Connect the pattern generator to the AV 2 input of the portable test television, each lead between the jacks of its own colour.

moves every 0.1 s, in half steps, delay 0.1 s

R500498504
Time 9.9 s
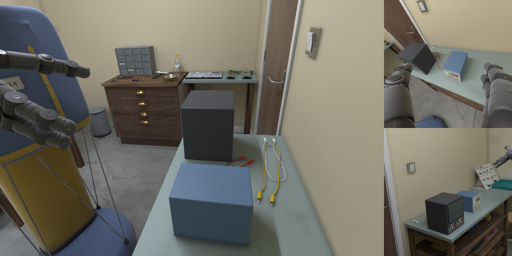C528 R446529334578553533521529406153t500408677i515590678m485590678e313535240

B500504501
R499496503 B501514504
B503527508
B504539512
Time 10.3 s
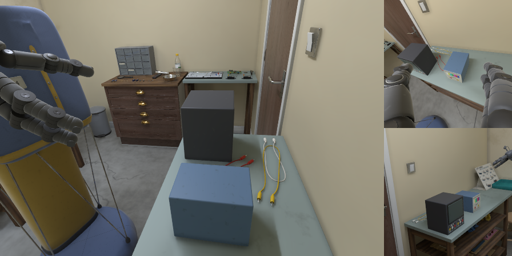C528 R450529340578553535522529407153t500408677i515590678m485590678e320535245

B504549516
B504556518
B505560519
B505560519
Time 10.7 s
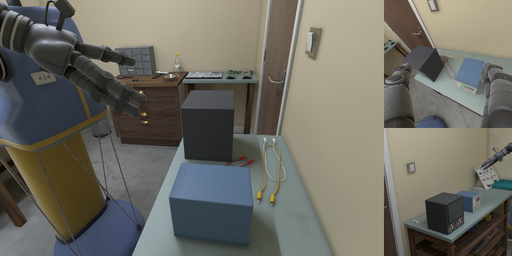C528 R469529367576553539527529408153t500408677i515590678m485590678e343535265

B505557518
B504551516
B503542513
B503531510
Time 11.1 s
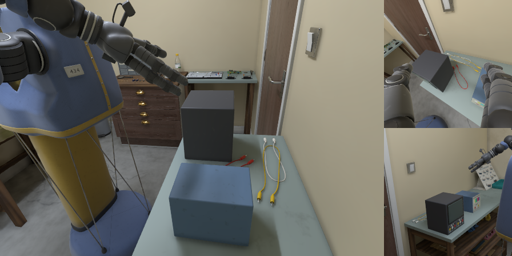C528 R483529391574553542531529409153t500408677i515590678m485590678e359535281

B502518506
hold
hold
hold
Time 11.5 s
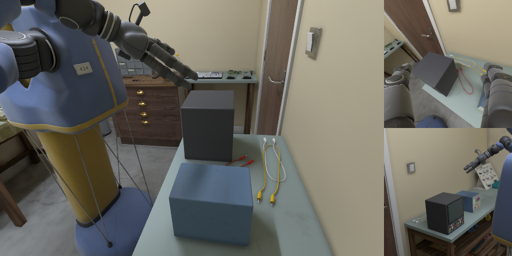C528 R487529397573553543532529410153t500408677i515590678m485590678e365535289

hold
hold
hold
hold
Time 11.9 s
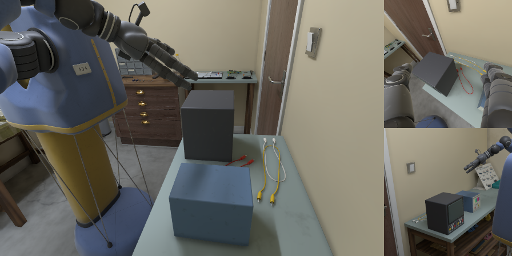C528 R488529398573553543532529410153t500408677i515590678m485590678e367535289

hold
hold
hold
hold
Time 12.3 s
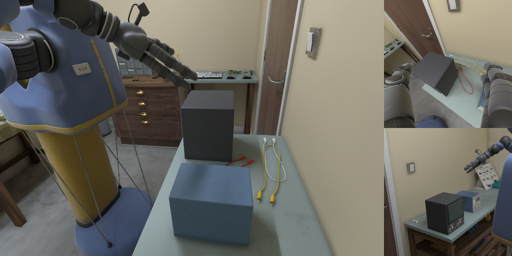C528 R487529398573553543532529410153t500408677i515590678m485590678e367535289

hold
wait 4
R500498504
R501500504503504503500t500507500i500493500m500493500
R507502501513512510500t500512500i500488500m500488500
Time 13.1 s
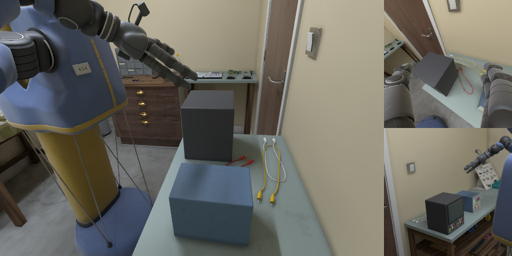C528 R488529398573553543532529410153t500408677i515590678m485590678e367535289

R514506499524522518500t500511500i500489500m500489500
R520512496531530524500t500509499i500490499m500490499
R522516496535536529500t500507499i500489499m500489499
R524516495538540530500t500506500i500489500m500489500
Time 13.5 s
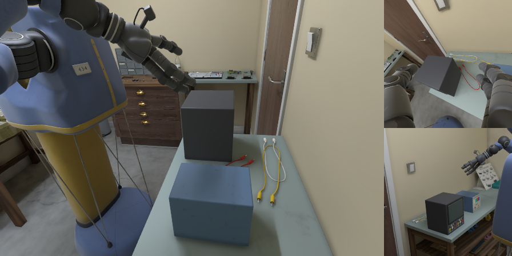C528 R491531397573555541514547413133t500421677i515577678m485577678e371536290

R524516495538542530500t500506500i500488500m500488500
R524516495535544529500t500507500i500487500m500487500
R524514495532548530500t500508500i500488500m500488500
R525514497530550531500t500508500i500488500m500488500
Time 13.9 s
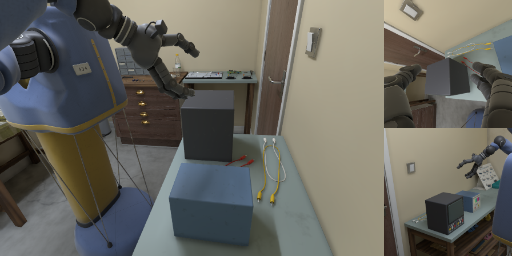C528 R497536394571562533470570435107t500431677i515560678m485560678e384534292

R526514496526550528500t500509500i500488499m500488499
R524514495523548525500t500509500i500488495m500488495e542456509
R522512496522548522500t500510500i500488489m500488489e526428505
R520510496521550520500t500510500i500487484m500487484
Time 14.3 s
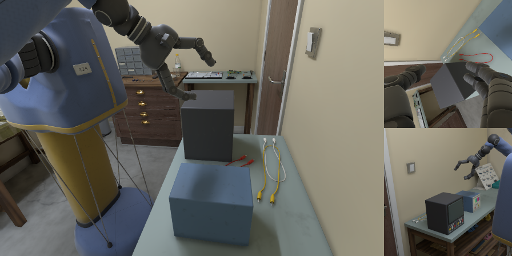C528 R503540392568571521437570468081t500441677i515545675m485545675e395524295

R520512496521552520500t500510499i500489487m500489487
R525516497523554519500t500512492i500490493m500490493e518398512
R525514497524558516500t500512487i500490498m500490498e516398513
R524514495525560514500t500512484i500488500m500488500e517408517
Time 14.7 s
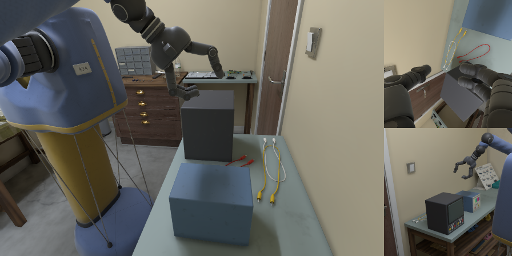C528 R508544391563577508422562508053t500455672i515530661m485530661e402504298

R524516495525560509500t500511489i500494500m500494500e517414521
R524516495526560507500t500509494i500494499m500494499e511414522
R526516494527558504500t500507498e507418523
R524514495530556501500t500505500e498422522
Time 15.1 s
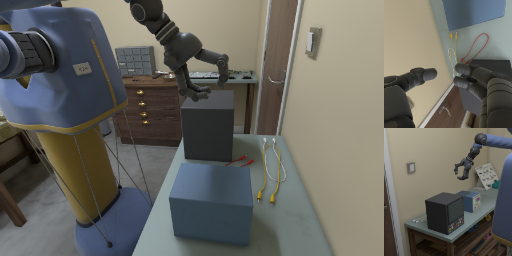C528 R514548388558581496433551554030t500469658i515521660m485521660e406484304

R523514493532556498500t500505500i500499500m500499500e494426522
R523514493533556497500t500506500e495438519
R523516493535554495500t500506500e497468510
R523516493536552494500t500501500i500499500m500499500
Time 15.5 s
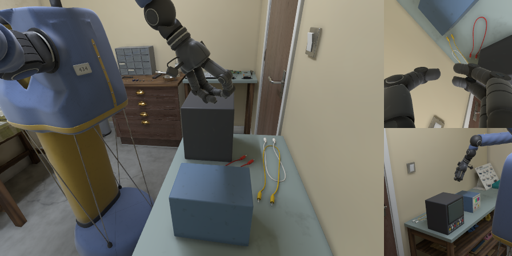C528 R518552386557582492460536584023t500474658i515520660m485520660e406472308

R522516491538552493500t500504498i500496499m500496499
R522516491540552493500t500501500i500499500m500499500
R521516494539550491500t500502500i500501500m500501500
R522516496538550491500t500500501e500530489
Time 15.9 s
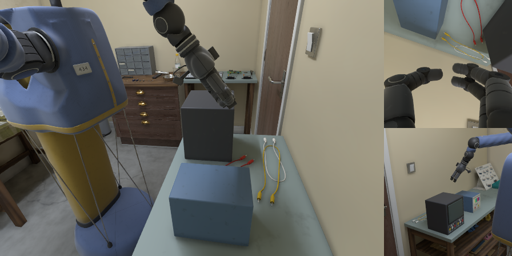C528 R525557383558581493504506600017t500479658i515518660m485518660e407477307

R524514495538550493500e501528491
R524514495541550494500e503534490
R523516493540552493500e502536488
R522516491538552493500e503530492
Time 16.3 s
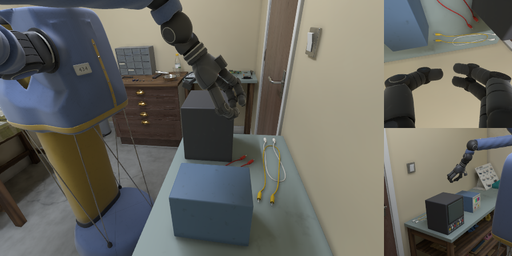C528 R530560382559580495541476588018t500479659i515519660m485519660e409482306

R521518494537552496500
R524516495536552494500
R524516495536552494500
R523516493535554495500
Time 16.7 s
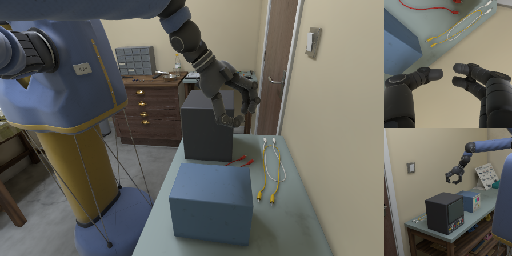C528 R536565379560580493569453555019t500479659i515519660m485519660e412488306

R523516493535554495500e523520508
R525514492533554496500e523516508
R525516492533556496500e525520509
R531522492530554494500e531522513
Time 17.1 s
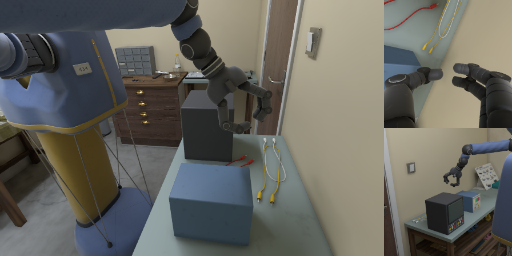C528 R540569377559580490580442515019t500479659i515519660m485519660e417490308

R539526489526548494500
R540528488516532496500
R536528488507516497500
R522516491504508499500
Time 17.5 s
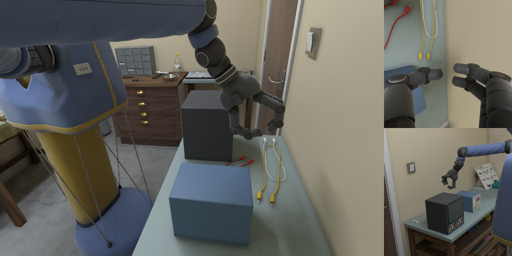C528 R550576374557581485577441474019t500479659i515519660m485519660e425496312

hold
hold
hold
hold
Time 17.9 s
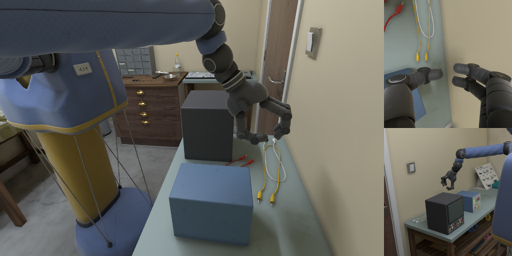C528 R552577373557581485576441472019t500479659i515519660m485519660e425497312

hold
R500496504
R500494506
R499494507
hold
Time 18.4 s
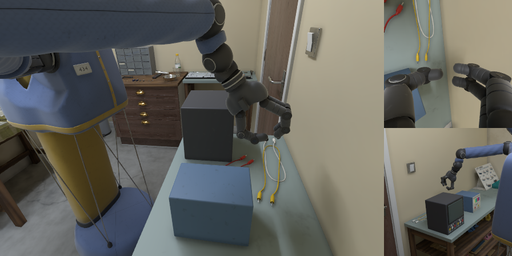C528 R552577373557581485576441472019t500479659i515519660m485519660e426496312

hold
R499518503500500506500
R500542504501502514500e522512513
R500562504502504521500e534516521
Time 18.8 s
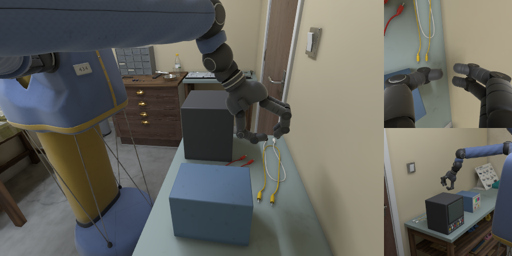C528 R552578373556582485577442472019t500479659i515520660m485519660e426497312

R500572504503506523500e543526526
R498584505503506525500e546534529
R498586505502506527500e551530536
R498578505501506530500e558506548
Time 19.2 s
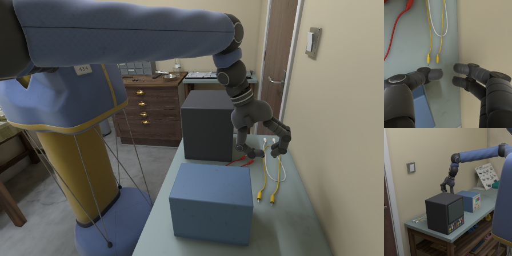C528 R551598374538591485585459467019t500479659i515520660m485519660e438503320

R499568507501506530500e562488557
R499562507501506530500e561484562
R498562505501504525500e558498559
R500552504501504519500e545504547
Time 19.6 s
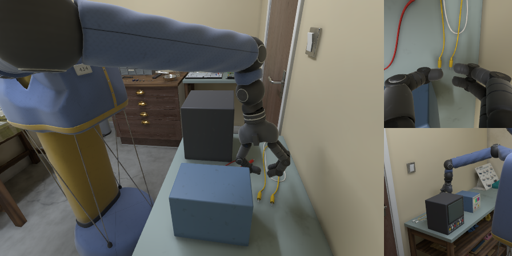C528 R550614375516598485591480463019t500479659i515520660m485520660e451500333

R499540503501504513500e535498540
R499518503500502506500e520496524
hold
hold
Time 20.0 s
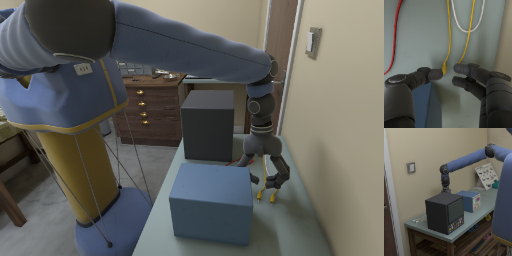C528 R550622375507599486591488461019t500479659i515520660m485520660e455499338

hold
R499514503498500505500
R498532501497500510500
R499540503497500510500
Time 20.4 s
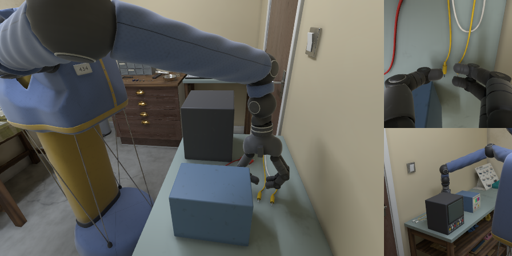C528 R550624375505599485592490461019t500479659i515520660m485520660e458501340

R498538501499500507500
R496532501
R498522501
R499510503
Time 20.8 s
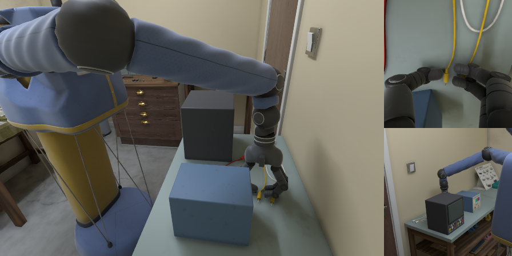C528 R550632375500599485592494461019t500479659i515520660m485519660e460506342

Rm500501501
hold
hold
Rt500505500i500496500m500497501
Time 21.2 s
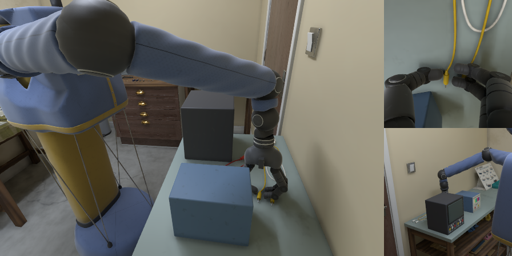C528 R550633375501599484592493461018t500479658i515519660m485519659e460506342

hold
Ri500496500m500497501
Rt500504500i500496500m500496501
Ri500496500
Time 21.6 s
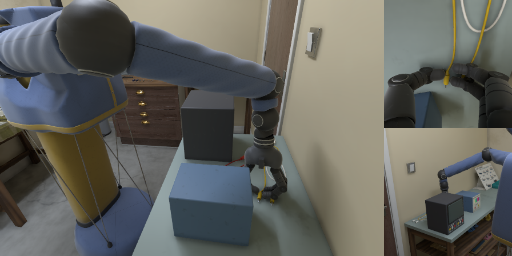C528 R550633375501599484592493461010t500483658i515516660m485516659e460506342

Rt500503500i500496501m500496501
Rt500498500i500496501m500499501
Rt500498500i500495500m500501500
Ri500495500
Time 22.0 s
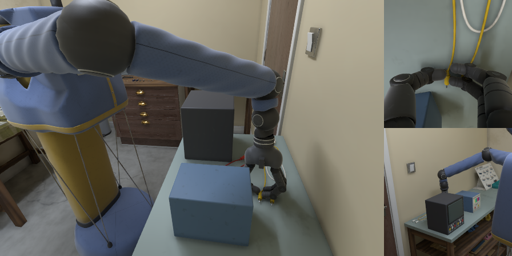C528 R550633375501599484592493461006t500484659i515513660m485513660e460506342

Ri500495500
Ri500495500
hold
Ri500495500
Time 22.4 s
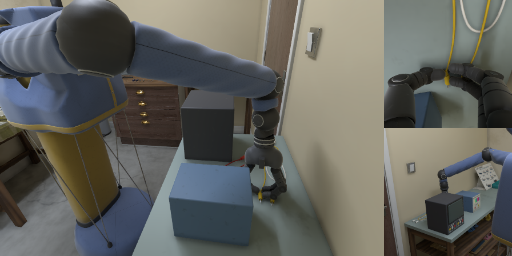C528 R550633375501599484592493461006t500483659i515509660m485514660e460506342

hold
Ri500495501
Ri500498500
Rt500506497i500497498m500496498
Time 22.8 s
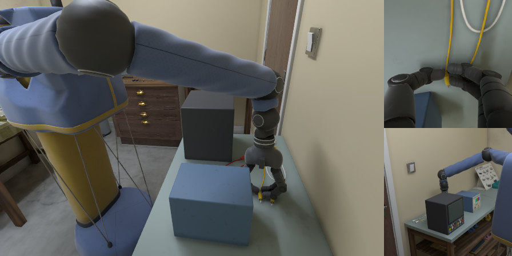C528 R550633375501599485592493461005t500483659i515507660m485514660e460506342

Rt500505498i500498499m500497499
hold
hold
R496504501t500504498i500497499m500497499
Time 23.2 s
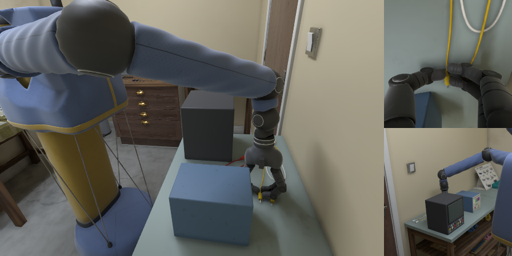C528 R550633375501599484592493461003t500484658i515507660m485513660e460506342

Rt500505498
hold
Rt500505497i500496498m500496498
hold
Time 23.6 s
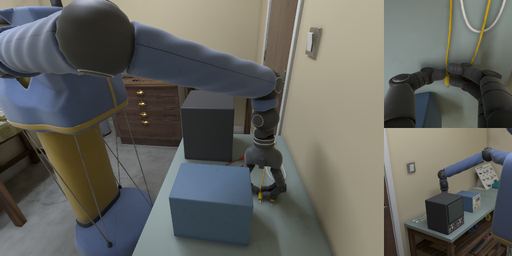C528 R550633375501599484592493461003t500485658i515507659m485513660e460506342

Rt500506497i500495498m500495498
hold
Rt500507496i500494498m500494498
hold
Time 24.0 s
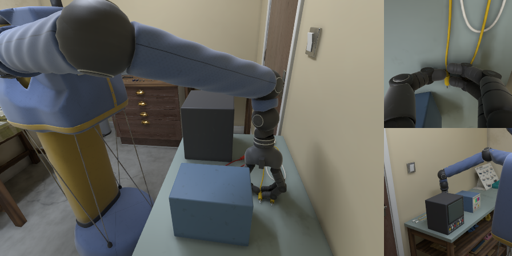C528 R550633375501599484592493461002t500485658i515507659m485513659e460506342

R493490503t500508495i500493497m500493497e501496502
R489466504501498502500e495478498
R472444511503490497500t500510495i500493496m500492497e471466471
R441438519506478489500t500508496i500494497m500493497e437462433
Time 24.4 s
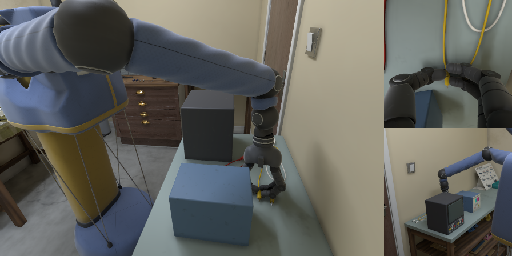C528 R549629375502599485593493463002t500485658i515506660m485513660e457501339

R415450523505468481500e410468409
R409462526501466470500t500509494i500493496m500492496e400482406
R409468530497466465500t500511494i500492496m500491496e395490410
R402470535491464461500t500512493i500491495m500490495e397492420
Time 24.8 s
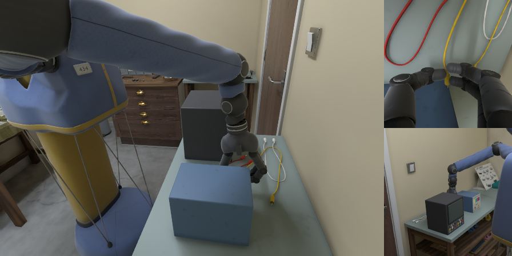C528 R531619380523597488596476485001t500486659i515505660m485513660e436495320

R394470538484464461500t500513492i500490494e406498432
R390470537479464470500t500513492m500489495e429496453
R390474537477464481500t500514491m500488494e455490475
R393480539478466494500i500489493e473484487
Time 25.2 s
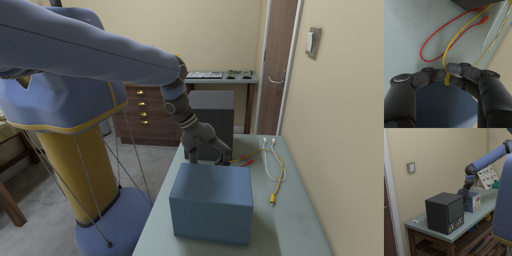C528 R509612387550585487586452516000t500486659i515505660m485513660e421492310

R396486535481468507500t500515490m500487493e486480497
R412490529487472522500i500488493e493474503
R428492524494476535500e490470502
R434496524497478542500e494474502
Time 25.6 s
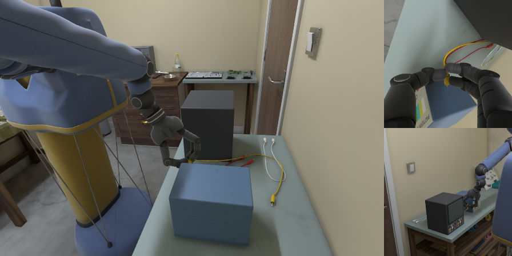C528 R490609393549586488582458539000t500486659i515505660m485512660e420488310

R434496522500476543500e493476503
R432498523501476540500e495482504
R432498519501474536500e494492500
R440500500502472532500e473500481
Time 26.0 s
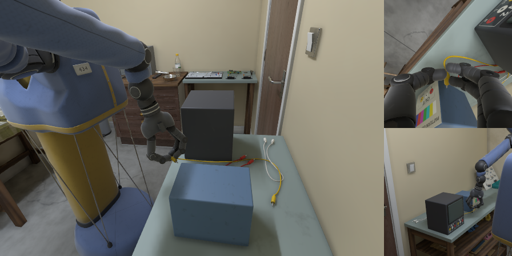C528 R472609399522597495581485556000t500486659i515504660m485512660e419481312

R451504474504470522500e447510470
R465510449508472510500e409514450
R476512434510474498500e377530435
R483512431512474493500e360550431
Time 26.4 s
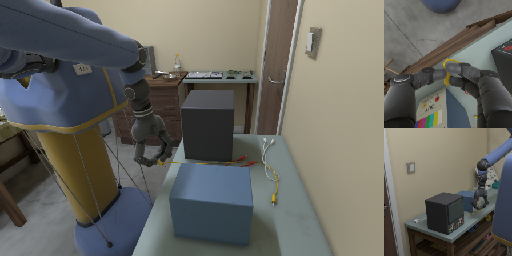C528 R462611391511599502568491573000t500486659i515504660m485512660e401484302

R486512437513478490500t500514491i500490494m500488494e357556439
R489510444515480490500t500515491e359556449
R487508447518480491500t500515490i500489493m500487493e362552461
R487510445520480490500t500512493i500491495m500490495
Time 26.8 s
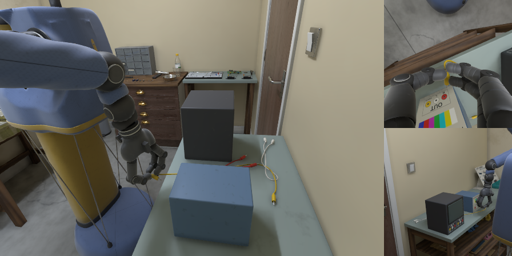C528 R460614378516597516554478581000t500486659i515504660m485512660e371495291

R484512439522478489500t500510494i500493496m500491496
R483512431523476487500t500509495m500492497
R486514428522474485500t500510494m500492496
R503522428518476486500t500511493i500492495m500491495
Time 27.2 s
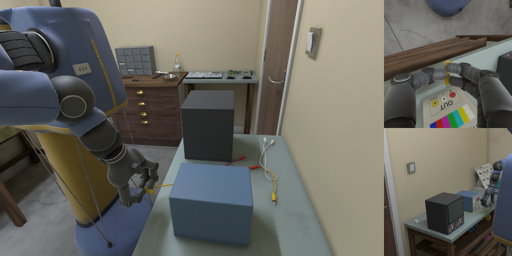C528 R456617364520591535536460584000t500486660i515505661m485512661e344507288

R523530433510480487500t500513492i500490494m500489494
R537530457503488492500t500514491i500489493m500488494
R538522483500496496500t500515490i500488492m500487493
R525510497t500516489
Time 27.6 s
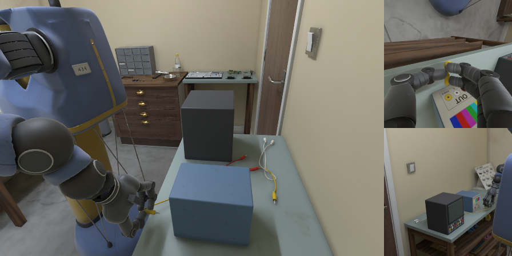C528 R462624352521587545522451584000t500486660i515504661m485512661e345510287

hold
Rt500515490i500489493m500488493
Rt500511493i500492495m500491495
Rt500509495i500494497m500493497
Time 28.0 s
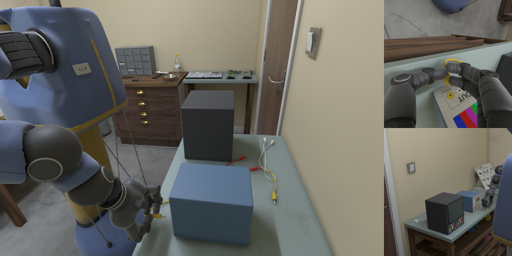C528 R464625351522587545522451584000t500486660i515504660m485512661e345511287

R501498504
R510496504i500494496
R517492504499498498500
R521492504499498496500
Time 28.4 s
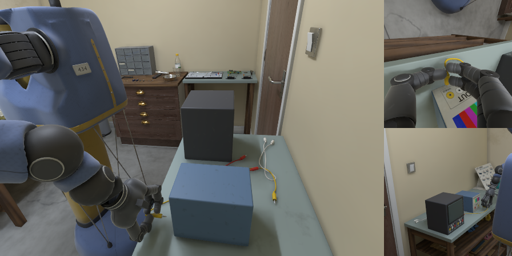C528 R465625351522587544522451584000t500486660i515505661m485512661e347510287

R521494504499500496500
R519494503
R516496502499500498500
R512498502
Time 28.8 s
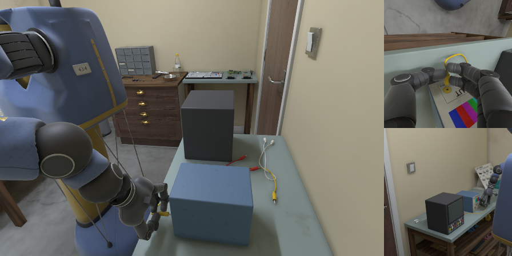C528 R470624352524587544521451585000t500486660i515505661m485512661e351510287

R508500503
R506500504
R505500502
R507498501
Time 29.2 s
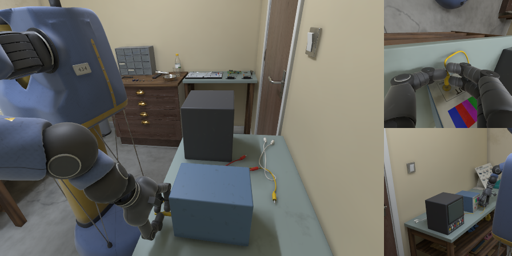C528 R472624352524587544520451585000t500486660i515505661m485512661e352510287

R506496500t500510494i500492495m500492496
R504496500t500512493i500491494m500491495
Rt500513492i500490494m500489494
Rt500514491i500489493m500488494
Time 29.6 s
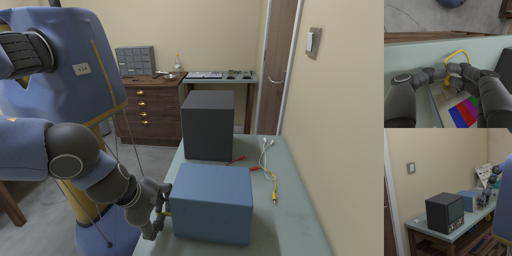C528 R473624352524587544520451585000t500486660i515505661m485512661e353510287

Rt500516490i500488492m500487493
R503496501t500516489
Ri500487492
R504496500m500486492
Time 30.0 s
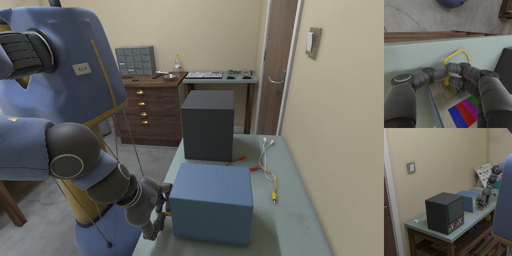C528 R473624352524587544520451585000t500486660i515505661m485512661e353510287

R506496500
R509496501
R511496500500500500500
R511496500
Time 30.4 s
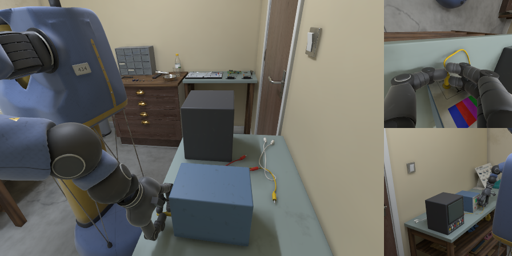C528 R473624351524587544520451585000t500486660i515504661m485512661e354510287

R513496499
R513496499
R513496499
R514496499e514494503
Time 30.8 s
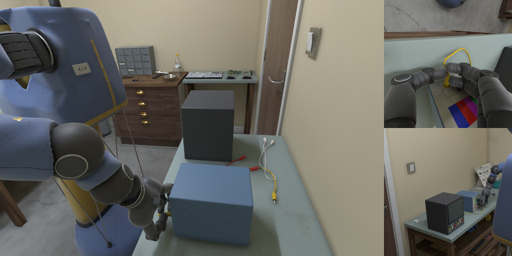C528 R474624351523587544520451585000t500486660i515504661m485512661e355510287

hold
hold
hold
R509496501
R504496500
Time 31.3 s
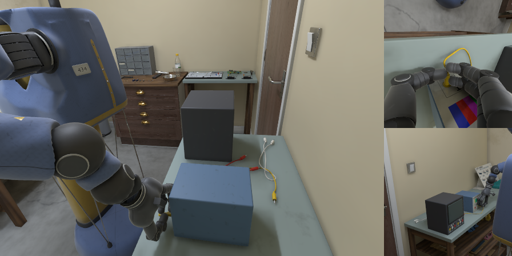C528 R475624351524587544520451585000t500486660i515504661m485512661e356509288

R501496502
R497496503
hold
hold
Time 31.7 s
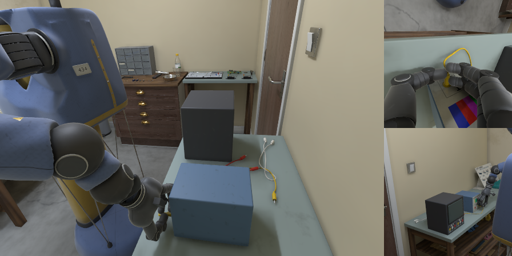C528 R474624351524587544520451585000t500487660i515504661m485512661e355509287

Rt500515491i500489493m500487493
Rt500512493i500491494m500490495
R497494503t500509495i500494496m500493496
hold
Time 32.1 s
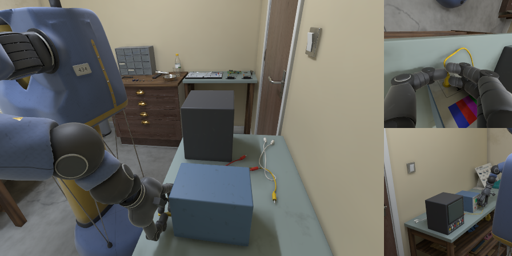C528 R474624351524587544520451585000t500486660i515505661m485512661e355509287

Ri500493495m500492496
Rt500511493i500491495m500491495
Rt500513492i500490494m500490494
Rm500489494
Rt500508494i500496496m500494496
Rt500499497i500507498m500502498
Rt500493498i500514499m500507499
Rt500493499i500515500m500508500
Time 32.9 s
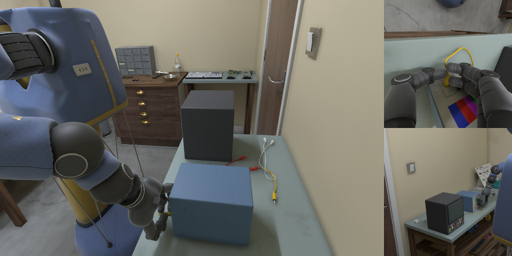C528 R474624351524587544520451585003t500485659i515508660m485512660e355509287

Rt500493500
Rt500498500i500504500
Rm500501500
hold
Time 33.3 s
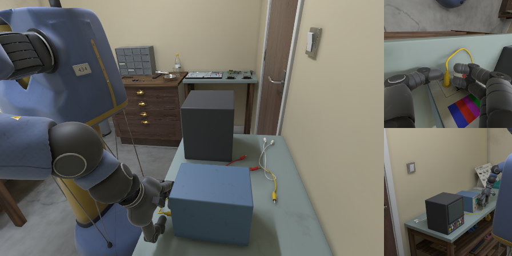C528 R474624351524587544520451585019t500479658i515520660m485520660e354509287

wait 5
R496494501
R484476498
R475450497497498499500
R483422507488496496500
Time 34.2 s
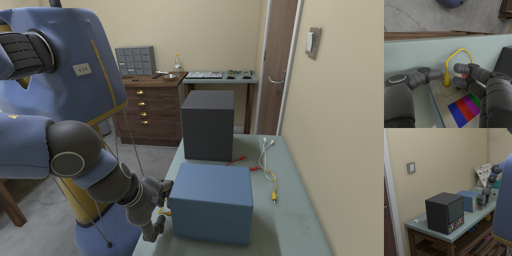C528 R472621351524587544520451585018t500479658i515520660m485520660e350508287

R499404524474496495500e501456504
R515398537458496491500e539432510
R524398544446496489500
R524402544444498488500
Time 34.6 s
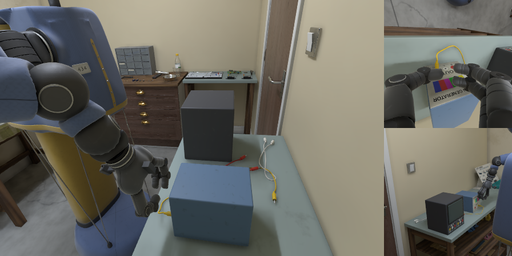C528 R473601355529593523515472595018t500479658i515520660m485520660e356495289

R523406542443498486500
R527406545452496487500
R534404553461492488500
R539414560471490488500
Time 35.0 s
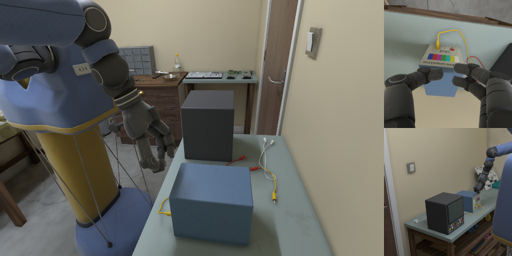C528 R479580363538592489512507599018t500479658i515520660m485520660e379474298

R544432567484488487500
R550454571493486488500
R554470575497486486500e559480528
R561484583500486489500e569484533
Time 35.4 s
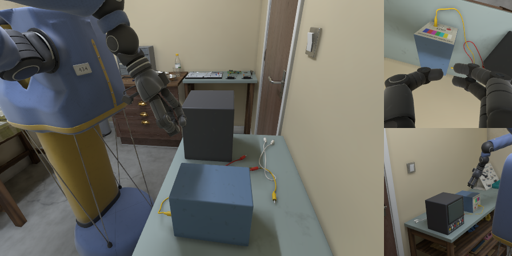C528 R490567377548586483503517598018t500479658i515520660m485520660e394464307

R567492592501486493500e579492535
R573496591502486495500e579500537
R576498588503484497500e573504538
R580498582503484497500e571508536
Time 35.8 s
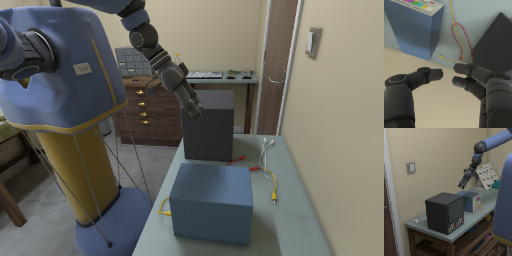C528 R506566397554584489494517598018t500479658i515520660m485520660e414461318

R584496576503486497500e569512537
R587498573500486496500e570516541
R591498571500486496500e566518541
R594496568500486496500e562516542
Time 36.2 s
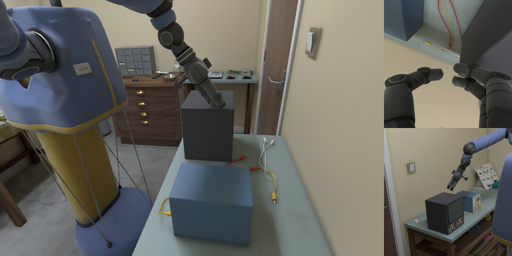C528 R522566411555583495485516598018t500479658i515520660m485520660e427461326

R595496565499486496500
R595500565498486494500
R594508564498486494500e562528546
R591520561499486496500e560532547
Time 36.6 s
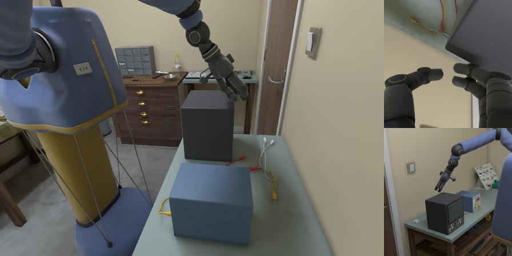C528 R546567428557582500474518595018t500479658i515520660m485520660e445465341

R586538558497484499500e562544546
R578560551499484507500e562554546
R568578542503484523500e562562548
R559590535504482537500e565564560
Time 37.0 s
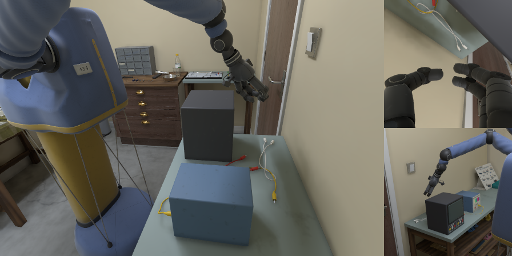C528 R562575439555584505464518592018t500479658i515520660m485520660e456471350

R552596529505482545500e571564580
R548596528505484545500
R545594527502484542500
R541590522499486530500
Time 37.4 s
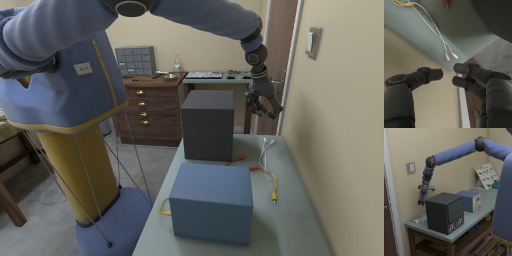C528 R575600447520597514448498585018t500479658i515520660m485520660e475489375

R536586516498492516500
R529576503498496505500
R522560496
R512536493
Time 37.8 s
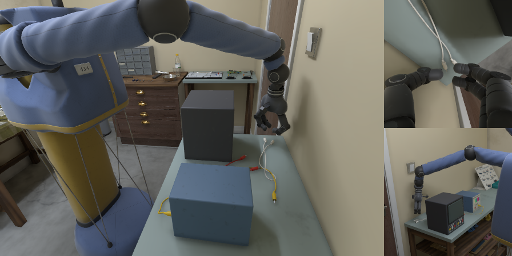C528 R582618449506599514443492582018t500479658i515520660m485520660e483501388

R504514499499500498500
R500500500
hold
hold
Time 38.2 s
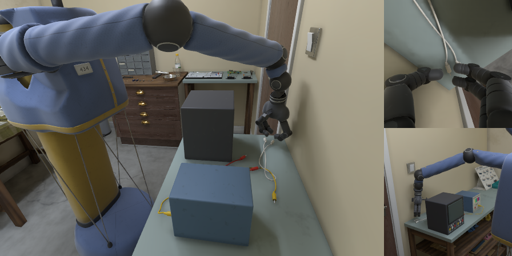C528 R583622448507599514443492582018t500479658i515520660m485520660e483502389

hold
hold
R500498500
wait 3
R498514505501500504500
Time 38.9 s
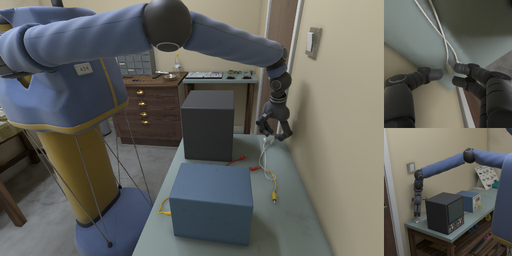C528 R584622448507599514443492582018t500479658i515520660m485520660e483503389

R496530506501500508500
R494538507501498508500
R497536508501498504500
R497532503501500502500
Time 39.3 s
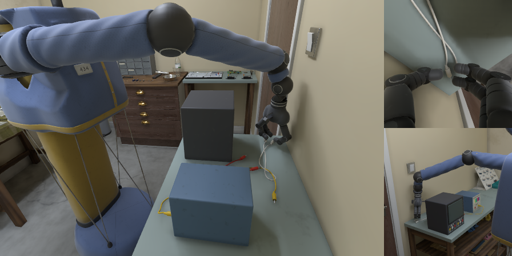C528 R583628449502599515443489581018t500479658i515520660m485520660e485509393

R498522501
hold
hold
hold
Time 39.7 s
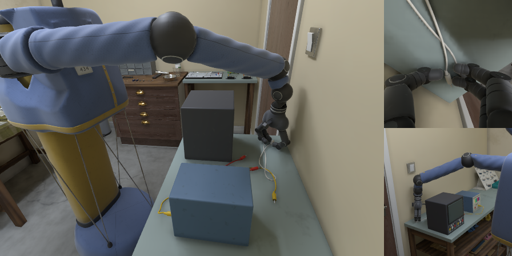C528 R583632449502599516443488581018t500479658i515519659m485520660e485511393

Ri500500501
R499502503t500504500i500497501m500496500
Rt500505501i500496501m500495500
Ri500496501m500495500
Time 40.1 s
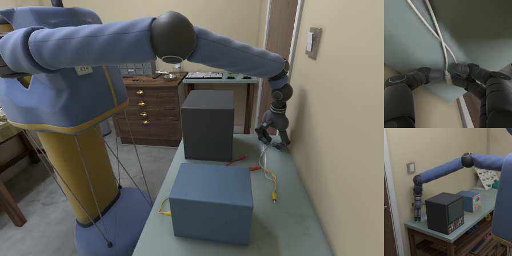C528 R583632449502599516443488581017t500480658i515518659m485519660e485511393

Rt500504500i500496501m500495500
Rt500504500i500495500m500495500
Ri500499500m500495500
Rt500501499i500498499m500498499
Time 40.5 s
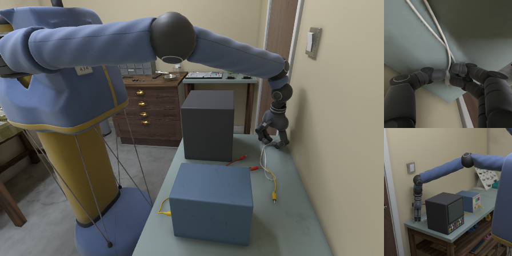C528 R583632449502599516443488581006t500485659i515515660m485513660e485511394

Rt500507495i500493497m500493496
Rt500512492i500488495m500489494
Rt500514491i500487494m500488493
hold
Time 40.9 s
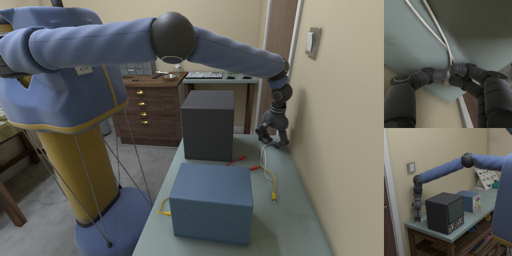C528 R583633449502599516443488581004t500486659i515513659m485512660e485511394

Rt500514491i500490496m500487494
R498500501
hold
hold
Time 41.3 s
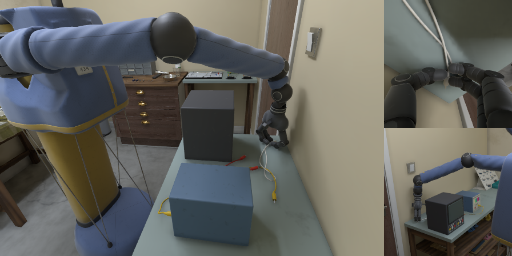C528 R583633449502599516443488581001t500487659i515509658m485511660e485511394

R498502501
hold
hold
hold
hold
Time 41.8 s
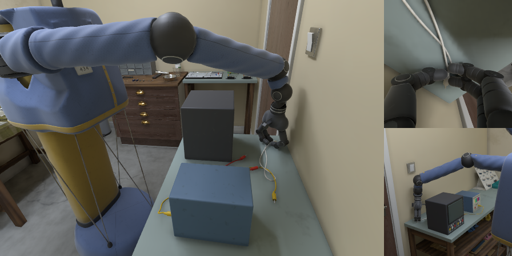C528 R583633449502599516443488581000t500487659i515509658m485511660e485511394

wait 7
R499498503
hold
R498498501t500514491i500491496m500487494
hold
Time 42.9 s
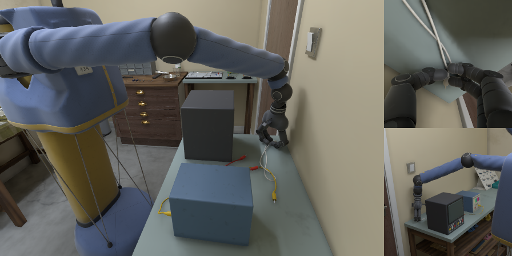C528 R583633449502599516443488581000t500487659i515508658m485511660e485511394

R499498503
hold
Rt500515490m500486493
hold
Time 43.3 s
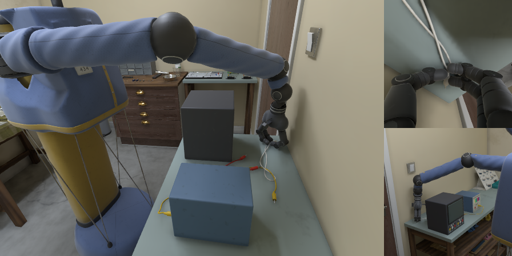C528 R583633449502599516443488581000t500488659i515507658m485511660e485511394

hold
Rt500508493i500497498m500492496
Rt500498498i500506501m500502499
Rt500492500i500512502m500508500
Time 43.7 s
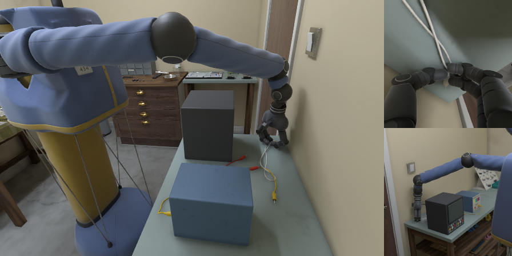C528 R583633449502599516443488581001t500487659i515508658m485511660e485511394

Rt500491500i500512502m500509500
Rt500493500i500511502
Ri500509502m500503500
Rt500498500
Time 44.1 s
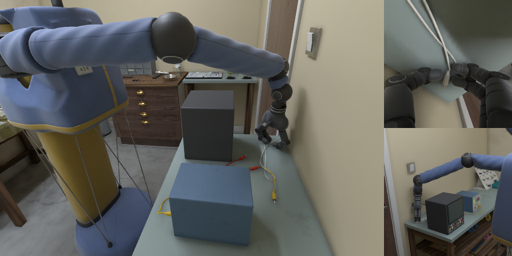C528 R583633449502599516443488581019t500479658i515520660m485520660e485511394

Rt500500501i500505501
Rt500501500i500503501
hold
Ri500501501
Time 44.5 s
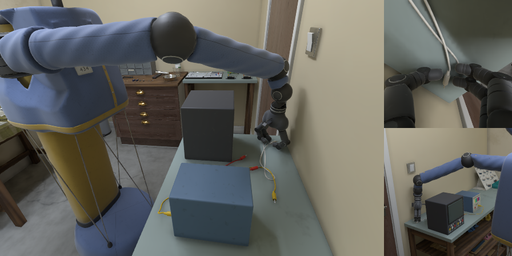C528 R583633449502599516443488581020t500479658i515523660m485520660e485511394

Ri500500501
R499494503i500499501
R498480501
R498464501i500498500
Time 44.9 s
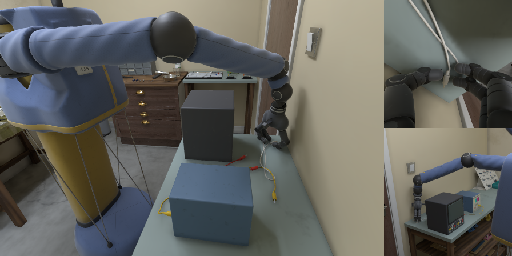C528 R583632450502599516443488581020t500479658i515522661m485520660e485511394

R498456501
R498456501i500498499
R498472501
hold
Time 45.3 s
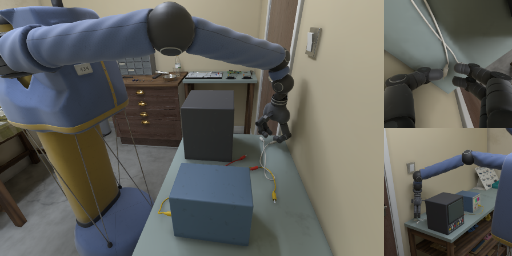C528 R583623449502599516443488581019t500479658i515520660m485520660e484506392

hold
hold
R499502503501512504500
R500504504504524505500
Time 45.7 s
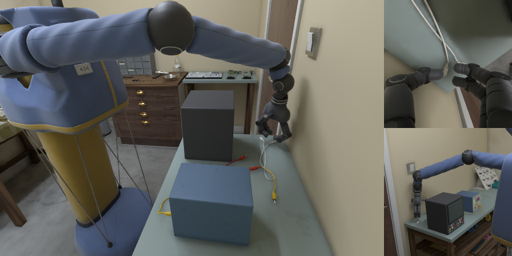C528 R583623449502599516444488582019t500479658i515520660m485520660e484505392

R500508504505530507500
R499508503505534507500
R498508505507534506500
R497510503507532506500
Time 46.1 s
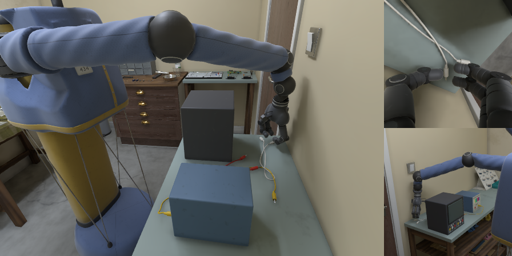C528 R583626450501598520469481593019t500479658i515520660m485520660e484512390

R499516503505530507500
R499522503503528507500
R497526503502516506500
R499520503
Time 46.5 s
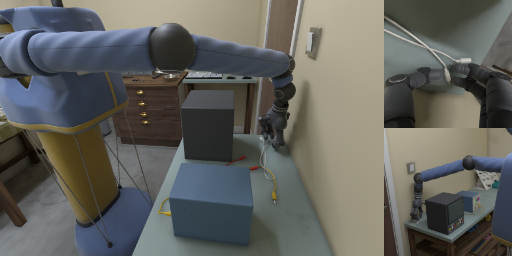C528 R583631450500597523488477597019t500479658i515520660m485520660e484518389

R499510503
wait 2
Rt500499501
Rt500503501i500496500m500496500
R497500503t500504500i500495500m500495500
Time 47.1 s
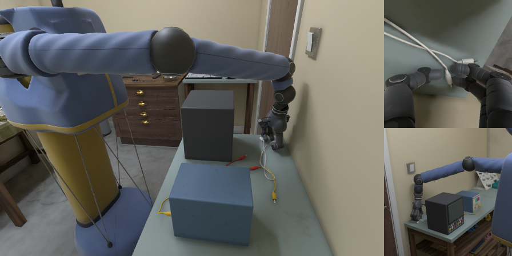C528 R583632450500597523488478597018t500479658i515520660m485520660e484519390

Rt500505500i500495500
Rt500504500i500495500m500495500
Rt500503500i500495500m500495500
R499500503t500503500i500495500m500495500
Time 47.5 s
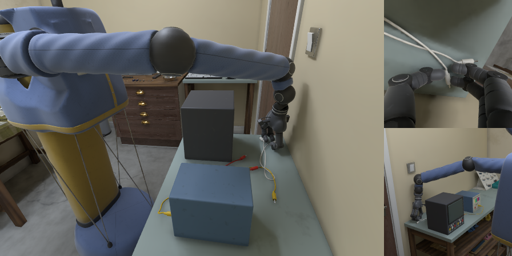C528 R583632450500597523488478597008t500484659i515514660m485514660e484519390

Rt500504500i500495500m500495500
Rt500499500i500495500m500501500
Rt500504497i500497498m500496498
Rt500511493i500493495m500490495
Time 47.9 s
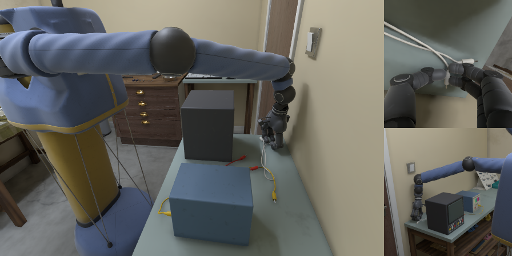C528 R583632450500597523488477597003t500485659i515508660m485512660e484519390

Rt500515491i500490493m500487493
hold
R497500503
Rt500515491i500491495
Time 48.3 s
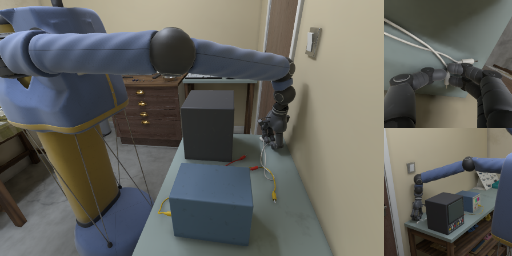C528 R583632450500597523488477597002t500486659i515507659m485512660e484519389

Rm500486494
R499502503
hold
hold
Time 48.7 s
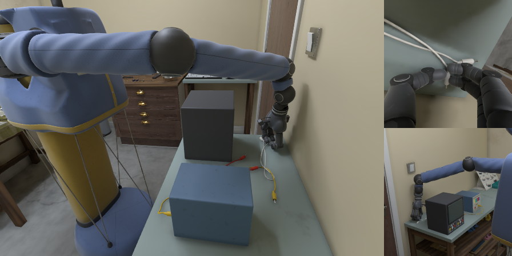C528 R583632450501597523488477597001t500486659i515507659m485512660e484519389

R491476504500502500500
R484448498e494464481
R479430470498500501500t500516490i500490494m500485492e489450466
R475424443496500501500
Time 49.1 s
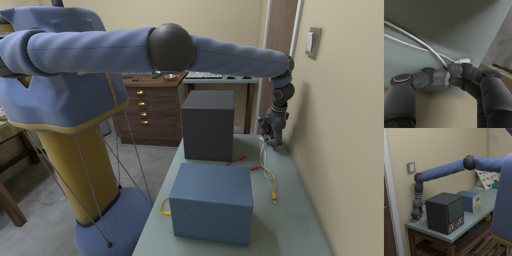C528 R581625449501597523489478597001t500486660i515507659m485512661e482512383

R474428420494502500500
R474428409494502500500
R473432405491504495500
R474434407488504487500
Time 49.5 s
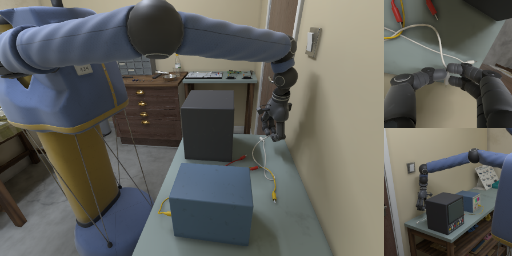C528 R576610431502598518490482598001t500486660i515506659m485512661e474501367

R472432408487504477500e438448404
R470432409483504468500
R470432409483506462500
R471434410482506460500
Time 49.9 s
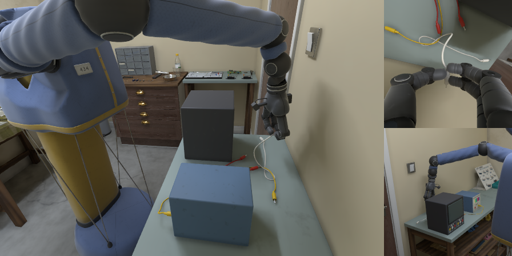C528 R571598412519598508491493599001t500486660i515506659m485512661e463491350

R473430412483506462500e414464414
R474426418483506464500e416464426
R478414429485506467500e424466440
R482404438488506475500e435466455
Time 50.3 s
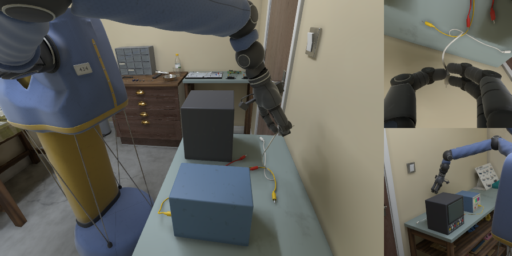C528 R565580389550586493497510599001t500486660i515506659m485512661e439480327

R488394453491504484500e449458475
R494386468495504493500e461452490
R499382487e475450503
R503380501500502500500e486448514
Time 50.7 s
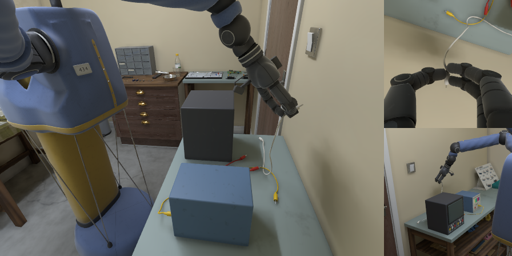C528 R564560380559580488501515599001t500486660i515506659m485512661e431472324

R505378507500502500500e490448519
R506378510502502499500e492450523
R505380513502502499500e493450525
R504380511e496450527
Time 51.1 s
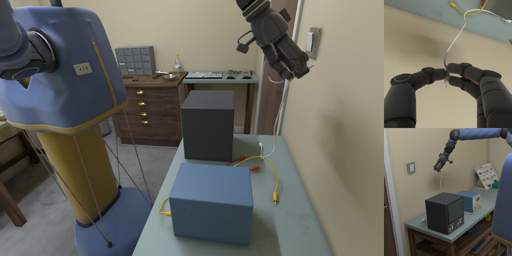C528 R565530380559580488502513599001t500486660i515506659m485512661e427457329

R503378512502504499500e494450528
R497384514e490450530
R480402519502502499500e475438529
R458430519503504501500e464444517
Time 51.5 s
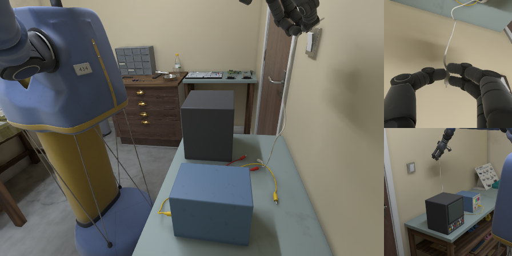C528 R565505383559580488504512599001t500486660i515506659m485512661e423444335

R440480517e454460499
R431530515501502502500e452478483
R423566513501502504500e461506466
R422586514503502503500e470528456
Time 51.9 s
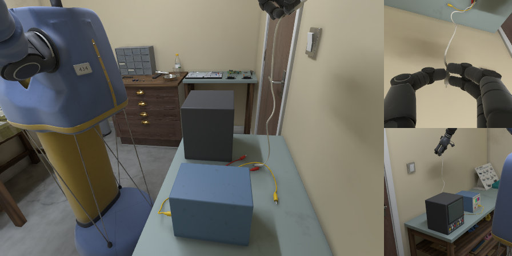C528 R553503386558580488506511599001t500486660i515506659m485512661e415437335

R422594514503502503500e475538454
R420594515501502504500e479538459
R420594515501502504500e483538462
R420592515501502504500e483538464
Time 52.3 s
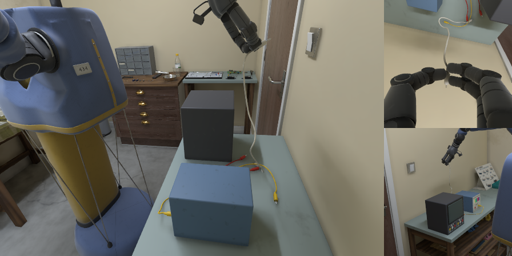C528 R536523388557581488508509599001t500486660i515506659m485512661e409443326

R420592515501502504500e487540467
R422594514501502504500e492542469
R423594513501502504500e493540471
R422594514501502504500e496540474
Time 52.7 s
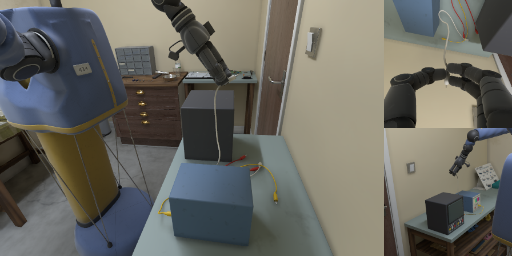C528 R516547391556582488510508599001t500486660i515506659m485512661e405452318

R421594512501502504500e499542475
R423590511502502506500e502542478
R428584514503502512500e509538484
R436576513505502517500e510534487
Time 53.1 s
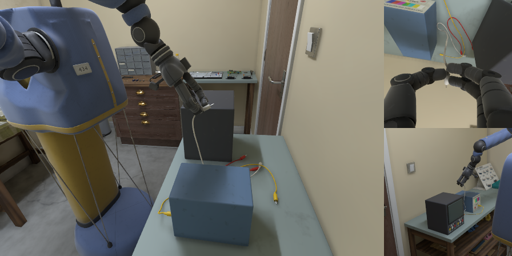C528 R501565392554583488511508599001t500486660i515506659m485512661e406458315

R443570508506502526500
R445566503506502530500
R447566496501504530500
R444568488497504529500e526522505
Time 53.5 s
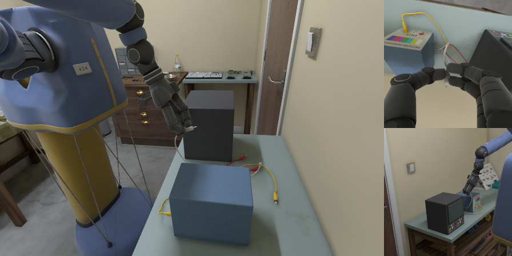C528 R486584393536593490512506599000t500486660i515506659m485512661e411466313

R443572475489506532500e538516513
R445572464482506531500e549518521
R446572451476508527500e559494541
R445572433470508523500e565486549
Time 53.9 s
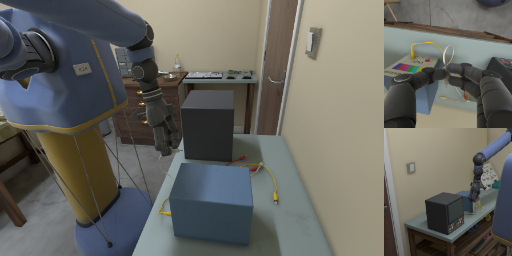C528 R473601386515597480513518598000t500486660i515506659m485512661e421467319

R447566420468506517500e554508532
R453564415472506511500e537534511
R478560418479504506500e522544496
R502556430486502503500e513548488
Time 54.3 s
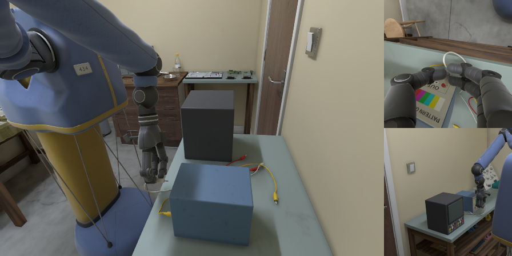C528 R463616368502592461515538591000t500486660i515506659m485512661e430472323

R525542455e509540490
R538528481e512528497
R526512496
hold
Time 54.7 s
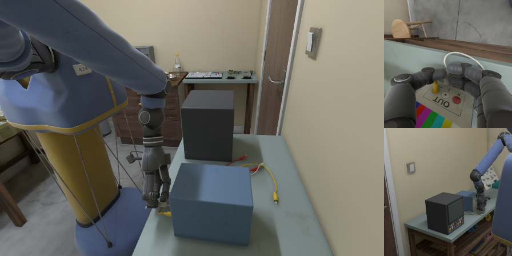C528 R468625359501590457515542589000t500486660i515506659m485512661e433478323

hold
hold
R506494500
R514490499
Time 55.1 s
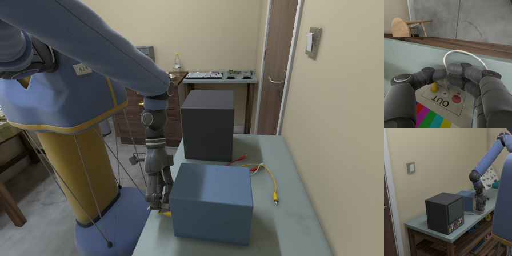C528 R469625359501590457515542589000t500486660i515506659m485512661e432478323

R515492500
R513494499
R510498498
R508500499
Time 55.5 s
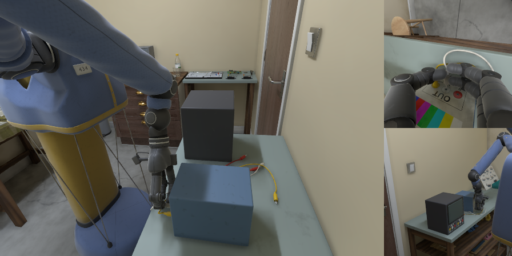C528 R472624358501590457515542589000t500486660i515506659m485512661e432477323

R504502500
R506500500
R507498501
R507496501
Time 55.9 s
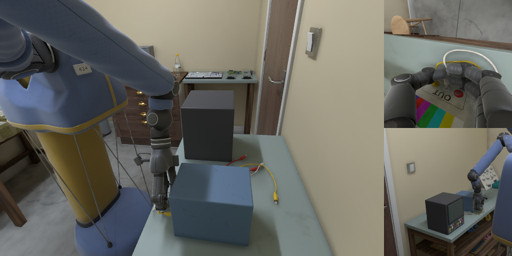C528 R473625358502590457515542589000t500486660i515506659m485512661e433478323

hold
hold
hold
hold
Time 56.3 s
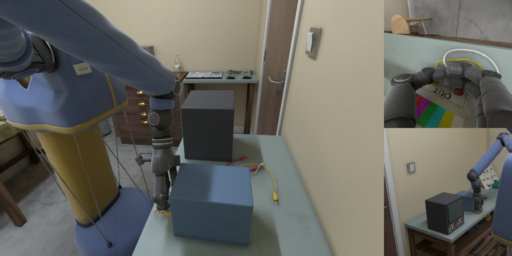C528 R474624358502590457515542589000t500486660i515506659m485512661e433478323

hold
Rt500514490i500491495m500486493
Rt500511493i500494497m500489495
Rt500508495i500496498m500491496
hold
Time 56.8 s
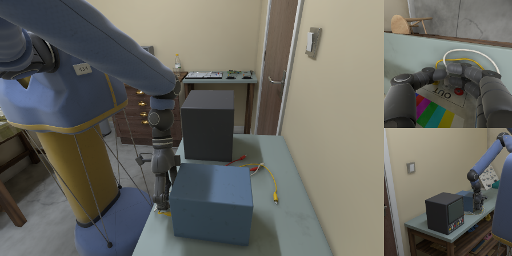C528 R474624358502590457515542589000t500486660i515507660m485512661e433478323

hold
R501496502499500496500
R501496504498498494500
R505496502t500510494i500495497m500490496
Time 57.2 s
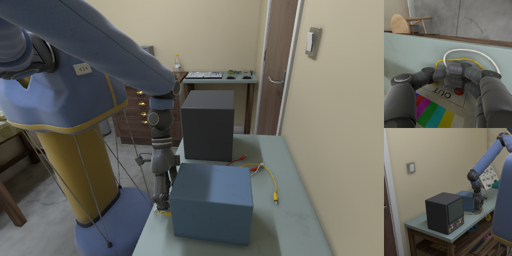C528 R474624358503590457515543589001t500486660i515507660m485512661e433478323

R507496501t500512493i500493496m500489495
R509496501t500513491i500492495m500488493
R512496502t500514491i500491495m500486493
R512496502t500516489i500490494m500485492
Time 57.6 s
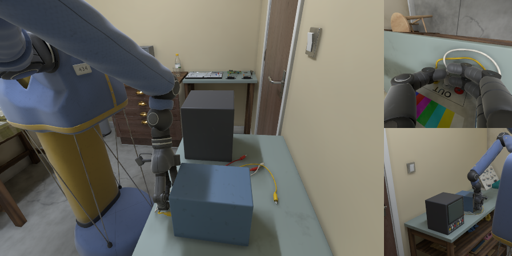C528 R475624358504590456515543589000t500486660i515506660m485512661e433478323

R513496499
R513498499i500490494
R513498499
hold
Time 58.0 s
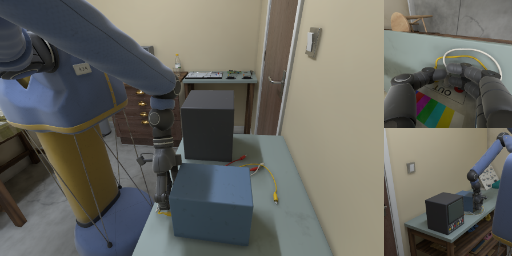C528 R476624358504590456515543589000t500486660i515506659m485512661e433478323

hold
R506498500
R503498501
R499498503
R495498504
hold
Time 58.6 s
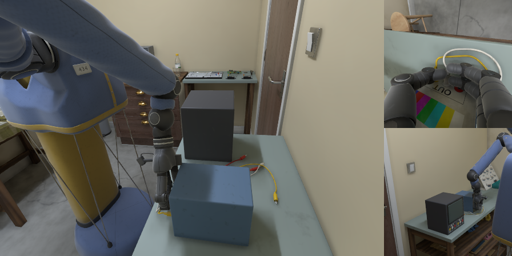C528 R476624358504590456515543589000t500486660i515506659m485512661e433478323

hold
R499496503
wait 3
Ri500491494
R494498502t500508493i500499497m500493495
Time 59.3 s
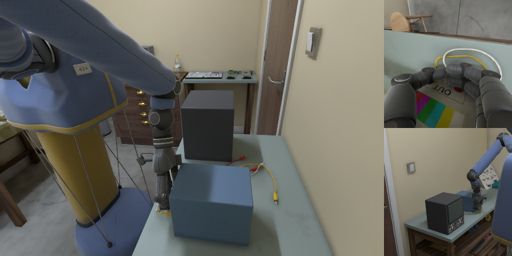C528 R476624358504590456515543589000t500486660i515506659m485511662e433478323

Rt500498497i500509500m500503498
Rt500493499i500513501m500508499
Rt500492499i500513501m500509499
Ri500508501
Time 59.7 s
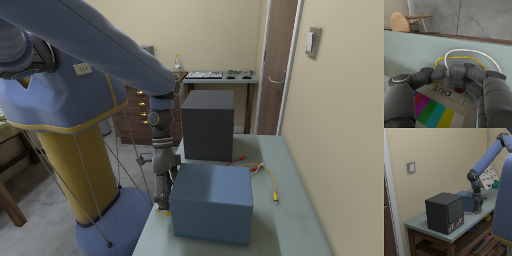C528 R475624358504590456515543589014t500481659i515517660m485517660e433478323

Rt500498500i500503500m500502500
hold
hold
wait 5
R494488507500502500500
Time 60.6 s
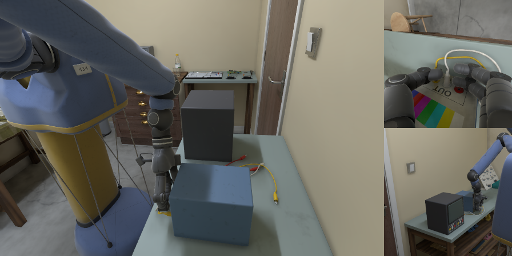C528 R475624358504590456515543589019t500479659i515520660m485520660e433478323

R484468515
R478442520502506495500
R480414519508514488500e436450474
R487398512516522481500e401444456
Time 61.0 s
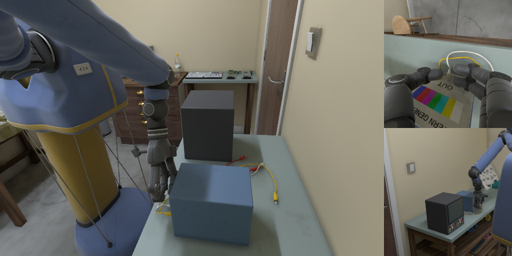C528 R472613361506591459522539589019t500479659i515520660m485520660e426470321

R493392505523526471500e365456437
R501390504528528467500e344474429
R509390507531532464500e343490436
R522398517532534461500e363502449
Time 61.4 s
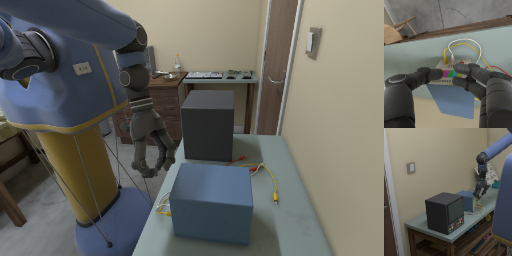C528 R472589362521594474548513587019t500479659i515520660m485520660e395462308

R539426534528532461500
R558458542519530460500
R567486538513526462500
R575498531510524466500e534518504
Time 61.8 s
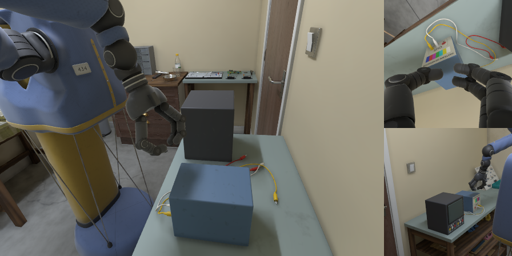C528 R482578369541589482564486575019t500479659i515520660m485520660e387463305

R591500522515528473500e549518510
R605498516520530481500e555518513
R615500508523532487500e556524512
R616506505523532489500e558532511
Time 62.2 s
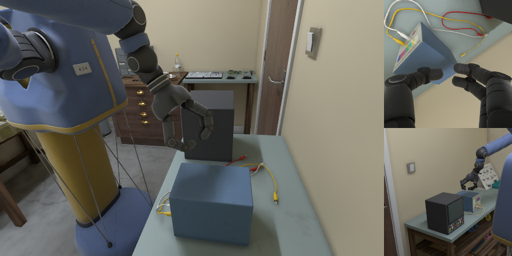C528 R507578372551584482577464553019t500479659i515520660m485520660e402465309

R614516504523532489500e562534514
R613526502522534496500e574532524
R608542502520536512500e600530546
R603556504517538527500e622530568
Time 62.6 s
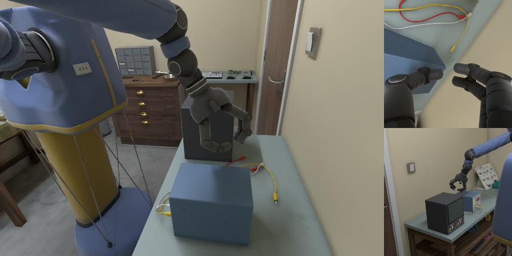C528 R531585373546587483587458525019t500479659i515520660m485520660e420471317

R590562505515538537500e630532584
R579562503512536540500e630540593
R570560502509534538500e620550594
R564558503506532532500e609558594
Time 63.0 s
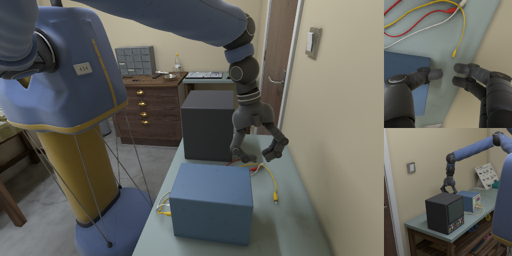C528 R547598373517597484598482498019t500479659i515520660m485520660e441476331

R557560503506528526500e600564594
R551568503504524516500
R540574503501520508500
R522566502
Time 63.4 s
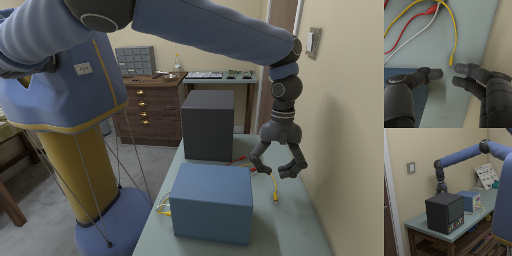C528 R559613373497599487597500477019t500479659i515520660m485520660e462489350

R505546502499502498500
R498520501
hold
R499498503
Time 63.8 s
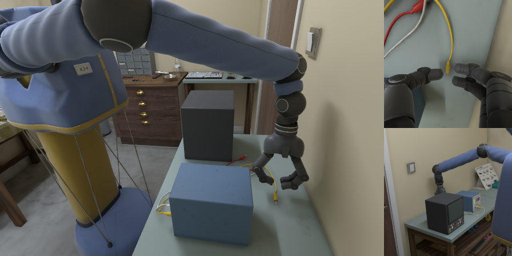C528 R561621373496599488597501475019t500479659i515520660m485520660e466497354

hold
R499502503
R501516502497502499500
R501532502
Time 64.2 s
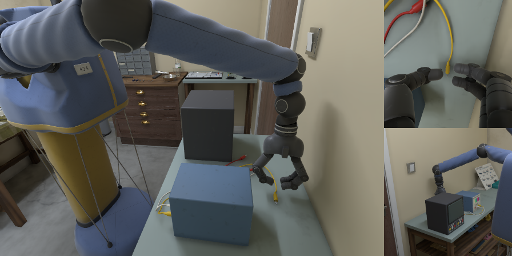C528 R561623373497599487597500474019t500479659i515520660m485520660e467498354

R499540503e510530509
R499536503e511526511
R499526503
R499518503
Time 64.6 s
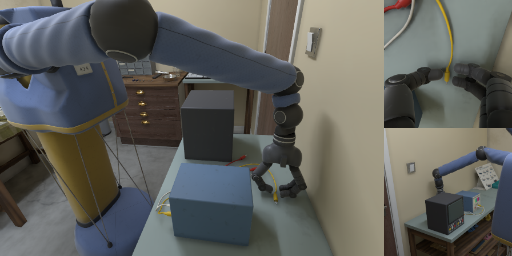C528 R561631373496599486597500474019t500479659i515520660m485520660e468502355

R499508503
hold
R499498503i500500501
hold
Rt500506500i500496501m500495500
Rt500505500
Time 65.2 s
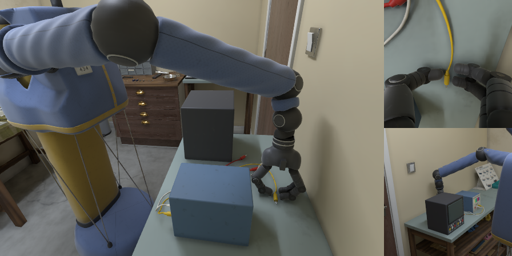C528 R561633373497599487597500474019t500479659i515520659m485520660e468504355

R499500503t500505500i500496501m500495500
Rt500503500i500495500m500495500
Rt500503500m500495500
Rt500498500i500496501m500495500
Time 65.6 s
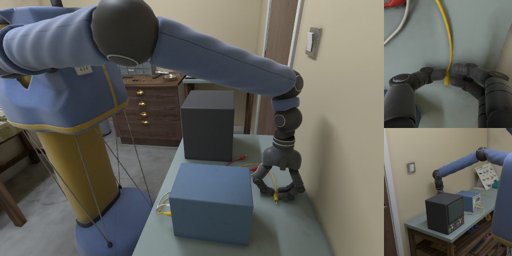C528 R562633373497599487597500474008t500484659i515516660m485514660e468504355

Ri500496501m500500499
Ri500496501m500501500
Ri500495500
Ri500495500
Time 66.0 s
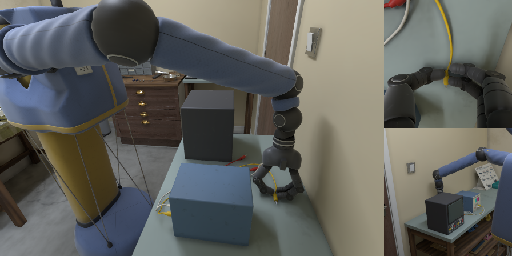C528 R562633373497599487597500474007t500483659i515511660m485512660e468504355

hold
Ri500496501
Ri500496501
Ri500496501
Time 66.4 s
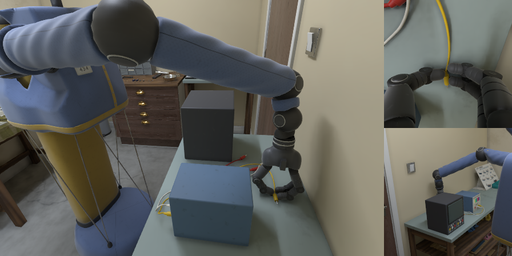C528 R562633373497599487597500474005t500482659i515507660m485513660e468504355

Rt500502500i500499500m500499500
Rt500505498i500499499m500497499
Ri500499499
Ri500498499m500496498
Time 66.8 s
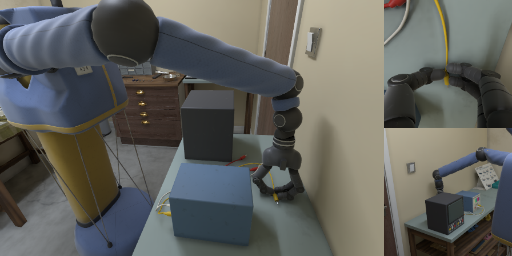C528 R562633373497599487597500474003t500484659i515506660m485512660e468504355

Rt500504498
Rt500505498i500497499
R497502503m500495498
hold
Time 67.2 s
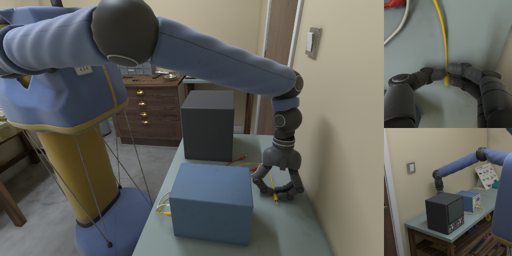C528 R562633373497599487597500474003t500484659i515506659m485512660e468504355

Rt500506497i500495499
Rt500507496i500495498m500494497
hold
hold
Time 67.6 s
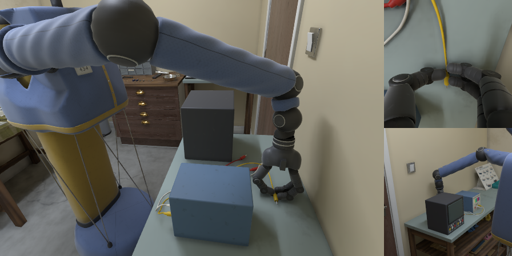C528 R562633373497599487596500474002t500485659i515506659m485512660e468504355

Rt500508496i500494498m500493497
R497494503
R493468505t500509495i500493497m500492496
R488438509501496497500t500510494i500493496m500491495
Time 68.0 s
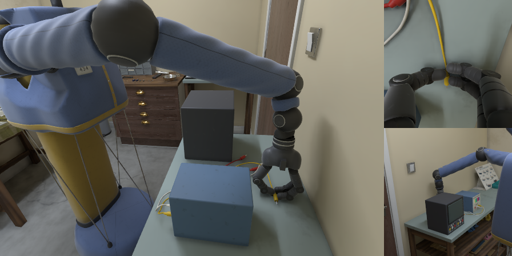C528 R562633373497599487596500474001t500485659i515505660m485512660e468504355

R473416524502488488500i500492496e457442452
R456412535502480478500t500511493m500490495e430434422
R449418540502478467500i500492495e417444410
R449428540501478459500t500512493i500492495m500490495e410458409
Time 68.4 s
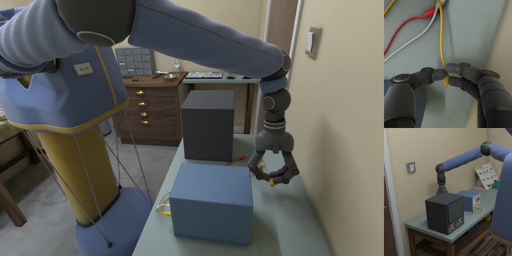C528 R555615378511599488598487484000t500485659i515504660m485511660e453488339

R447426545497476454500m500489495e406464415
R439418548491476452500t500513493i500491495e407468423
R431412549489476457500t500513492i500491494m500488494e419466442
R430410545488476470500e430456459
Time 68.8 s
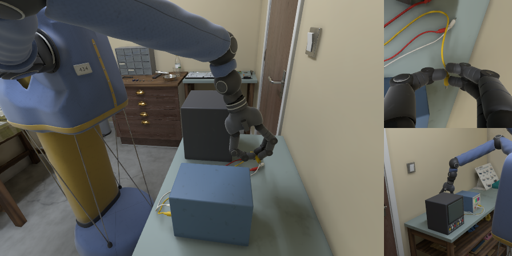C528 R544598388546588488589454503000t500486659i515504660m485511660e434479323

R429410537486476486500t500515491i500489494m500487494e444448477
R428410531487476499500e451442490
R421416529487478505500e450440494
R410428529486478508500t500516490i500488493m500486493e451442496
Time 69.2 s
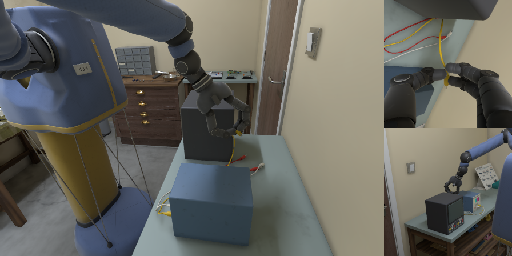C528 R528578395557582490581447524000t500486660i515504660m485511661e422465321

R400444531486476508500e454450497
R395460533486476508500e457458496
R397476534488478513500e465466499
R405490531491480521500e475472501
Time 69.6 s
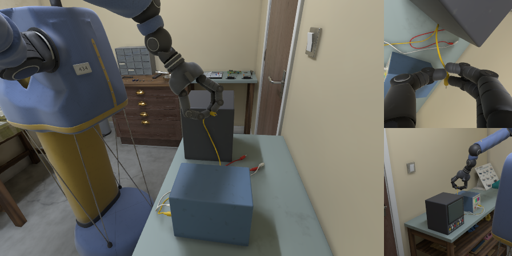C528 R506567402555583491577453543000t500486660i515503661m485511661e413455321

R417496529494482528500e482476503
R427496527498484538500e488480507
R428498531498484539500e496484510
R429496537500482537500e503484512
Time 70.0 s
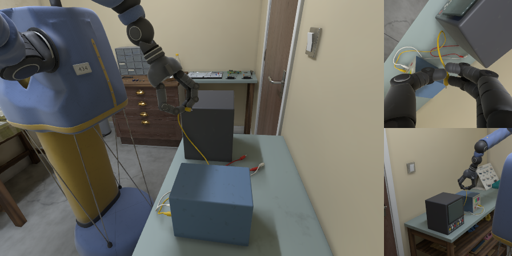C528 R487567408538592494578471555000t500486660i515503661m485511661e411449323

R432498546501480534500e514486518
R443498557501480534500e529488525
R454502572500478528500e545490538
R463510590499476520500e561490551
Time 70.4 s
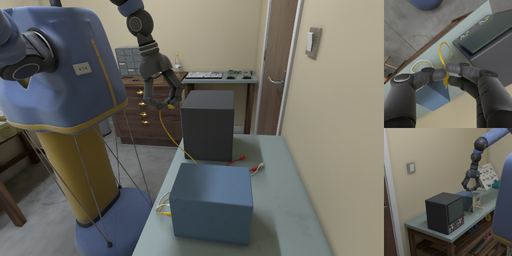C528 R473567418516599498573489567000t500486660i515503661m485511661e417444330

R472528591500476517500e573504555
R478550580501476519500e582524549
R483574565506474510500e573554520
R485592553516472498500e553586483
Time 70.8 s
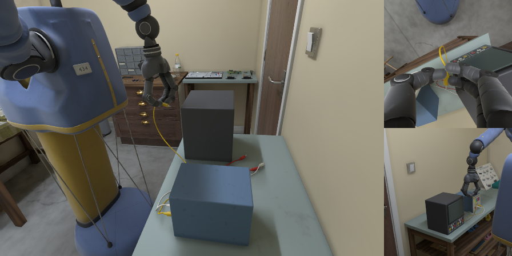C528 R467573434505600499562497578000t500486660i515503661m485511661e430445341

R483598543525474488500e528610446
R484596536531478481500e501610426
R485590534534480478500e481622415
R487582531532482477500e473638412
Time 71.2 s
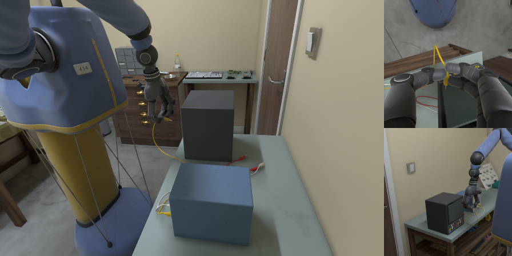C528 R464597446512597520543477587000t500486660i515503661m485511661e438471330

R490578528530482477500e465646417
R498578527524484480500e466634430
R515582522517486483500e476624451
R532576515510488487500e481614464
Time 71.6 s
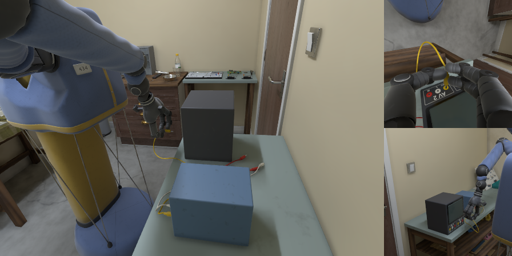C528 R463612452521590539528457586000t500486660i515503661m485511661e435492320

R542554503506494493500e477590468
R537530496
R520510496
hold
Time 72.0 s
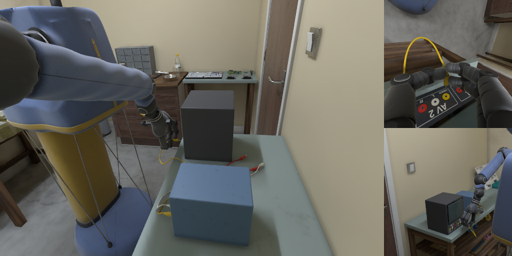C528 R470624453523586544521451585000t500486660i515503661m485511661e433509315

Rt500513492i500491494m500489494
R499498503t500509494i500494496m500492496
hold
R503498501499500498500
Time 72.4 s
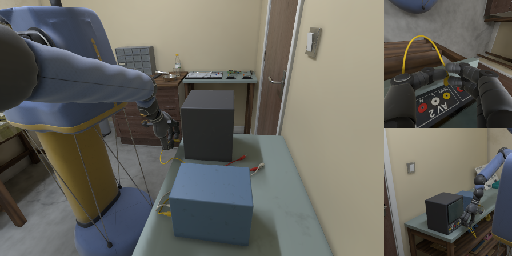C528 R471625453524586544521451585000t500486660i515504661m485511661e433510315

R511496500499498498500
R516496498499498498500
R518496497499498498500
R516496498499496498500
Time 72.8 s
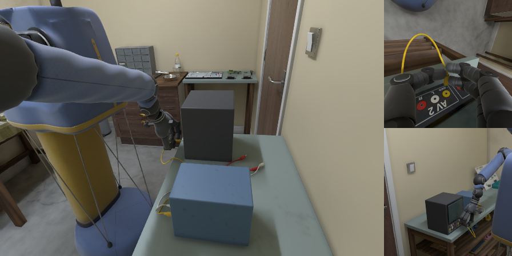C528 R474624452524586544519451585000t500485660i515504661m485511661e433510315

R515498500
R513500501
R509500501
R507500501
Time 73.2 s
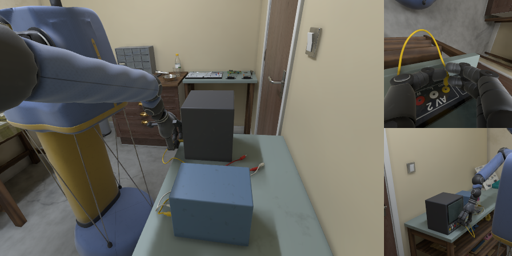C528 R477624452524586545518451585000t500485660i515504661m485511661e433510315

R505500502
R505500502
R507498501t500510494
Rt500511493i500492495m500490495
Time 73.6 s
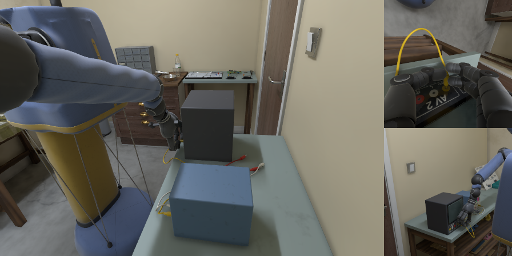C528 R478625452524586545518451585000t500485660i515504661m485510661e433510315

R505498502t500513492i500491494m500489495
Rt500514491i500490493m500488494
Rt500516490i500489492m500487493
R503498501t500517489i500488492m500486492
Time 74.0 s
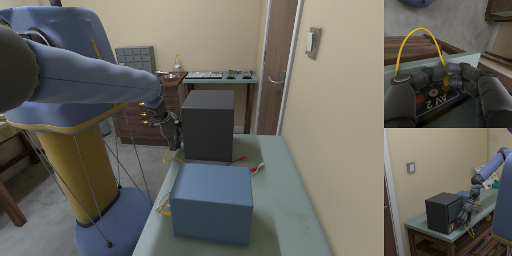C528 R479625452524586545518451585000t500485660i515504661m485510661e433510315

R503498501499500498500
R504496500499502496500
R504496499498502494500
R504494499498502494500
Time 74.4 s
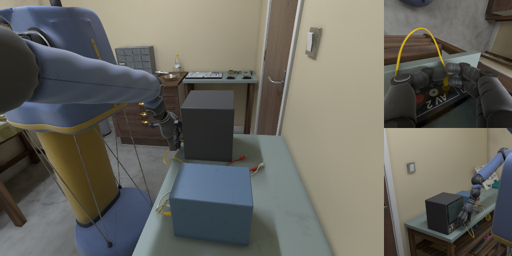C528 R479625451526586544518451585000t500486660i515503661m485510661e433510315

R502494499498502494500
R504494500
R506496500499502498500
R508496499
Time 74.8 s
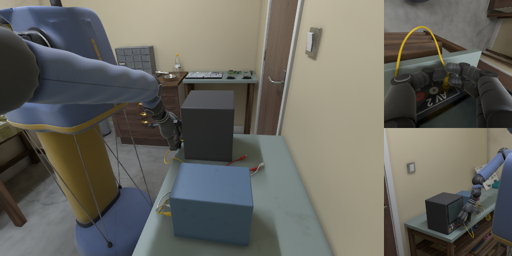C528 R479624451529586543517451586000t500486660i515503661m485511661e433510315

R510496498
R513496499e497494499
R513496499
R514496499
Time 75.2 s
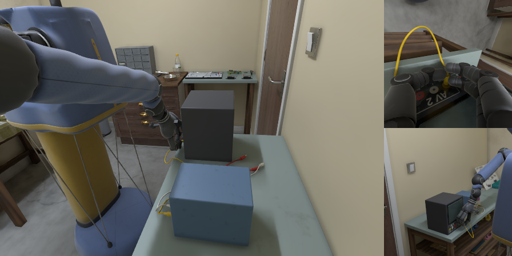C528 R480624451529586543517451586000t500486660i515503661m485511661e433510316

R514496499
hold
hold
R504496500
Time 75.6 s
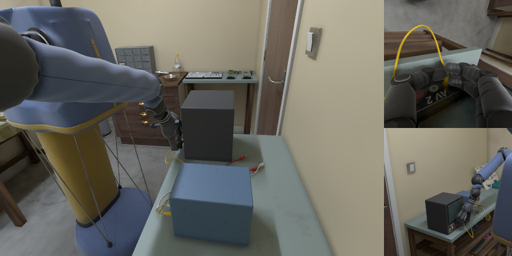C528 R481624451529586543517451586000t500486660i515503660m485511661e433510316

R501496502
R496496501
R494496502
R493496503
hold
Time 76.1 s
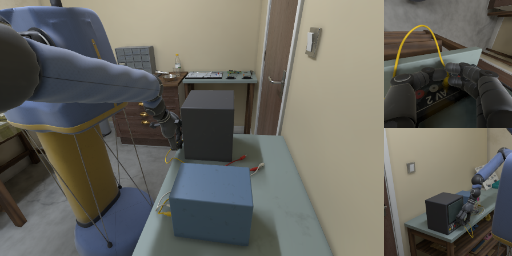C528 R481624451529586543517451586000t500486660i515503660m485511661e433510315

R494498502
hold
R499498503
hold
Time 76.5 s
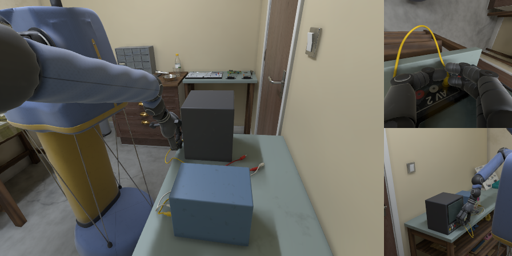C528 R480624451529586543517451586000t500486660i515503661m485511661e433510315

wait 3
Rt500513491i500493494m500489493
R496496501t500503496i500504498m500499497
Rt500494499i500514499m500507498
Rt500492500i500515500m500509499
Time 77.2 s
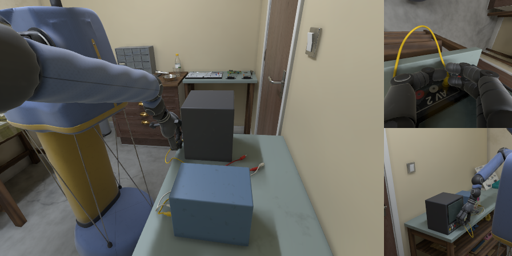C528 R480624451529586543517451586001t500486660i515506660m485511661e433510315

Rt500492500i500513501m500509500
Rt500497500i500506501m500505501
Rm500501500
hold
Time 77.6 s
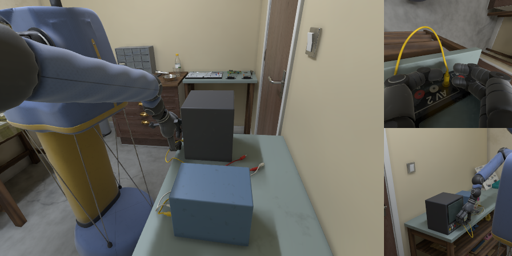C528 R480624451529586543517451586019t500479659i515520660m485520660e433510315

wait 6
R487482499
R472460494498498501500
R469434493494496500500e484436498
R479412496487494501500
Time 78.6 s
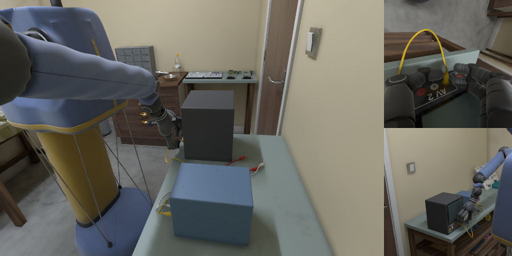C528 R477620450529586543517452586019t500479659i515520660m485520660e431507314

R490396502480490504500e511402528
R500390504474488506500e524394549
R504390505471486507500
R504390505471486507500
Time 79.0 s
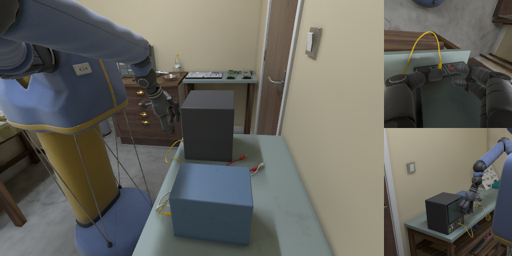C528 R475596449524592531510466593019t500479659i515520660m485520660e435477325

R510394503475486503500e497382557
R519400494480486497500e481402540
R535416484484486491500e473432519
R551434477487486490500e474460504
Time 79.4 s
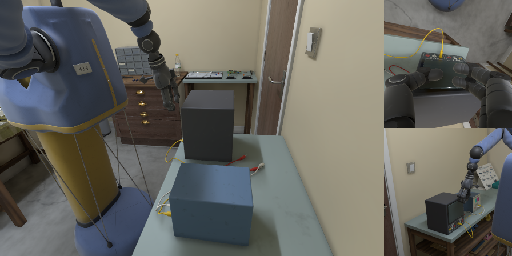C528 R477577448521596518502481598019t500479659i515520660m485520660e433459333

R564456472490486487500e478482494
R570474470491488484500e485498489
R569488468491490482500e490506487
R568494466491490482500e495514487
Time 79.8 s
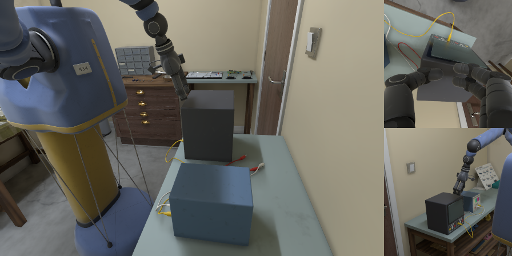C528 R492566440530594513489490599019t500479659i515520660m485520660e429453333

R580496462490490487500e503516490
R591498457489488494500e510514498
R596500455487488499500e518512508
R596500455487488499500e520512512
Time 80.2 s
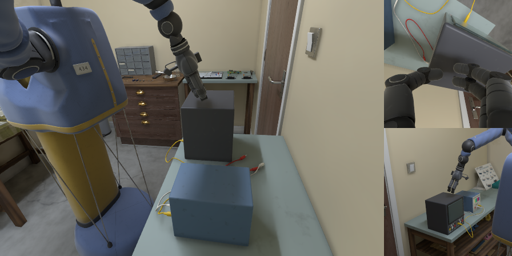C528 R511566430535593509479498598019t500479659i515520660m485520660e431455333

R596498455487488499500e523508515
R595498453487488499500e526508517
R598498454487488499500e530508522
R596504455487486499500e535510529
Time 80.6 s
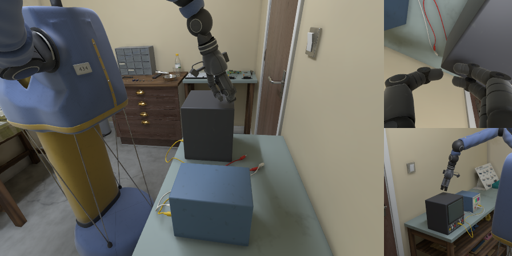C528 R533566420534594504470507595019t500479659i515520660m485520660e437456338

R593518457486484503500e542514535
R585538460487484510500e554522543
R568560471488484520500e567532555
R548580481490484528500e578542566
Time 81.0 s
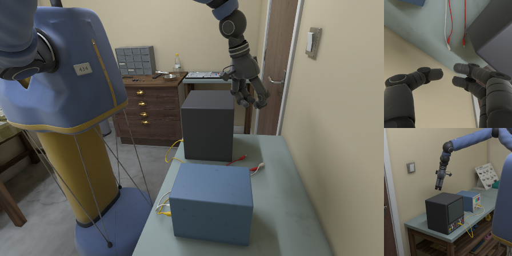C528 R552572410527596499458512590019t500479659i515520660m485520660e448460348

R529590491491484532500e579548574
R513592499492486533500e578552581
R506596504491488532500e579558589
R504598505490488530500
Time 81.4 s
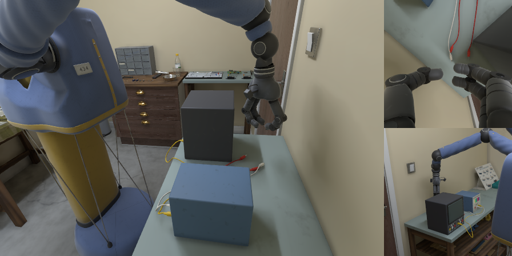C528 R557590407506600497446506584019t500479659i515520660m485520660e461468360

R501598504492488523500
R501594504494492513500
R498576501496496506500
R496556501
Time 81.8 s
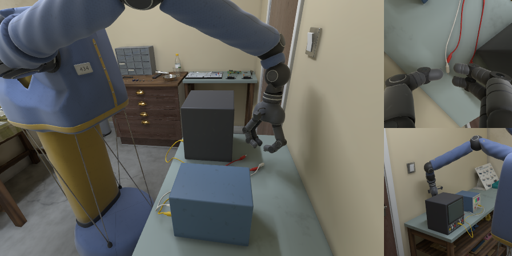C528 R558614407488599491439499579019t500479659i515520660m485520660e475484376

R499528503
hold
hold
hold
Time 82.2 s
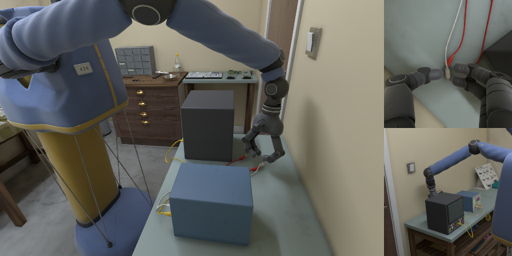C528 R558620407488599490438500579019t500479659i515520660m485520660e476487377

R499498503
R499504503
R500518504
R500532504501500497500
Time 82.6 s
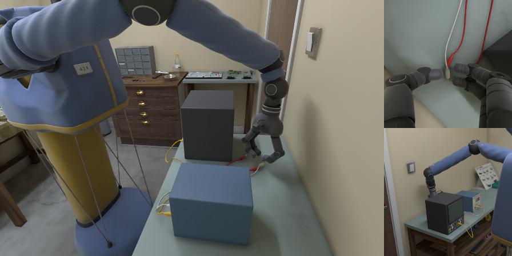C528 R558621408488599490439500579019t500479659i515520660m485520660e476488377

R500538504e508528503
R499536503
R500528504
R499518503
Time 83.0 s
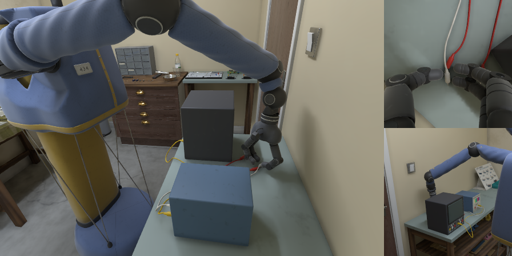C528 R558630408489599491439500579019t500479659i515520660m485520660e477493377

R498506501
hold
hold
hold
R499498503t500506500i500495500m500495500
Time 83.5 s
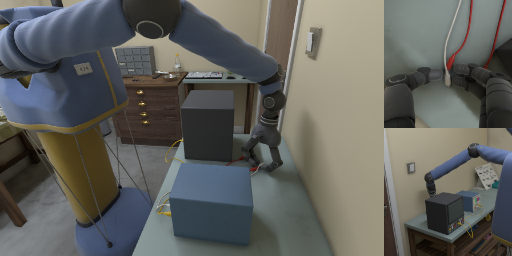C528 R558631408489599491439500579019t500479659i515520660m485520660e477494377

hold
Ri500495500m500495500
Rt500504500i500495500m500495500
Rt500500499i500495500m500495500
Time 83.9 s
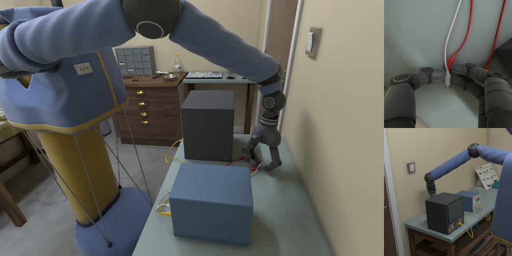C528 R558631408489599491439500579009t500484659i515515660m485515660e477494377

Ri500499500m500499500
Rt500502498i500499499m500498499
hold
Rt500503499i500499499m500498499
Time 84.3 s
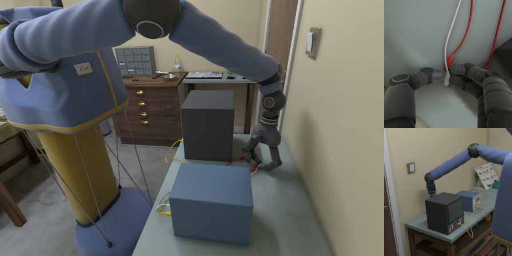C528 R558631408489599491439500579005t500485658i515512660m485513660e477494377

hold
Ri500498499m500497498
hold
Rt500502499
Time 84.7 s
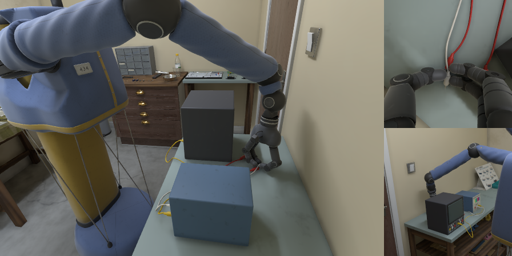C528 R558631408489599491439500579004t500486658i515511659m485513660e477494377

Rt500503499i500498500m500497499
Ri500499500
Ri500499500m500496499
Rt500503499i500499500m500495498
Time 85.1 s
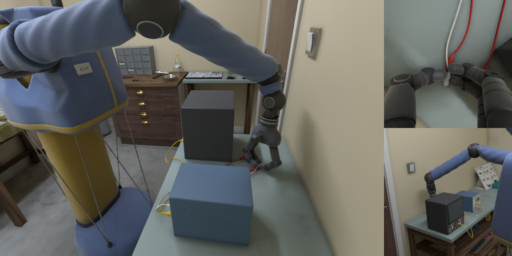C528 R558631408489599491439500579002t500487658i515510659m485513660e477494377

Ri500498500
Rt500505498
Rt500505497i500498499m500495498
Rt500506497i500497499m500494498
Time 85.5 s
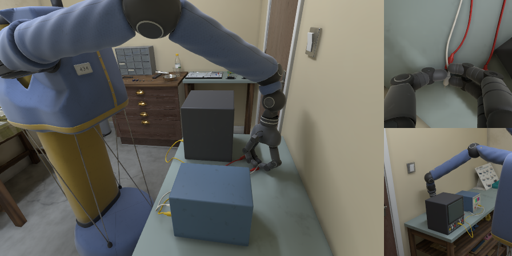C528 R558631408489599491439500579001t500487658i515509659m485512660e477494377

R498490501m500493497
R496466500t500507496i500496498
R487444490501502497500
R472430472504506490500t500508495i500496498m500492496
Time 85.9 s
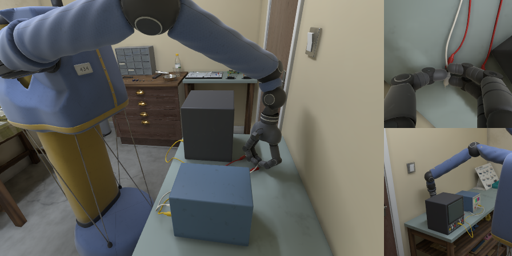C528 R557627407489599491439500579000t500487658i515508659m485512660e477492376

R457430457506510483500i500496498e435442401
R448438450506512478500t500509495i500495498m500491496e421440394
R445446455507512474500e412454389
R441446461506512472500t500510494m500490495
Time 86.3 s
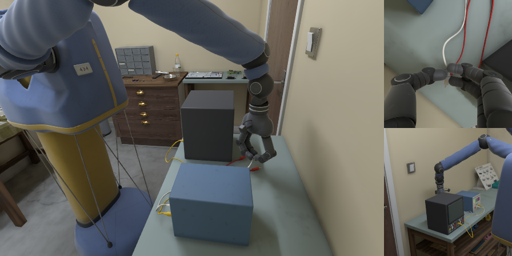C528 R547612397506600496446507584000t500487659i515507659m485512660e458476350

R435442466505512470500t500511494i500495497m500489495
R425438478503514471500
R415434493504516473500t500512493i500494497
R411440510506514483500t500512492i500493496m500487494e413474438
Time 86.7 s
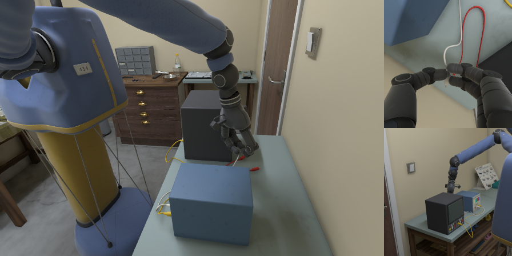C528 R531599391528596497458516590000t500488659i515507659m485512661e435469328

R408448522507514491500e428476455
R406460529509514496500e438484462
R402472530511514500500t500514491i500492495m500486493e442492463
R400484529512512504500e448498467
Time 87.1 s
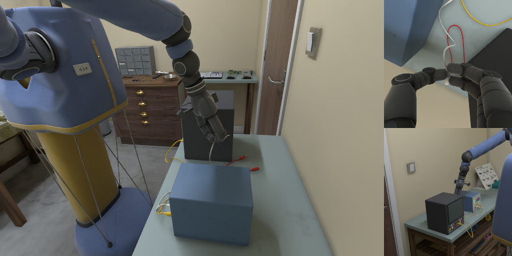C528 R510590396534594500469511594000t500488659i515506659m485512661e420464319

R402492529510512504500e454500471
R412496529511512511500e465502477
R422498527512510519500e477504485
R428502524511508522500e480502487
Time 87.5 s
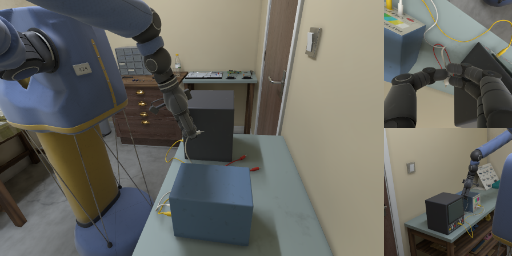C528 R491588402528596505477502597000t500488659i515506659m485512661e412464315

R427506523511508522500e482506488
R429508522510508520500e484510487
R432512523508508520500e490514487
R436526530509510518500e500524489
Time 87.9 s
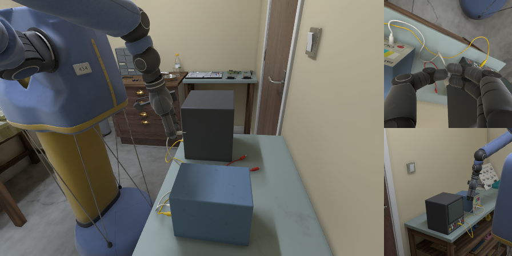C528 R475591406515598511484492598000t500488659i515506659m485512661e409464313

R444538537512512513500e503536486
R457548554516512507500e510550481
R470554570520512503500e518566480
R479556582525514497500e516578476
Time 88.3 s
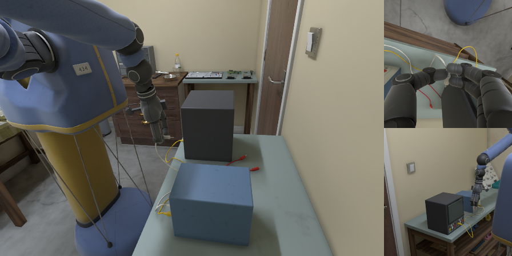C528 R465601418512597521494480598000t500488659i515506658m485512661e413474311

R485556588529514491500e512594476
R489554591530514490500e509602475
R493554589529514491500e513608478
R511554575523512493500e519602488
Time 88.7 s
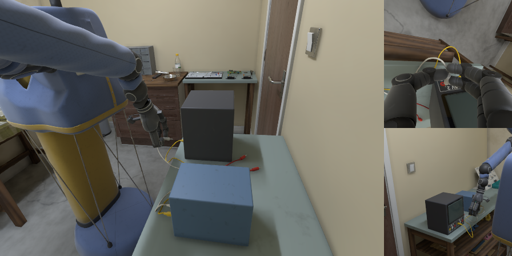C528 R462613437520590538503461592000t500488659i515506658m485512661e419493308

R531554556517508495500e524586501
R542544530509506496500
R542530509
R528514500
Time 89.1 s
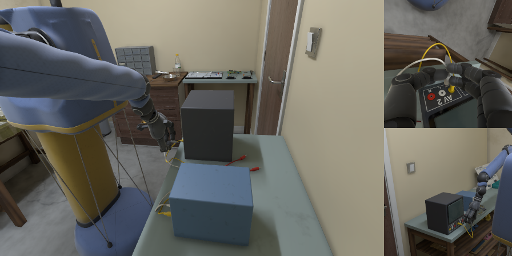C528 R470623445524587544506454588000t500488659i515506658m485512661e425506310

hold
R501498502
hold
hold
hold
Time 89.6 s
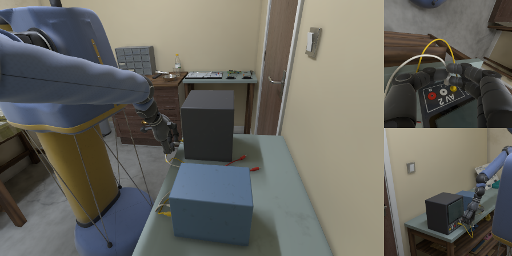C528 R472624444524586544506453588000t500488659i515506658m485512661e425507310

R506498500501500497500
R513498495500502496500
R515498494
R514498499499502498500
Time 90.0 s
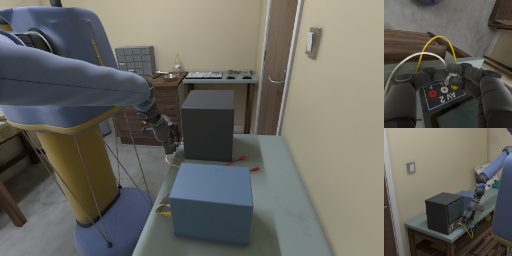C528 R474624443526586544506453588000t500488659i515506658m485512661e424508309

R512500502
R510502503
R507502501
R505500502
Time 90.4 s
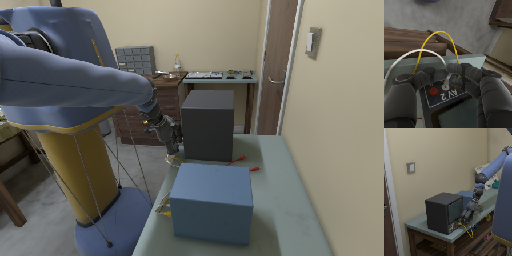C528 R476625443527586544506453588000t500488659i515506658m485512661e425508310

R505498502
R505496502
hold
R503498501
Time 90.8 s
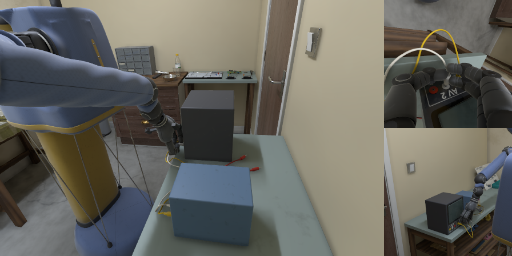C528 R477624443527586544506453588000t500488659i515506658m485512661e425508310

hold
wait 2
R503498503
R505498502
R507498501
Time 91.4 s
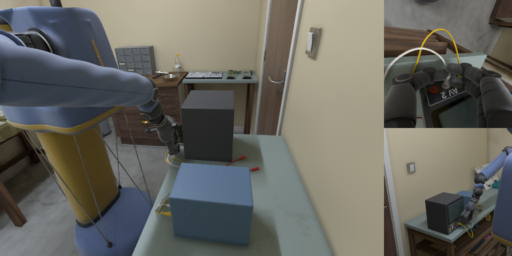C528 R478624443527586544506453588000t500488659i515506658m485512661e425508310

R509498501
R509498501e501492502
R511498500e501492502
R513496499e498502501
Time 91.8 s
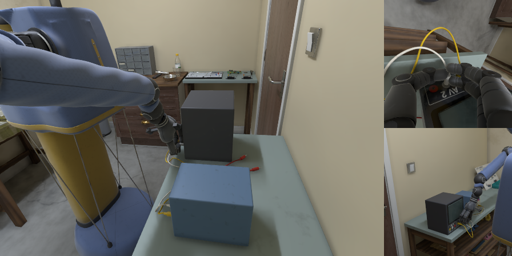C528 R478625443527586544506453588000t500488659i515506658m485512661e425507310

R513498499
R511498500
R511496500
hold
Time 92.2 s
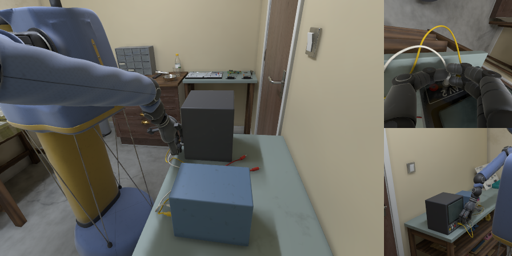C528 R479625443527586544506453588000t500488659i515506658m485512661e425508310

hold
R507496501
R503496501
R499496503
R494496502
hold
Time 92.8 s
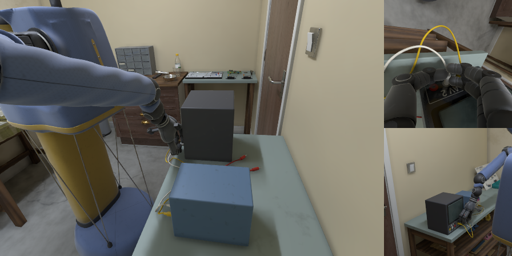C528 R479625443527586544506453588000t500488659i515506658m485512661e425508310

Rt500515490i500492495m500485492
hold
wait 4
R497498503
Rt500514490i500493496m500486493
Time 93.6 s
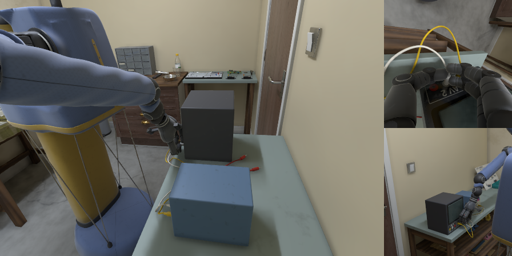C528 R479624443527586544506453588000t500488659i515505658m485512661e425508310

Rt500506494i500500499m500493496
Rt500496498i500509501m500503498
Rt500491499i500514502m500507499
Rt500491500i500514502m500508500
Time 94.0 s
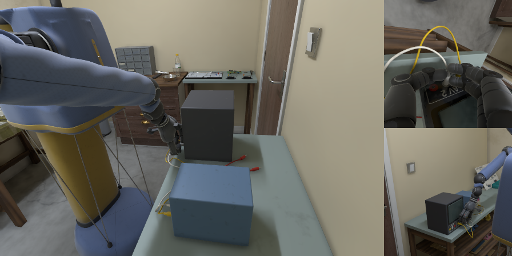C528 R479624443527586544506453588006t500485658i515512659m485514659e425508310

Ri500508501
Rt500498500
Rm500501500
hold
Ri500499500
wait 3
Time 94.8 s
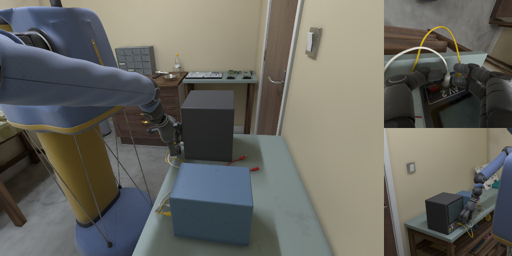C528 R479624443527586544506453588019t500479658i515519660m485520660e425508310

hold
R494490500
R481472495
R471448492498500501500e471458488
R472424494496498500500e474432495
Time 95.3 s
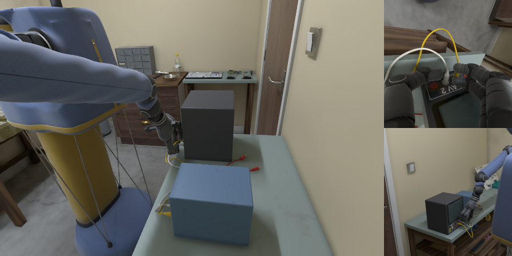C528 R475619441527586543506453588019t500479658i515519660m485520660e422503308

R481406497492496501500e479416502
R494396500492494501500e480408510
R500392504490492502500e485402517
R501390504490492502500e480402521
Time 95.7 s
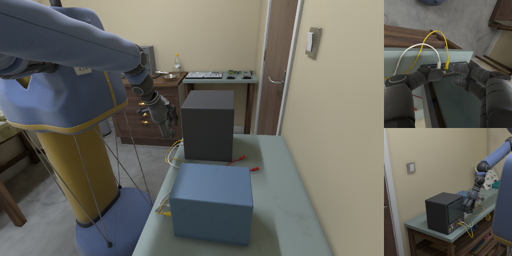C528 R473600440526588540503458591019t500479658i515519660m485520660e419488310

R504390500490492502500e473406519
R509390496489492500500e469414519
R523398489489492500500e469426519
R548416474488492503500e476442516
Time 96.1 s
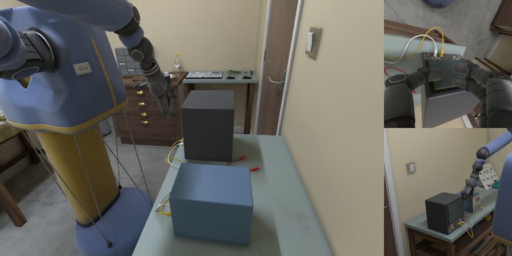C528 R476574438524591534497466594019t500479658i515519660m485520660e413463316

R569438462488492503500e488462513
R583468454490492502500e505482513
R590490451489492500500e519496514
R595496451489492500500e528500517
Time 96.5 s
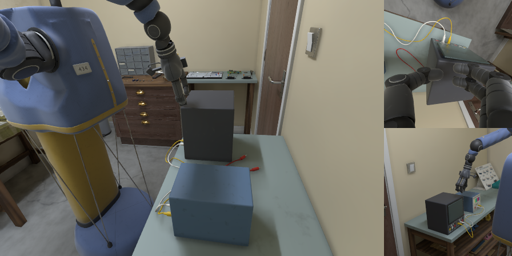C528 R493566428520594528492473596019t500479658i515519660m485520660e413457319

R594498456489494500500e535498523
R596498460489494500500e540494529
R597498463489494500500e543494532
R600496464489494500500e547494537
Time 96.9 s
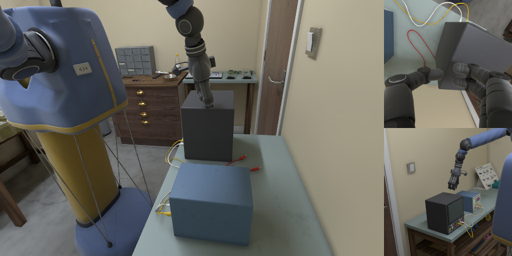C528 R512566419517596524487478597019t500479658i515519660m485520660e420456324

R600500464489494500500e551496542
R600502464491494499500e555500545
R596510466489492500500e558504548
R591526468487492499500e564512552
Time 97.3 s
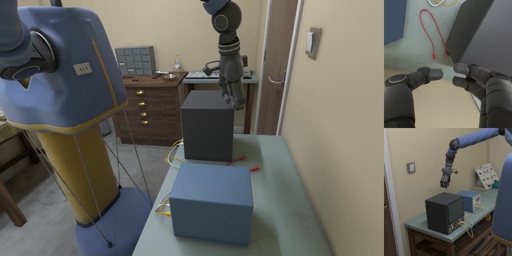C528 R537567410514597518481485597019t500479658i515519660m485520660e434455337

R579550473487492499500e566522551
R560576483487490501500e563534544
R537596490487492501500e558546533
R516604496489492500500e549552521
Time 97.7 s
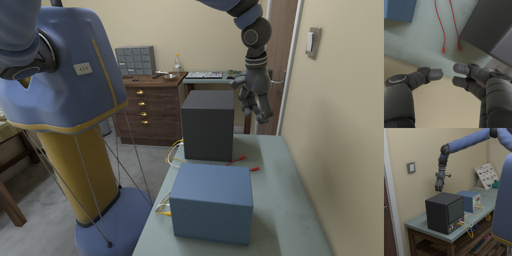C528 R551583404512599510475493596019t500479658i515519660m485520660e448461347

R504606500491492499500e543554517
R500608504491494499500e542558518
R498602505491494499500e539558517
R493596503494496500500e532556511
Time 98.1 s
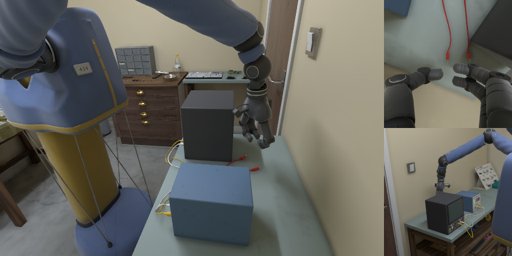C528 R551606404510599505469499595019t500479658i515519660m485520660e456472351

R488582503496498500500
R486564501
R488540503
R494518502
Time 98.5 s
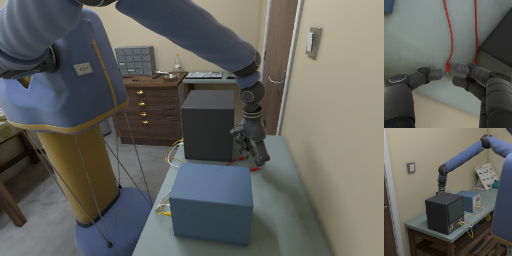C528 R549621404510599503468500595019t500479658i515519660m485520660e460480350

hold
hold
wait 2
R501512502500498500500e507530495
R501530504e511556489
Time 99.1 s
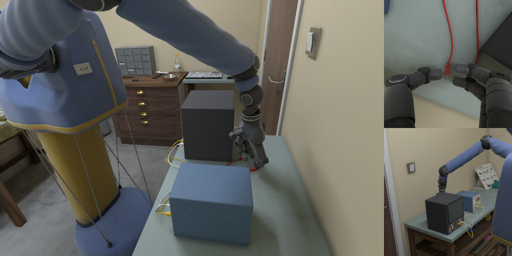C528 R549622404510599503468500595019t500479658i515519660m485520660e460481350

R501540504501498502500e512556493
R500538504e511538500
R499530503
R499520503
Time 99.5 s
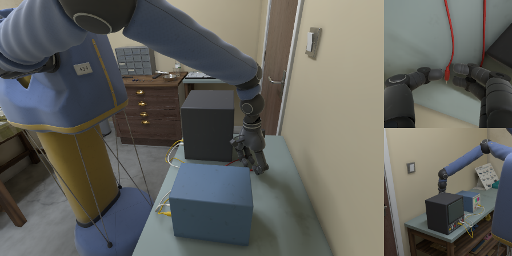C528 R550630404509600504467499594019t500479658i515519660m485520660e462490349

R499508503
hold
hold
R499498503t500505500i500495500m500495500
hold
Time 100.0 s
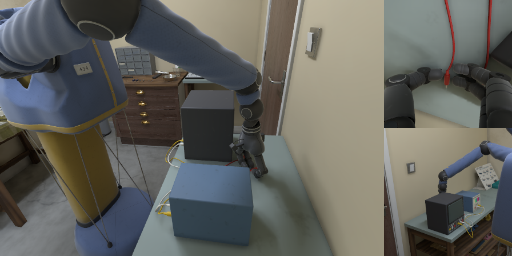C528 R550633404509599504467500594018t500479658i515519660m485520660e462492349

Ri500495500m500495500
Rt500503500i500495500m500495500
R498498501t500503500i500495500m500495500
Rt500503500i500495500m500495500
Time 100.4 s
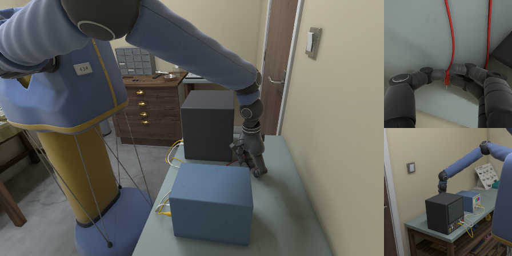C528 R550633404509599504467500594008t500484658i515514660m485514660e462492349

Rt500499500i500495500m500500499
Ri500495500m500501500
Ri500495500
Ri500495500
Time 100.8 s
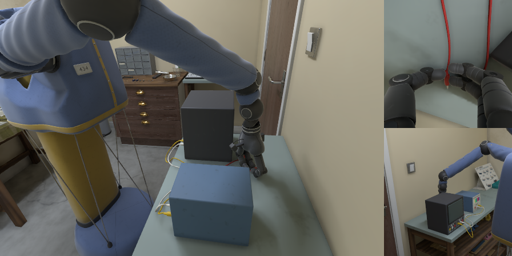C528 R550633404509599504467500594005t500483659i515508660m485513660e462492349

Ri500495500
Rt500504498i500498498m500497498
R499500503t500505498
Ri500499498m500496498
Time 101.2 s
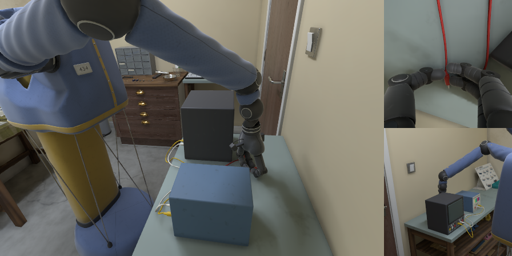C528 R550633404509600504467500594004t500484659i515506660m485513660e462492349

R499500503i500498499
Rt500505498i500497499
Rm500496499
R499502503i500496498m500495498
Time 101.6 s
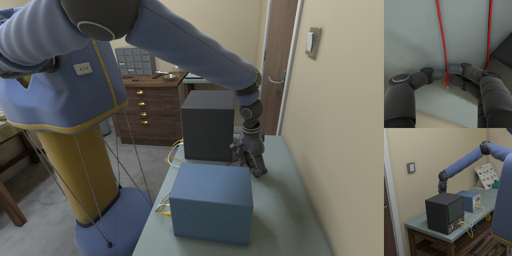C528 R550633404509599504467500594003t500485658i515506660m485513660e462492349

Rt500506497
hold
hold
R505474502t500507496i500495498m500494497
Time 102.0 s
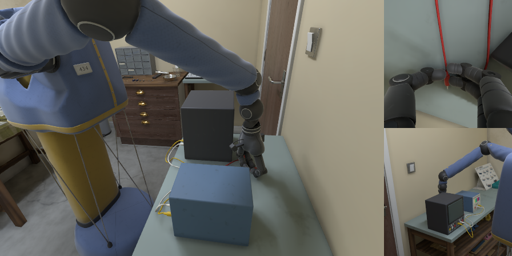C528 R550633404509599504467500594002t500485658i515506659m485512660e462492349

R512444497
R516414487497502499500t500508496i500494497m500493497
R512400476495504498500t500509495i500493496e484440502
R508388467494506491500t500507496i500495497m500494497e470432490
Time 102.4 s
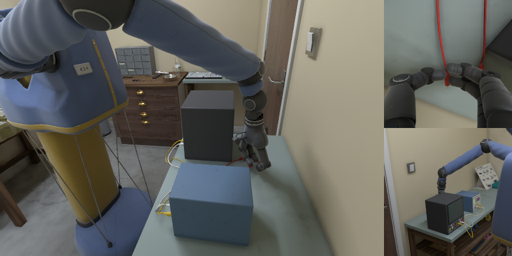C528 R553620402510599502468501595001t500485658i515506660m485512660e459482349

R506386461491508484500e455434475
R504386457490508474500e442438463
R505386459491506467500e434440458
R505384464491506462500e430446455
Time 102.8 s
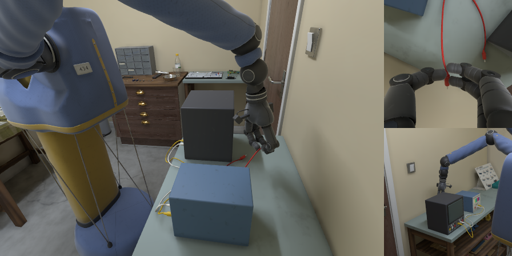C528 R554598394522597497473510596001t500485658i515506660m485512660e450470343

R503384471491508462500e431452456
R504384477494506464500e433458462
R508382482496506467500e438462469
R507380486499506477500e448462482
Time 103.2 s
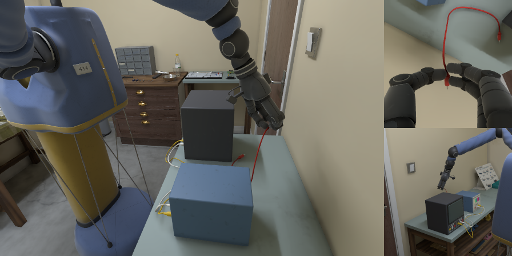C528 R556570385551586489483522596001t500485658i515506660m485512660e431455333

R508378493500506485500e457460494
R509378496501506491500e467458503
R510378498503506497500e474458510
R505378502504506500500e476456516
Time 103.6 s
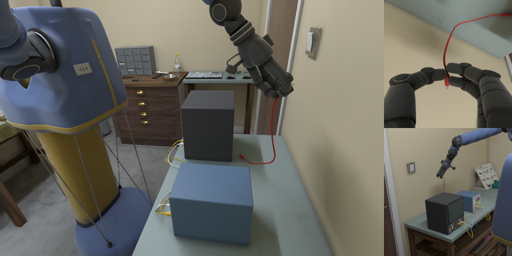C528 R559543383559580487490523597001t500485658i515506660m485512660e422445333

R499380503504506500500e474458517
R480400508504506499500e469464508
R457430511504508500500e464474497
R437476514506508500500e465490484
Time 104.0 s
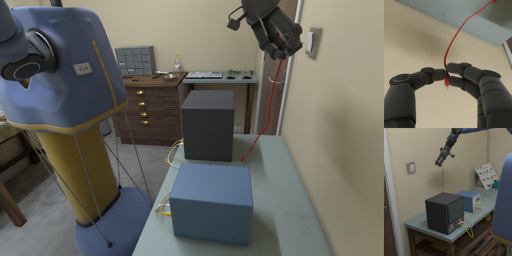C528 R556520384558580488495519598001t500486658i515506660m485512660e414436335

R427518516505508502500t500508496i500494497m500493497e467504472
R419556517505508502500t500510495i500493496m500491496e474518467
R415576519505506502500t500511493i500492495m500490495e475526465
R411584520503506503500t500508496i500494497m500493497
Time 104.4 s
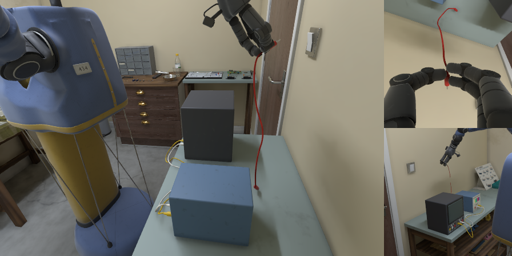C528 R540526387557581487501515599000t500486659i515506660m485512660e407438329

R411584520503506503500
R413584520504506505500t500510494i500492496m500491496e487532468
R413584520504506505500t500511493i500491495m500490495e491530471
R413582520505506502500t500513492i500490494m500489495e491530473
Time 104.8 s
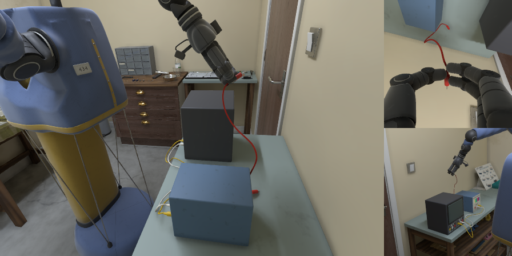C528 R520546390556582487505512599000t500486659i515505660m485512660e405444323

R413584520505504502500t500512493i500491494m500490495e495532476
R413584520504504505500t500511494i500492495m500491496e502534478
R415580519505506507500t500507496i500494497m500494497e508534482
R427570516506506515500t500509495i500493496m500492497e510528487
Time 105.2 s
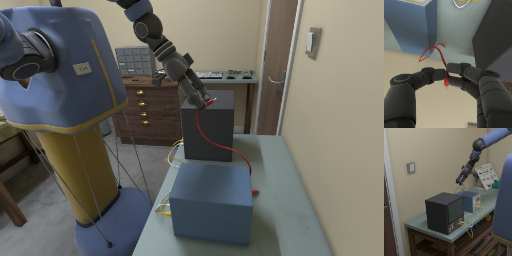C528 R501564394554583488509509599000t500486659i515505660m485511660e405449320

R437560514508504525500t500508496i500494497m500493497e510524494
R443556514507504529500t500509495i500493496e510520494
R444556511506504532500t500511494i500492495m500491496e518520497
R444556505503506533500t500512493i500490494m500490495e527518504
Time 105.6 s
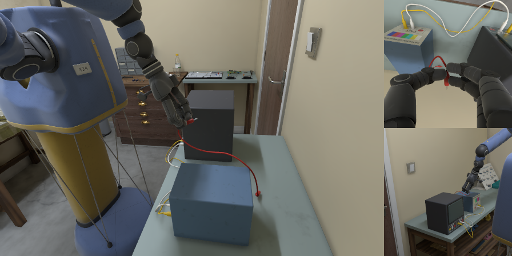C528 R487579396538592491512505599000t500486659i515505661m485511660e409453320

R445558498499508535500t500514491i500489493m500489494e539518512
R444568488489508532500t500515490i500488492m500487493e556518523
R444574477483510528500e569520533
R445578459475512523500t500514491i500489493m500488494e576526539
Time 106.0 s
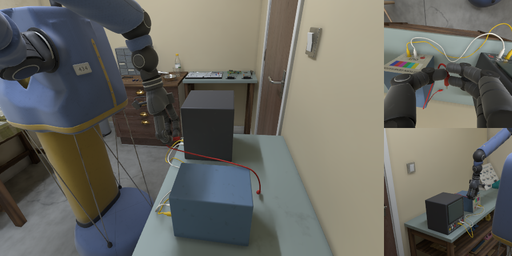C528 R474594394515598485515513598000t500486659i515505661m485511660e421456325

R447578444470510516500t500515490i500488492m500487493e577532542
R454576428468508511500e568540531
R467570418470508506500e555548519
R490566422479508502500e532552500
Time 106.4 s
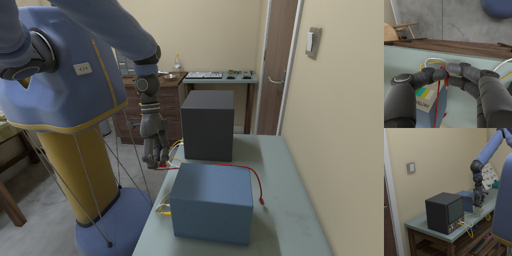C528 R464609382503594467520532593000t500486659i515505660m485511660e433462331

R513560435487506501500
R529544458
R535528480
R526512494
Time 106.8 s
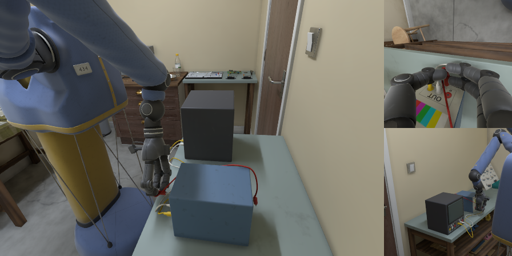C528 R466622368500590457523542588000t500486659i515505660m485511660e439472331

R511502500
Rt500514491i500489493m500488494
Rt500511493i500492495m500491495
Rt500508496i500494497m500493497
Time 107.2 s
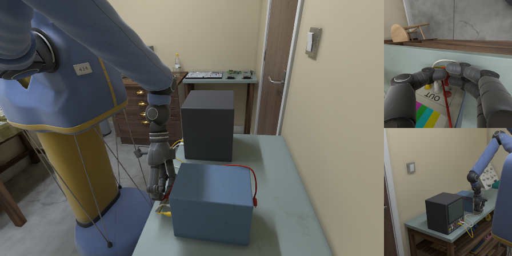C528 R469624367500590457523542588000t500486659i515505661m485511660e440474331

hold
Rt500508495i500494496
hold
hold
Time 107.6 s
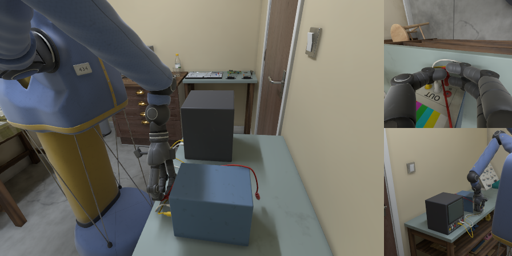C528 R470624367500590457523542588000t500486660i515505661m485511661e440474331

hold
hold
hold
hold
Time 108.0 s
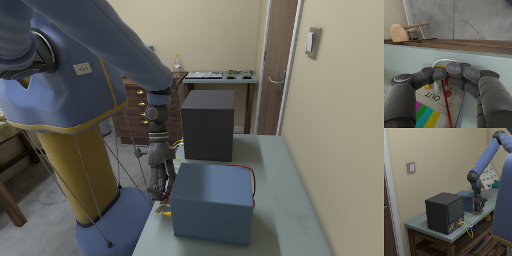C528 R470624367500590457523542588000t500486660i515504660m485511661e440474331

hold
hold
hold
hold
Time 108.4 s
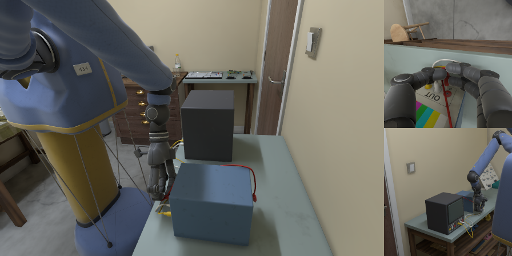C528 R470624367500590457523542588000t500486660i515504660m485511661e440474331

hold
hold
hold
hold
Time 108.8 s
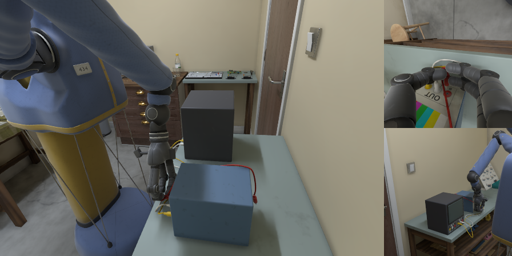C528 R470624367500590457523542588000t500486660i515504660m485511661e440474331

hold
hold
hold
hold
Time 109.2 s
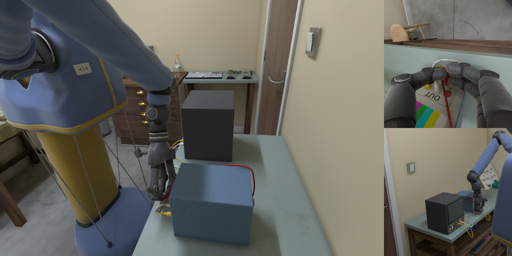C528 R470624367500590457523542588000t500486660i515504660m485511661e440474331

hold
hold
hold
hold
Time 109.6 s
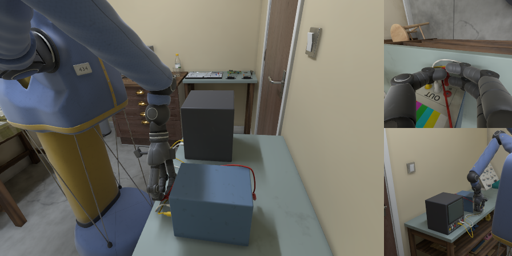C528 R470624367500590457523542588000t500486660i515504660m485511661e440474331

hold
hold
hold
hold
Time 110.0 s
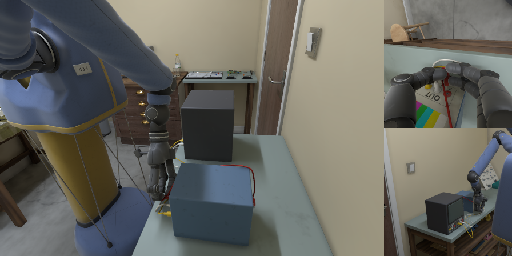C528 R470624367500590457523542588000t500486660i515504660m485511661e440474331

hold
hold
hold
hold
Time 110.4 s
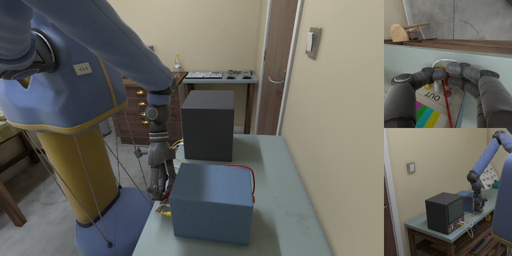C528 R470624367500590457523542588000t500486660i515504660m485511661e440474331

hold
hold
hold
hold
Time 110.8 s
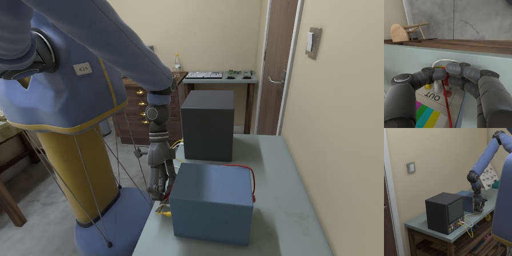C528 R470624367500590457523542588000t500486660i515504660m485511661e440474331

hold
hold
hold
hold
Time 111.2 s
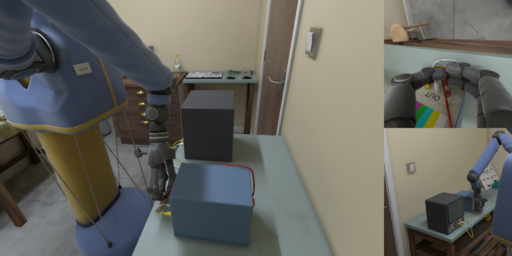C528 R470624367500590457523542588000t500486660i515504660m485511661e440474331

hold
hold
hold
hold
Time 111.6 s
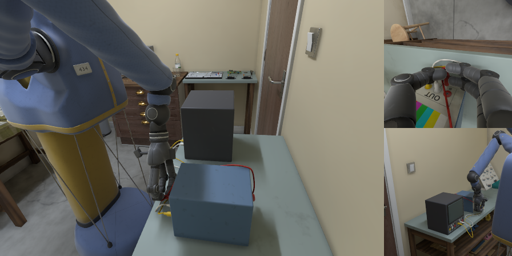C528 R470624367500590457523542588000t500486660i515504660m485511661e440474331

hold
hold
hold
hold
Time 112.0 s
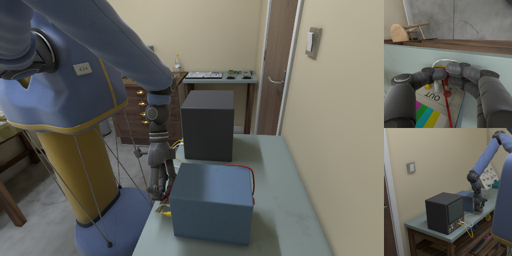C528 R470624367500590457523542588000t500486660i515504660m485511661e440474331

hold
R491482521
R484466541
R485452560e516466530
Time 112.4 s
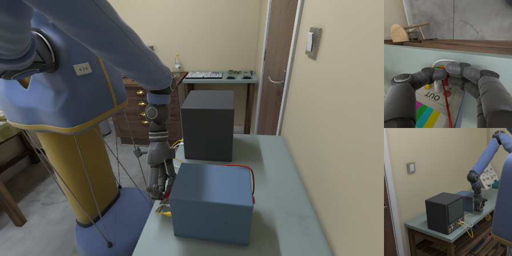C528 R468622369500590457523541588000t500486660i515504660m485511661e441471333

R490442573504498499500e509456533
R501436577511498496500t500510494i500493496m500492496e486454512
R513432577521498494500t500511493i500492495m500490495e460458486
R526428565526498490500t500513492i500491495
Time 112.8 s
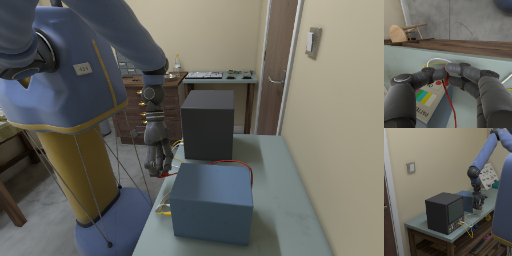C528 R467611383503592460523538590000t500486660i515504660m485511661e441463338

R539430554528496484500t500514491i500490494m500488494
R547436537527494481500t500515490i500489493m500487493
R550442523523494476500t500516490
R552450512517496472500t500516489e429506446
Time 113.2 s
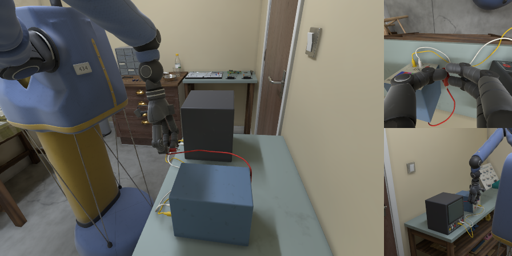C528 R475597394514597479523518596000t500486660i515504660m485511661e428457329

R550456506514496471500e434508453
R547460505510496470500i500488493m500487493e446514457
R544462502505498470500
R541466501500498472500
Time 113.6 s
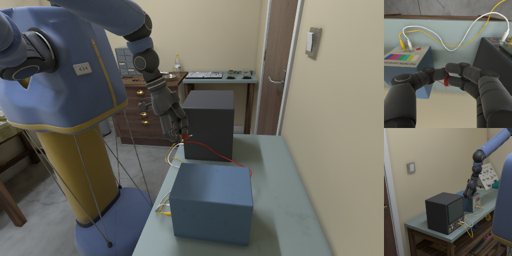C528 R488587396537592490522503598000t500486660i515504660m485511660e414457319

R542466503499498475500
R549462504498500479500t500515490i500490493
R559454502498500484500t500513492i500491495m500489495e496494501
R574446503498498490500t500510494i500494496m500492496e499488507
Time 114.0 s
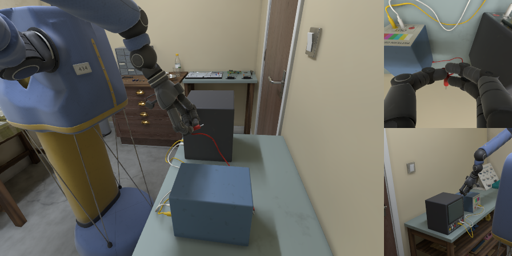C528 R497580396550586489521500598000t500486660i515503660m485511660e413458319

R582442502500498494500t500509495i500495497m500493497e501490508
R588444499e508494510
R590448499500500496500e515496511
R594454499500498496500e523500515
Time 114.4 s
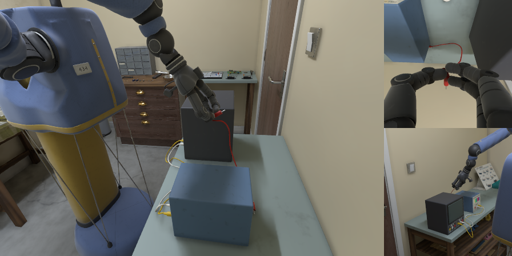C528 R518567396555583489520499598000t500486660i515504660m485511661e416453323

R595458501500498496500t500510494i500494496m500492496e528502517
R596462498500500494500t500511493i500493496m500491495e531506518
R596464498t500513492i500491495m500490495e534508521
R596466498500498496500t500514491i500490494m500489494e537508522
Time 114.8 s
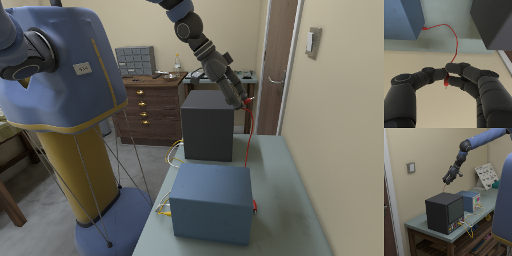C528 R539559395557582490520498598000t500486660i515504660m485511661e423453329

R594464503500498496500t500515490i500489493m500487493e537506524
R578462512500498494500t500517489i500488493e535502527
R560462521
R543462526501498497500m500486493
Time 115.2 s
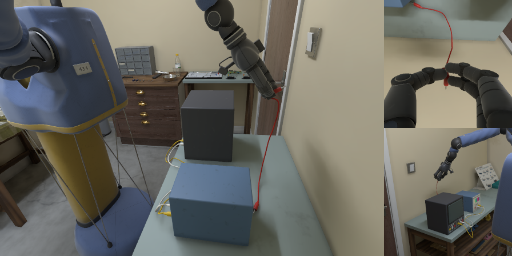C528 R559552396559581491518498598000t500487660i515503660m485510661e431452336

R530466531503500497500t500515489i500489493m500487493
R522468532503500497500t500517488i500488492m500486492
R517468536t500514491i500490494m500489494
R511468539501498497500t500510493i500493496m500491496e513488521
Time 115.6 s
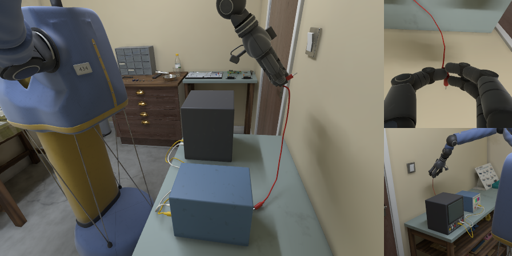C528 R565545402559580493518496598000t500487660i515503660m485510661e435450340

R510468541503498497500t500509494i500494496m500492496e510488520
R508466542504498499500
R506468541
R506470541502498499500
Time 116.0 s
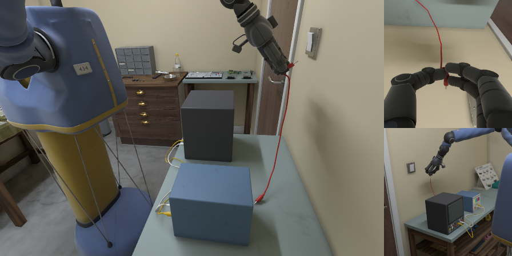C528 R568539409560579495517494598000t500486661i515503660m485510661e436447344

R506470541502498499500
R505468539504498500500
R504468537
R504474533e508490520
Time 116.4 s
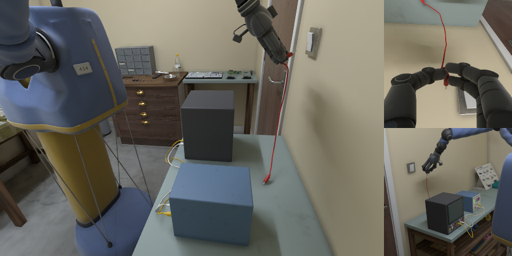C528 R569532419560580498515491598000t500486661i515503660m485510661e438444349

R502480527e507492517
R500488517502500499500e504500505
hold
hold
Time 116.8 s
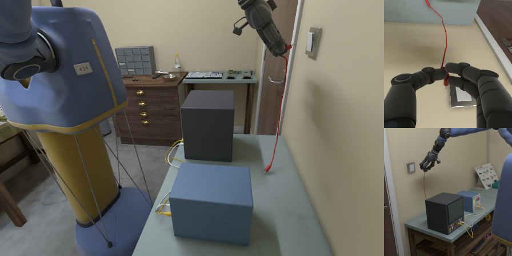C528 R570528423560580498515490598000t500486661i515503660m485510661e439442352

R487502488498500501500
R473506476
R463508465496500501500
R455512458
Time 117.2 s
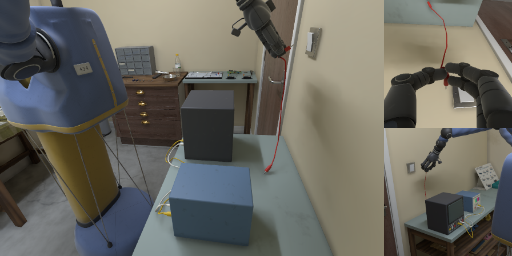C528 R567529420560580498515491598000t500486661i515503660m485510661e437443349

R450514449494502502500e462504459
R442518441494502502500e457502457
R436522442494502502500t500510494e453506452
R431526441493502505500e452512450
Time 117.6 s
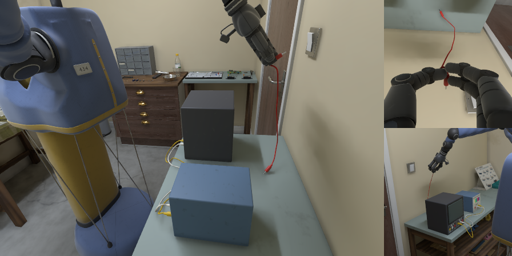C528 R556533408559580495516495599000t500486661i515503660m485510661e428443340

R427536452e458516454
R424546466495502504500t500511493i500493496m500491496e461518457
R424554483t500509494i500494497m500492496e471520464
R426560497498500505500t500510494e479524470
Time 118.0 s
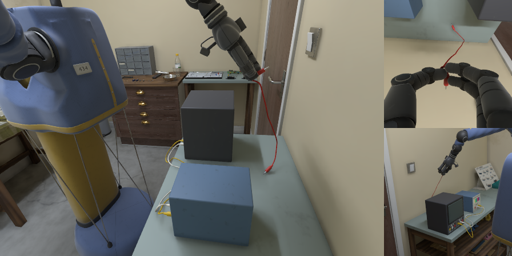C528 R540542397558581491517498598000t500486661i515503660m485510661e417445330

R426562504e485524474
R426564508t500511493i500493496m500491496
R426564510499500503500t500510493m500492496
R426564510500500504500t500510494i500494496
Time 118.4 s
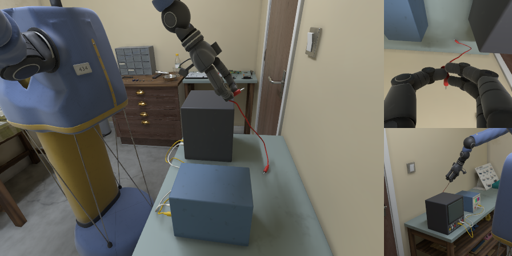C528 R522558396556582490517500598000t500486661i515503660m485510661e413451323

R428564509e495524483
R428564507500502504500t500510493
R426564510t500510494
R428562509500500504500
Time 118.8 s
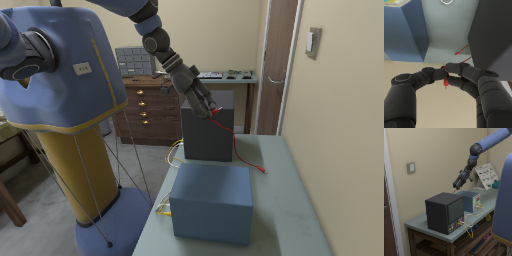C528 R506572398554583490518500598000t500486661i515503660m485510661e414456320

R438554507500500511500e504524488
R449544507503500518500e502514495
R456538509503500523500t500511493i500493496m500491495
R458536508501500523500t500512492i500492495m500490495
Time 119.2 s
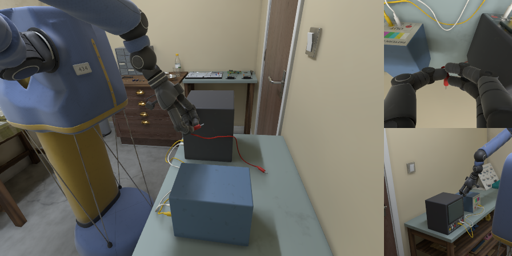C528 R493584399547588491518501598000t500486661i515503660m485510661e415459319

R457536506498502527500t500514491i500491494m500489494
R457538506496502527500t500512492i500492495m500490495
R458538502492502529500t500514491i500491494m500489494
R456540498490504530500t500513491i500492495e546498535
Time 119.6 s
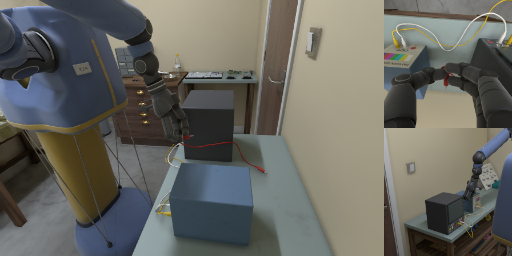C528 R484592400531594489518505598000t500486661i515503660m485510661e420460322

R456544492486504529500t500514491i500491495
R455546484483504526500t500515490i500490494m500488493
R454550467477504524500t500516489i500489493m500487493
R457552451476504520500t500517488m500486492
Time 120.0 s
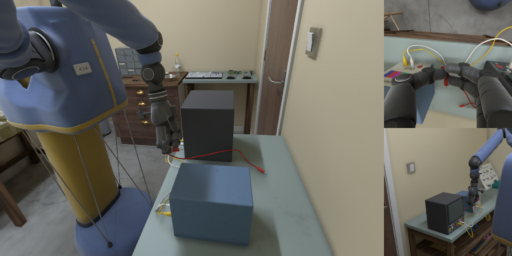C528 R473604396509597477518521596000t500486661i515503660m485510661e435461333

R462550438476504516500t500516489m500487493e542526524
R468544426477502511500t500517488m500486492
R476536423482502509500
R484532427490502506500
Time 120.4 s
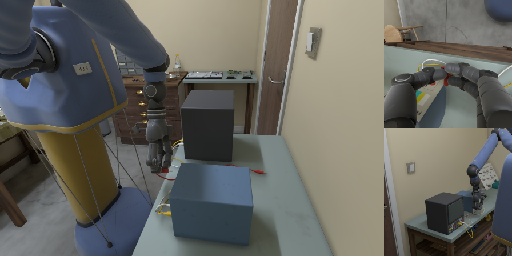C528 R466614382498593463517537591000t500487661i515503660m485510661e441466336

R502530439494500502500e485526474
R517528457
R527522476
R528514489
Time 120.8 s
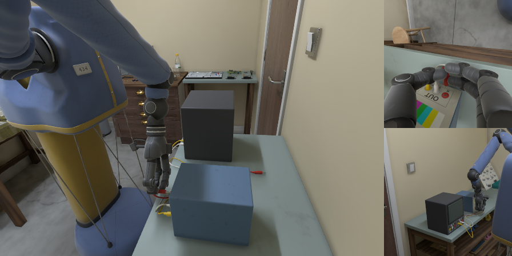C528 R466621369495591459516542589000t500487661i515503660m485510661e439471331

R518506497t500514491i500491495m500489494
Rt500510493i500494496m500491495
Rt500509494i500495497m500492496
hold
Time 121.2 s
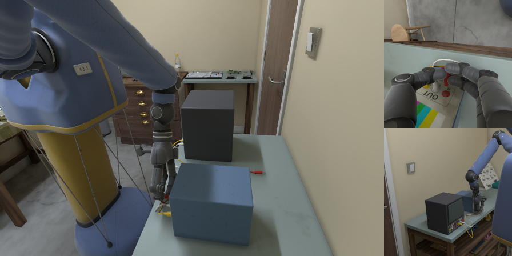C528 R470624367495591458517542589000t500486661i515503660m485510661e440474331

hold
R507498501498500501500
R513496501499500503500
R513496501500500504500
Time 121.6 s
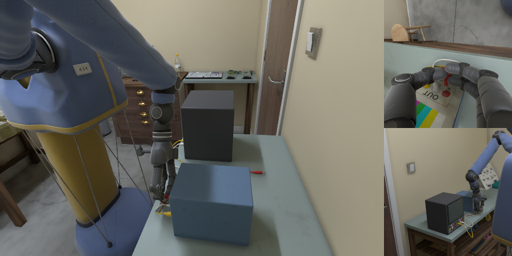C528 R471624367495591458516542589000t500486661i515503660m485510661e441474332

R511498500
R508500499
R506502500
R506502500
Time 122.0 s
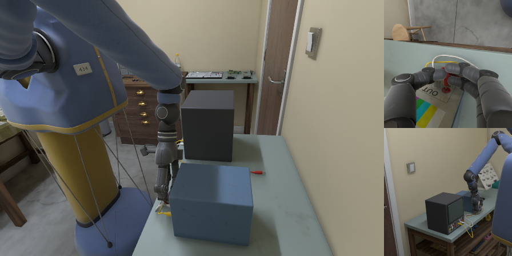C528 R473624366493590458516543589000t500486661i515503660m485510661e441474332

R506500500
R507498501t500510493i500494496
R505496502t500512492i500493495m500491495
R505496502t500513491i500492494m500489494
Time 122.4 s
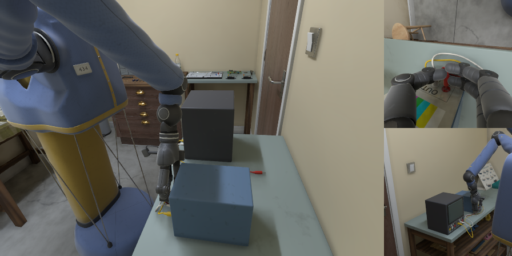C528 R474624366493590458515543589000t500486661i515503661m485510661e442475332

Rt500514490i500490494m500488494
Rt500516489i500489493m500487493
Rt500517488m500486492
hold
R501496502499500498500
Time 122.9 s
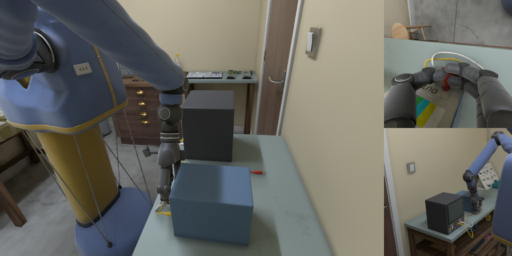C528 R475624366493590458516543589000t500487661i515503660m485510661e442475332

R501494502500498496500
R503494503500498496500
R507494501
R509496501
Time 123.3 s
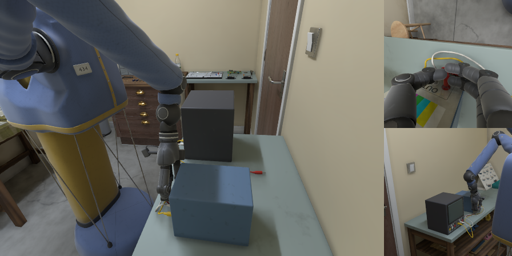C528 R475624366496591458515542589000t500487661i515503660m485510661e441474332

R509496501
R509496501
R511496500e504500505
R512496502
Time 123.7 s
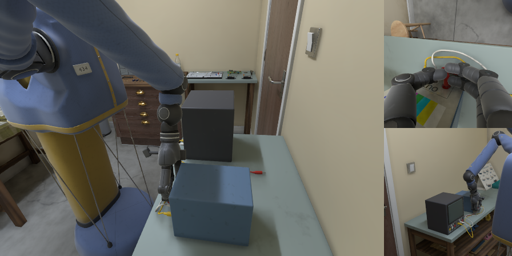C528 R476624365495591458516542589000t500487661i515503660m485510661e441475332

R512494502
R509496501
hold
hold
R503496501
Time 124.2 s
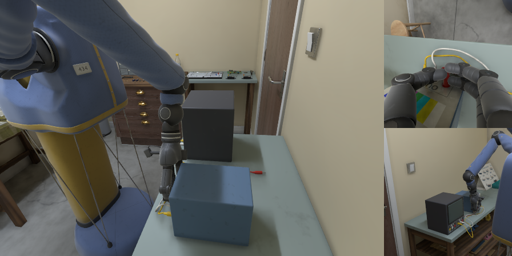C528 R477624365496591458516542589000t500487660i515503660m485510661e442474332

R499496503
R495496504
R491496506
Rt500514491i500491495m500489494
Ri500491494
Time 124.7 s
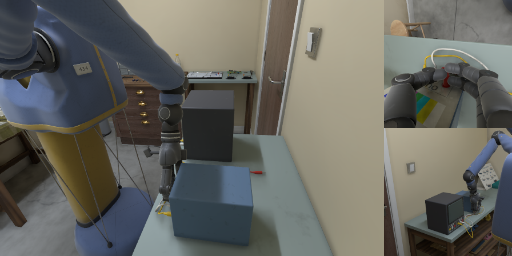C528 R477624366496591458516542589000t500487661i515503660m485510661e441474332

Rt500516489i500490493m500487493
Rt500517488i500489492m500486492
R499496503i500489493
hold
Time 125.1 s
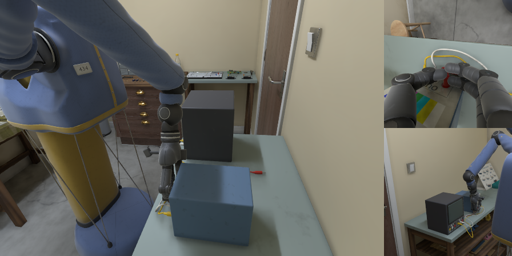C528 R477624366496591458516542589000t500487661i515503660m485510661e441474332

hold
hold
R499498503
hold
R499496503
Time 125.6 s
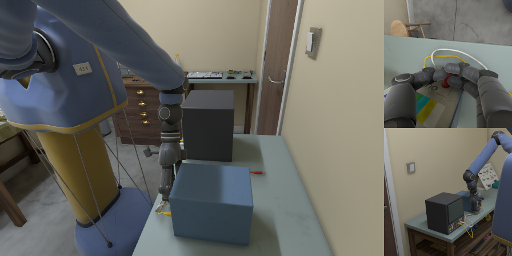C528 R477624366496591458516542589000t500487661i515503660m485510661e441474332

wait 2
R497496503t500514490i500492494m500489493
R494496502t500505494i500503497m500498496
Rt500495497i500514499m500507498
Rt500492499i500516501m500509500
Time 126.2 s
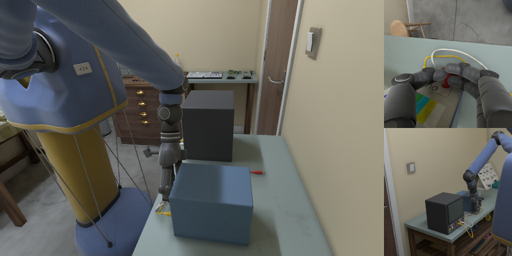C528 R476624365496591458516542589001t500486659i515506658m485512659e441474332

Rt500491500i500514502m500509501
R499496503t500493501i500507501m500505501
hold
Rt500500499
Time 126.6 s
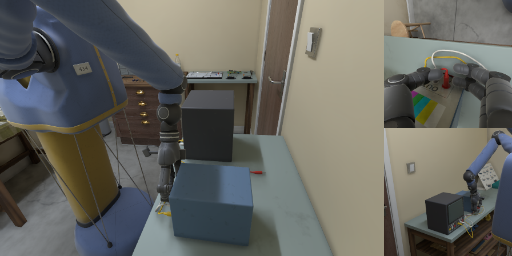C528 R476624366496591458516542589020t500477659i515519660m485520660e441474332

Rt500502500
hold
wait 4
R494482511
R485458521
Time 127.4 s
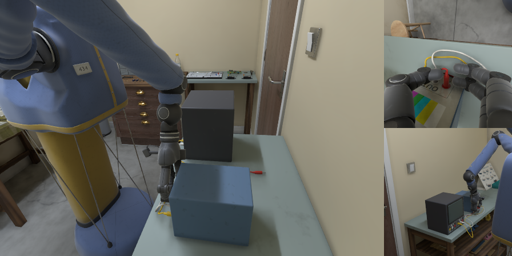C528 R476624366496591458516542589018t500479659i515520660m485520660e441474332

R486432536505500496500
R498414548511498489500e450444483
R508402553520496481500e419442464
R516398556528494472500e389452439
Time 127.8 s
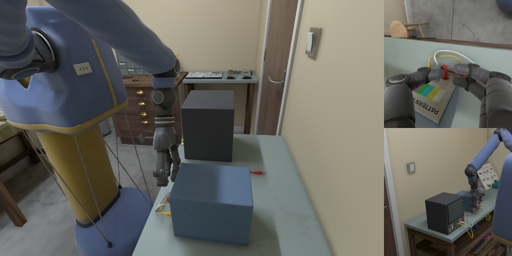C528 R474611373500592462517538591018t500479659i515520660m485520660e435465331

R520398555530492468500e377470429
R523400551528492467500e381484433
R529402546522492470500e398488448
R534404542517494474500e420486467
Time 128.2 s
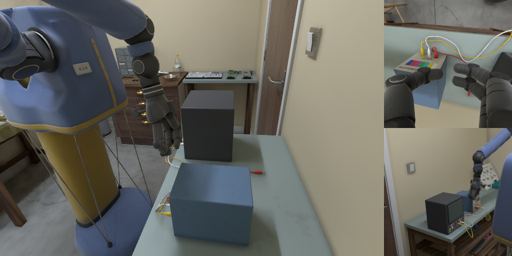C528 R480587386526595483517512598018t500479659i515520660m485520660e407454318

R542414535509496475500e448484484
R546430523500496472500
R561450517496498474500
R578466516497498475500
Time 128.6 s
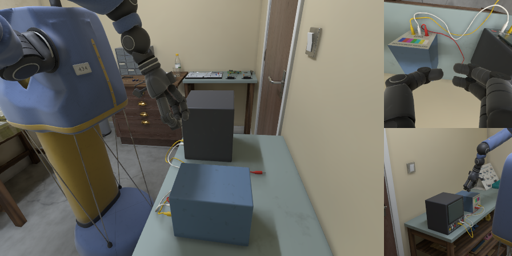C528 R489571391542590489516505599018t500479659i515520660m485520660e402450317

R595480516499498481500e536512509
R608490517502498488500e547514516
R616494521501498493500e558520520
R618498520502498495500e558524522
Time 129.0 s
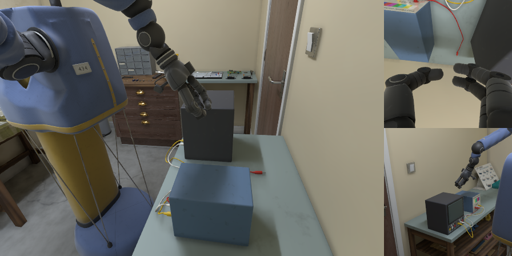C528 R512566395554584489515503599018t500479659i515520660m485520660e414452323

R618502520502498495500e561528523
R615510519502496495500e564532526
R604534519501498504500
R588564516500498517500
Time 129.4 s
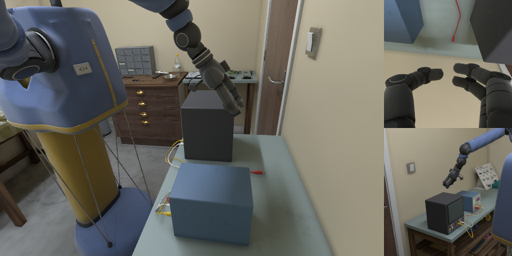C528 R535567399556583491513502599018t500479659i515520660m485520660e425455328

R565590513501498530500e592550552
R537606507502500542500e589554557
R517614504504500543500e583566551
R507616501507498540500e572576540
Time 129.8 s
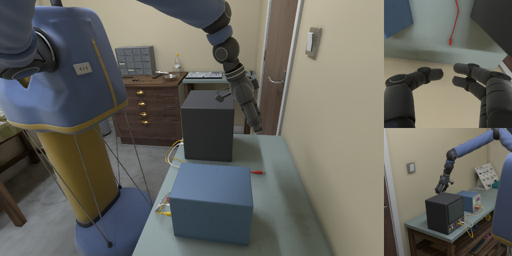C528 R550589401531595493512504599018t500479659i515520660m485520660e448468343

R504610500507498529500e558578526
R501604502506500515500e542576513
R498588501e525562503
R498564501502500499500
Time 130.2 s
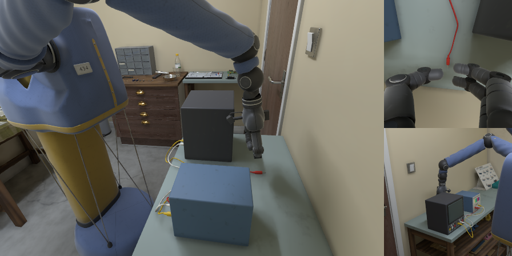C528 R550611401514599498511501599018t500479659i515520660m485520660e457480347

R497536503
R499514503
hold
hold
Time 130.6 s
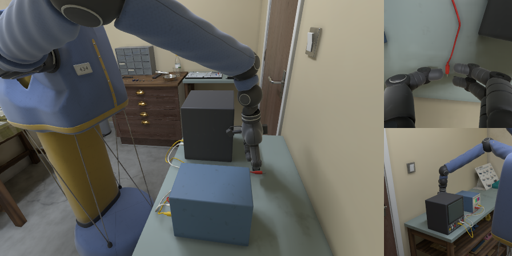C528 R550621401514599499511500599018t500479659i515520660m485520660e459486346

R499500503
R501514502500498500500
R501528502
R503536503
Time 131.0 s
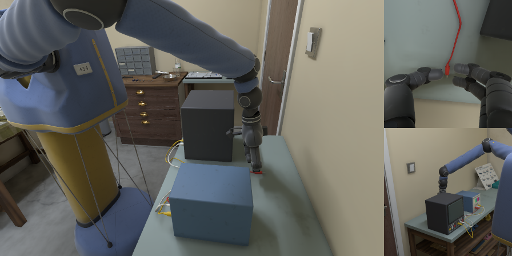C528 R551625401514599499510500600018t500479659i515520660m485520660e459489346

R501538504497498499500
R499532503e512522508
R499520503e509518505
R499508503e502510499
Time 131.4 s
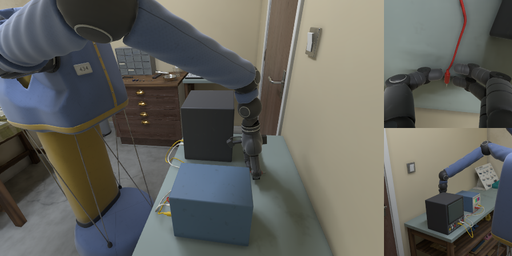C528 R551632401514599498509501600018t500479659i515520660m485520660e461493347

hold
hold
hold
Rt500505500i500496501m500495500
hold
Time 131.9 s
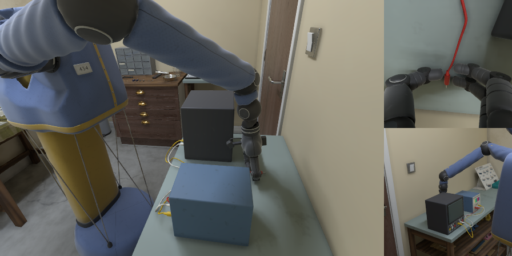C528 R551633401514599498509500600018t500479659i515520660m485520660e461493347

R499500503i500495501m500495500
Rt500503500i500495500m500495500
Rt500503500i500495500m500495500
Rt500503500i500495500m500495500
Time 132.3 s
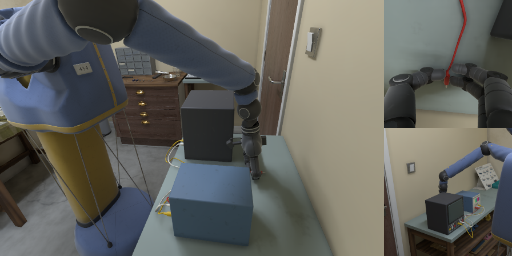C528 R551633401514599498509501600006t500485659i515514660m485513660e461493348

Rt500499500i500495501m500498500
Ri500495500m500500499
Ri500495500
Ri500495500
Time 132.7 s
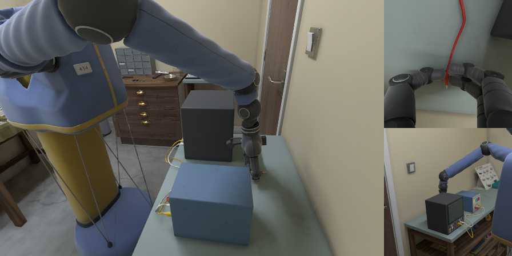C528 R551633401514599498509501600005t500483659i515510660m485512660e461493348

Ri500495500
Ri500495500
Ri500495500
Rt500504498i500498499m500498499
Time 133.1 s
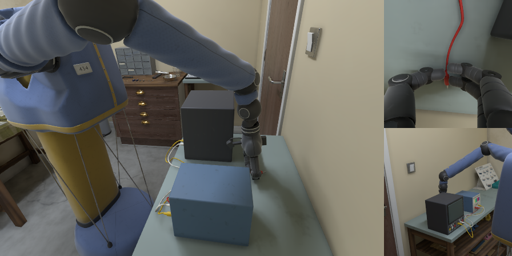C528 R551633401514599498509501600004t500483659i515506660m485512660e461493348

Rt500505498m500497499
hold
Rt500505498i500498499
R499500503t500505497i500497498m500496498
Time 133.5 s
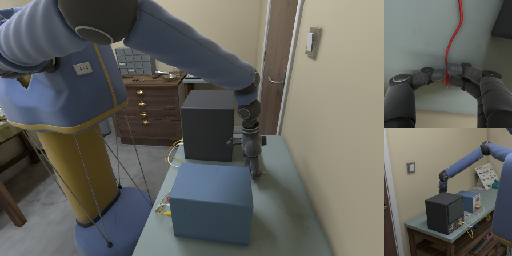C528 R551633401514599498509501600003t500484659i515507660m485512660e461493348

R499502503t500506497i500496498
Rm500495498
hold
Rt500507496i500495498
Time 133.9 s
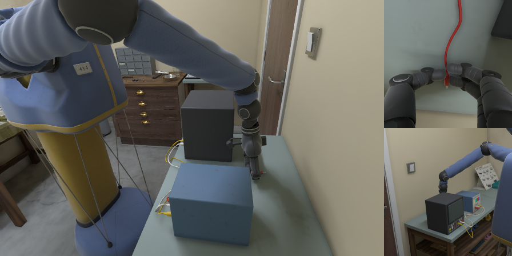C528 R551633401514599498509501600002t500485659i515506659m485512660e462493348

hold
Rt500508495m500494497
hold
R498488501t500509495i500494497m500493497
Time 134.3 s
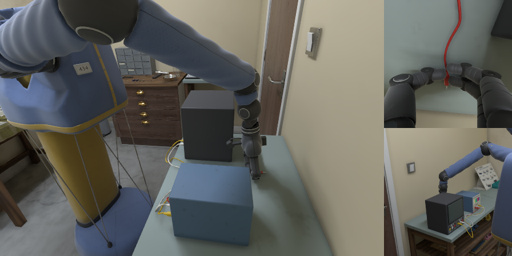C528 R551633401514599498509501600002t500485659i515506659m485512660e462493348

R498464501
R499436503502502499500t500510494i500493496m500492496
R499412503504502499500t500509495i500494497m500493497e478454487
R496400500506502500500t500507496i500495498e473448485
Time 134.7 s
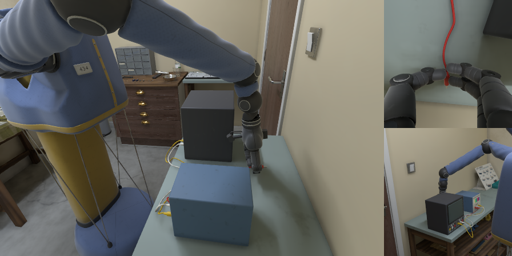C528 R551621401515599500510499599000t500486659i515506659m485512660e458486345

R496394500506502500500t500508495e469450482
R494394502508502499500t500510494i500493496m500492496e467454481
R494394500508502499500t500511493i500492495m500491495e464454480
R482396499508502499500t500512492i500491495m500490495e457456474
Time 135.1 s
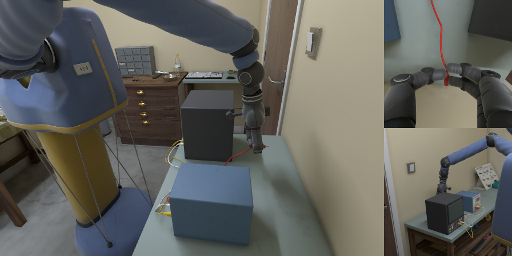C528 R550601401516599504511494599000t500486659i515506660m485511660e452477342

R464402495511502500500t500513492i500490495m500489495e446462461
R441420491511502500500t500514491i500490494e434474447
R419442487510502498500m500489494e422486434
R403466485511502500500t500515491i500489494m500488494e415498428
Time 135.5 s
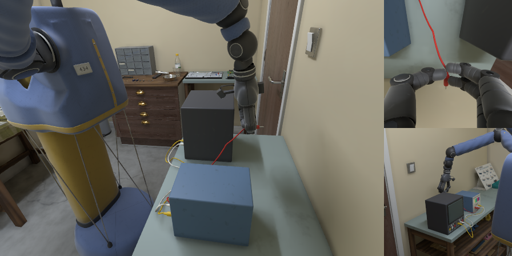C528 R540582399518598511513487598000t500486659i515505660m485511660e439467333

R396484483511502500500t500515490i500489493e415510428
R395498484509502501500t500516490e414518429
R395502484509502501500e411522434
R395502484509502501500e408524438
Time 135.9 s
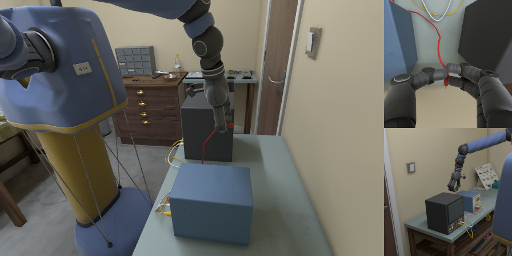C528 R515579394519596518515479597000t500486660i515504660m485511660e415469314

R395498484509502501500e403524440
R395498484509502501500e400528443
R393502485509502501500e398532448
R393502491509502501500e398534455
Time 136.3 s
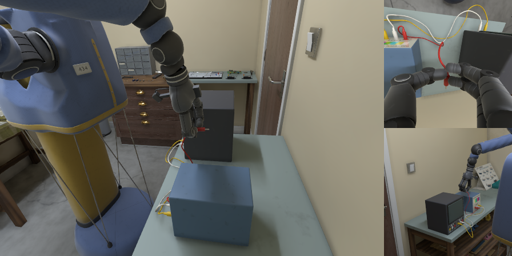C528 R492579390521595524516472595000t500487660i515504660m485511660e392473302

R395500501509502501500e397536457
R412510527509502501500e427534469
R442528560510500503500e483530485
R466546582510500503500t500514491i500490494e525528497
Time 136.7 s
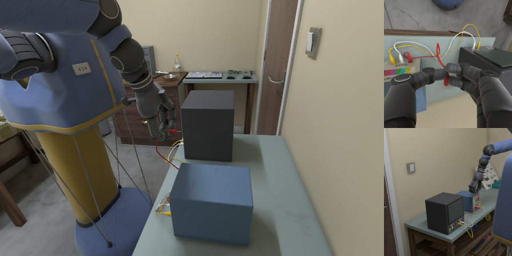C528 R473582396522593530517466592000t500487660i515504660m485511660e379480296

R476558585509502501500t500513492i500491495m500489495e539534500
R476564581511502500500t500514491i500490494m500488494e541544501
R473568578510502498500t500515490i500489493m500487493e543548500
R475568577510502498500t500516489e549554504
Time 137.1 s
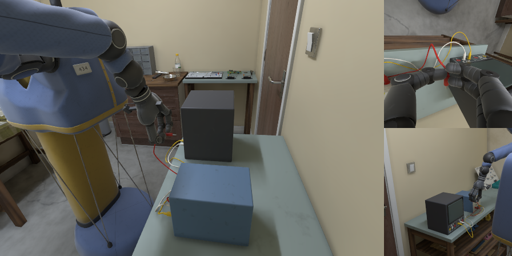C528 R468596413522591536519460590000t500486660i515504660m485511660e391486297

R475568579510502498500i500489493e552556505
R477570578508502499500e558560509
R475570577508502499500e556566510
R489568569508502499500e551572510
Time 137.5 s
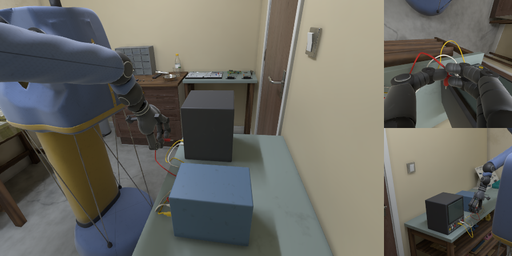C528 R463611430523588541520454587000t500487660i515504660m485511660e406498301

R512564551508502499500e543566511
R531554529
R538536509
R530520501
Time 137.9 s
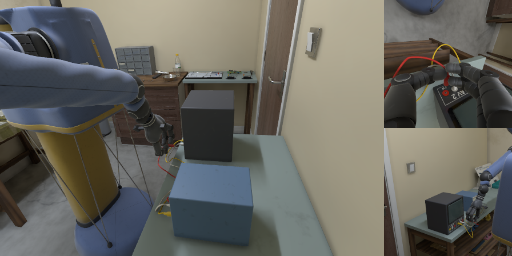C528 R467622437524587544521451585000t500487660i515504660m485511660e414507304

R515506500t500515491i500490494m500488494
Rt500511493i500493496m500490496
Rt500508495i500495497m500493497
Rm500492497
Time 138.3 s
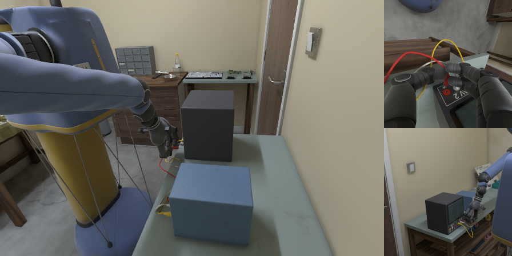C528 R470624437524587544520451585000t500486660i515504660m485511661e416509304

R503498501500496500500
R508496499501490502500
R512496497501488502500
R512496497499492503500
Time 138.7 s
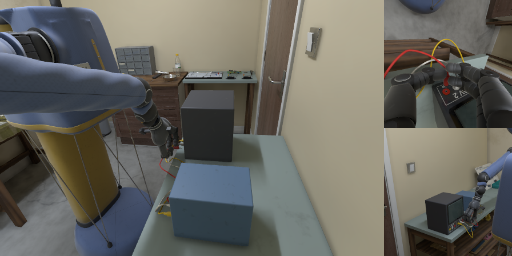C528 R472624436520586546516451586000t500486660i515504661m485511661e416509304

R511498500498496501500
R510500503500498500500
R508502503
R507500501
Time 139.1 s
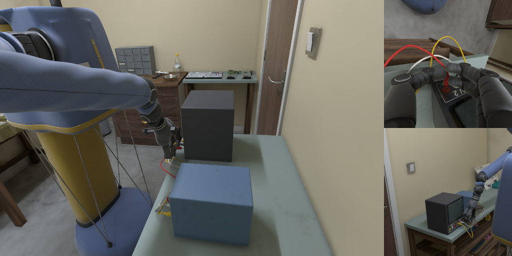C528 R474624436519587546514451586000t500486660i515504661m485511661e417509305

R505498502
R505496502
R504496500t500509494
hold
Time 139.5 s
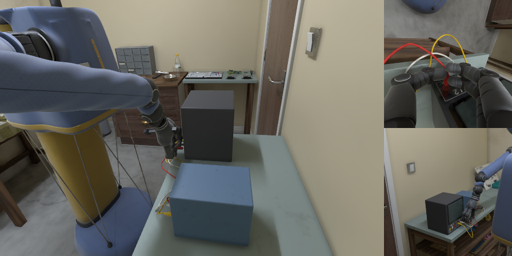C528 R475624436519587546514451586000t500486660i515504661m485511661e417509305

Rt500510493i500493495m500491495
R501498502t500512492i500492495m500490494
Rt500513491i500491494m500489494
Rt500515490i500489493m500487493
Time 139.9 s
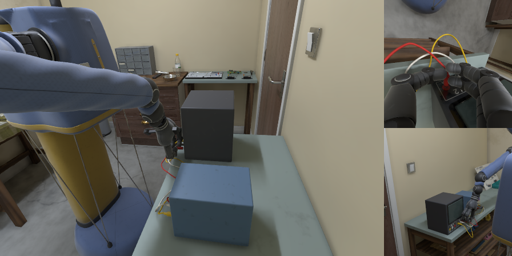C528 R475624436519587546514451586000t500486660i515504660m485511661e417509305

R503498503497502499500t500517489i500488492m500486492e503494501
R505498502e503494501
R507498501e497500497
R508498499e494504496
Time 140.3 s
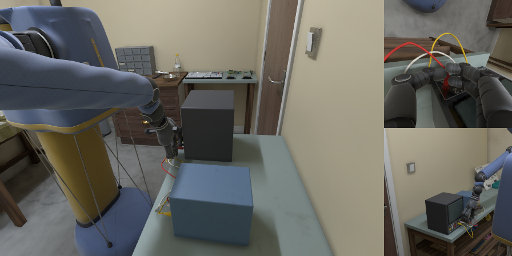C528 R476624436519587545515452586000t500487660i515504660m485511661e418508306

R508498499e497500499
R511498500
R513498499
R513498499
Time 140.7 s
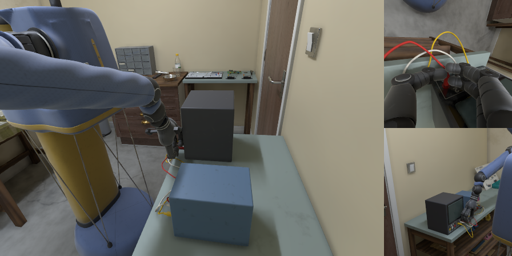C528 R477624436519587545515452586000t500487660i515504660m485511661e419508306

R513498499
hold
R511498500
hold
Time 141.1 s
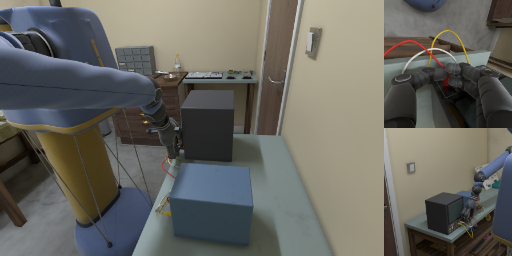C528 R478624436519587545515452586000t500487660i515504660m485511661e419508306

hold
R506498500
R503498501
R499498503
R496498501
hold
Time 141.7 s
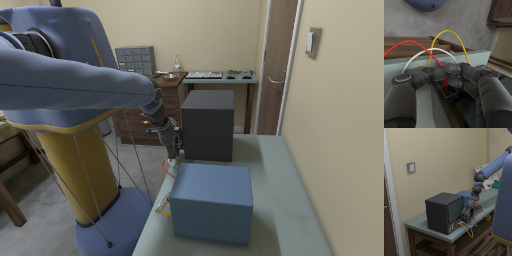C528 R478624436520587545515452586000t500487660i515504660m485511661e419508306

hold
R497498503t500516489i500489493
Rt500509493i500496496m500493495
Rt500496496i500511499m500505498
Rt500487500i500521500m500514499
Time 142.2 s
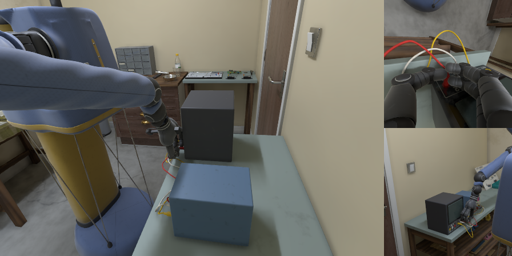C528 R478624436520587545515452586000t500487660i515505660m485511661e419508306

R496496501t500485501i500521500m500515500
Rt500489501i500514501
Rt500496499m500505500
Ri500501500m500501500
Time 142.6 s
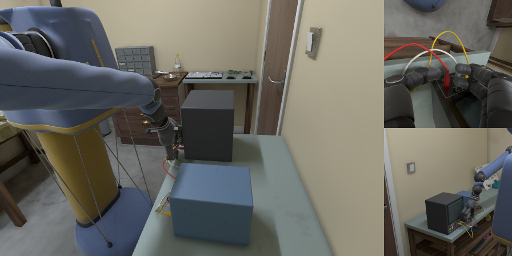C528 R477624436520587545515452586030t500473659i515525660m485525660e418508306

hold
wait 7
R497496503
R486480497
R474462493498500501500
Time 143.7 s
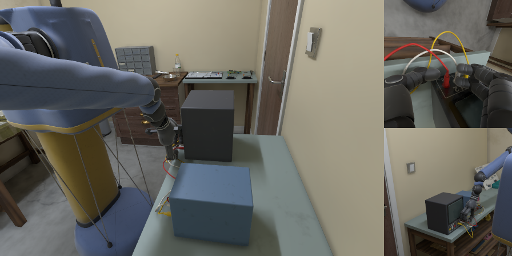C528 R476622435520587545515452586031t500473658i515526660m485526660e417507305

R462448498489500504500e498442505
R459440506480500508500e532412532
R463438515472500511500e560394558
R462436519467500513500
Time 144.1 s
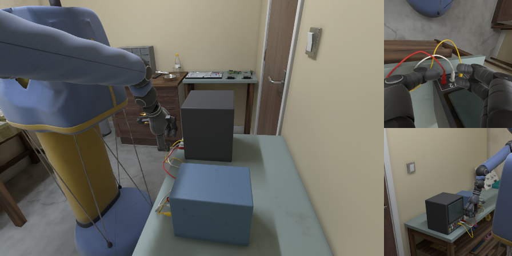C528 R468610435516593534517464592031t500473658i515526660m485526660e423490312

R457428522467500515500
R451420522472500516500e547378587
R450422520474498515500e538384590
R458432519473498513500e535394594
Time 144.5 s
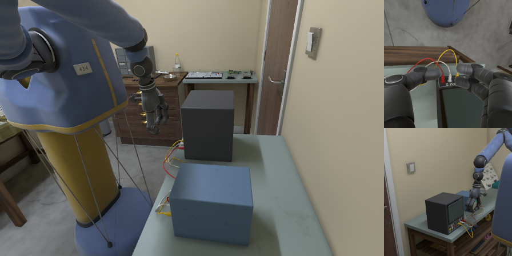C528 R458595438507599513519486597031t500473658i515526660m485526660e435463331

R468448517477500511500e530422581
R478464515482500509500e519448559
R488480507490500506500
hold
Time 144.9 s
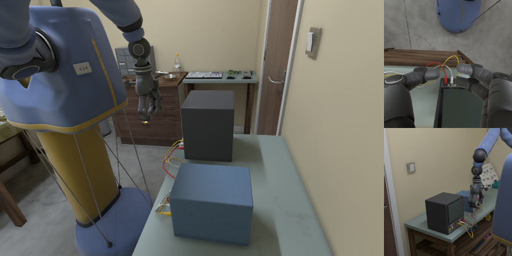C528 R453586440501600500520500598031t500473658i515526660m485526660e439450345

hold
hold
hold
hold
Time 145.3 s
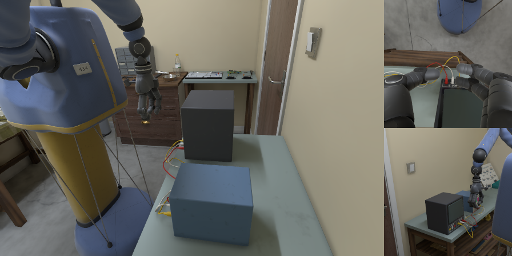C528 R453586440500600500520500598031t500473658i515526660m485526660e439450346

R498498505
R498498505
hold
hold
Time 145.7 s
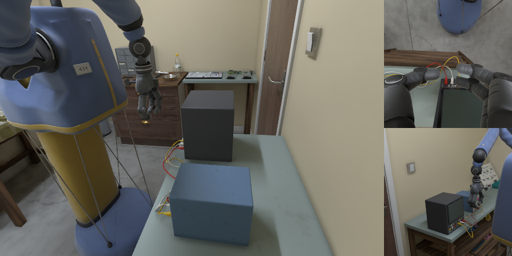C528 R453586441500600500520500598031t500473658i515526660m485526660e440450346

hold
hold
hold
hold
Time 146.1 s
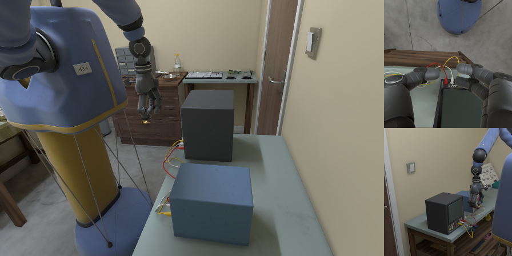C528 R453586441500600500520500598031t500473658i515526660m485526660e440450346

hold
hold
hold
hold
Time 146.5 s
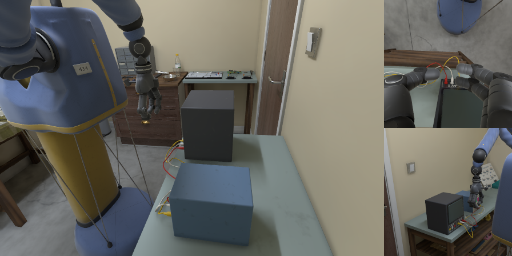C528 R453586441500600500520500598031t500473658i515526660m485526660e440450346

done
